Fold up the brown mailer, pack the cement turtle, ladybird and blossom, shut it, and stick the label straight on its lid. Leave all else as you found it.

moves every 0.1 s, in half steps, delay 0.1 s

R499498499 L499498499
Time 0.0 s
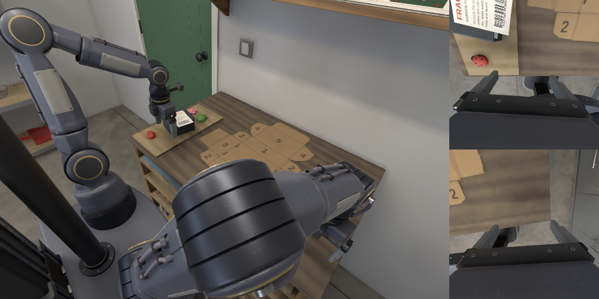C542 R559638315500600500566500425110e502544275 L445635425500600500566500425110e385540390

B498496501
B494485505
B489472510
B484459514
B481451515
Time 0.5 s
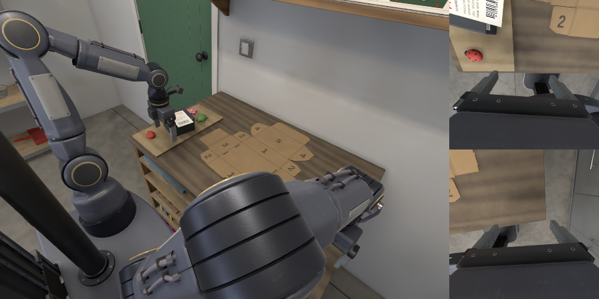C542 R562638310500600500568500426110e504544270 L446635417500600500568500426110e386540383

B479447517
B479446518
B481450517
B484460513
B488471510
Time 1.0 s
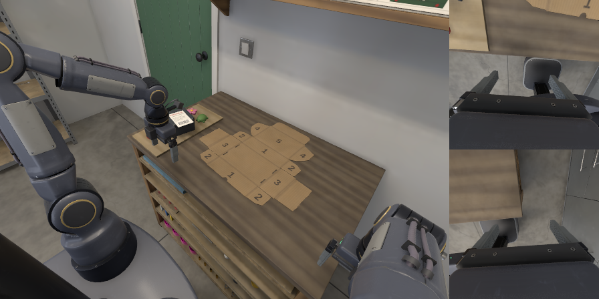C542 R573638290500600500572500431110e518544248 L451635390500600500572500431110e393540353

B494485505
L496502504
hold
hold
hold
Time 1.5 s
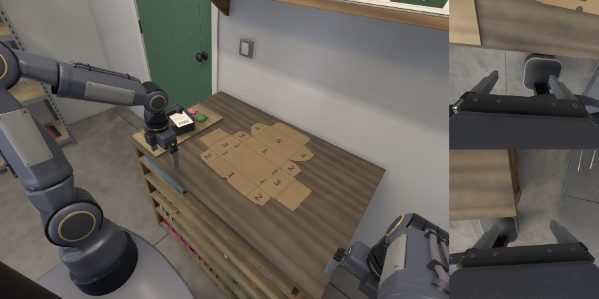C542 R575638287500600500573500432110e522544241 L452635386500600500573500432110e395540345

hold
hold
hold
R499500499 L499500499
R499510499e500512500 L499510499e500512500
R499526499e500528500 L499526499e500528500
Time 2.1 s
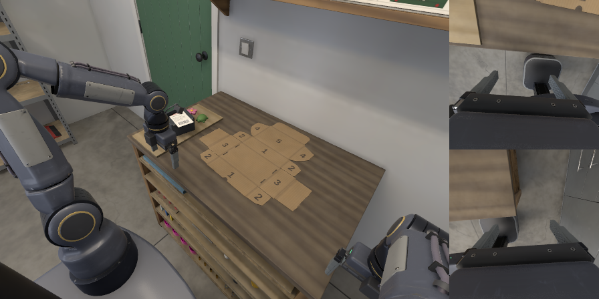C542 R575638287500600500573500432110e522544241 L452635385500600500573500432110e395540345

R499538499e500540500 L497540500e500540500
R499538499e500542500 L499538499e500542500
R497528500e500532500 L499528499e500532500
R497510500e500514500 L499510499e500514500
hold
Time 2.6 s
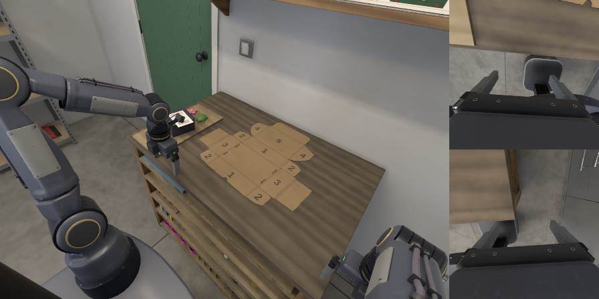C542 R575647287500600500573500432110e522553241 L452644385500600500573500432110e395549345

hold
hold
hold
R496496531500500500490 L513498526503500497490
R493492566501502501500 L531494553503502494500
R491488599 L547492579503502492500
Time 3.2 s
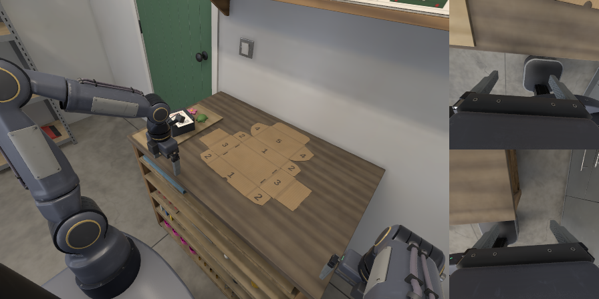C542 R575647289500600500573500431110e523553242 L453644387501600501573500432110e396549346

R487486616501502501500 L556490595506502489500
R484486624504502502500 L560488600509502489500
R486486623504504502500 L559488598509502489500
R486484623503504503500 L560488600508502488500
R486484623503502503500 L560488600508502488500
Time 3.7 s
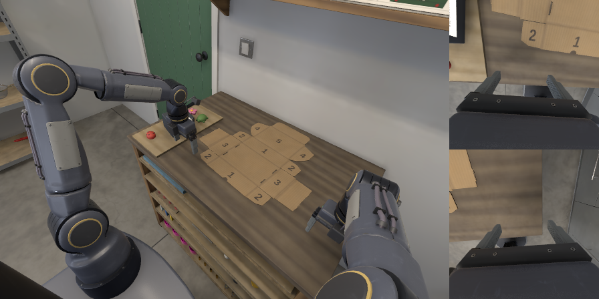C542 R572644320498600502571503430100e532558258 L468641412509599505571497430100e409554359

R486486625504502502500 L560490600509502489500
R487490624504502502500 L559496598509504489500
R490500621 L556508598508504488500
R492516620501504501500 L556524598506502489500
R498546606501504501500 L548552587506502492500
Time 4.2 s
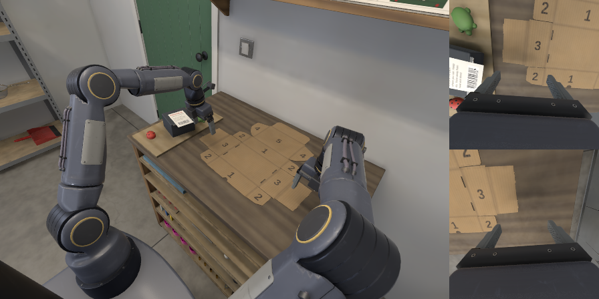C542 R569641354496600504570505428100e537569283 L484641440520597511569494428100e423565375

R506572582503502500500 L536572568504502493500
R508578547 L521574543504500496500
R511570517503500500500 L509564522
R508540500 L500536506
hold
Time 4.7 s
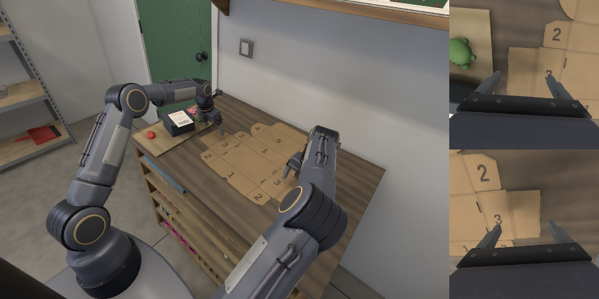C542 R570658374495600504568507427100e539586301 L493658456524596514568493427100e433581387

hold
hold
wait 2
R499498496
L499496496
hold
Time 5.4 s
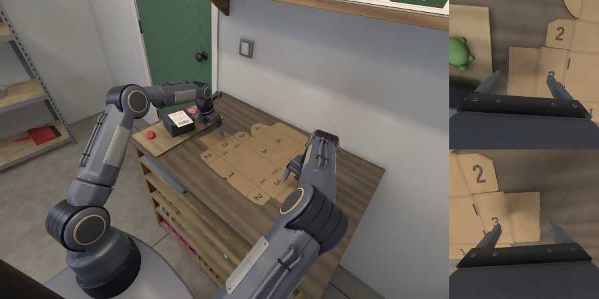C542 R570660373495600505568507427100e539586301 L493660457524596514568493427100e433582388

R500498497
L500498497
hold
R497508497 L500508497
R496526498 L499528496
R496538501 L500538494
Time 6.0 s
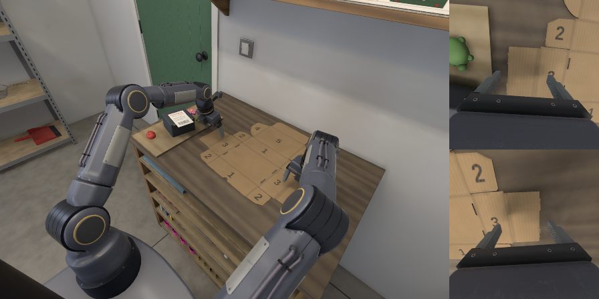C542 R570662373495600505568507427100e539586301 L493661456524596514568493427100e433582388

R494534503 L503532494
R490522507 L506520489
R485508511 L512508483
R484502515 L513502482499500499500
L510502488
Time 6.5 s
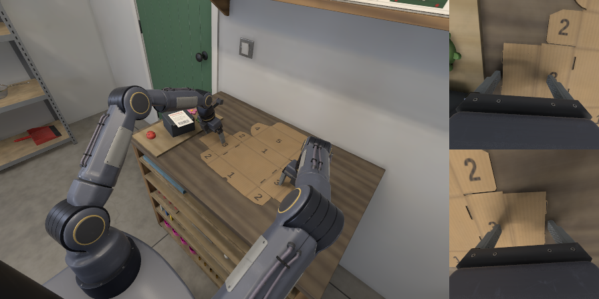C542 R568668375496600504568506427101e539589303 L494667454524596515568494427101e434583388

R490500493 L502502479
R485500470 L494500459499500499500
R477500443501498501500 L481500430
R472500420501496501500 L474500407496496498500
R469500408 L468500393
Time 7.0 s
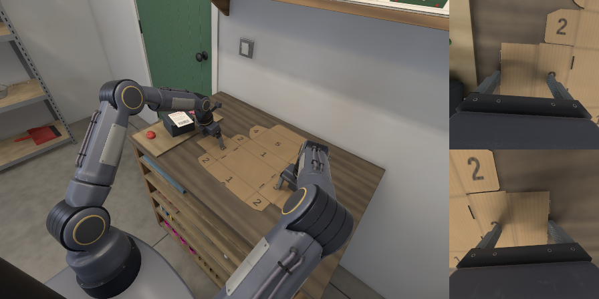C542 R565668368497600504569506428100e539583299 L491667445524596516568495427101e431577385

R468500407503498503500e505450427 L470500391496496498500
R467500405 L468500390
R467500405500498503500 L467500388496496498500
R467500405500498503500 L467500388
R468500407500498503500 L468500393
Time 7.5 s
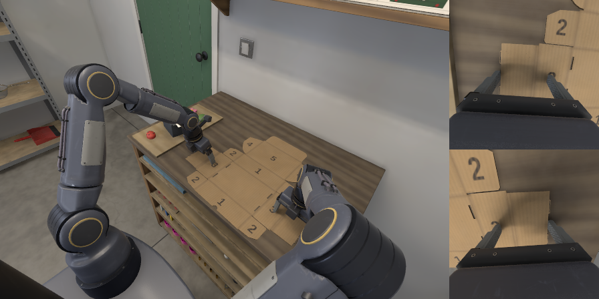C542 R558668343496600505571506430101e538568279 L482667418524596516571494430101e422562371

R467500405500498503500 L468502390497496500500
R465500407500498503500 L466502390
R469500417500498503500 L470500400
R474500434 L477500420496498498500
R486500453501498501500 L485500451496498498500
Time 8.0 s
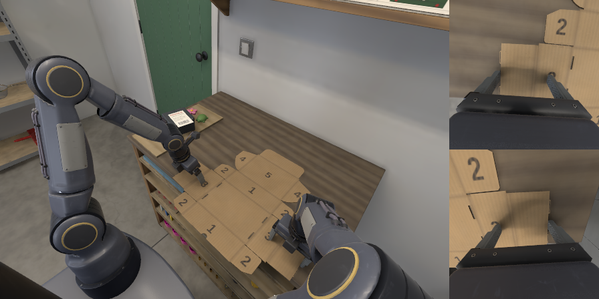C542 R551668319496600504572506431101e532559262 L473667393523596517572495431101e415552357

R500496470 L485496484
R508484482 L484482501
R509462492 L491462505
R520446504498514515460 L505448485504504496500
R546438523496538542460 L523444448513514491500
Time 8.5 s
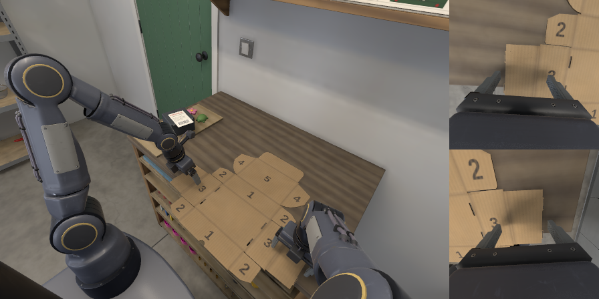C542 R551662314494600505572507431100e529556255 L470662390524596516572493431100e409551353

R568440543495556562460 L544448424519522485500
R572452556496562566500 L558462416522526482500
R567470569496560566500 L564478419522526482500
R561488580496560566460 L568492420520524484500
R554504584495560565460 L572502425520524484500
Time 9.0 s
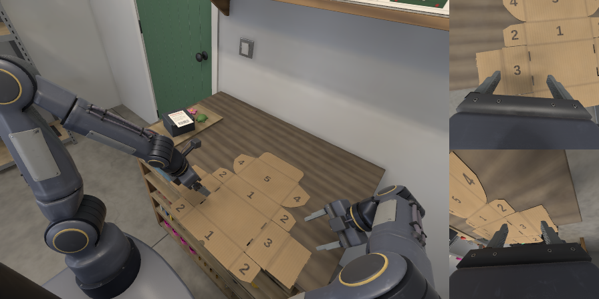C542 R569650328446582517516530406063e546571265 L484651370542587526555499417100e402548344

R545514581495556562460 L568504429520522484500
R537520578497554558460 L563508433519522485500
R527530573495550554460 L557516441517520486500e578506501
R520536569497548552464 L554524447516518485500e583516521
R515540563497546549500 L548528452513518485500e590522523
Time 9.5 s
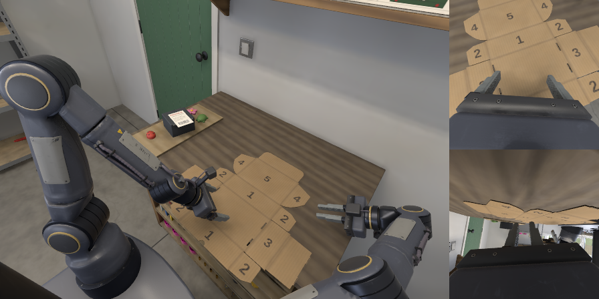C542 R580655349425547547456518412020e561603278 L502655352558575531538509408100e420547341

R510542551497542544500 L543532458513518488500e591524516
R503534535497530532500 L529526470510512490500
R499518517498514515500 L513512485
L500500497500502497500
hold
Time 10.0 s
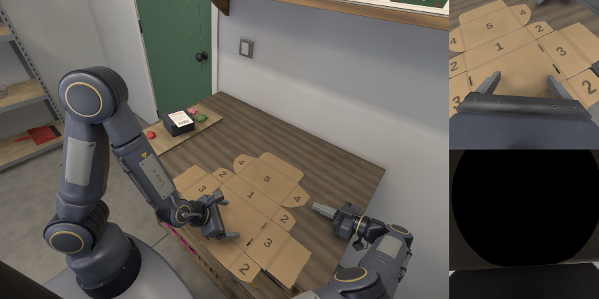C542 R582663359430527566432500427000e565617278 L510661344567568531529514405100e439552344

hold
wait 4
R496498501 L496500501
R494498503
hold
L497498500
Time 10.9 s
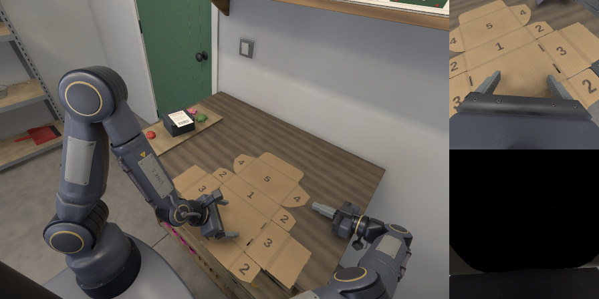C542 R582663359430527566432500427000e565617278 L510661344567568530529514405100e439552345

hold
L497500500501500501500
L497510500510500502500
L497518500518500505500
L497518500524500508500
L497510500524498508500
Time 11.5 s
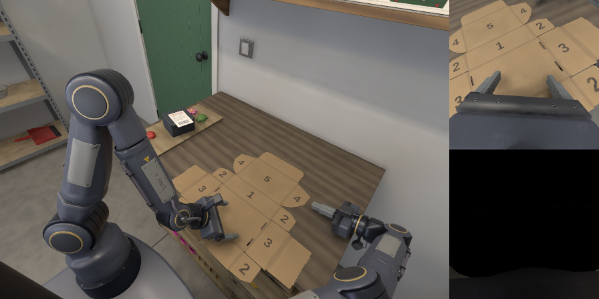C542 R582663360430527566432500427000e565617278 L510663344566567535528521406100e443553343

L497508500515498505500
R493498504
R475500523
R455500545
R444500555
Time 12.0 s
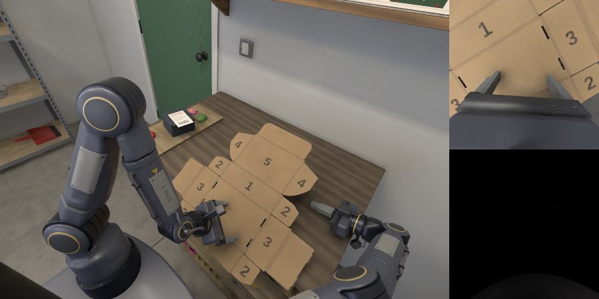C542 R580664362430527566432500427000e564616279 L510665344564564543528532410100e449555338

R439496552 L496502501497500500500
R439482535 L497504503473500492500
R440468515e495452486 L497508503450500484500
R453458500501500501500 L499512496445500483500
R467452485 L502518487451500486500e474536598
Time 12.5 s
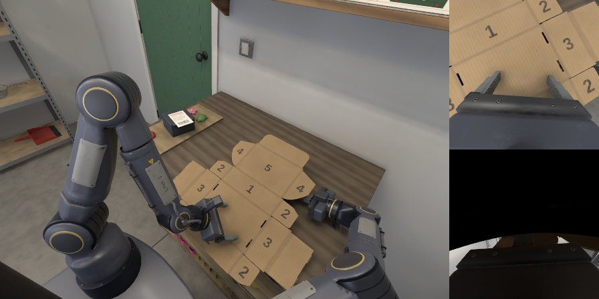C542 R564660372430527566432500427000e562607280 L510666344568568529529512405100e443555348

R464446465499496499500 L500518486466500493500e486534573
R452446446496492496500 L495520491e500522538
R444456434495490494500 L495524491489500502500e508518523
R444464432495490494500 Le506516519
R446472433493490493500
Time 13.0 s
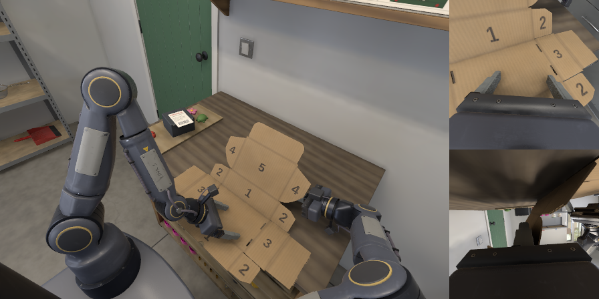C542 R553648362428530562435500424000e558589270 L511665343574565518529493405100e439559359

R444480434493490493500
R448492442496494493500
R454500447496496493500
R459506456495498494500 L495522494
R463510461496498496500
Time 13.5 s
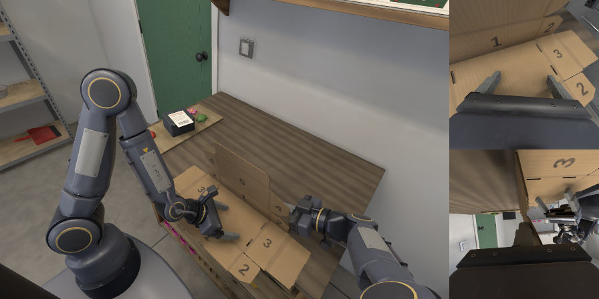C542 R539644345427538556439501420000e550575259 L510665343574565518529494404100e439559359

R470512471
R478512479
hold
R499498501497500500500
R520482525495506494500
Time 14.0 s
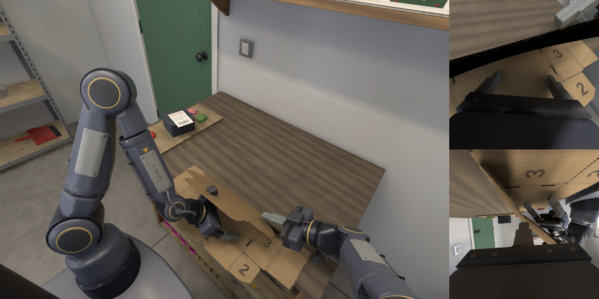C542 R533647338427540555440501420000e547572255 L510665343574565518529494405100e439559359

R544472547492510488500
R563480562492508491500
R576500566
R591524554
R601542535499500496500
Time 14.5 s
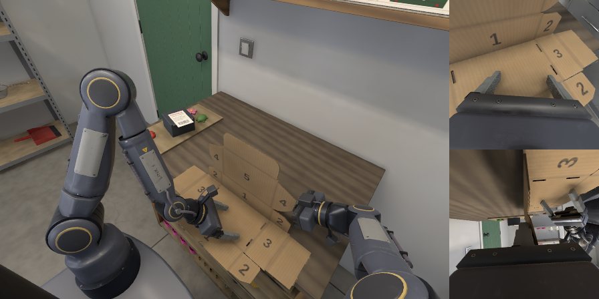C542 R546644350432547556436500423000e549574262 L510665343574565518529494405100e439559359

R598552491484504480500
R582550453469506464500
R553536451462508453500
R522524468461508455500
R503508486476504471500
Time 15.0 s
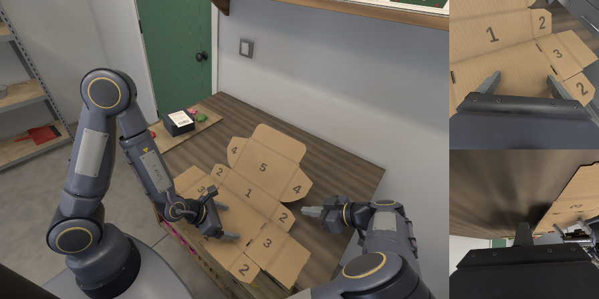C542 R569656347447571547433500426000e551578270 L510665343574565518529494405100e439559359

hold
hold
R499500499
hold
hold
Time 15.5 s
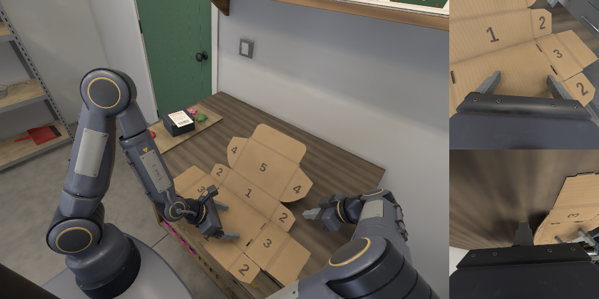C542 R569657345458582540432500427000e546574272 L510665343574565518529494405100e439559359

R470514509
R446526512
R442506491499502499500
R450478467499506499500
R449468463500510500500
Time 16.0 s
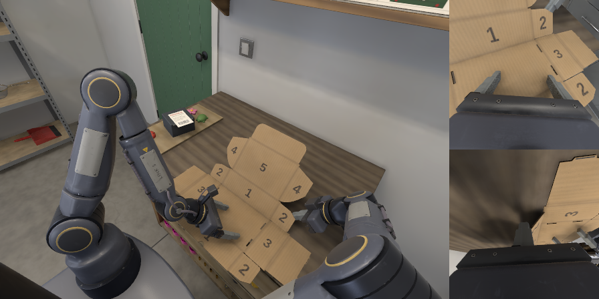C542 R560659345459582540431500428000e544571271 L510665343574565518529493405100e439559359

R444470475500512500500
R441472495494516497500
R442474511490520493500
R445482524489524491500
R449490534486526491500
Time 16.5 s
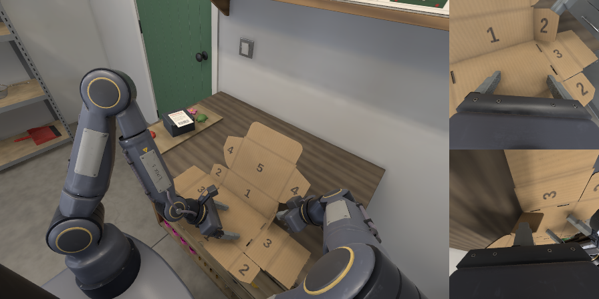C542 R545652342469585542420500439000e531559262 L510665343574565518529493405100e439559359

R458500540483528491500
R466508543483528491500
R477516546485526492500
R487518542486524494500
R495518532490516495500
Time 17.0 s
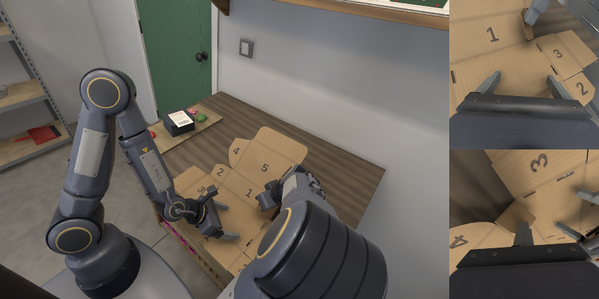C542 R536654353485593535408500461000e521555271 L510665343574565518529493405100e439559359

R499514523496508498500
hold
R501500499
R502486476507490502500
R507472452514478506500 L496518493
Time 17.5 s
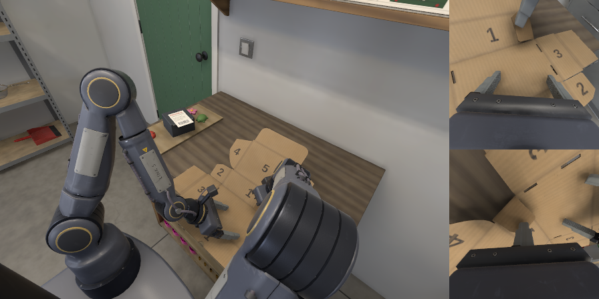C542 R536656357488594533406500465000e519556278 L510665343574565518529493405100e439559359

R523462440519468509500 L495500494e478500518
R533460439521464511500 L493480498484498504460e454488510
R518464443511474506500 L495476510474480508460e455476484
R496468443503486500500 L490482515467460514460e466468458
R486476447499492496500 L490490515464452517460e482472451
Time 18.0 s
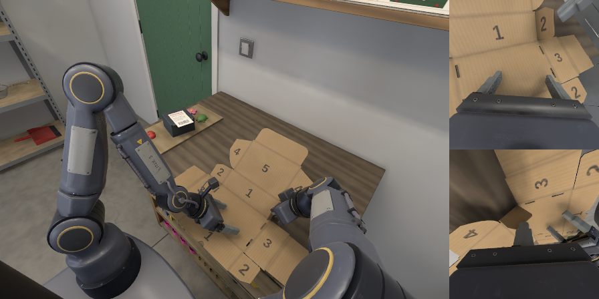C542 R541646341473587540418501443000e525554260 L509662345568572516540483410088e432556357

R486484453499486490500 L491494514465454516460e489478456
R482492460496476484500 L494494514468458513460e493486471
R474496464495468480500 L494494514471462510460e490498498
R476496465495468480500 L491496514473462512460e489508527
R470500462492464477500 L488498517468458516463e489514543
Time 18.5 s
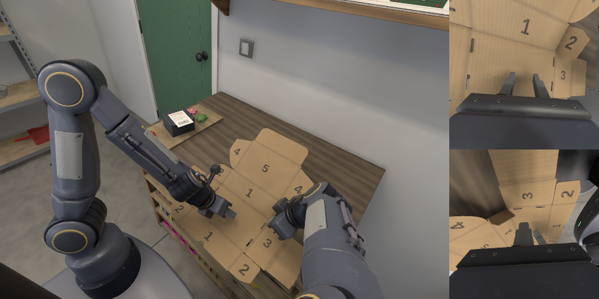C542 R536643329477592533431509428000e519551250 L507660349551584517573467440030e428551349

R459508456493454471500 L488496519461448520500e490518545
R448514450493446466500 L488496522454438521500
R441518443491438461500 L486498524448430524500
R434522441489432459500 L485498528442422526500
R433526445489432456500 L486504529441422528500
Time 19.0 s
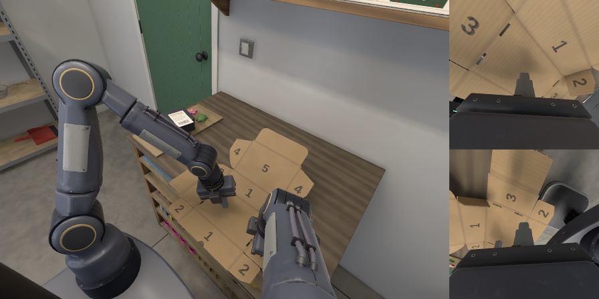C542 R523646316494598519478517404000e511549241 L505659355527596501596473503000e426556360

R427530451489430456500 L489508529440418529500
R425538472489428456500 L491516525440418529500e514540553
R424544494489430456500 L495524521444424525500e512544554
R426550517490430457500 L497532514465452516500
R431552532492432459500 L497536506487482507500
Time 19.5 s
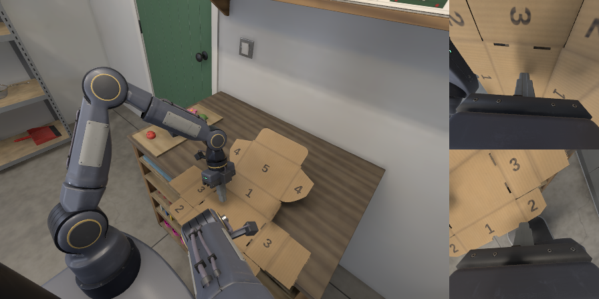C542 R504656309526595515548501412000e509548243 L503663363516592463569517571000e429565374

R444560533493450469500 L497530497
R455568531495468480500 L497522497
R475564526499486493500 L497522497
R491556517500496500500e482530580
R500534506
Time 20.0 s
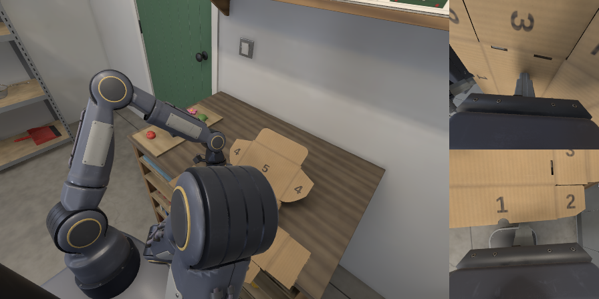C542 R492673317539589522573484433000e499551282 L503667363516591461566519572000e430568376

R501512501
hold
hold
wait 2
R501498499
R504498499
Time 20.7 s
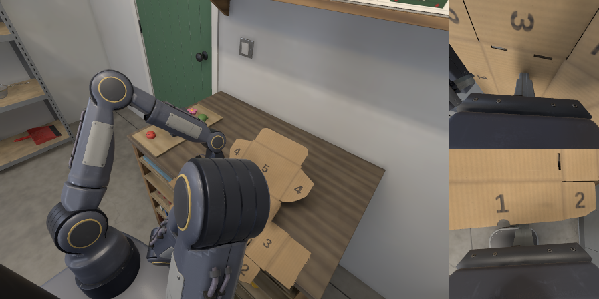C542 R492676318539590522573485433000e499554288 L503667363516591461566519572000e430568376

hold
hold
hold
R505480506
R511458512
R514444515
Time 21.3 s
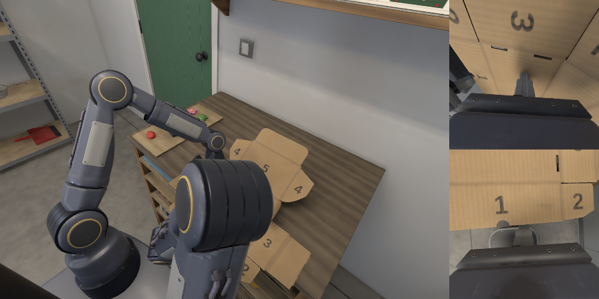C542 R493674319539590522573484433000e500553286 L503667363516591461566519572000e430568376

R516438520
R523438531504498496500
R530444538507498493500
R535458544512498495500
R535472547516498496500
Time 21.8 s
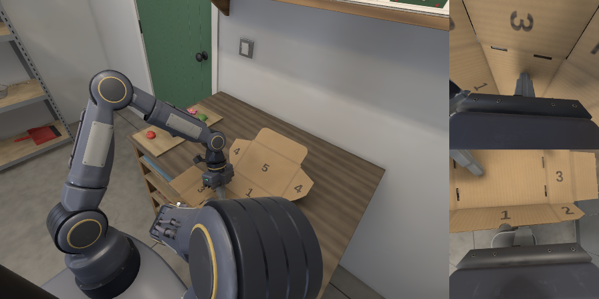C542 R498659324540588523573484433000e505549270 L503667363517591462566519573000e430568376

R535488547516498496500
R538500547516498496500
R535512541516498496500
R530518532514498498500
R522520521511500498500
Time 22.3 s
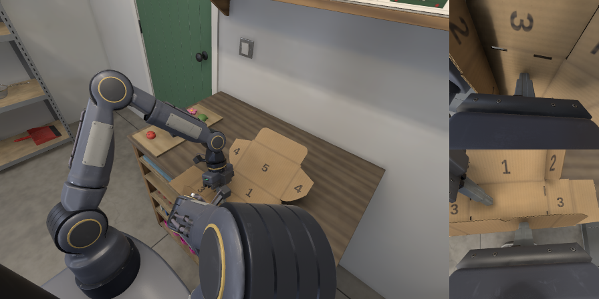C542 R507657336542583536573492433000e507549270 L503667363517591461566519573000e430568376

R515516513507500499500
hold
R501502499
R489488485494502500500
R476476471487502501500
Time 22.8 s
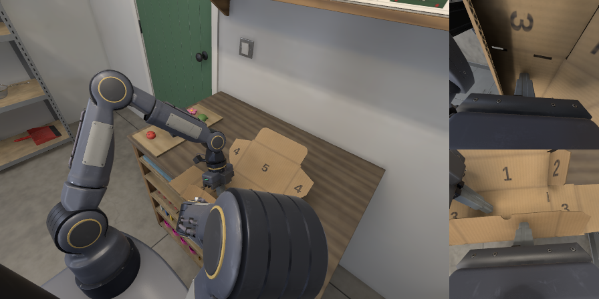C542 R510660339542581541574495433000e508550274 L503667363517591461566519573000e430568376

R463480458483500502500
R465490451481502504500
R488502434483502514500
R521512423485502522500
R544514418486502526500
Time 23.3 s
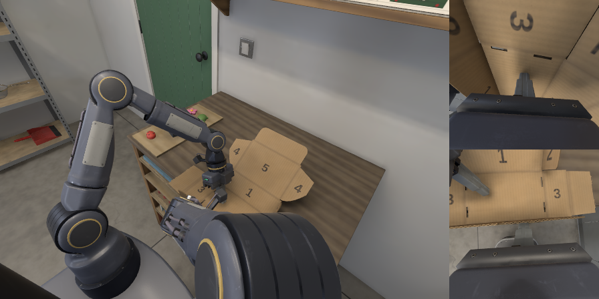C542 R503656327539588528573489433000e508548264 L503667363517591461566519573000e430568376

R552512424486502526500
R558510427486502526500
R560506436488500525500
R555498468492500515500
R548490502
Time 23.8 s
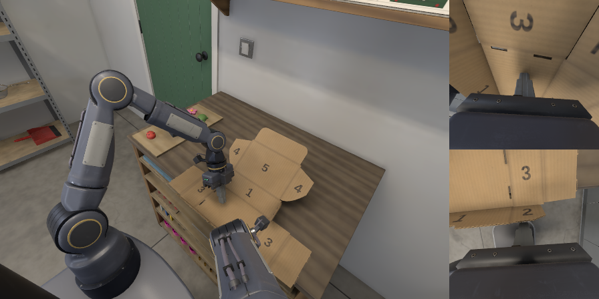C542 R518659307516597517574499432000e511549240 L503667363516591461566519573000e430568376

R540486523
R534486531 L496522496
R527486541
R518486549
R506486557
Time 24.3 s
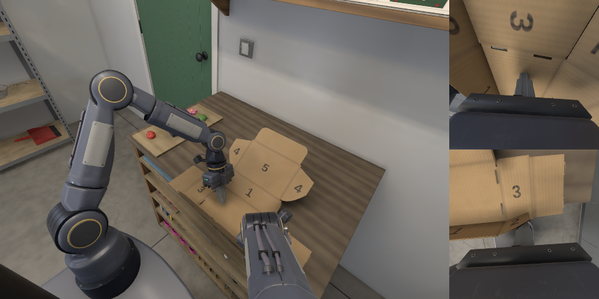C542 R528657312514598515574500432000e513549243 L503667363516591461566519573000e430568376

R492486559
R480490554
R472496546
R462500535
R455500528
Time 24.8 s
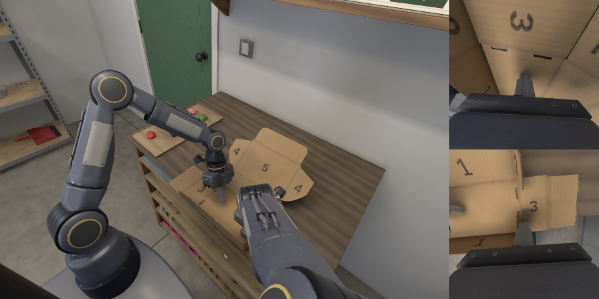C542 R526654327514598515574500432000e517550255 L503667363516591461566519573000e430568376

R453504517
R454508507
R462508500
R470506495
hold
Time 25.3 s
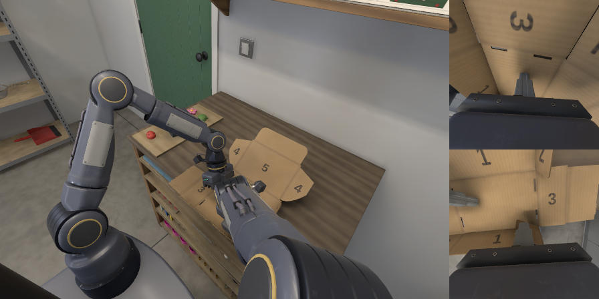C542 R514655331515598515574500432000e515550261 L503667363516591461566519573000e430568376

R500500497
R528494501
R555490498
R564490484
R559494467
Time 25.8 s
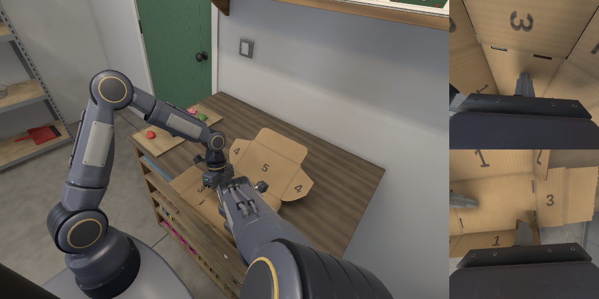C542 R518655330514598516574500432000e516550259 L503667363516591461566519573000e430568376

R547502442
R537510428501500504500
R538514429511502517500
R543516443520504530500
R547516448527506538500
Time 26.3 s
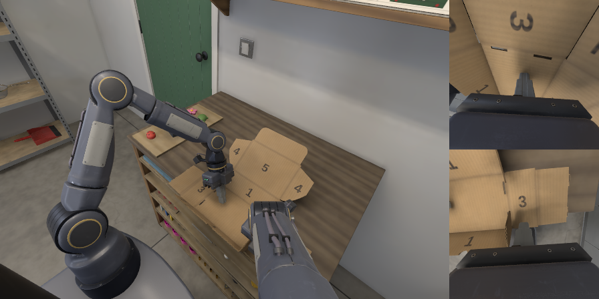C542 R531656316508598519573507432000e515550245 L503667363516591461566519573000e430568376

R548516449528508539500
R548518452528508539500
R548522452530506541500
R550540451535506547500
R548560452539508551500
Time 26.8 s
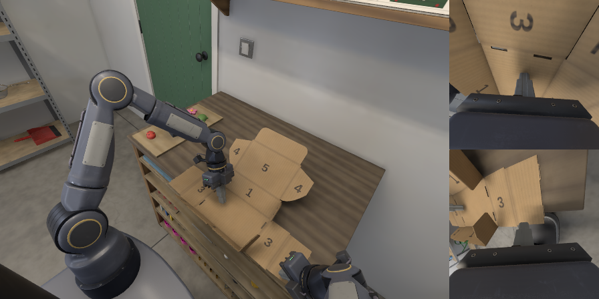C542 R544661302476587544558549435000e521553239 L503667363516591461566519573000e430568376

R538568462530508538500
R521562478512504516500
R506538492503500503500
hold
hold
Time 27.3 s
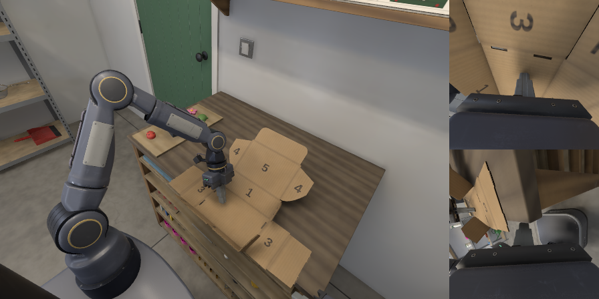C542 R553676294457566561538575445000e544569239 L503667363516591461566519573000e430568376

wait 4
R499500501
hold
hold
R497498500
hold
R490502510
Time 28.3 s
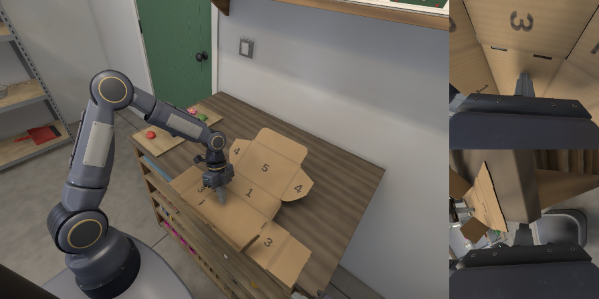C542 R553676294457567561538575445000e544569239 L503667363516591461566519573000e430568376

R474506527
R468486536
R475440526
R477400519
R465380530
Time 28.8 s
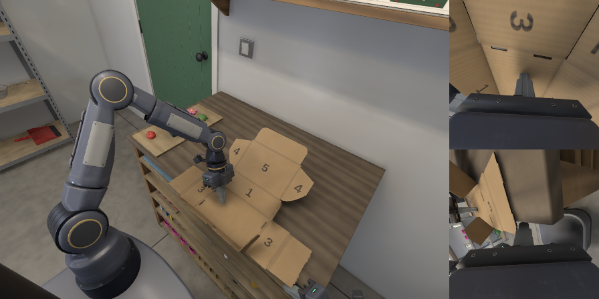C542 R547671299458567561538574445000e540565240 L503667363516591461566519573000e430568376

R452384542
R445402549
R440426553
R436446557
R433460560
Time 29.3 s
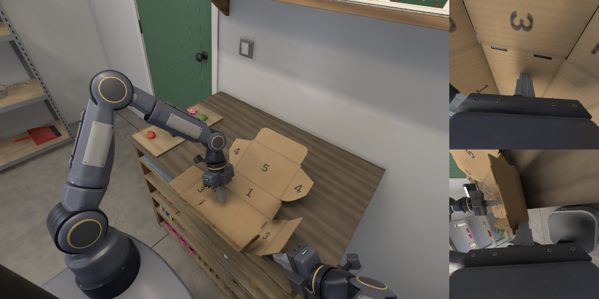C542 R535644310458567561538574445000e517552236 L503667363516591462566519573000e430568376

R436476554
R445488549
R453500541
R470496517
R492480480
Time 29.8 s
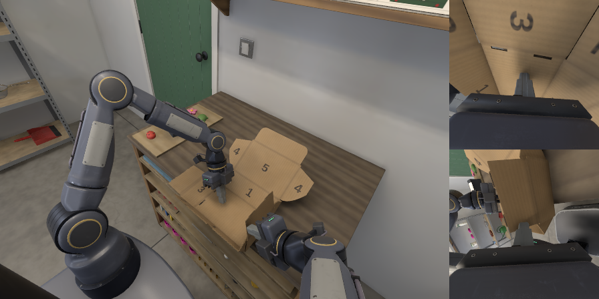C542 R519639324458567561538574445000e513551236 L503667363516591461566519573000e430568376

R500462453
R485446449
R475448482490496493500 L491504503501500499500
R489474543471488478500 L475466518500500494500
R507504589457484463500 L462430538500500489500
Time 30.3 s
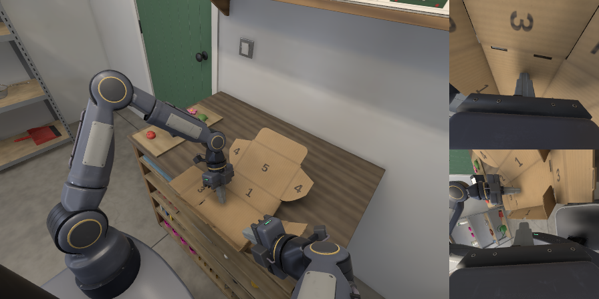C542 R516629317459569559540572444000e499549228 L502667363517591462566519573000e430568376

R515532598456484459500 L457418557502500487500
R515558584456484459500 L451430568500500489500
R515584563455484457500 L448444576498498489500
R511600544459486462500 L449456586499498487500
R506606530470488471500 L457466592500500489500e467510514
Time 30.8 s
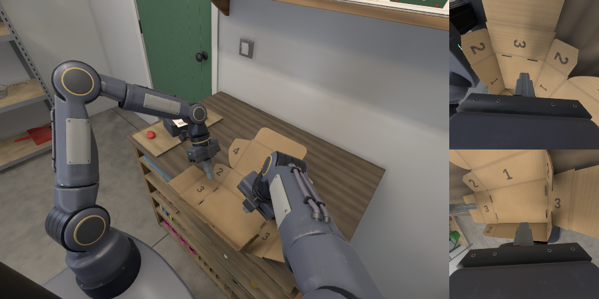C542 R519639339483597519568525432000e524554255 L491649379527588461567512573000e412561371

R502602520479492481500e522536600 L477482595500500489500
R498584513 L509510592500498489500
R497566506 L538532585500498489500
R497550500 L554550570500498489500
R500540497 L555560550500500489500
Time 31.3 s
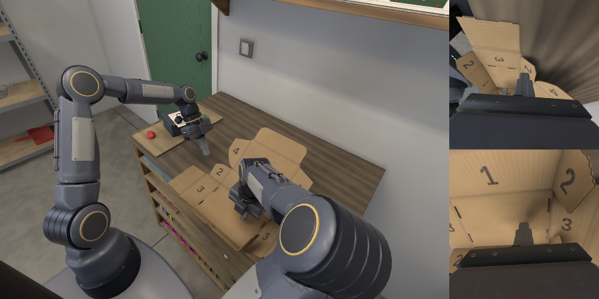C542 R520663345497600502575504433000e530562278 L489647405537585462567505574000e411569380

R500526497 L545560521500500492500
R500516497 L530546502500498494500
R500518497500500500500 L513524496
L503506497
L501500499501500499500
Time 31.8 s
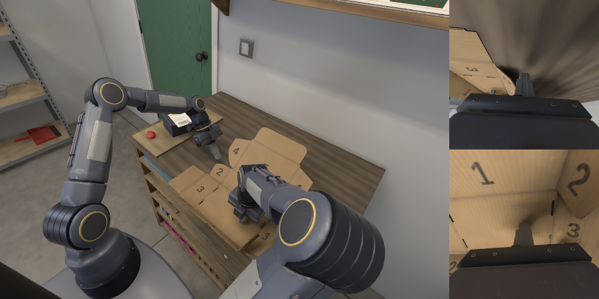C542 R520668345498600503575504434000e530563281 L498660412542582461567501574000e418580389

hold
hold
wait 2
L502498496
hold
hold
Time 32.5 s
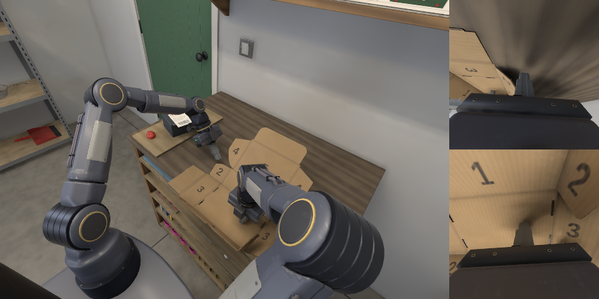C542 R520668345498600502575503434000e530563281 L499660411543582462567500574000e418580389

hold
L511514473
L517526451
L499504446500496500500
L473468454500492500500
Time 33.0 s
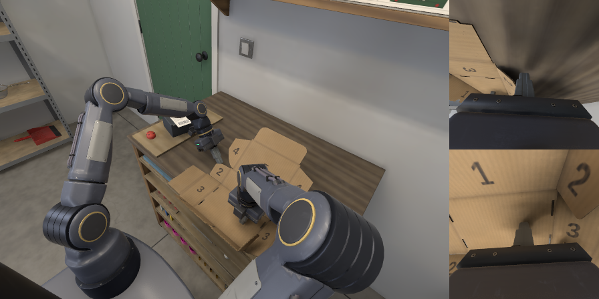C542 R520668345498600502575503434000e530563281 L501663406543582462567500574000e419579389

L471454448500490500500
L485456440501488501500
L505462444503484506500
L519468447505480509500e497460456
L532476449508474512500
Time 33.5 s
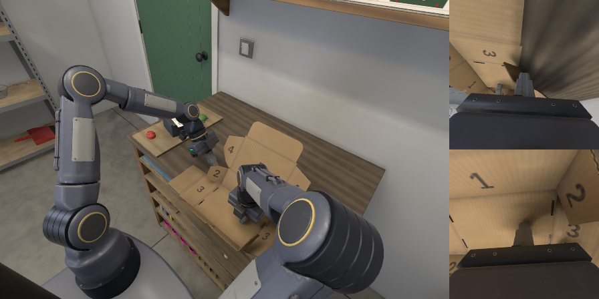C542 R520668345498600502575503434000e530563281 L497654392545583468558500581000e412566377

L540488452509472516500
L547500462508472517500
L549512471507472516500
L544520483505474514500
L539524489505476514500
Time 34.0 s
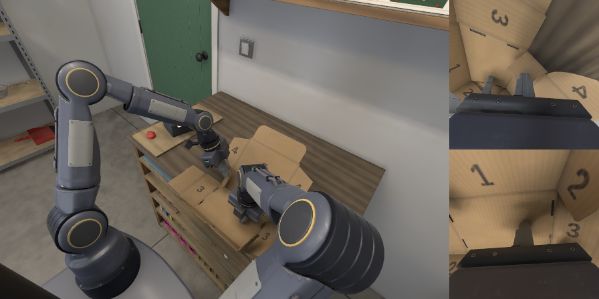C542 R520668345498600502575503434000e530563281 L508652381539591485536500593000e421559368

L531522495504484510500
L518516499501492504500
L507510502
L499500501500502500500
L477482502499512493500
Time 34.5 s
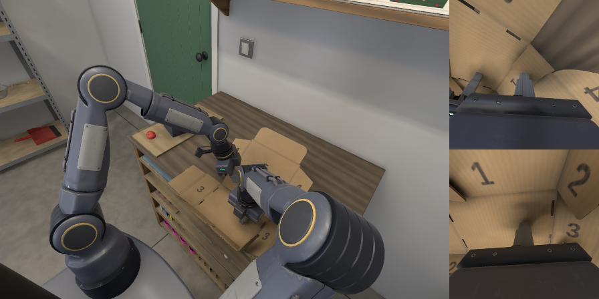C542 R520668345497600503575504434000e530563281 L515657380534594492524500597000e432560366

L455464504495522486500
L438456519492530480500
L430454530491534478500
L413456524492528483500
L398462505492518488500
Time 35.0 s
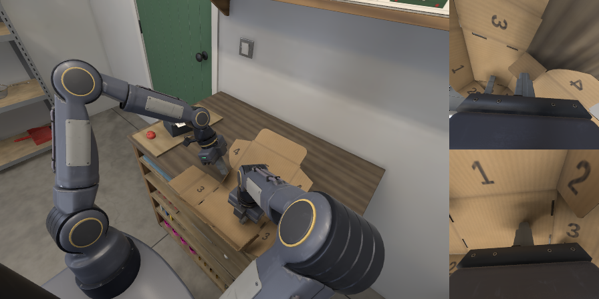C542 R520668345497600503575504434000e530563281 L502649384543588480544500590000e414559369

L393474476493512490500
L398486450493512490500
L406498432492512491500
L414504422492510491500
L417510416492510491500
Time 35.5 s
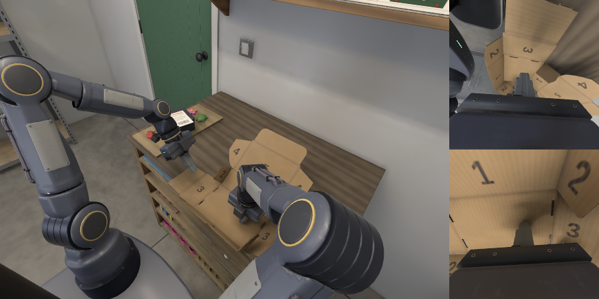C542 R520668345498600503575503434000e530563281 L475643376548581468555500584000e395553354

L422518417492512491500
L445544423492512491500
L470572430492510491500
L498592445492512491500
L517592465495510491500e514546621
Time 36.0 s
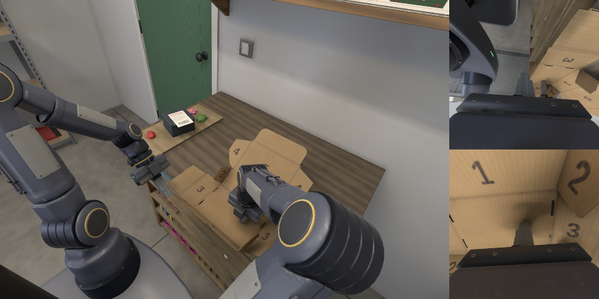C542 R520668345498600503575504434000e530563281 L458653355552574458563500578000e391550344

L518546511496506496500e508536582
L512490551
L519464562
L531464548
L543464534
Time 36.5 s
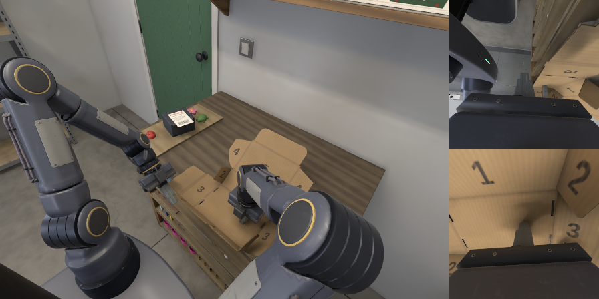C542 R520668345498600503575503434000e530563281 L462661359553570453566500575000e394556360

L549468520
L555472506
L557478494501500499500
L555486479
L548492469
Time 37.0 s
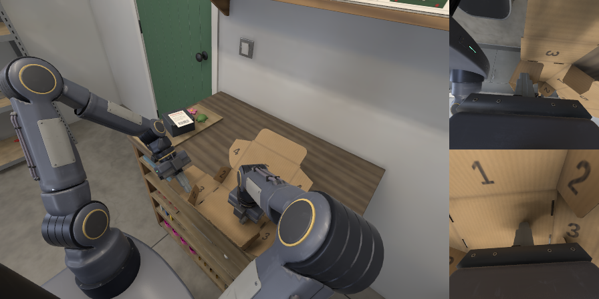C542 R520668345498600502575503434000e530563281 L476653364553571453567500575000e398557362

L540500460
L530506456
L519512455500500500500
L510514458
L504514466
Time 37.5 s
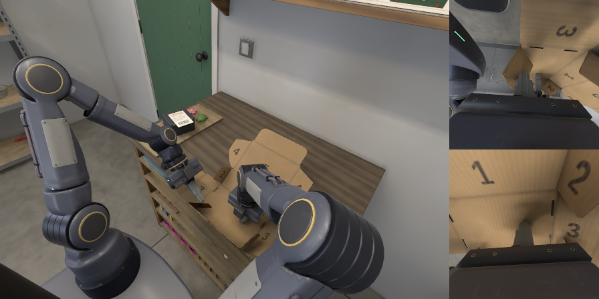C542 R520668345498600503575503434000e530563281 L485653354553571453567500575000e402557364

L501510477
hold
L500500500
L498490524
L493482545
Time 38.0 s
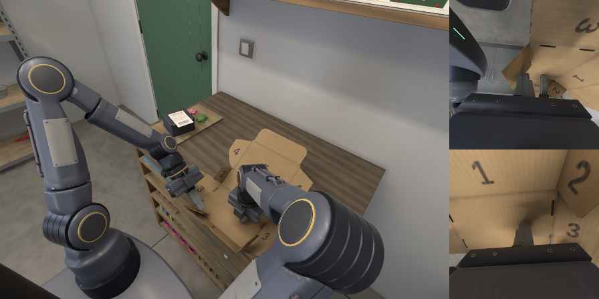C542 R520668345498600503575503434000e530563281 L486656349553571453567500575000e403557365

L478482556
L463488557
L442500546
L432512533
L451510518
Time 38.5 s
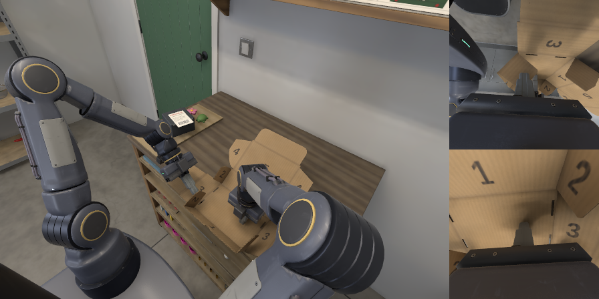C542 R520668345498600503575503434000e530563281 L478653363553571453566500575000e398556362

hold
hold
L501500499
hold
hold
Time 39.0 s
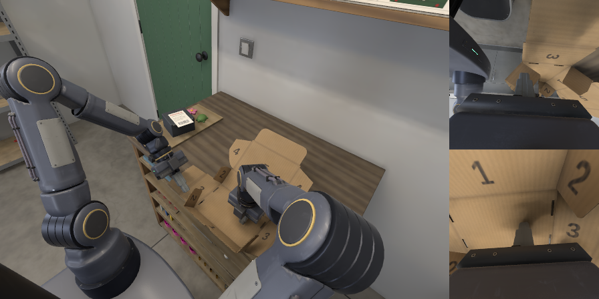C542 R520668345498600503575503434000e530563281 L472654365553571453567500575000e397556361

L501500499
L501502499
hold
L500500500
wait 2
L469510531499484499500
L437522564497470497500
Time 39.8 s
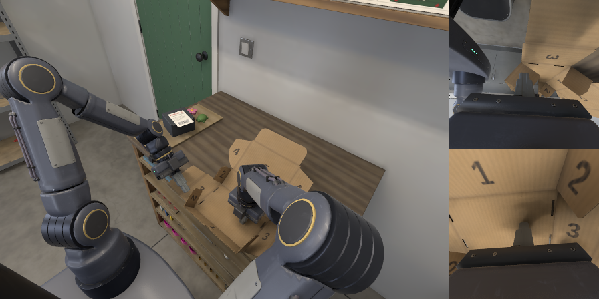C542 R520668345498600503575503434000e530563281 L472654365553571453567500575000e397556361

L422530578499464496500
L428534572499464496500e471514510
L434550567499464496500
L446566556497466497500
L465570536499478499500
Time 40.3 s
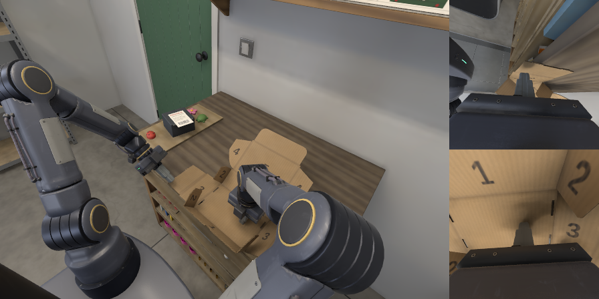C542 R520668345498600503575503434000e530563281 L454663384568567471540500592000e390559364

L481568518501490501500
L515542489
L535510467
L534460469
L522414480501502501500
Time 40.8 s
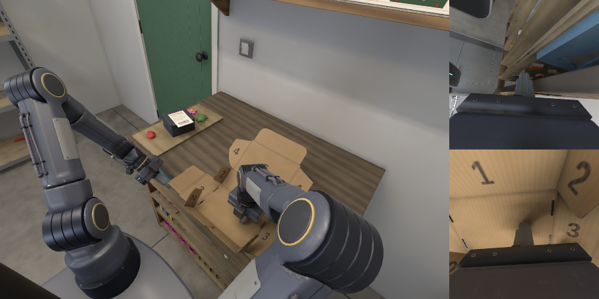C542 R519668345498600502575503434000e530563281 L452676386571567477531500595000e388567373

L529386473500514500500
L545384461499528499500
L555394451500538500500
L563414444500540500500
L570434437499540499500
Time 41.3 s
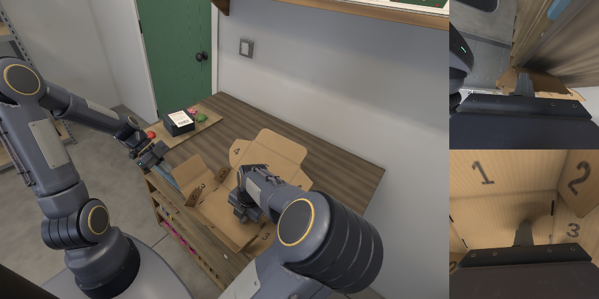C542 R520668345498600503574503433000e530563281 L461650378566567466546500589000e392554354

L570452437499536499500
L566470441500522500500
L559484445
L542496460
L521498478
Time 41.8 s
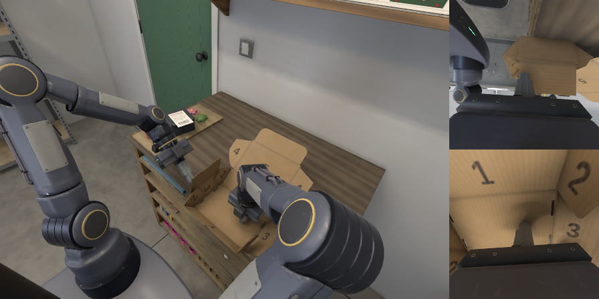C542 R520668345498600503574503433000e530563281 L479639362555567451567500574000e395553354

L488486492499500499500
L458468499
L448450485
L464444473503500503540
L505468506513502520540
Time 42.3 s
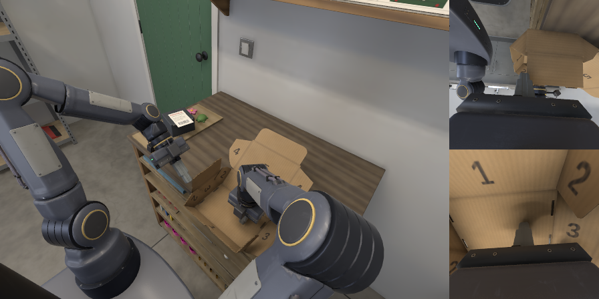C542 R520668345498600502574503433000e530563281 L474632358556567451567500575000e392550345

L548496548523504536540
L570514572528502542540
L572524572531502545540e571532606
L570538566534502545540e593536597
L563550559532502544540e606538576
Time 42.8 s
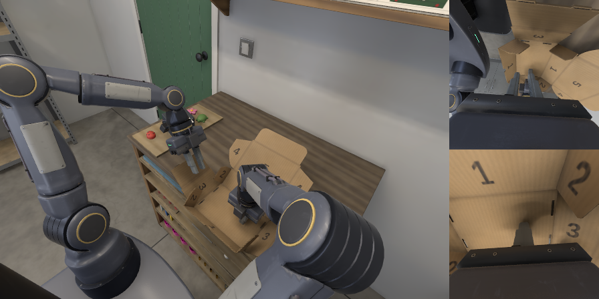C542 R520668345498600503574503433000e530563281 L485631369530589465568505574026e400554357

L544554541527502535540e596530547
L526552528522500529540
L509532513514500517540
hold
L499500499
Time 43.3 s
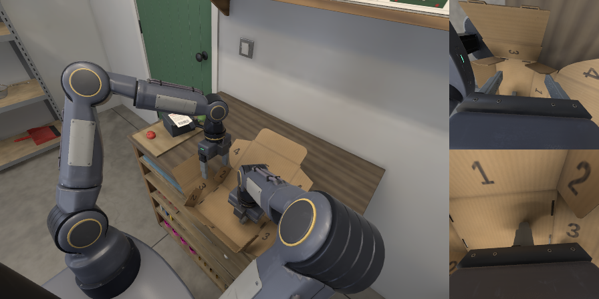C542 R520668345497600503574504433000e530563281 L496643379502599486566510574098e422561370

hold
L499502499
L497512500496500504500
L493522501490500510500
L494518500488502508500
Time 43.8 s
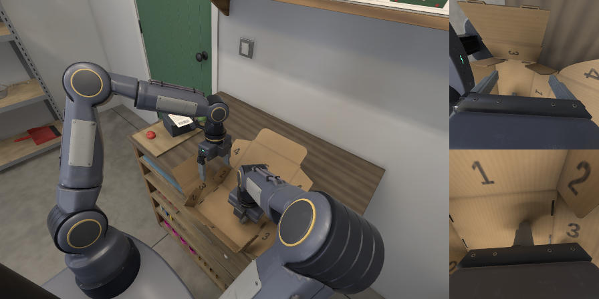C542 R520668345498600503574504433000e530563281 L495644379500599485566511574110e423561370

L494508497493502504500
L486502483497500503500
L476502471501500501500
L470506465
L469508466497500503500
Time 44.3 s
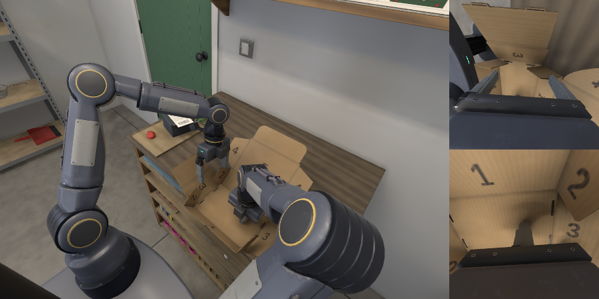C542 R520668345498600503575504433000e530563281 L493646377497598481566516573110e423561371

L470508468493500507500
L473512471494500505500
L481520480507500493500
L490526490519500482490
L501522499515500486500
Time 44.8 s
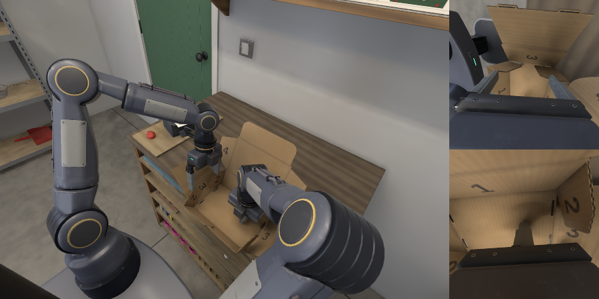C542 R520668345498600503575504433000e530563281 L486647370500599484567512574109e417557366

R503510494 L510514502506500497475
R512470486501500501500 L515514505503500500500
R524424475507502502500 L514514503503500497486
R531394469523506504500 L507512499
R537392466538510506500
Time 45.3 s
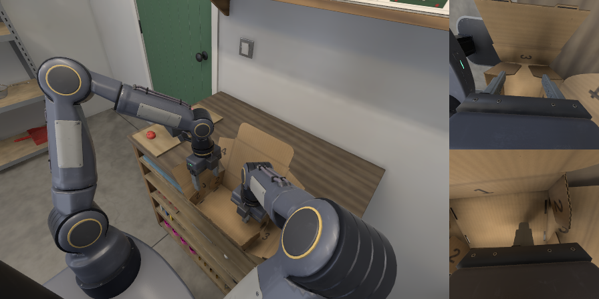C542 R522660343497600505574506433000e529560274 L489649372507599492567501574078e415556364

R552410457546512509500 L499510496500500500500
R567428449546512509500
R580440442546512509500
R586450439546512509500
R587468438546512509500
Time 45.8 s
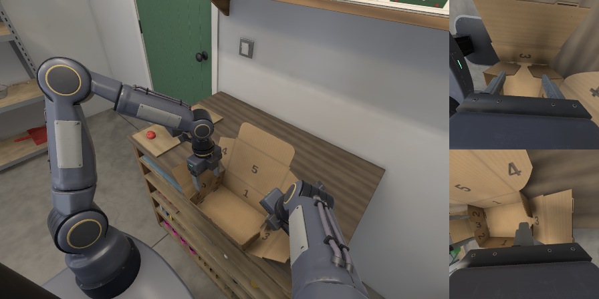C542 R538637330493589545565538434000e516551238 L489649372508599493567500574078e416556364

R590484435546512506500
R589510437542510504500
R580536442534508504500
R545558469521504502500
R504568499
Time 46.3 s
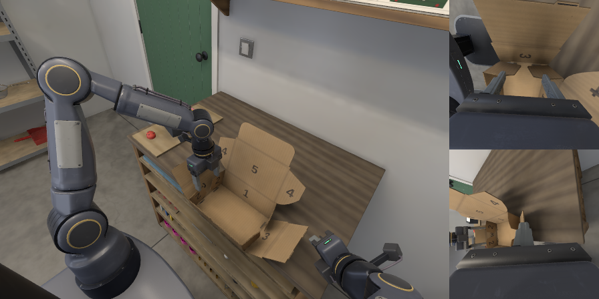C542 R562637313494565576556565448000e514551233 L489649371508599493567500574078e416556364

R471566524
R455554537499500499500
R445504546493500493500
R443456548488500487500 L499510499499500501497
R452450537482500481500 L496510498
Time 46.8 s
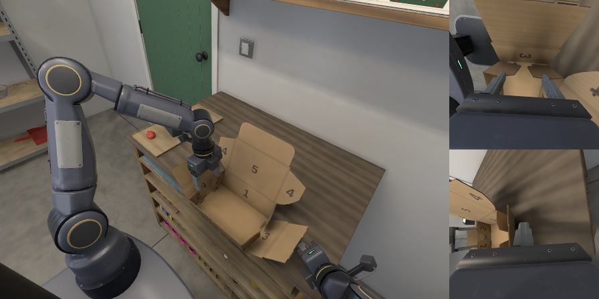C542 R556650319496564577556565449000e523555235 L490649371508599493567500574078e415556364

R468472524480500478500
R477480519480500478500
R478482518480500478500 L497512497499500501493
R477484519480500478500
R475488520481500480500 L499510499
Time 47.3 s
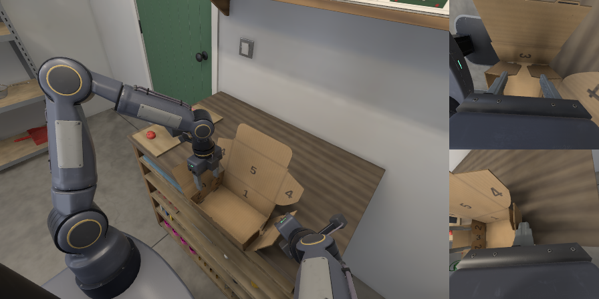C542 R547641327509576564567543440000e511550234 L489649371508599492567501574069e416556364

R480490519485500481500 L499512499500500500486
R488492511491502487500 L500516497
L500516497500500503482
L500520497501500501500
L501520499501500499490
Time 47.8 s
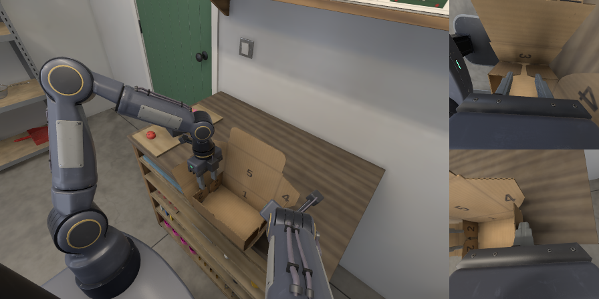C542 R542639331520581555572526436000e510549235 L490651371507599492567501574040e417557365

L499522499
L497526497e508510514
L497526497e508510514
Le508510512
L496524496
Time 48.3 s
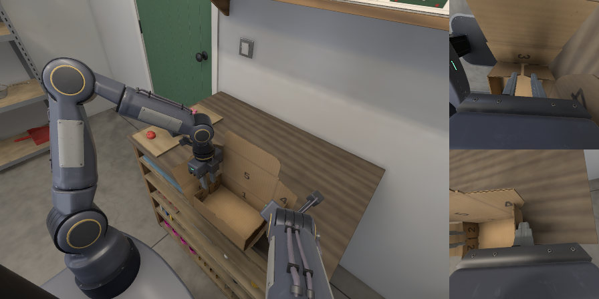C542 R542639331520581555572526435000e510549236 L490652372509599494567498574029e417557366

hold
R500498503500500500520 L496524496497500503507
R491498511
R481498518500500500540 L496522496
R477500519
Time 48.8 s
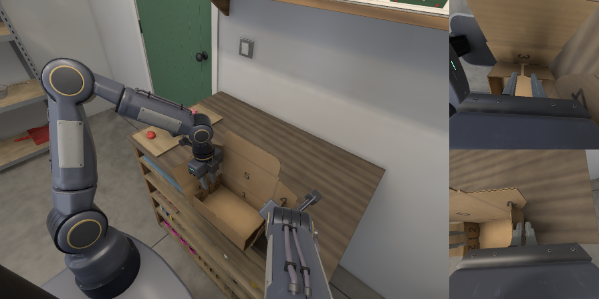C542 R541639332520581555572526435013e511550236 L490652371510599494567498575033e416557365

R478506520499500499540
R481512518496500496500
R482516516493500493523
R482526516493500493500
R481532518493498493500
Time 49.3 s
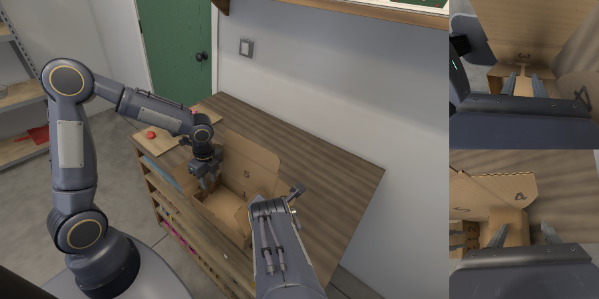C542 R536642336524582552572521434072e513550241 L490652371509599494567498575034e416557365

R482536516493498493500
R483538514490500490484
R484536512488500487500
R484532512486500485475
R491534508488500487500
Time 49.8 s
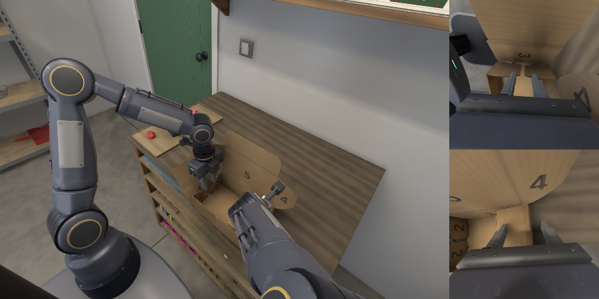C542 R532651340531583545574508433067e517550254 L491652371509599494567498575034e416557365

R499538501490500490477
R504538496
R503538494497500500492
R506534495499500501500
R503528494499498501476
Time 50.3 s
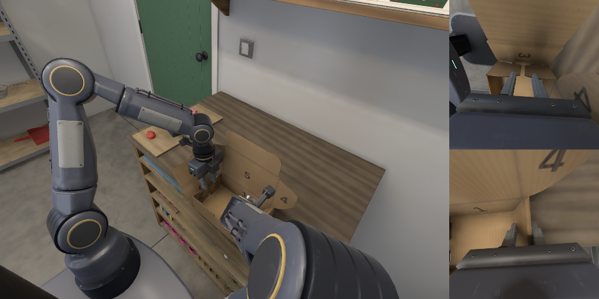C542 R532659340537583541574500433030e518552265 L490652371509599494567498575034e417557366

R509516492499500501500
R510512488499500501500
hold
R510510490
hold
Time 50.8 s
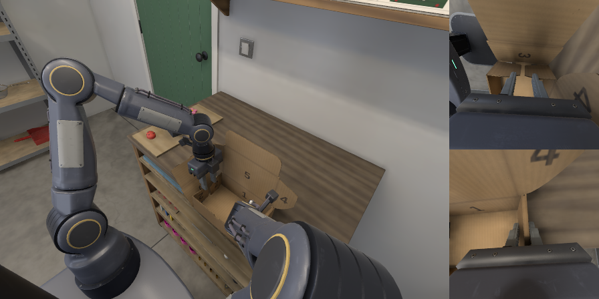C542 R533661339535583543575503433020e519552264 L490652371510599493567498574034e416557366

hold
hold
hold
R497504500493500496520
R491498505
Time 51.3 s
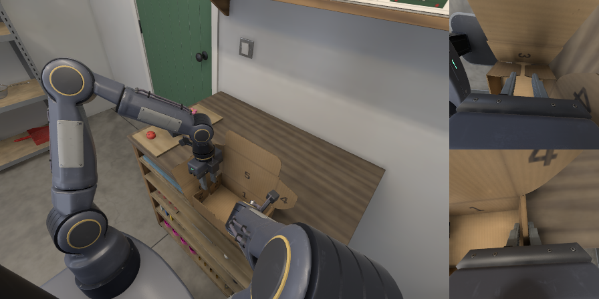C542 R533661339535583543574503433017e519552264 L490652371510599493567498574033e416557366

R490498507
hold
hold
R501502499499500499491
R503508497
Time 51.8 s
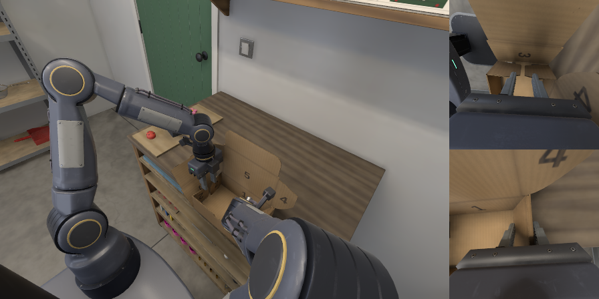C542 R532660340536584541575501433038e518552265 L491652371510599493567498574034e416557366

R504514496500500500469
R509512492
R509506492
R506504495497500500500
hold
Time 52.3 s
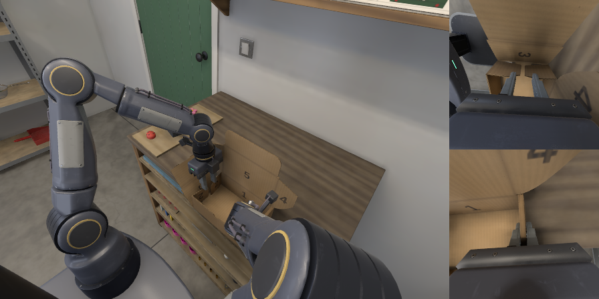C542 R534662339537583541574500433009e519552265 L491652371510599494567498574034e417557366

hold
R503508497
R502514496
R502526496
R502536496 L493518501
R502536496499500501507 L486490502500502503500
R503528497 L479458506504510499466
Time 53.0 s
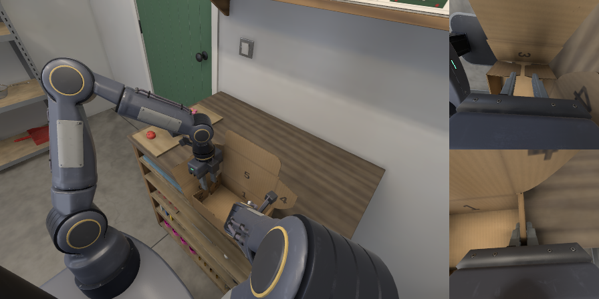C542 R534663339537583541574500433010e519553267 L490652371510599494567498574034e417557366

R504516496 L473440517519532482500
R504508496 L468440533532552470500
R504504499 L463452543537558466500
L466464545534556469500
L467474544531550471500
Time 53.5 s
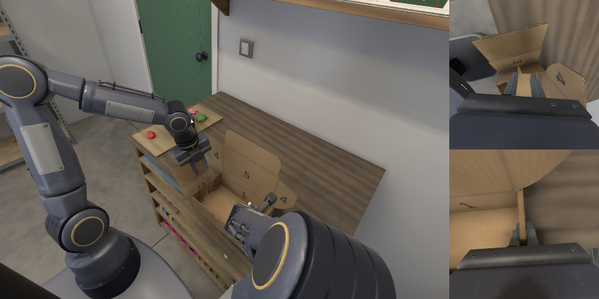C542 R534664338536584540574500433010e520553267 L483639378528596507584472546019e398551352

L472480540528544474500
L475484534523538478500
L475486534522538480500
L473494533523538478500
L473502533523538478500
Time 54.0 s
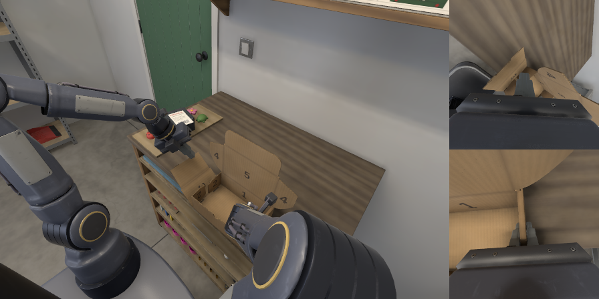C542 R534664338536584540574500433009e520553267 L475634389554583512584446501000e390549338

L473506530522536480500
L471510533522536480500
L466518537523538478500
L465526541525538477500
L476544527519528482500
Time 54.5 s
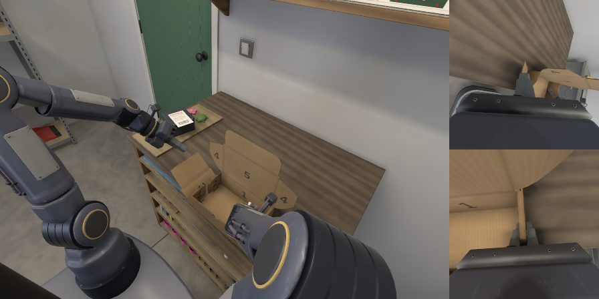C542 R534664338536584540574500433009e520553267 L467636399573569506566434464000e391549341

L499562501
L522568477
L538562465
L531542469
L513518485501500501500
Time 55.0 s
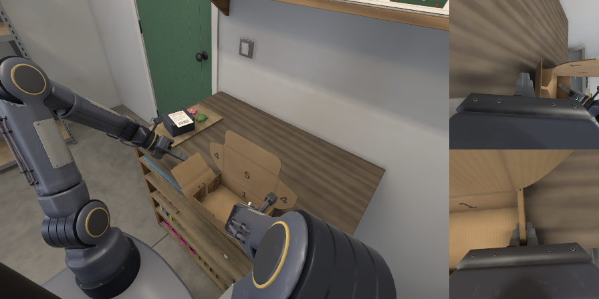C542 R534664338536584540574500433009e520553267 L468652399578562502555433451000e394555357

L502502496
hold
hold
hold
L526464475508500509500
L551432452516500518500
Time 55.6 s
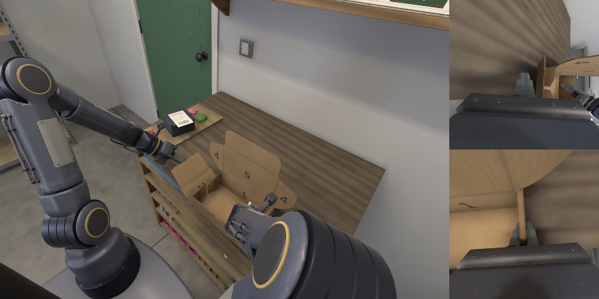C542 R534664338536584540574500433009e520553267 L470654397578562503555433450000e394555358

L556430445519500520520
L541458459518500519500
L529478470515500516500
L528484474514500515500
L528488474514500517540
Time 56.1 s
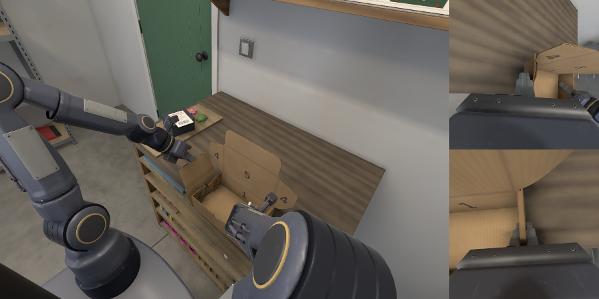C542 R534664338536584540574500433009e520553267 L481641386567573513565452441000e392550343

L526492475514500517500
L526496475514500515500
L526498475514500515500
L523502478514498515520
L519510482511498512500
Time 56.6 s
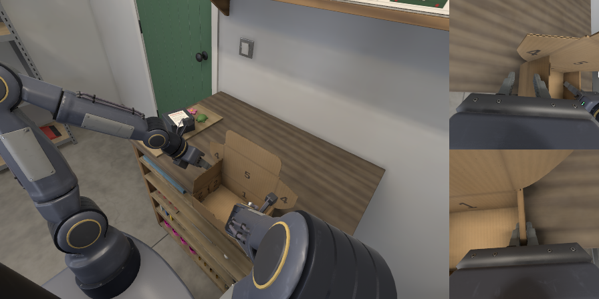C542 R534664338536584540574500433009e520553267 L488640380555580523570470436040e395549344

L518518484510500510518e536498510
L516526482508500509500
L518534481507500507500
L513540485507500507500
L512540486510500510484
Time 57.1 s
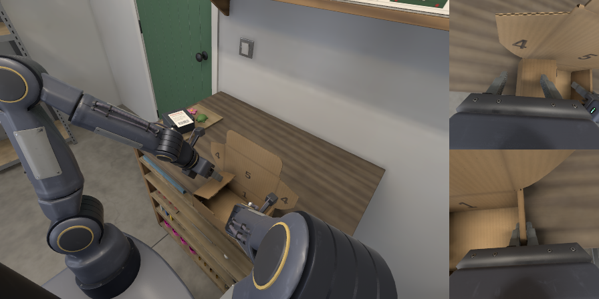C542 R534664338536584540574500433010e520553267 L493645376547583531573483434071e404549347

L512534486511500515500
L510532488512500516476
L504534493511500512500
L497536500508500509489
L494540503
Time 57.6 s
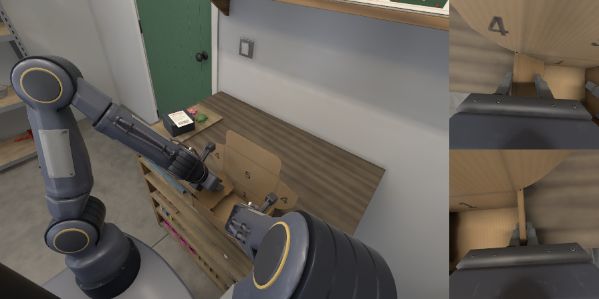C542 R534664338536584540574500433010e520553267 L497654373538584539574498433048e419550349

L496538501499500501490
L493532504499500501491
L493524501499500499477
L490514507
R500502500501500499521 L485506511
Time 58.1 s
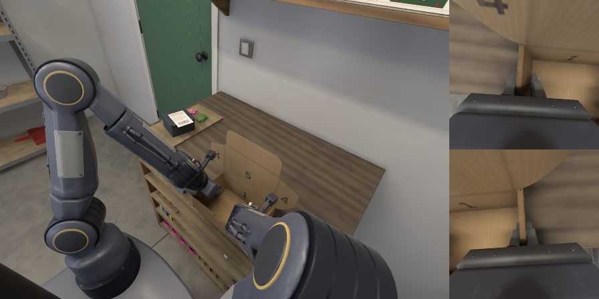C542 R534664338536584540574500433010e520553267 L495662374537584541574500433028e426551350

R500500500 L485502511
hold
L493502504
L499504499503500506500
hold
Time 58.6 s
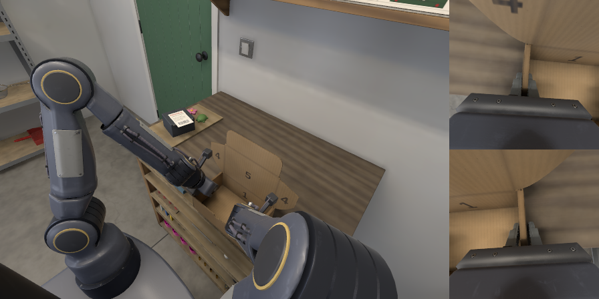C542 R534664338536584540574500433026e520553267 L494662375538583540574499433009e424551351

L499504499499500501497
hold
hold
R492482491 L499510501
R484460482 L499516501499502501500
R474438472 L499526501
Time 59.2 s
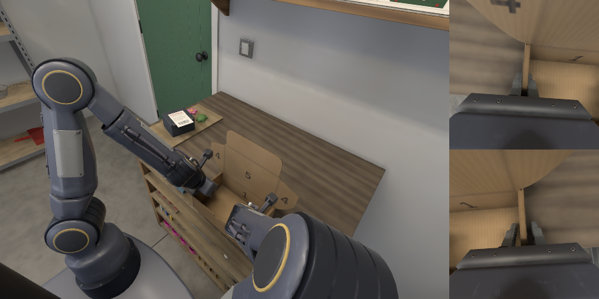C542 R533663337536584540574500433031e519552266 L494662375537583541574500433009e424551351

R470426465 L499536501499500501508
R480426464500502503500 L499536501
R493434466500506511500
R508444471498516527500 L500520503
R519452477497524541500 L500512503
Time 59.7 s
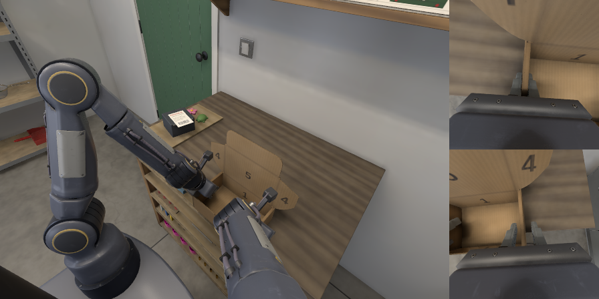C542 R528645328535585540573503431031e511549243 L494664375537584540574500432010e426551351

R530456483498530554500 L505504509501502499500
R549456488499538561500 L515504519503504497500
R567460495498544565525 L529504531503506497500
R575466501498546565500 L535504541501508499500
R579468508501548565500 L539504545501510499500
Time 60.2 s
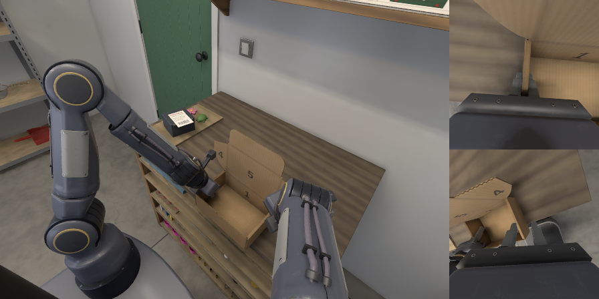C542 R539633324500595532538530413031e511549238 L497665377538584538571500430010e428552353

R580468516502548564500 L541504544503510497500
R581470528503548565500 L541504544503510497500
R576474544505550564500 L541504547503510497500
R573480558505550564500 L545504551503510497500
R570484569508550567500 L546504550503510497500
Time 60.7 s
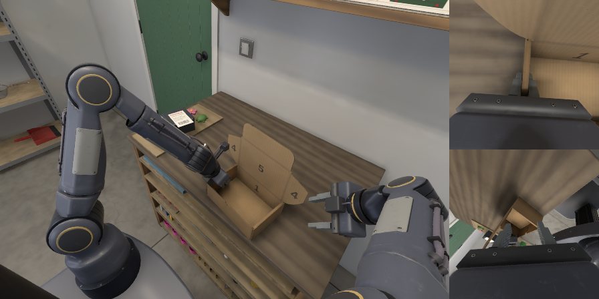C542 R561624329462581544475536410056e528556253 L507665387541585534564500423010e432556359

R563488570509548565500 L541504544503510497500
R558488569509548565500 L533504538503508497500
R553488563509542560500 L524504532
R537488548508532550500
R522492532506522536500
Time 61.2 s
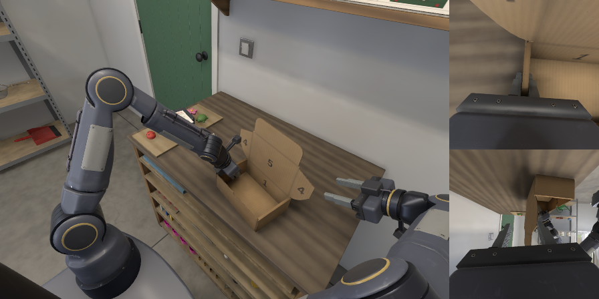C542 R579621347446548569425511434056e547573265 L517664396543585530557500418010e434562367

R508496514504510516500 L498504507503500497500
hold
hold
hold
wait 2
R494498500
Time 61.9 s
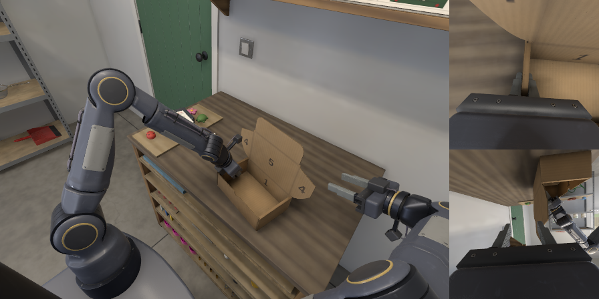C542 R583620351447537576418500442056e550577266 L518664397544584531557500418010e435562367

hold
hold
R497500500
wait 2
R494500500 L494504505 B501500499
R492500500 L490504504 B503501497
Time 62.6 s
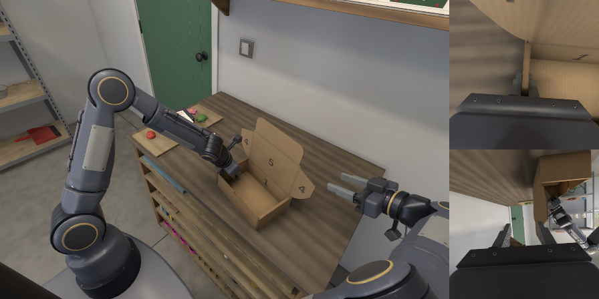C542 R582620351447537576418500442056e550576266 L518664397544584531557500418010e435562367

R487498501500498500500 L484504501501498499500 B505502495
R484498504 L479504501501496499500 B507503493
R481498504500496500500 L475504499501496499500 B508504491
R479498501500494500500 L469504496501496499500 B510504489
R474498502499494499500 L465504495501496499500 B511504487
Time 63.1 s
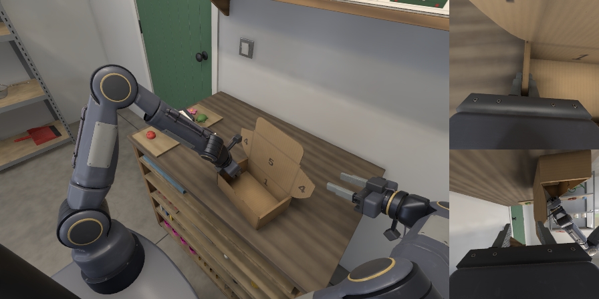C542 R582620351447537576418500443056e550575266 L517664397544584531557500418010e436560368

R473498503499494499500 L461504493501494499500 B513505486
R470498503500494500500 L459504494500494497500 B514506485
R469498505500494500500 L458504493501494499500 B514506485
R470498503500494500500 L456504494501494499500 B514506484
R470500503500494500500 L456504494501494499500 B514506484
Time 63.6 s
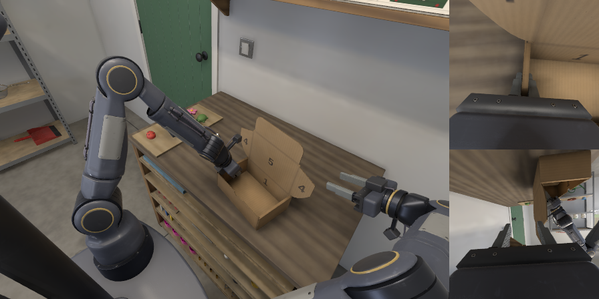C542 R582620352447537576418500442056e550573267 L517664397544584531557500418010e440556370

R469498502500494500500 L456504494501494499500 B514506484
R470498503500494500500 L459504494501494499500 B514505485
R473498503500494500500 L462504494501494499500 B513505486
R476500503500494500500 L465504495501494499500 B512505488
R477498502500494500500 L469504496 B510504489
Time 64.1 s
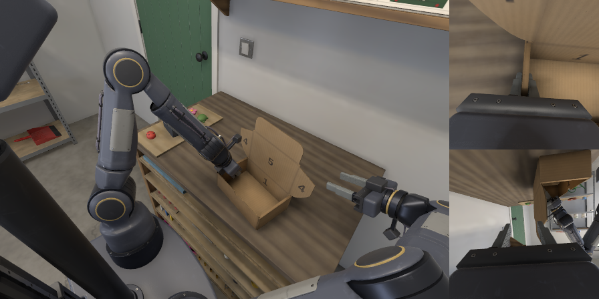C542 R582620352447537576418500443056e551571268 L517664397544584531558500418010e444553373

R480498502 L473504500501496499500 B508503490
R484498501501498499500 L479504501 B507503492
R489498500501498499500 L484504501 B505503495
R493498501500498500500 L490504504501500499500 B503501497
R496498501
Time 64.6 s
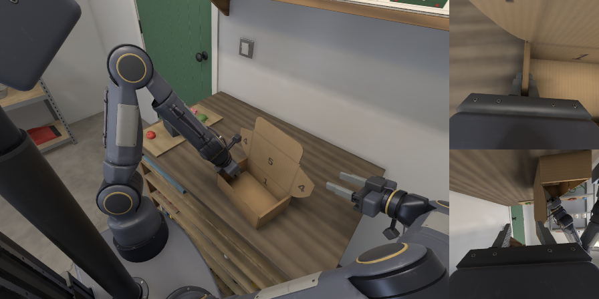C542 R582620352447537576418500443056e551570268 L517664397544584531558500418010e445552376

hold
L497504506
hold
hold
L497500500500500500500
hold
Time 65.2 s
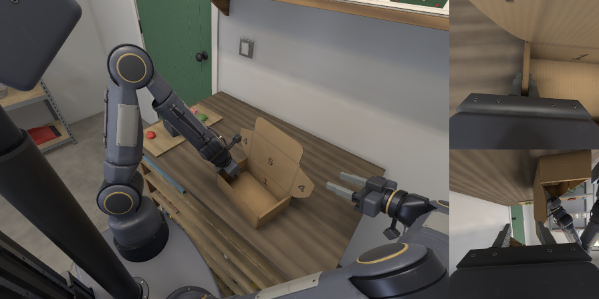C542 R582620352447537576418500442056e551570268 L517664397544584531558500418010e445552377

hold
hold
L499498499500500500500
hold
hold
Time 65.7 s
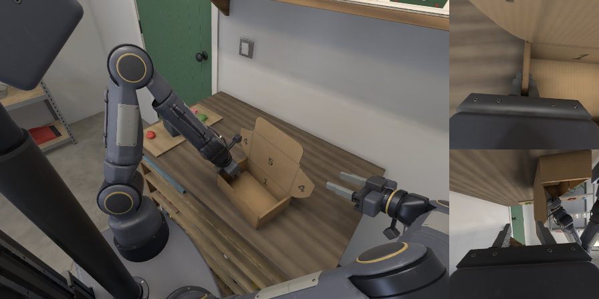C542 R582620352447537576418500442056e551570268 L517665397543585531558500418010e445552376

hold
L497498500500500500517
hold
hold
hold
hold
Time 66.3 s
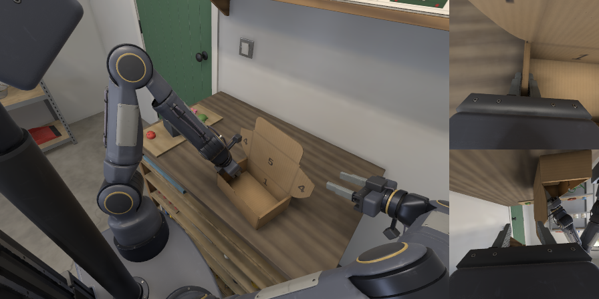C542 R582620352447537576418500442056e551570268 L517664397543585531558500418021e445551376

hold
L499500501501500499516
L500488500
L502472496
L499460496497500503500
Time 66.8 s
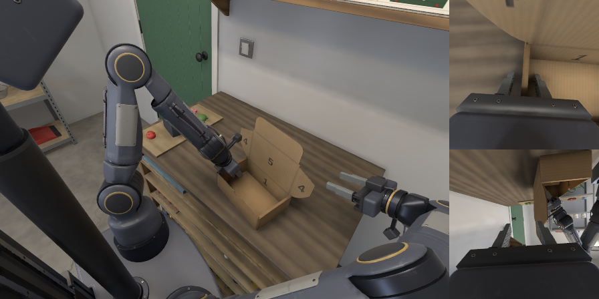C542 R582620352447537576418500442056e551570268 L517663397543585531558500418043e444551376

L493454496491500511500
L489452494488500517500e454502515
L489454491488500517500e463504516
L485452495490500512500
L477446502
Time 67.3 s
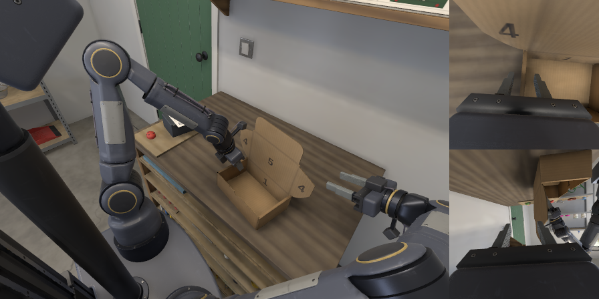C542 R582620352447537576418500442056e551570268 L515650395533591524558500419043e433551378

L462446521
L437458550499500501500
L421472576497498503500
L419484589496492504500
L427490598494486505522
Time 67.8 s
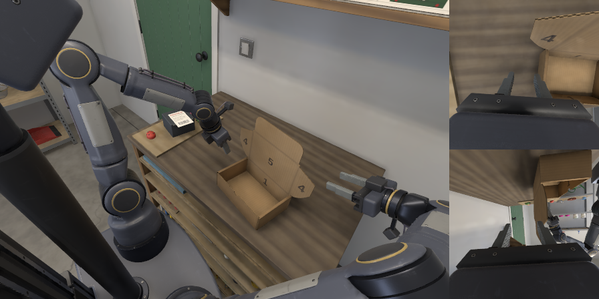C542 R582620352447537576418500442056e551570268 L501639408531593521559499419043e418550372

L444496604491482508500
L455498613491478511500
L463500616491478511500
L466500619491478508500
L468500618491478508500
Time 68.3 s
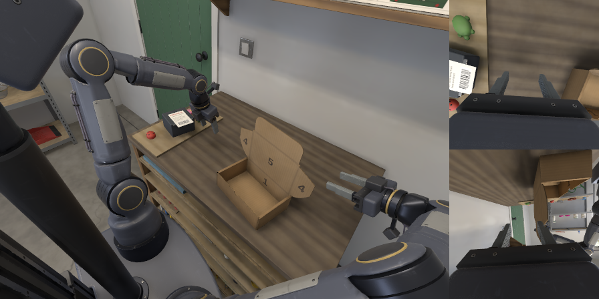C542 R582620352447537576418500443056e551570268 L488639438520596518573498431065e421551377

L469498616491478508500
L469498614491480508500
L468500618491478508500
L469500616491478508500
L472512611491480508500
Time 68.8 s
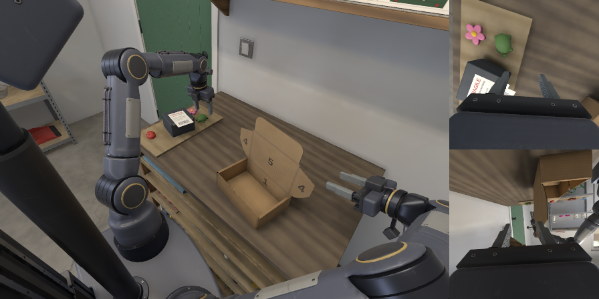C542 R582620352447537576418500443056e551570268 L479639470509599511585498448065e434560395

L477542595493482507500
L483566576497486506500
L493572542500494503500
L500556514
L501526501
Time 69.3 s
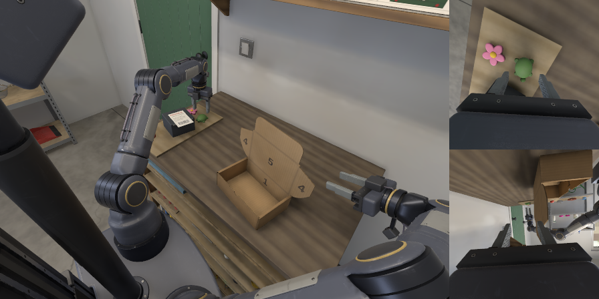C542 R582620352447537576418500442056e551570268 L475653489503600506591500458065e445581413

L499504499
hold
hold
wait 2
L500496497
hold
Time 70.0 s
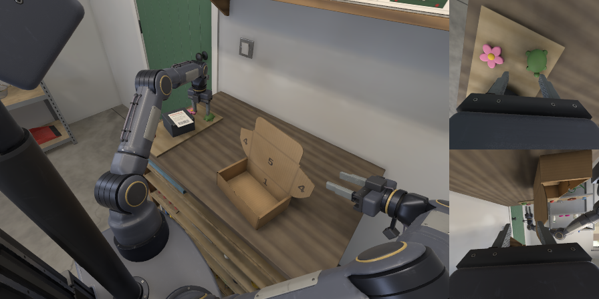C542 R582620352447537576418500442056e551570268 L475655490503600506591500458065e445582414

hold
hold
L517498503504494499510
L535496508507488496500
L542496510509486497500
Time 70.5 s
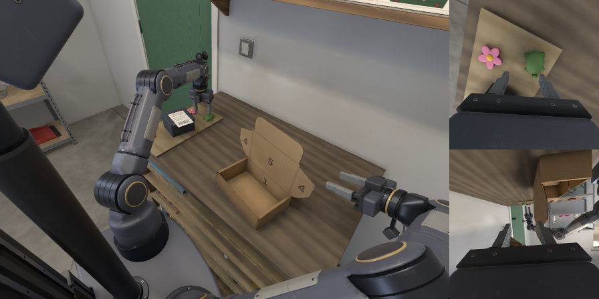C542 R582620352447537576418500442056e551570268 L478655490504600508592500461065e445582414

L539498510509488497500
L524498505506492497500
L507498502
hold
hold
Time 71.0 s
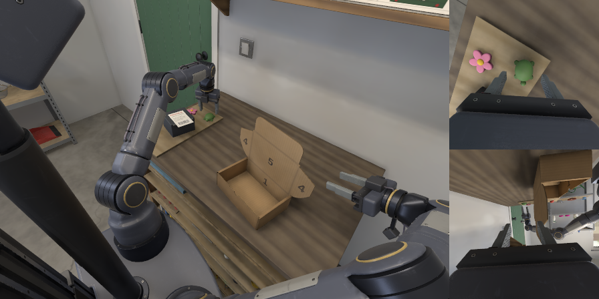C542 R582620352447537576418500442056e551570268 L485655492505599513595500468075e450583414

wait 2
L499520501
L500540503
L500546503
L500536503
L500524503
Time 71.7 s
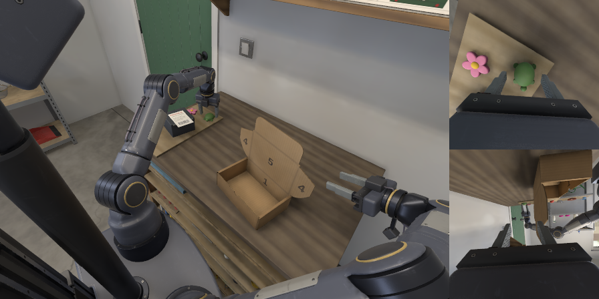C542 R582620352447537576418500442056e551570268 L485662493505599513595500468075e450586416

L500514500
hold
hold
L499506499500500500461
hold
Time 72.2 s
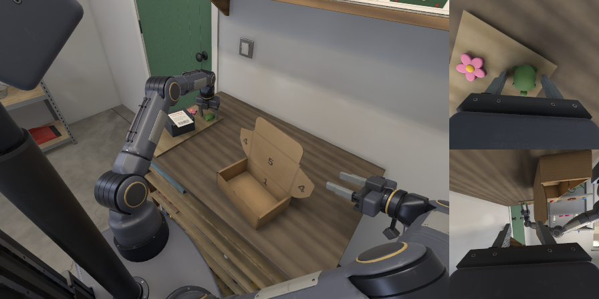C542 R582620352447537576418500442056e551570268 L485665494505599513595500468075e451588416

hold
hold
hold
hold
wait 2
L497474494
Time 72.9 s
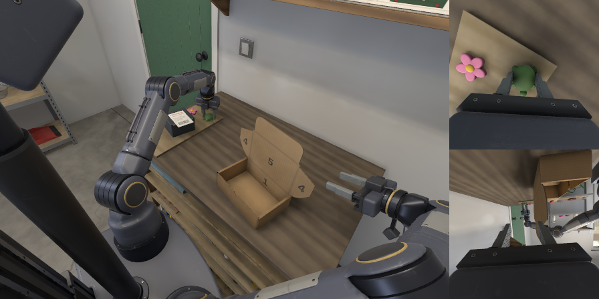C542 R582620352447537576418500442056e551570268 L485665494505599513595500468047e451588416

L495438488
L495398480
L497384467
L499398438500502500500
L505432405499506501500
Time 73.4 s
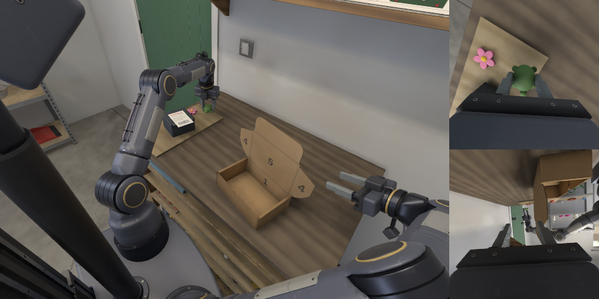C542 R582620352447537576418500442056e551570268 L484647490505599514595500468047e448578411

L510464381500508500500
L513490370500510500500
L515500369499510501500
L513502370497510500500
L513500370499510499500
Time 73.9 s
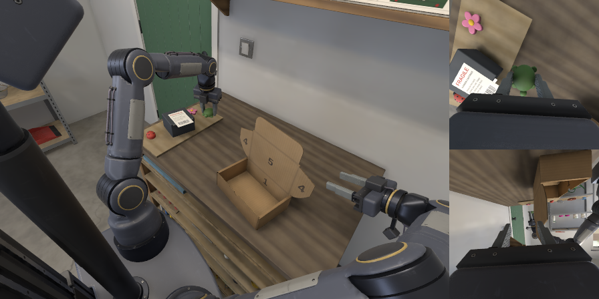C542 R582620352446537576418500442056e551570268 L487638459505599514592500461047e438558391

L515500369500510500500
L517500369499510501500
L520502372497510500500
L533500379497510500500
L549500383500512500500
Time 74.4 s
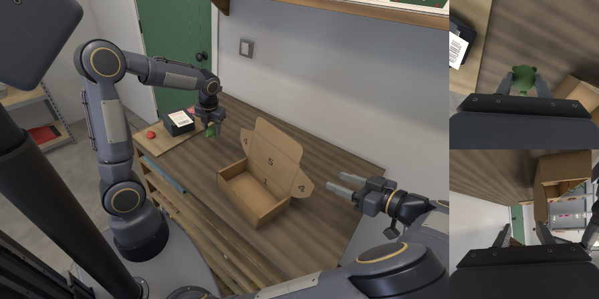C542 R582620352446537576418500442056e551570268 L492639425507599513588500453047e427551377

L566500392500510500500
L577500401500510500500
L583498404497510500500
L584498402499508499500
L584498402
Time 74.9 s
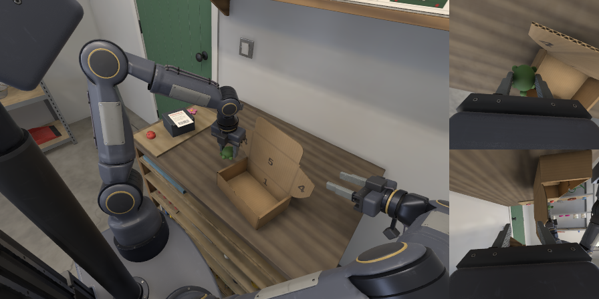C542 R582620352447537576418500442056e551570268 L510639396508599512583500444047e435550375

L584498402e579510494
L583506404
L577520412
L560556433
L538590459
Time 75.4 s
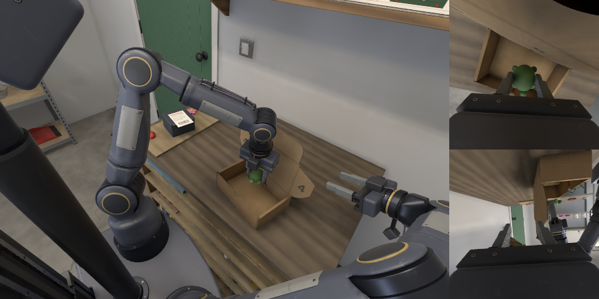C542 R582620352447537576418500442056e551570268 L533641370508599512582500443047e456553372

L516596485
L503582497
L497560503
L497542503
L496526501
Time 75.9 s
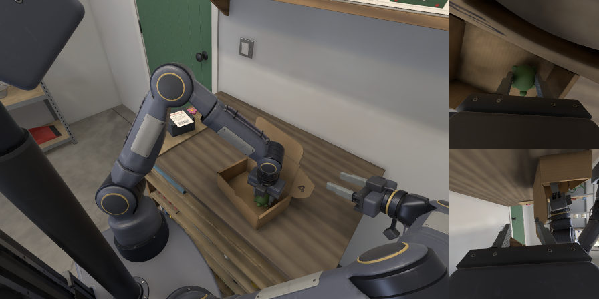C542 R582620352447537576418500442056e551570268 L538663364508599512582500443047e471559370

L497514503500500500510
hold
hold
L497498500
hold
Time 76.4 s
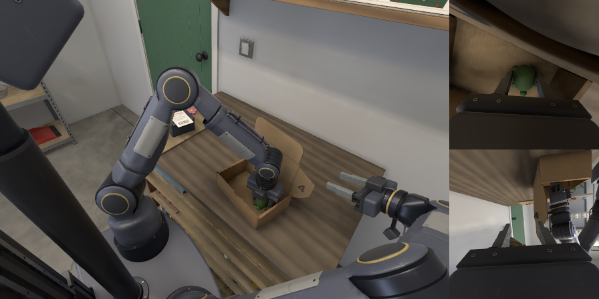C542 R582620352447537576418500442056e551570268 L538667365508599512582500443057e473560370

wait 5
L496500501
hold
hold
hold
L497468500
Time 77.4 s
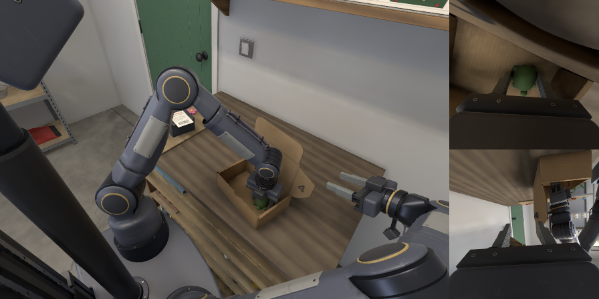C542 R582620352447537576418500442056e551570268 L538667365508599512582500443057e473560370

L494432500
L489400502
L480386513
L456412541
L432440571500498500500
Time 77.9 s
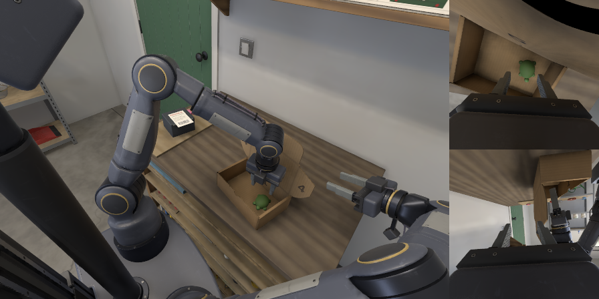C542 R582620352446537576418500442056e551570268 L535646367509599512582500443057e462554370

L418470591499484501500
L415486596496470501500
L412494596496464501500
L410496597496462501511
L413494595497464500500
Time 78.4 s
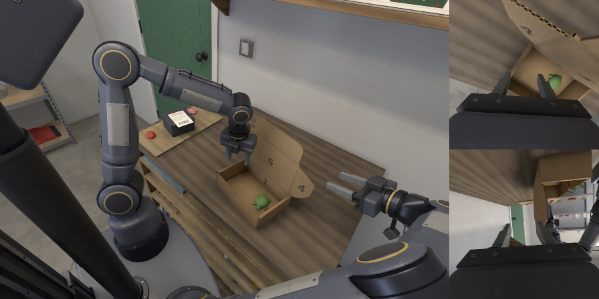C542 R582620352447537576418500442056e551570268 L513640391506599510592499462057e440550375

L413494595497464500500
L409496590496462501500
L404496584496462501500
L397496574497464500500
L390498564497464500500
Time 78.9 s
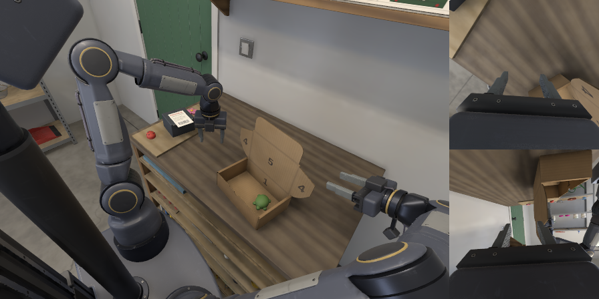C542 R582620352447537576418500442056e551570268 L488638416503600508600498496068e426550375

L388500558497464500500
L386500557497464500500
L386498557496464501500
L385498555496462501500
L383500557496462501500
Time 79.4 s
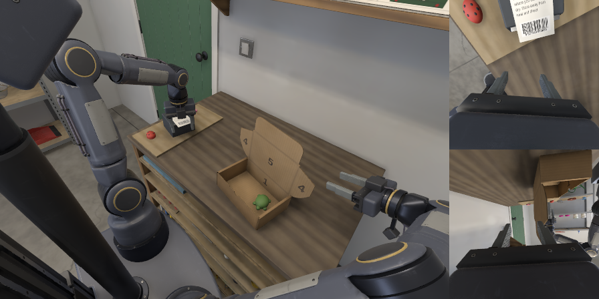C542 R582620352447537576418500442056e551570268 L458638433501600504595498531068e416549371

L386500554497464500500
L383500557497464500500
L386504557496464501500
L401532549497474500500
L418560541500486500500
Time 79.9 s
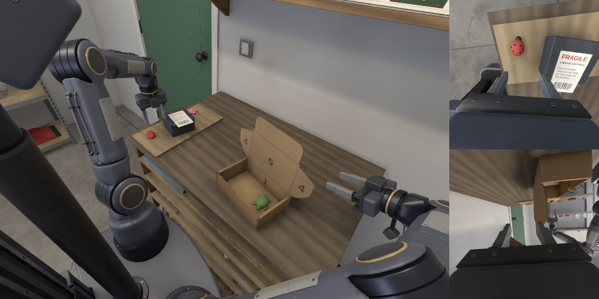C542 R582620352447537576418500442056e551570268 L427640448500600500580500561068e417550375

L450572522500494500500
L480570508
L497544500501500501500
L500512497
hold
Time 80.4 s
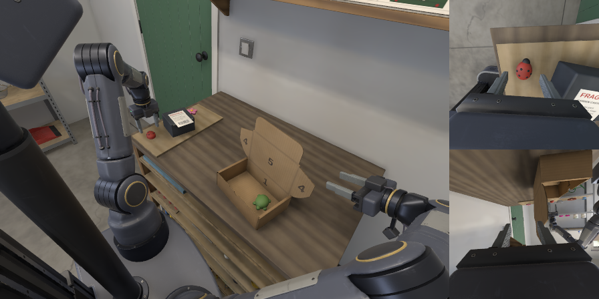C542 R582620352447537576418500442056e551570268 L418655453500600500577500564068e423555386

L500498497
hold
hold
L501498499
L503498497
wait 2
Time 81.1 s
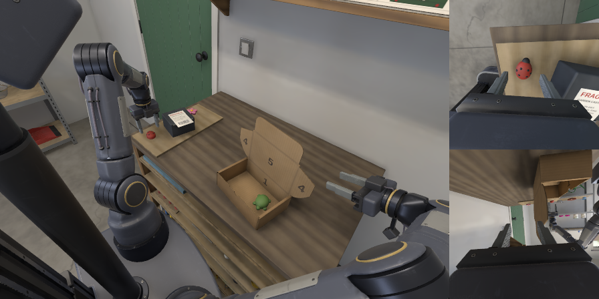C542 R582620352447537576418500442056e551570268 L418655452500600500577500564068e423555386

hold
L499520499
L500542500
L500546500
L499538499
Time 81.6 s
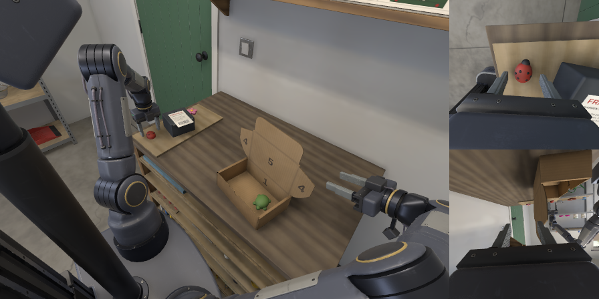C542 R582620352447537576418500442056e551570268 L419661452500600500577500564068e424556388

L497526497
L499514499
hold
L499508499500500500461
hold
hold
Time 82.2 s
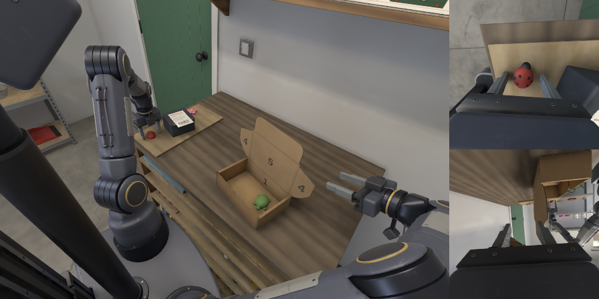C542 R582620352447537576418500442056e551570268 L419665452500600500577500564068e425558392

hold
hold
hold
hold
hold
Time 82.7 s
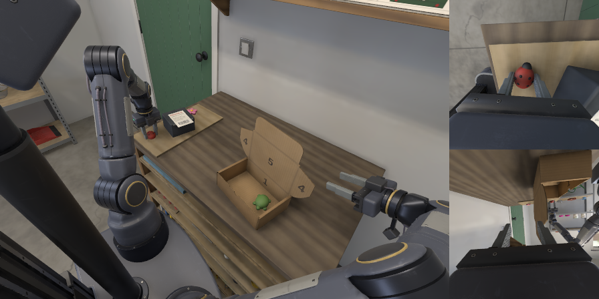C542 R582620352447537576418500442056e551570268 L418665452500600500577500564041e425558392

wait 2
L501474501
L503436500
L504394496
L515380486
L551404469
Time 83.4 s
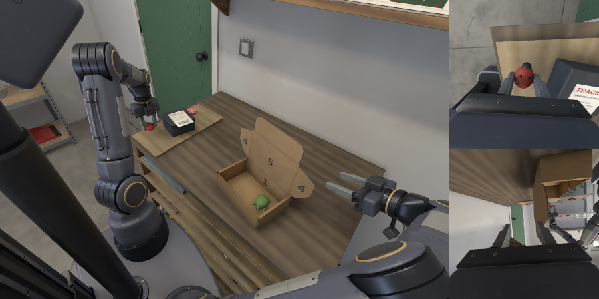C542 R582620352447537576418500442056e551570268 L420649452500600500577500564041e423554385

L588442451500502500500
L608472440500504500500
L616492433499504499500
L614502435
L617502435499502499500
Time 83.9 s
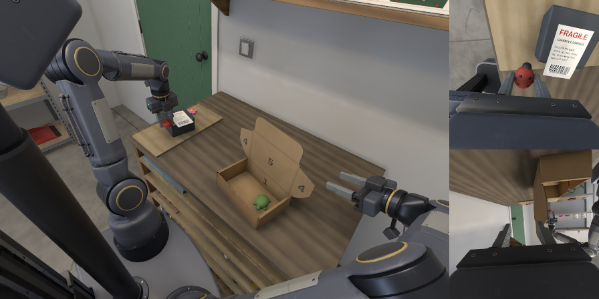C542 R582620352447537576418500442056e551570268 L445639438500600500578500562041e416550372

L618500433500504500500
L616500433500504500500
L616500433
L614502432499502499500
L610500422499504499500
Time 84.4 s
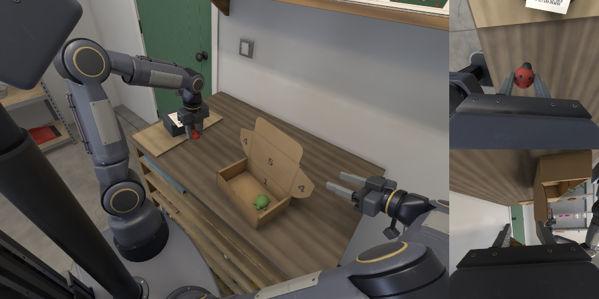C542 R582620352447537576418500442056e551570268 L477639420499600500580500560041e421549374

L601500414
L594498404500502497500
L587498397500502497500
L583498393500502500500
L582500394
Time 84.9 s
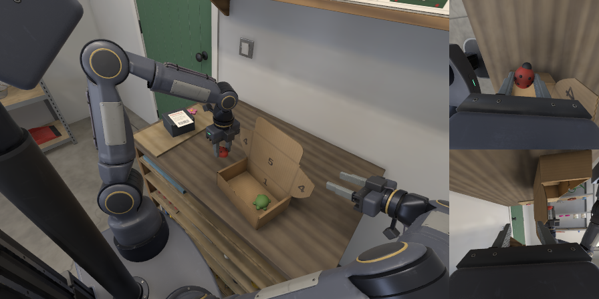C542 R582620352447537576418500442056e551570268 L504639395500600500581500558041e433549375

L582504394
L576516402
L559554426e577518494
L541592451
L518596481
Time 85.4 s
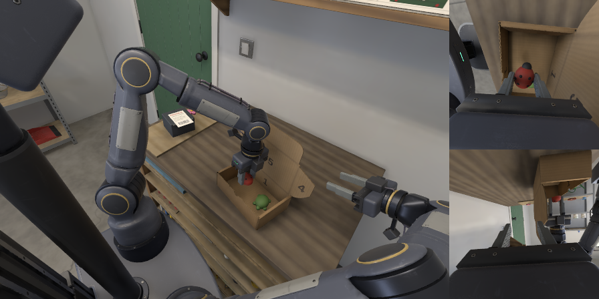C542 R582620352447537576418500442056e551570268 L523648370499600501582500558041e452552372

L504584496
L497564503
L497542503
L497526503
L497514503499500499510
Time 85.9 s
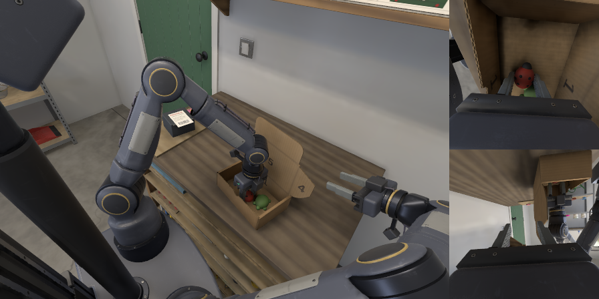C542 R582620352447537576418500442056e551570268 L525666369500600500582500558041e465557372

L497506500
hold
hold
hold
hold
L497468500
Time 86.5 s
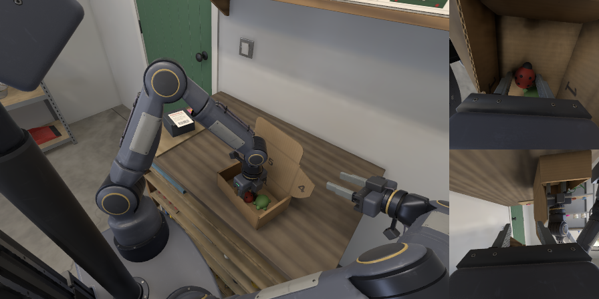C542 R582620352447537576418500442056e551570268 L525668369500600500582500558051e466557373

L494432500
L489400502
L481388512
L462408541
L439438573501502501500
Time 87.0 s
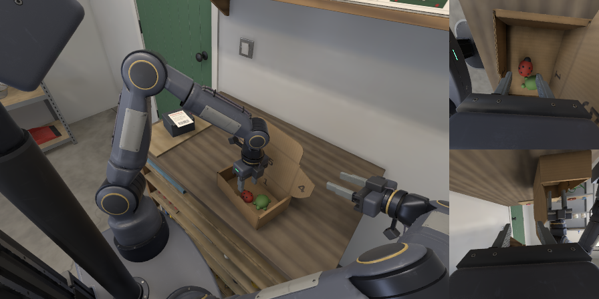C542 R582620352447537576418500442056e551570268 L523649370500600500582500558051e454552371

L425468592504510502500
L420486599507518502500
L419492600507522502500
L419494600507524502526
L423494602507524502500
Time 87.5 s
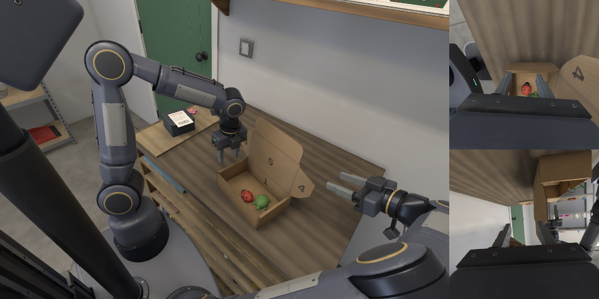C542 R582620352447537576418500442056e551570268 L504639394500600503588498548051e434550374

L428496605508524503500
L438496610508524503500
L447498613507524502500
L451498617507524502500
L453498617508524500500
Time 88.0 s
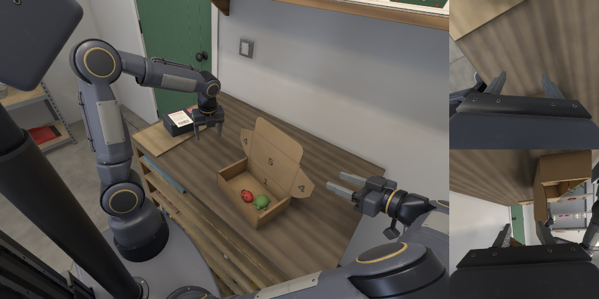C542 R582620352447537576418500442056e551570268 L486639424500600510596497527077e427550376

L456498617510524502500
L455500619510524502500
L456500617507524502500
L456498617507524502500
L456498620510524502500
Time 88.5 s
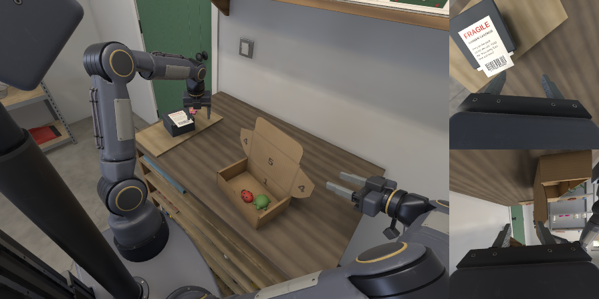C542 R582620352447537576418500442056e551570268 L474639456502599516600498505077e431554385

L456500617508524500500
L456500617508524500500
L458506619508524500500
L466532608507518502500
L476560591504510502500
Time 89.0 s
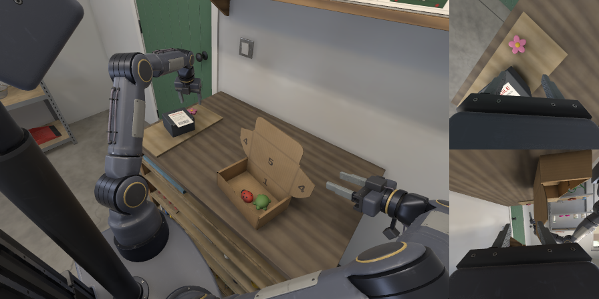C542 R582620352447537576418500442056e551570268 L462639489505597522598499482077e436567402

L488572560
L499568531
L504540510
L503512500
hold
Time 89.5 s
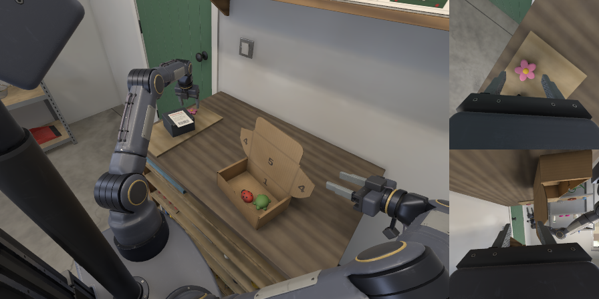C542 R582620352447537576418500442056e551570268 L459655504505597523598500478077e438582415

hold
hold
hold
L501520504
L501540510
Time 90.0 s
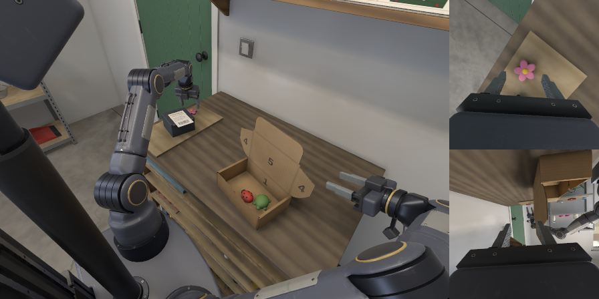C542 R582620352447537576418500442056e551570268 L460655504505597523598500478077e438581415

L502544511
L501534507
L500524503
L500514500
hold
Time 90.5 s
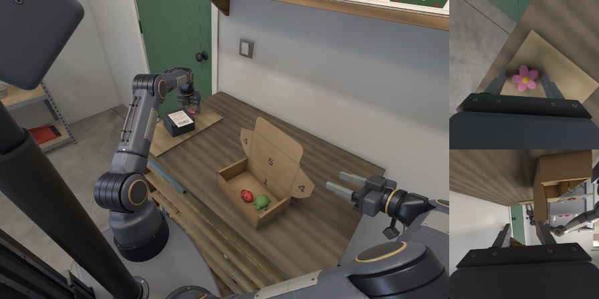C542 R582620352447537576418500442056e551570268 L460665506505597523598500478076e440587418

hold
L500506500500500500461
hold
hold
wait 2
L497508497
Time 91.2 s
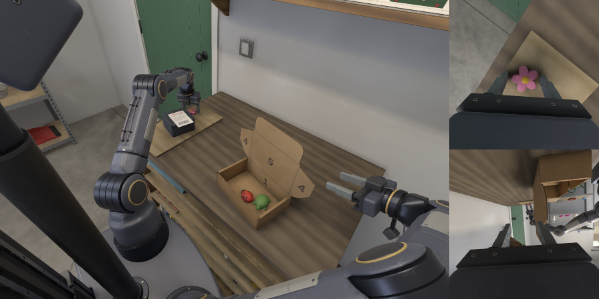C542 R582620352447537576418500442056e551570268 L460665506505597524598500478062e440588419

hold
hold
hold
hold
L498474489
L495438480
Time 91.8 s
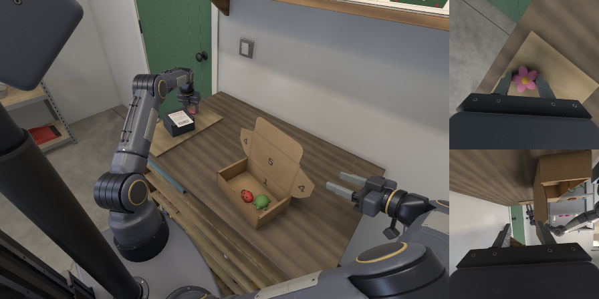C542 R582620352447537576418500442056e551570268 L460665506505597524598500478053e440587419

L494398470
L499384455
L512402428e481426441
L527432403
L541466385500498500500
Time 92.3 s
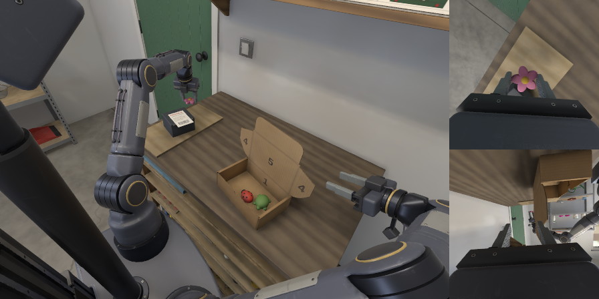C542 R582620352447537576418500442056e551570268 L461641493505597524598500478053e436572407

L547490377
L548500376
L548500376497498500500
L548500376
L548500376500498500500
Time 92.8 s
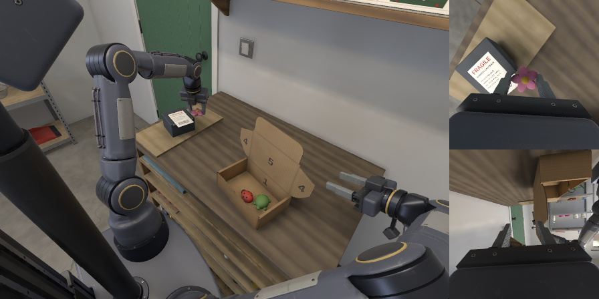C542 R582620352446537576418500442056e551570268 L474638461505597524598500480053e430555387

L548500376500498500500
L550500377
L550502377497498500500
L552500377
L561500383500496500500
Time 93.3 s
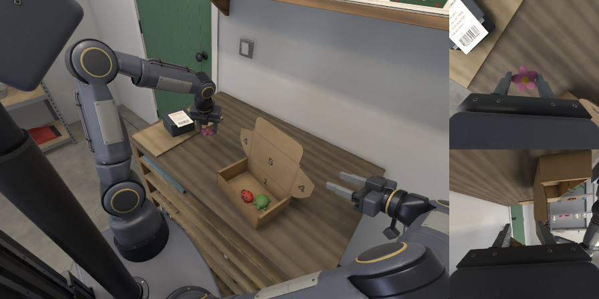C542 R582620352447537576418500442056e551570268 L488639427504597524598500481053e424550376

L568500391
L579500397
L586500398
L587504403
L584518408
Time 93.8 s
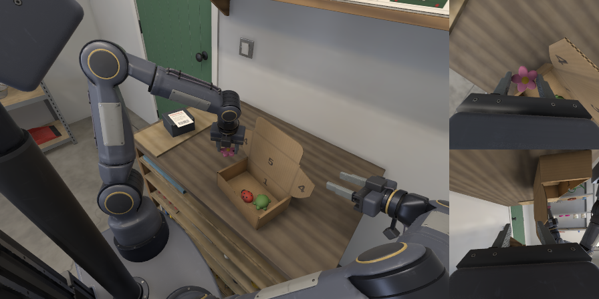C542 R582620352447537576418500442056e551570268 L509639398504597525599501483053e434550375

L563556430499500499500
L541590459
L520598481
L504586496
L497560503
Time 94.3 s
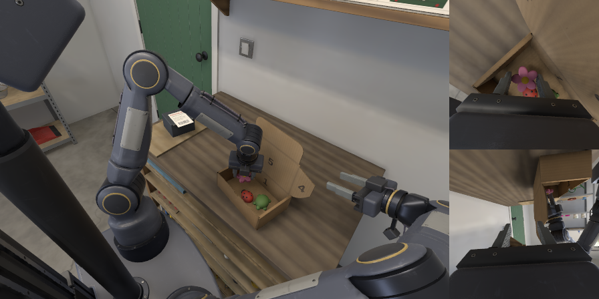C542 R582620352447537576418500442056e551570268 L522658385504597524599500483053e456554374

L497542503
L499526501
L497516500500500500510
L497514500
L497516500
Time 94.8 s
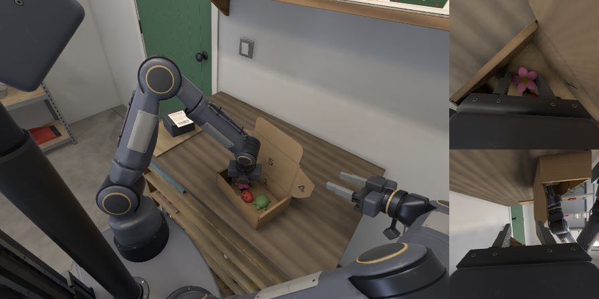C542 R582620352447537576418500442056e551570268 L522667385504597524599500483053e462556374

L497518500
hold
hold
hold
hold
hold
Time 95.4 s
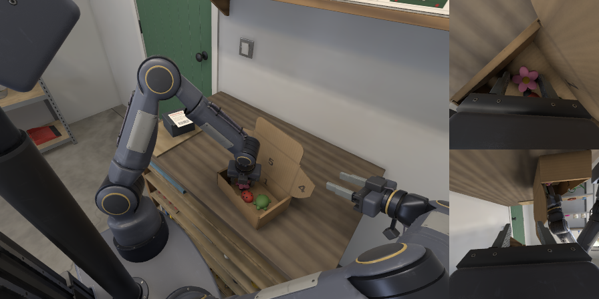C542 R582620352447537576418500442056e551570268 L522667385504597524599500483061e463556374

R476516527 L500516500494500508500
R457530548 L500514500488500514500
R451522524 L500514500491502511500
R454504480499500499511
R452498469
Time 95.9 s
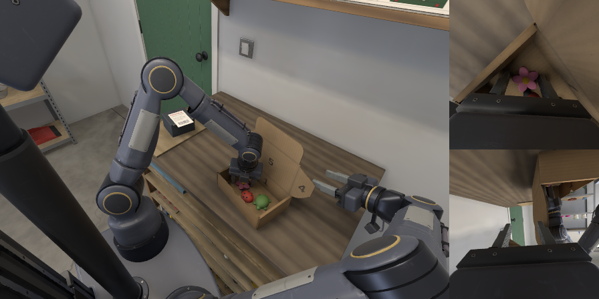C542 R574625357447537576418500442056e550569270 L522667385499598519598505482061e463558377

R453500481500500500521
R455500501
R454498518
R456496532
R462494541500500500486
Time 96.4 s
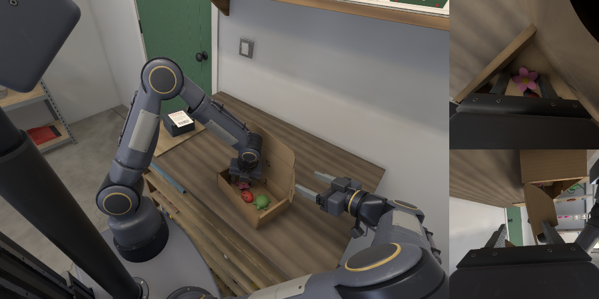C542 R562625356447537576418500442076e544563265 L522667385499598519598504482061e463558377

R469496540
R473496539500500500464
R476496536
R482498533500502500460
R492500521500502500460
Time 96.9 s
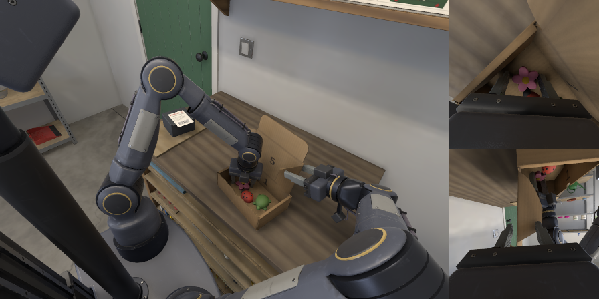C542 R554624366446538576418500442041e543562269 L522667385499598519598504482062e463558377

R500500511500500500466
hold
hold
hold
R500500500500502500500 L500490500503498500500e497498503
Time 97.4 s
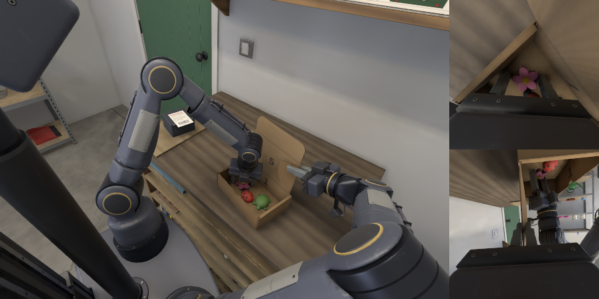C542 R554624368445538575419500441007e543563271 L522667385499598519598504482062e463558377

R497498500 L500462500506498497500
R497498500501502499500 L497428500507500493500
L493406498506500492460
L486404500496494493460
L474412505482486495460
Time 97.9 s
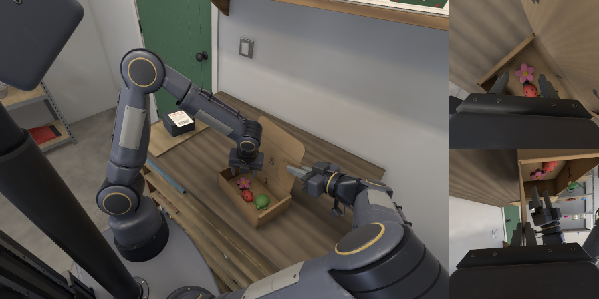C542 R554624368445537575419500441006e543563271 L521651385504597523599500483063e454553375

L459434530459474491500
L450450558441462487460
L449462575434458485467
L456466579431456485500
L467466582431456485500
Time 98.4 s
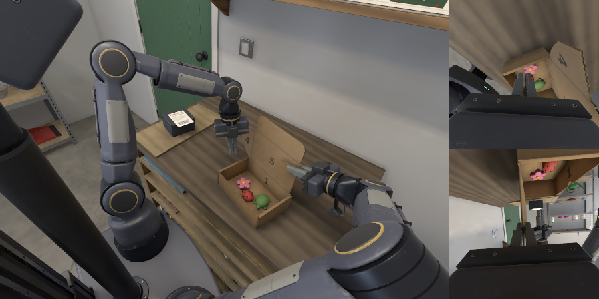C542 R554624368446538575419500441006e543563271 L510635398514597479598489517000e435552380

L482466583433456483500
L514470577434456485500
L546474570441462487500
R499500499500500500500 L567480555463478493500
L577482532487492498500
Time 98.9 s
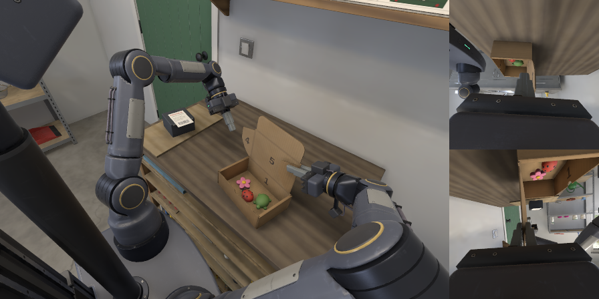C542 R554624368446538575419500441006e543563270 L513627419542568440583499556000e439561396

L574486486
L557492447
L512496442
L468498456
L453498462
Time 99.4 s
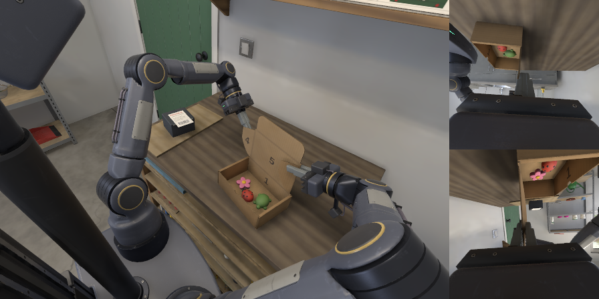C542 R554624368445537575419500441006e543563270 L525625413543567439582500557000e446564398

L465498456
L479496448
L494494443
L507492449
R503500500502508496500 L514492462
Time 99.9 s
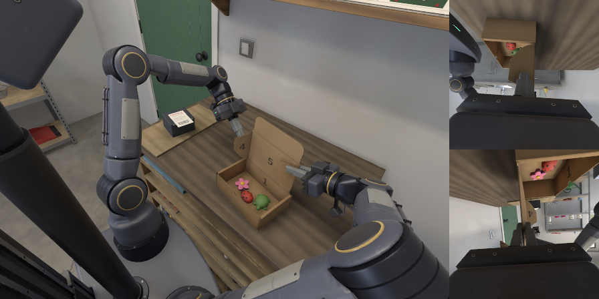C542 R553624367443537573421500439006e544563271 L519624401543567440582499558000e437557390

R490500493509506486500 L501498472
R478502485518504475500 L484506477
R467506479524502464500 L473512476
R461510476528500460500 L467516476
R460514475530500456500 L466522475
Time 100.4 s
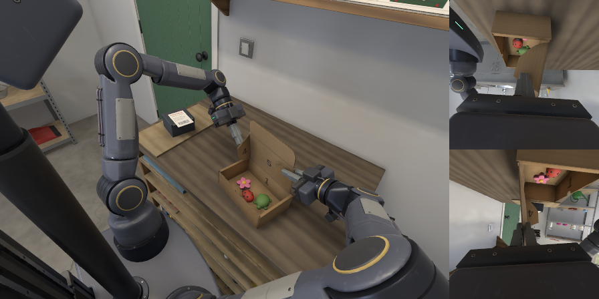C542 R549625364453537580421524443006e539560265 L516625395543567439582500557000e434555387

R460520475531500454500 L466526475
R463524475531500454500 L468530478
R463528475531498454500 L471534478
R470528479528498460500 L475534482
R475526485524498467500 L481528485
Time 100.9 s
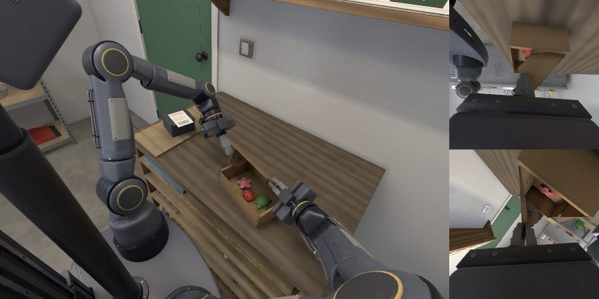C542 R539631357468529590441569458006e535557256 L508634389543567439582500557000e429554384

R486516491515498481500 L489516491
hold
hold
R497498500
L500494500500498500500
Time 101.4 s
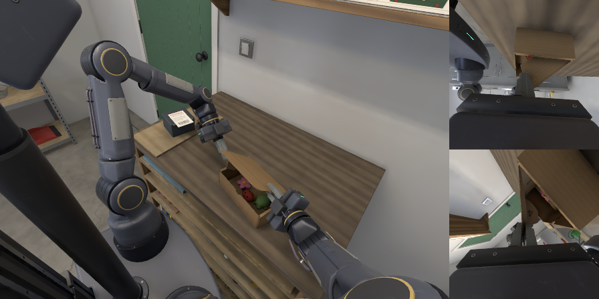C542 R537634356471525592450579463006e537559255 L506637388543567439582500557000e428554384

L493472510500490500500
L487444518500480500500
L487412509501468501500
L498396489503462503500
L520416451503462503500
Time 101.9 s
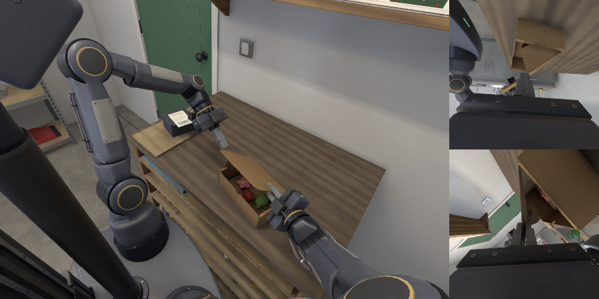C542 R537634356471525592451579463006e537559255 L504623390552568449570500572000e420551376

L542446419501460501500
L554480403501460501500
L557502400500460503500
L554510409500464503500
L550512418501468501500
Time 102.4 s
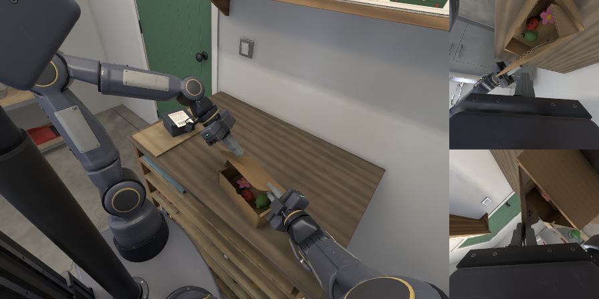C542 R537634356471525592450579463006e537559255 L516614367565570472539501592000e406550364

R499500499 L535516423501474501500
R499502499500500500500 L508528424500486500500
R500504500 L484542433
L477556458499498499500
R501502501 L484564480
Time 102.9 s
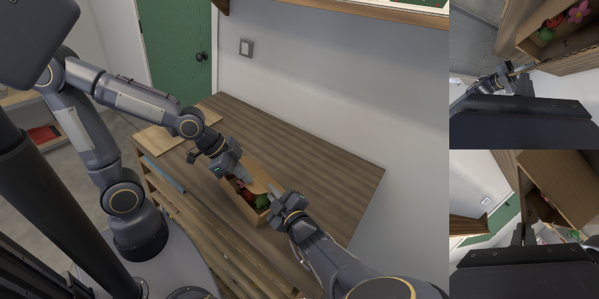C542 R536635356470525592451579463006e538559255 L520622349569571483525499597000e408550366

L497566494
R500498500 L510564507
R499500499501502501500 L521556516
R496500498501502499500 L526548519
R496502498503502497500 L525536518
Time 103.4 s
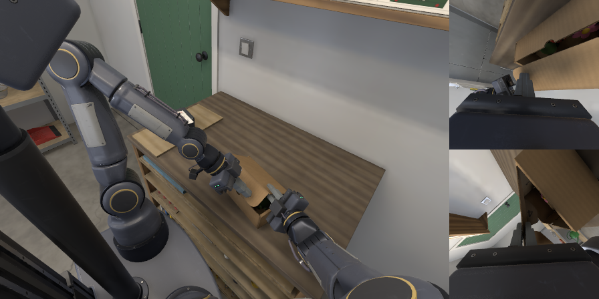C542 R537635356471525593452580464006e538559255 L522637350569570482525500597000e418549372

R494506497506502495500 L515528513
R490510495509500489500 L504524507
R486514494510500485500 L496522501
R485516492512500483500 L490520498
R485516492512498483500 L489514497
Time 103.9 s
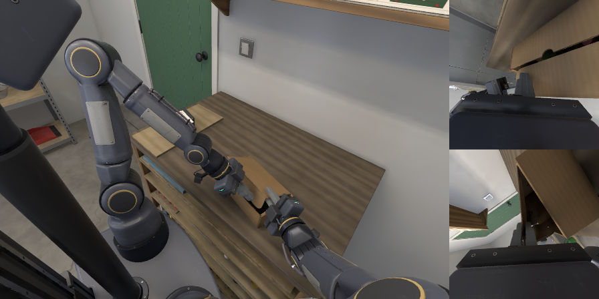C542 R536638355475521595462588471006e541561256 L524643351569570482525500597000e427550375

R488518492512498483500 L489506497
R489516494509498486500 L487488498
L479456503e440498479
L478436520
L491450552
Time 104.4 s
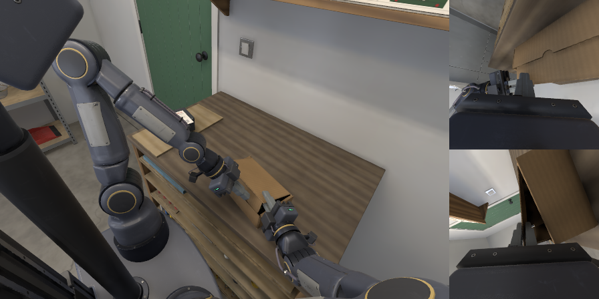C542 R534641354477516596472593478006e546565257 L520638351569571482525500597000e421549373

L509482580
L519504564
L519518535
L511516512
hold
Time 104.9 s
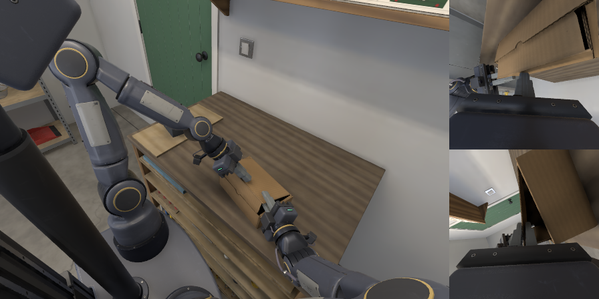C542 R534641354477516596472593477006e545565257 L523636364568571482525500597000e418550373

hold
R497500500500500500510
R497500500500500500509
hold
hold
R499498499501500501509
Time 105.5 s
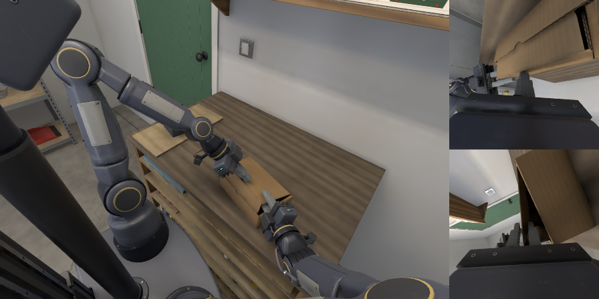C542 R534642354477516596472593477015e546565257 L523637365569571482525500597000e419550374

R500494492
R504488480
R508486465
R512488448
R514490435500498500500
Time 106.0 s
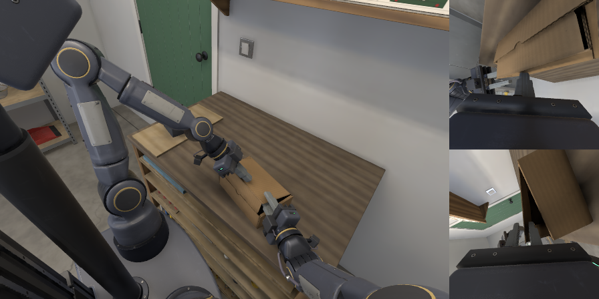C542 R535640350477516596472593478025e543563254 L523636365569570482525500597000e419550374

R515486428 L497502497
R514468433 L493512496
R512452442 L488526492
R505464465 L486536491
L488540492
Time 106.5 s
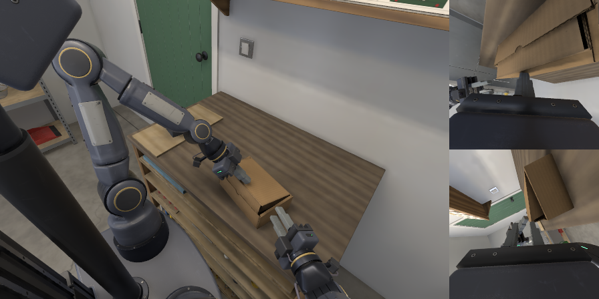C542 R539633332476516596472593477024e529556245 L522639364569570482525500597000e420550375

L492538497
L494530497
L497518497
L499512499
hold
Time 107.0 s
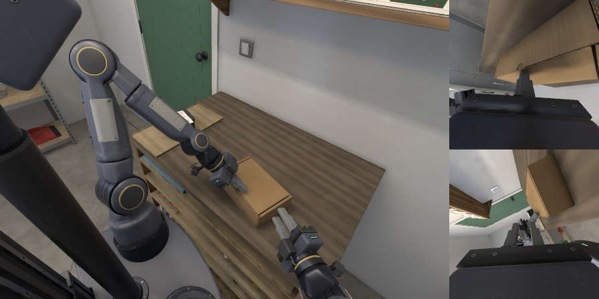C542 R539632331476516596472593477024e527555245 L521648363569571482525500597000e424553382

hold
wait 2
R499498499
R500498497
R501498499
hold
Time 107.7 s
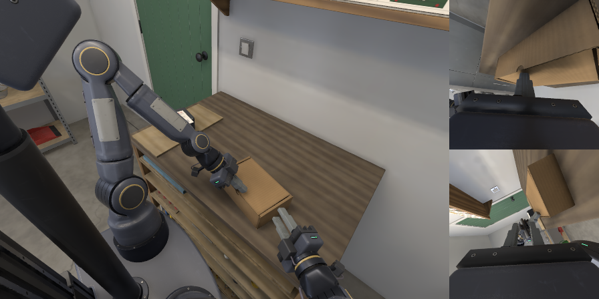C542 R540632331476516596472593477024e527555245 L521649363569571482525500597000e425553383

hold
L497500500
L497496500500502500500
L493472501503506503500
R496496501500500500508 L486440502505512506500
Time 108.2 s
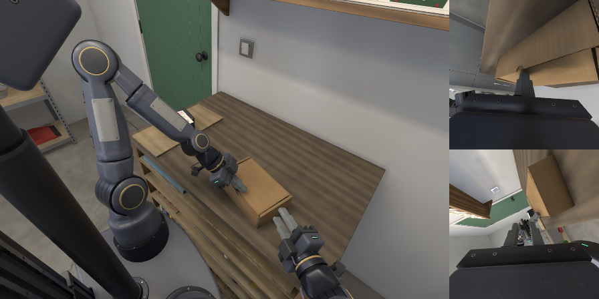C542 R540632331476516596472593477024e527555245 L521648363568571481526500597000e425553383

R482484519 L476410506507520507500
R466474545 L467394520508524512500
R445476576499498496500 L458392540509526513500
R433488595499496493500 L450404555509526513500
R427494606500494489500 L445416570508526512500
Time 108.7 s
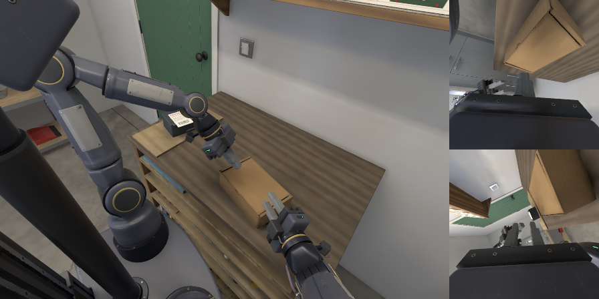C542 R531627343475517595474594477024e525554246 L512623369557578475545496589000e409549366

R424498609499492484500 L442426581507528513500
R421498609498490483500 L440430586508528514500
R421498609498490483500 L439430587509528513500
R423498608499490484500 L440432586508528512500
R426498605498490486500 L442434584508528512500
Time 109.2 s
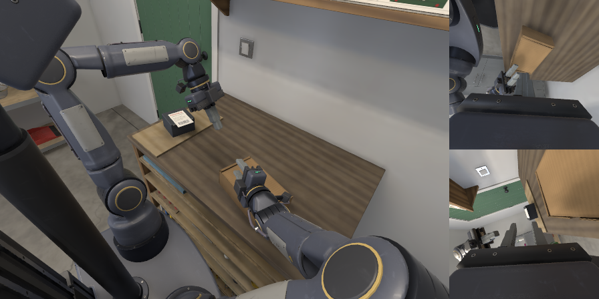C542 R511627373470522593489596474032e535557263 L497603391540586469566496575000e408549364

R424496609499490484500 L440430586509528513500
R424496609499490484500 L440434583509526513500
R427498606498490483500 L451446570507522510500
R424498609498490483500 L461454558505520509500
R425498608499490484500e463524598 L478474532503512506500
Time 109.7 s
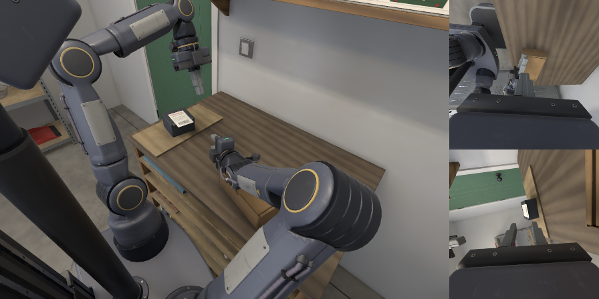C542 R491627403464528589506596472032e533560290 L481585413524592469581499558000e416550373

R427496606499490484500e466532592
R427496606500492486500e459538593
R425500608500494489500
R434524602
R446550591
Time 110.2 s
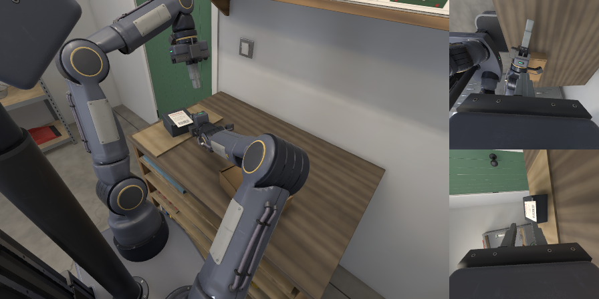C542 R471627433461534586519594471032e522569316 L480584415521593469583500556000e419551376

R462566568
R479564542 L500498497
R491542519501500499500
hold
R501500499
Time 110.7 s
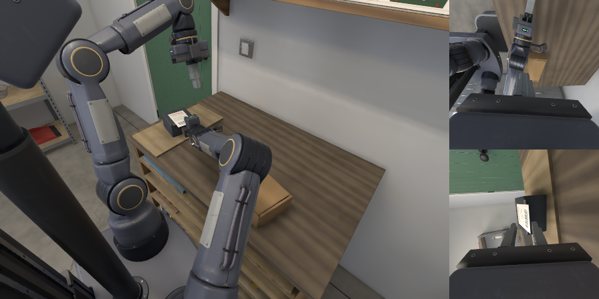C542 R463641446461534586519594471032e512582333 L480584416521593469583500556000e419551376

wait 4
R503498497
hold
hold
hold
R492504512
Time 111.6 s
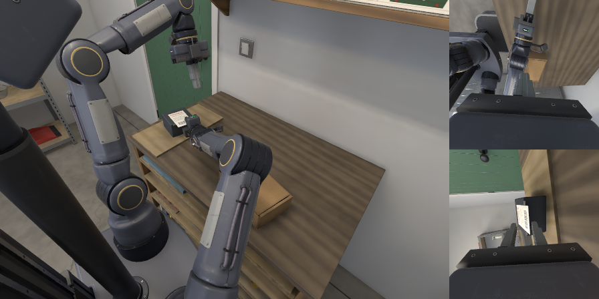C542 R464642446461534586519594472032e512582333 L480584416521593468583500556000e419551376

R485510528
R483512532
R488510528500500500483
R492506518
R494502508
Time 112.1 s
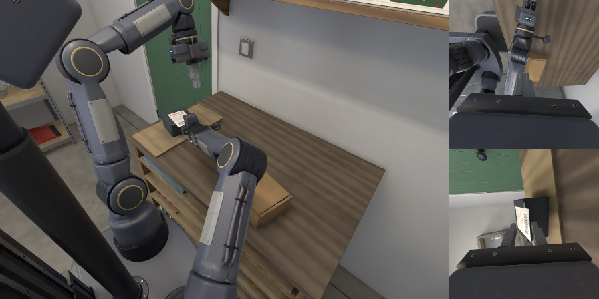C542 R461644453461534586519594471032e511590338 L480584416521593468583500556000e419551376

hold
hold
R500496497500500500485
hold
R500498497
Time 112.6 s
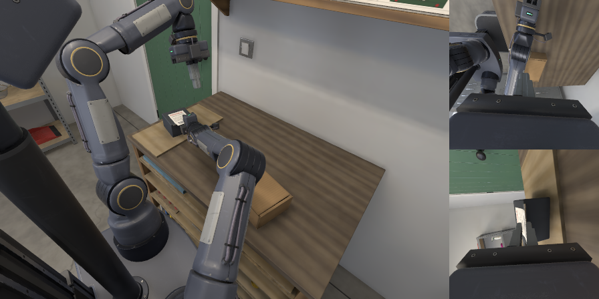C542 R460645454461534585519594471001e511592339 L480584415521593468583500556000e419551376

hold
hold
hold
R500490497
R500478497
R502460493
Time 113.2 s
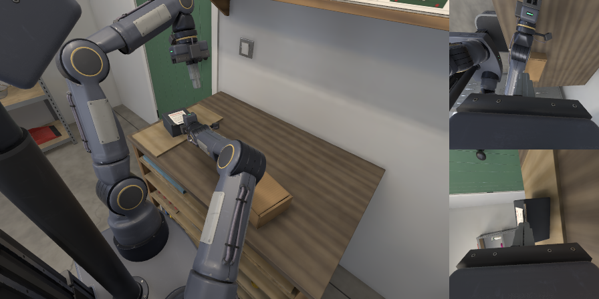C542 R460645455461535585520594471000e511592339 L480584416521593468583500556000e419551376

R506454486
R520434468
R536424447
R553434428
R564462419
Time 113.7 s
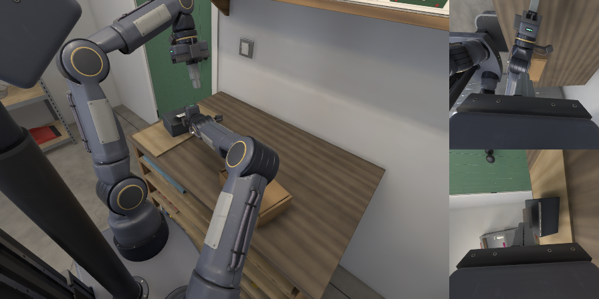C542 R464630448461534586519594471000e517582331 L480584416521593468583500556000e419551376

R572482411e566460424
R574494409e571472423
R572498411e572486425
R572500411e575496419
R572500411e579508415
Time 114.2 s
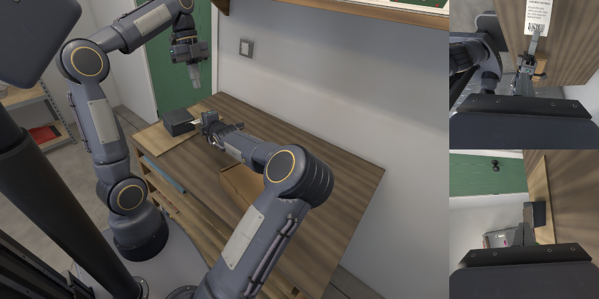C542 R484624426461534586519594471000e534571310 L480584415521593468583500556000e419550376

R572500413e584524411 L503502494503502500500
R577500409e591542401 L519524482507510502500
R575500411e594564396 L539550469513520505500
R575500411e593584391 L560574455518530505500
R577502401500498500500e593610377 L571592447522536506500
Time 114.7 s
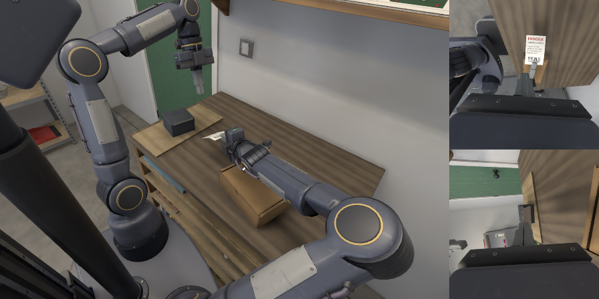C542 R503624404462534586519594471000e554577286 L484589412517594471587499549000e419550375

R580500404503500500500e574614379 L576596440524536505500
R577504412e551614390 L574598442524538505500
R572514413 L574600442524538505500
R569522419 L573594446522536506500
R559524431 L561578454520530504500
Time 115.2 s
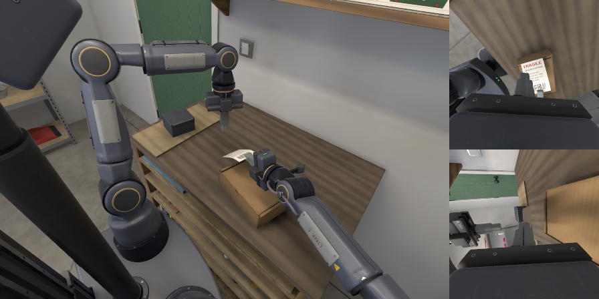C542 R524626378462534586519594471000e571605254 L505616397504599489599498515000e428551379

R546522446 L547562462515524502500
R524512470 L523534478510514502500
L506510495503504500500
R499500501
hold
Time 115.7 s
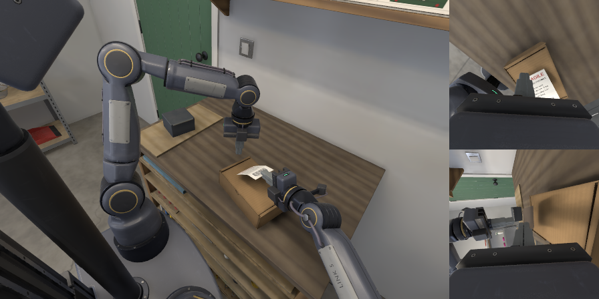C542 R534631367462533586519594472000e571621240 L515630389500600500600500497000e439553381

hold
hold
R497500500
R496500501 L496498501
hold
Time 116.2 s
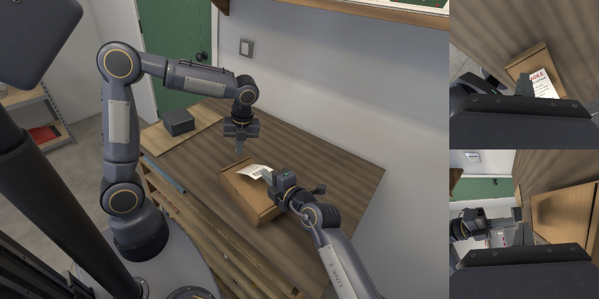C542 R534631367462534586519594472000e571622241 L515630390500600500600500497000e439553381

hold
hold
R499518499 L512512486
R502536496e499514493 L526528473
R508544488e496526487 L529538467
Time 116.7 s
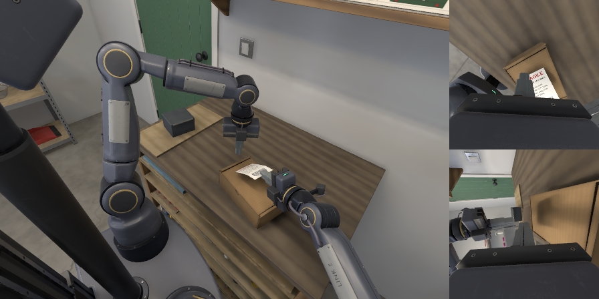C542 R534633367462534586519594472000e571622241 L516631389500600500600500497000e440553381

R511540482e495536480 L527538470
R506540483e496536481 L522540474
R505538487e496534487 L519544477e520506504
R502524493e497522494 L512542483e528510512
Re499508501 L507534490
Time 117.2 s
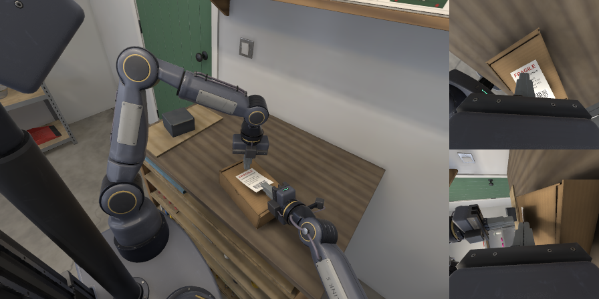C542 R536644364462533586519594472000e570631236 L523642381500600500600500497000e450556382

L502536496e519510509
R499500501500502500513 L499534499
L497520500
hold
hold
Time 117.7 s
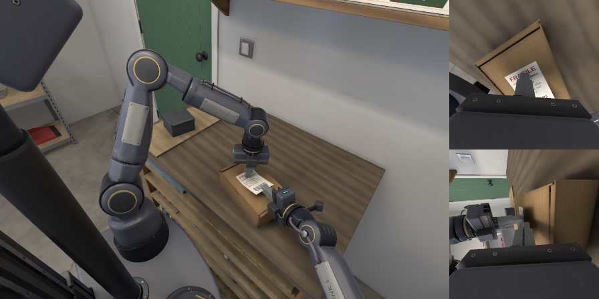C542 R536645364462533586519594472008e570632236 L525650380501600500600499497000e454558384

R499498499
R502494493
R506490483
R514486465
R522478447 L497506497
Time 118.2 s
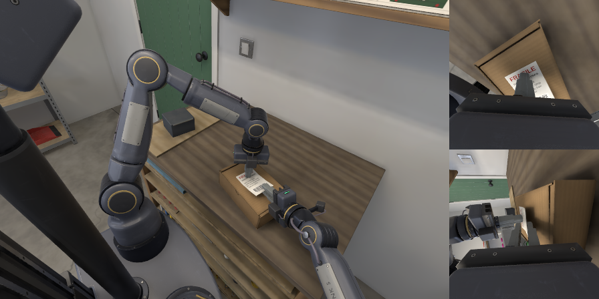C542 R537644362462534586519594472013e569632234 L525650380501600500600499497000e454558384

R529472429 L502492490
R534464416500498500540e459516429 L509478481
R537444411500498500540 L520480465
R534426413500500500540 L524494458
R529426429500500500540 L517514471
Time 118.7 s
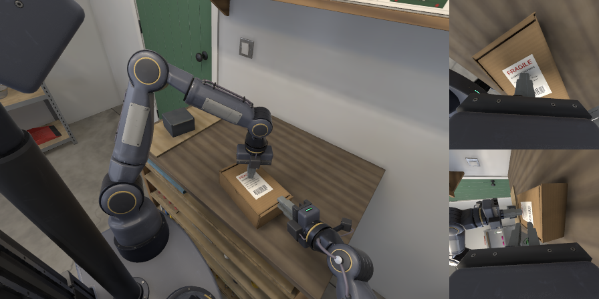C542 R546635342462534586519594472019e560636217 L527647376500600500600500497000e455558383

R522434447500498500527 L508524488
R509458472 L500518497
R500484492500500500500 L497508500
hold
L499506499
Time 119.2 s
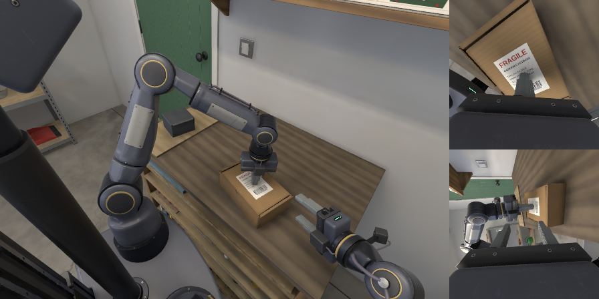C542 R550622330462534586519594472060e555634211 L530650372501600501600500497000e459558382

L503492492
L509478483
L520480468
L524496458
L518514470
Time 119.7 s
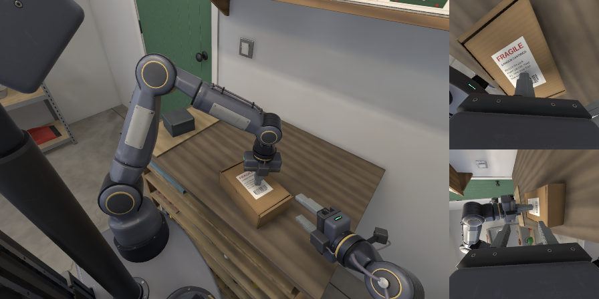C542 R551622330462534586519594472060e555634211 L532647368500600500600500497000e461559380

L505524487
L499518499
hold
hold
hold
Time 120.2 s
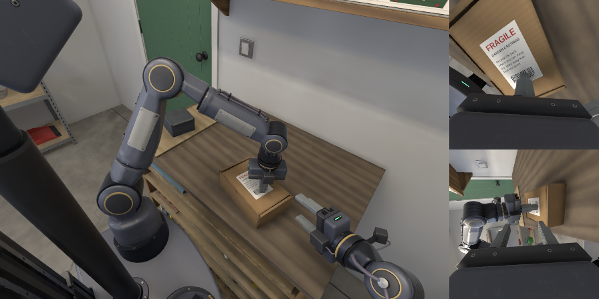C542 R550622330462534586519594472060e555634211 L535650364501600500600499497000e465560379

hold
R500490497 L493478504
R503480492 L488448511499500501540
R503470486 L474418525500500500540
R505464482e496478496 L456408541500500500540
R502464482 L437426556500500500540
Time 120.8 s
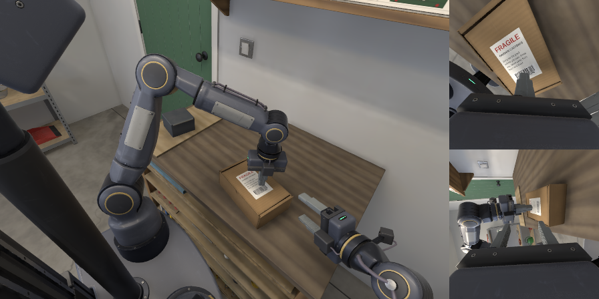C542 R552619329462534586519594472060e555632210 L533640367500600500600500497000e459557379

R505464482 L423446569500500500540
R506466483 L415460573500500500540
R505464482 L414464575500500500535
R505470485 L414466575
R503478489 L415466573
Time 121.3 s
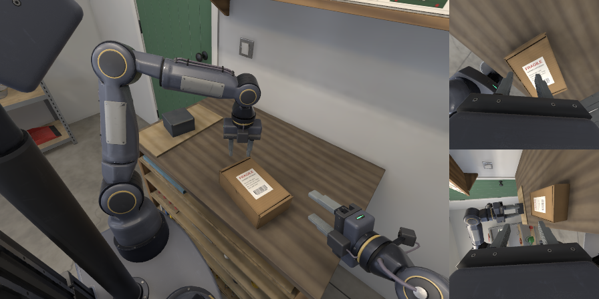C542 R554609323462534586519594472060e554628209 L513625385501600500600499497054e436551379

R500486494 L426470564
L443478548
L468488527
hold
hold
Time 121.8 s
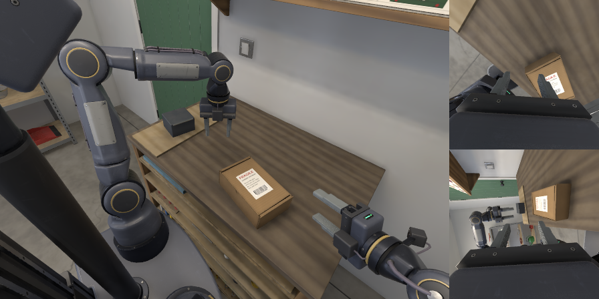C542 R554606322462534586519594472060e553627209 L497618399501600500600499497060e422550375

hold
hold
hold
hold
hold
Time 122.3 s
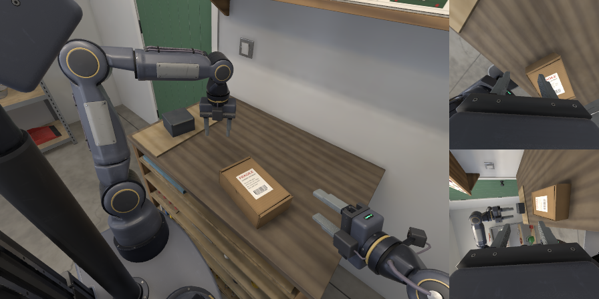C542 R554606322462534586519594472060e553627209 L497618399500600500600500497060e423550375

hold
hold
hold
hold
hold
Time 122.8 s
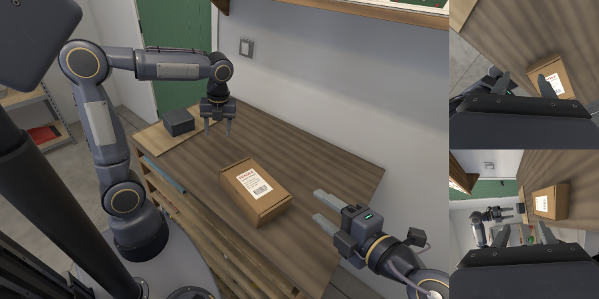C542 R554606322462534586519594472060e553627209 L497618399500600500600500497060e423550375

done
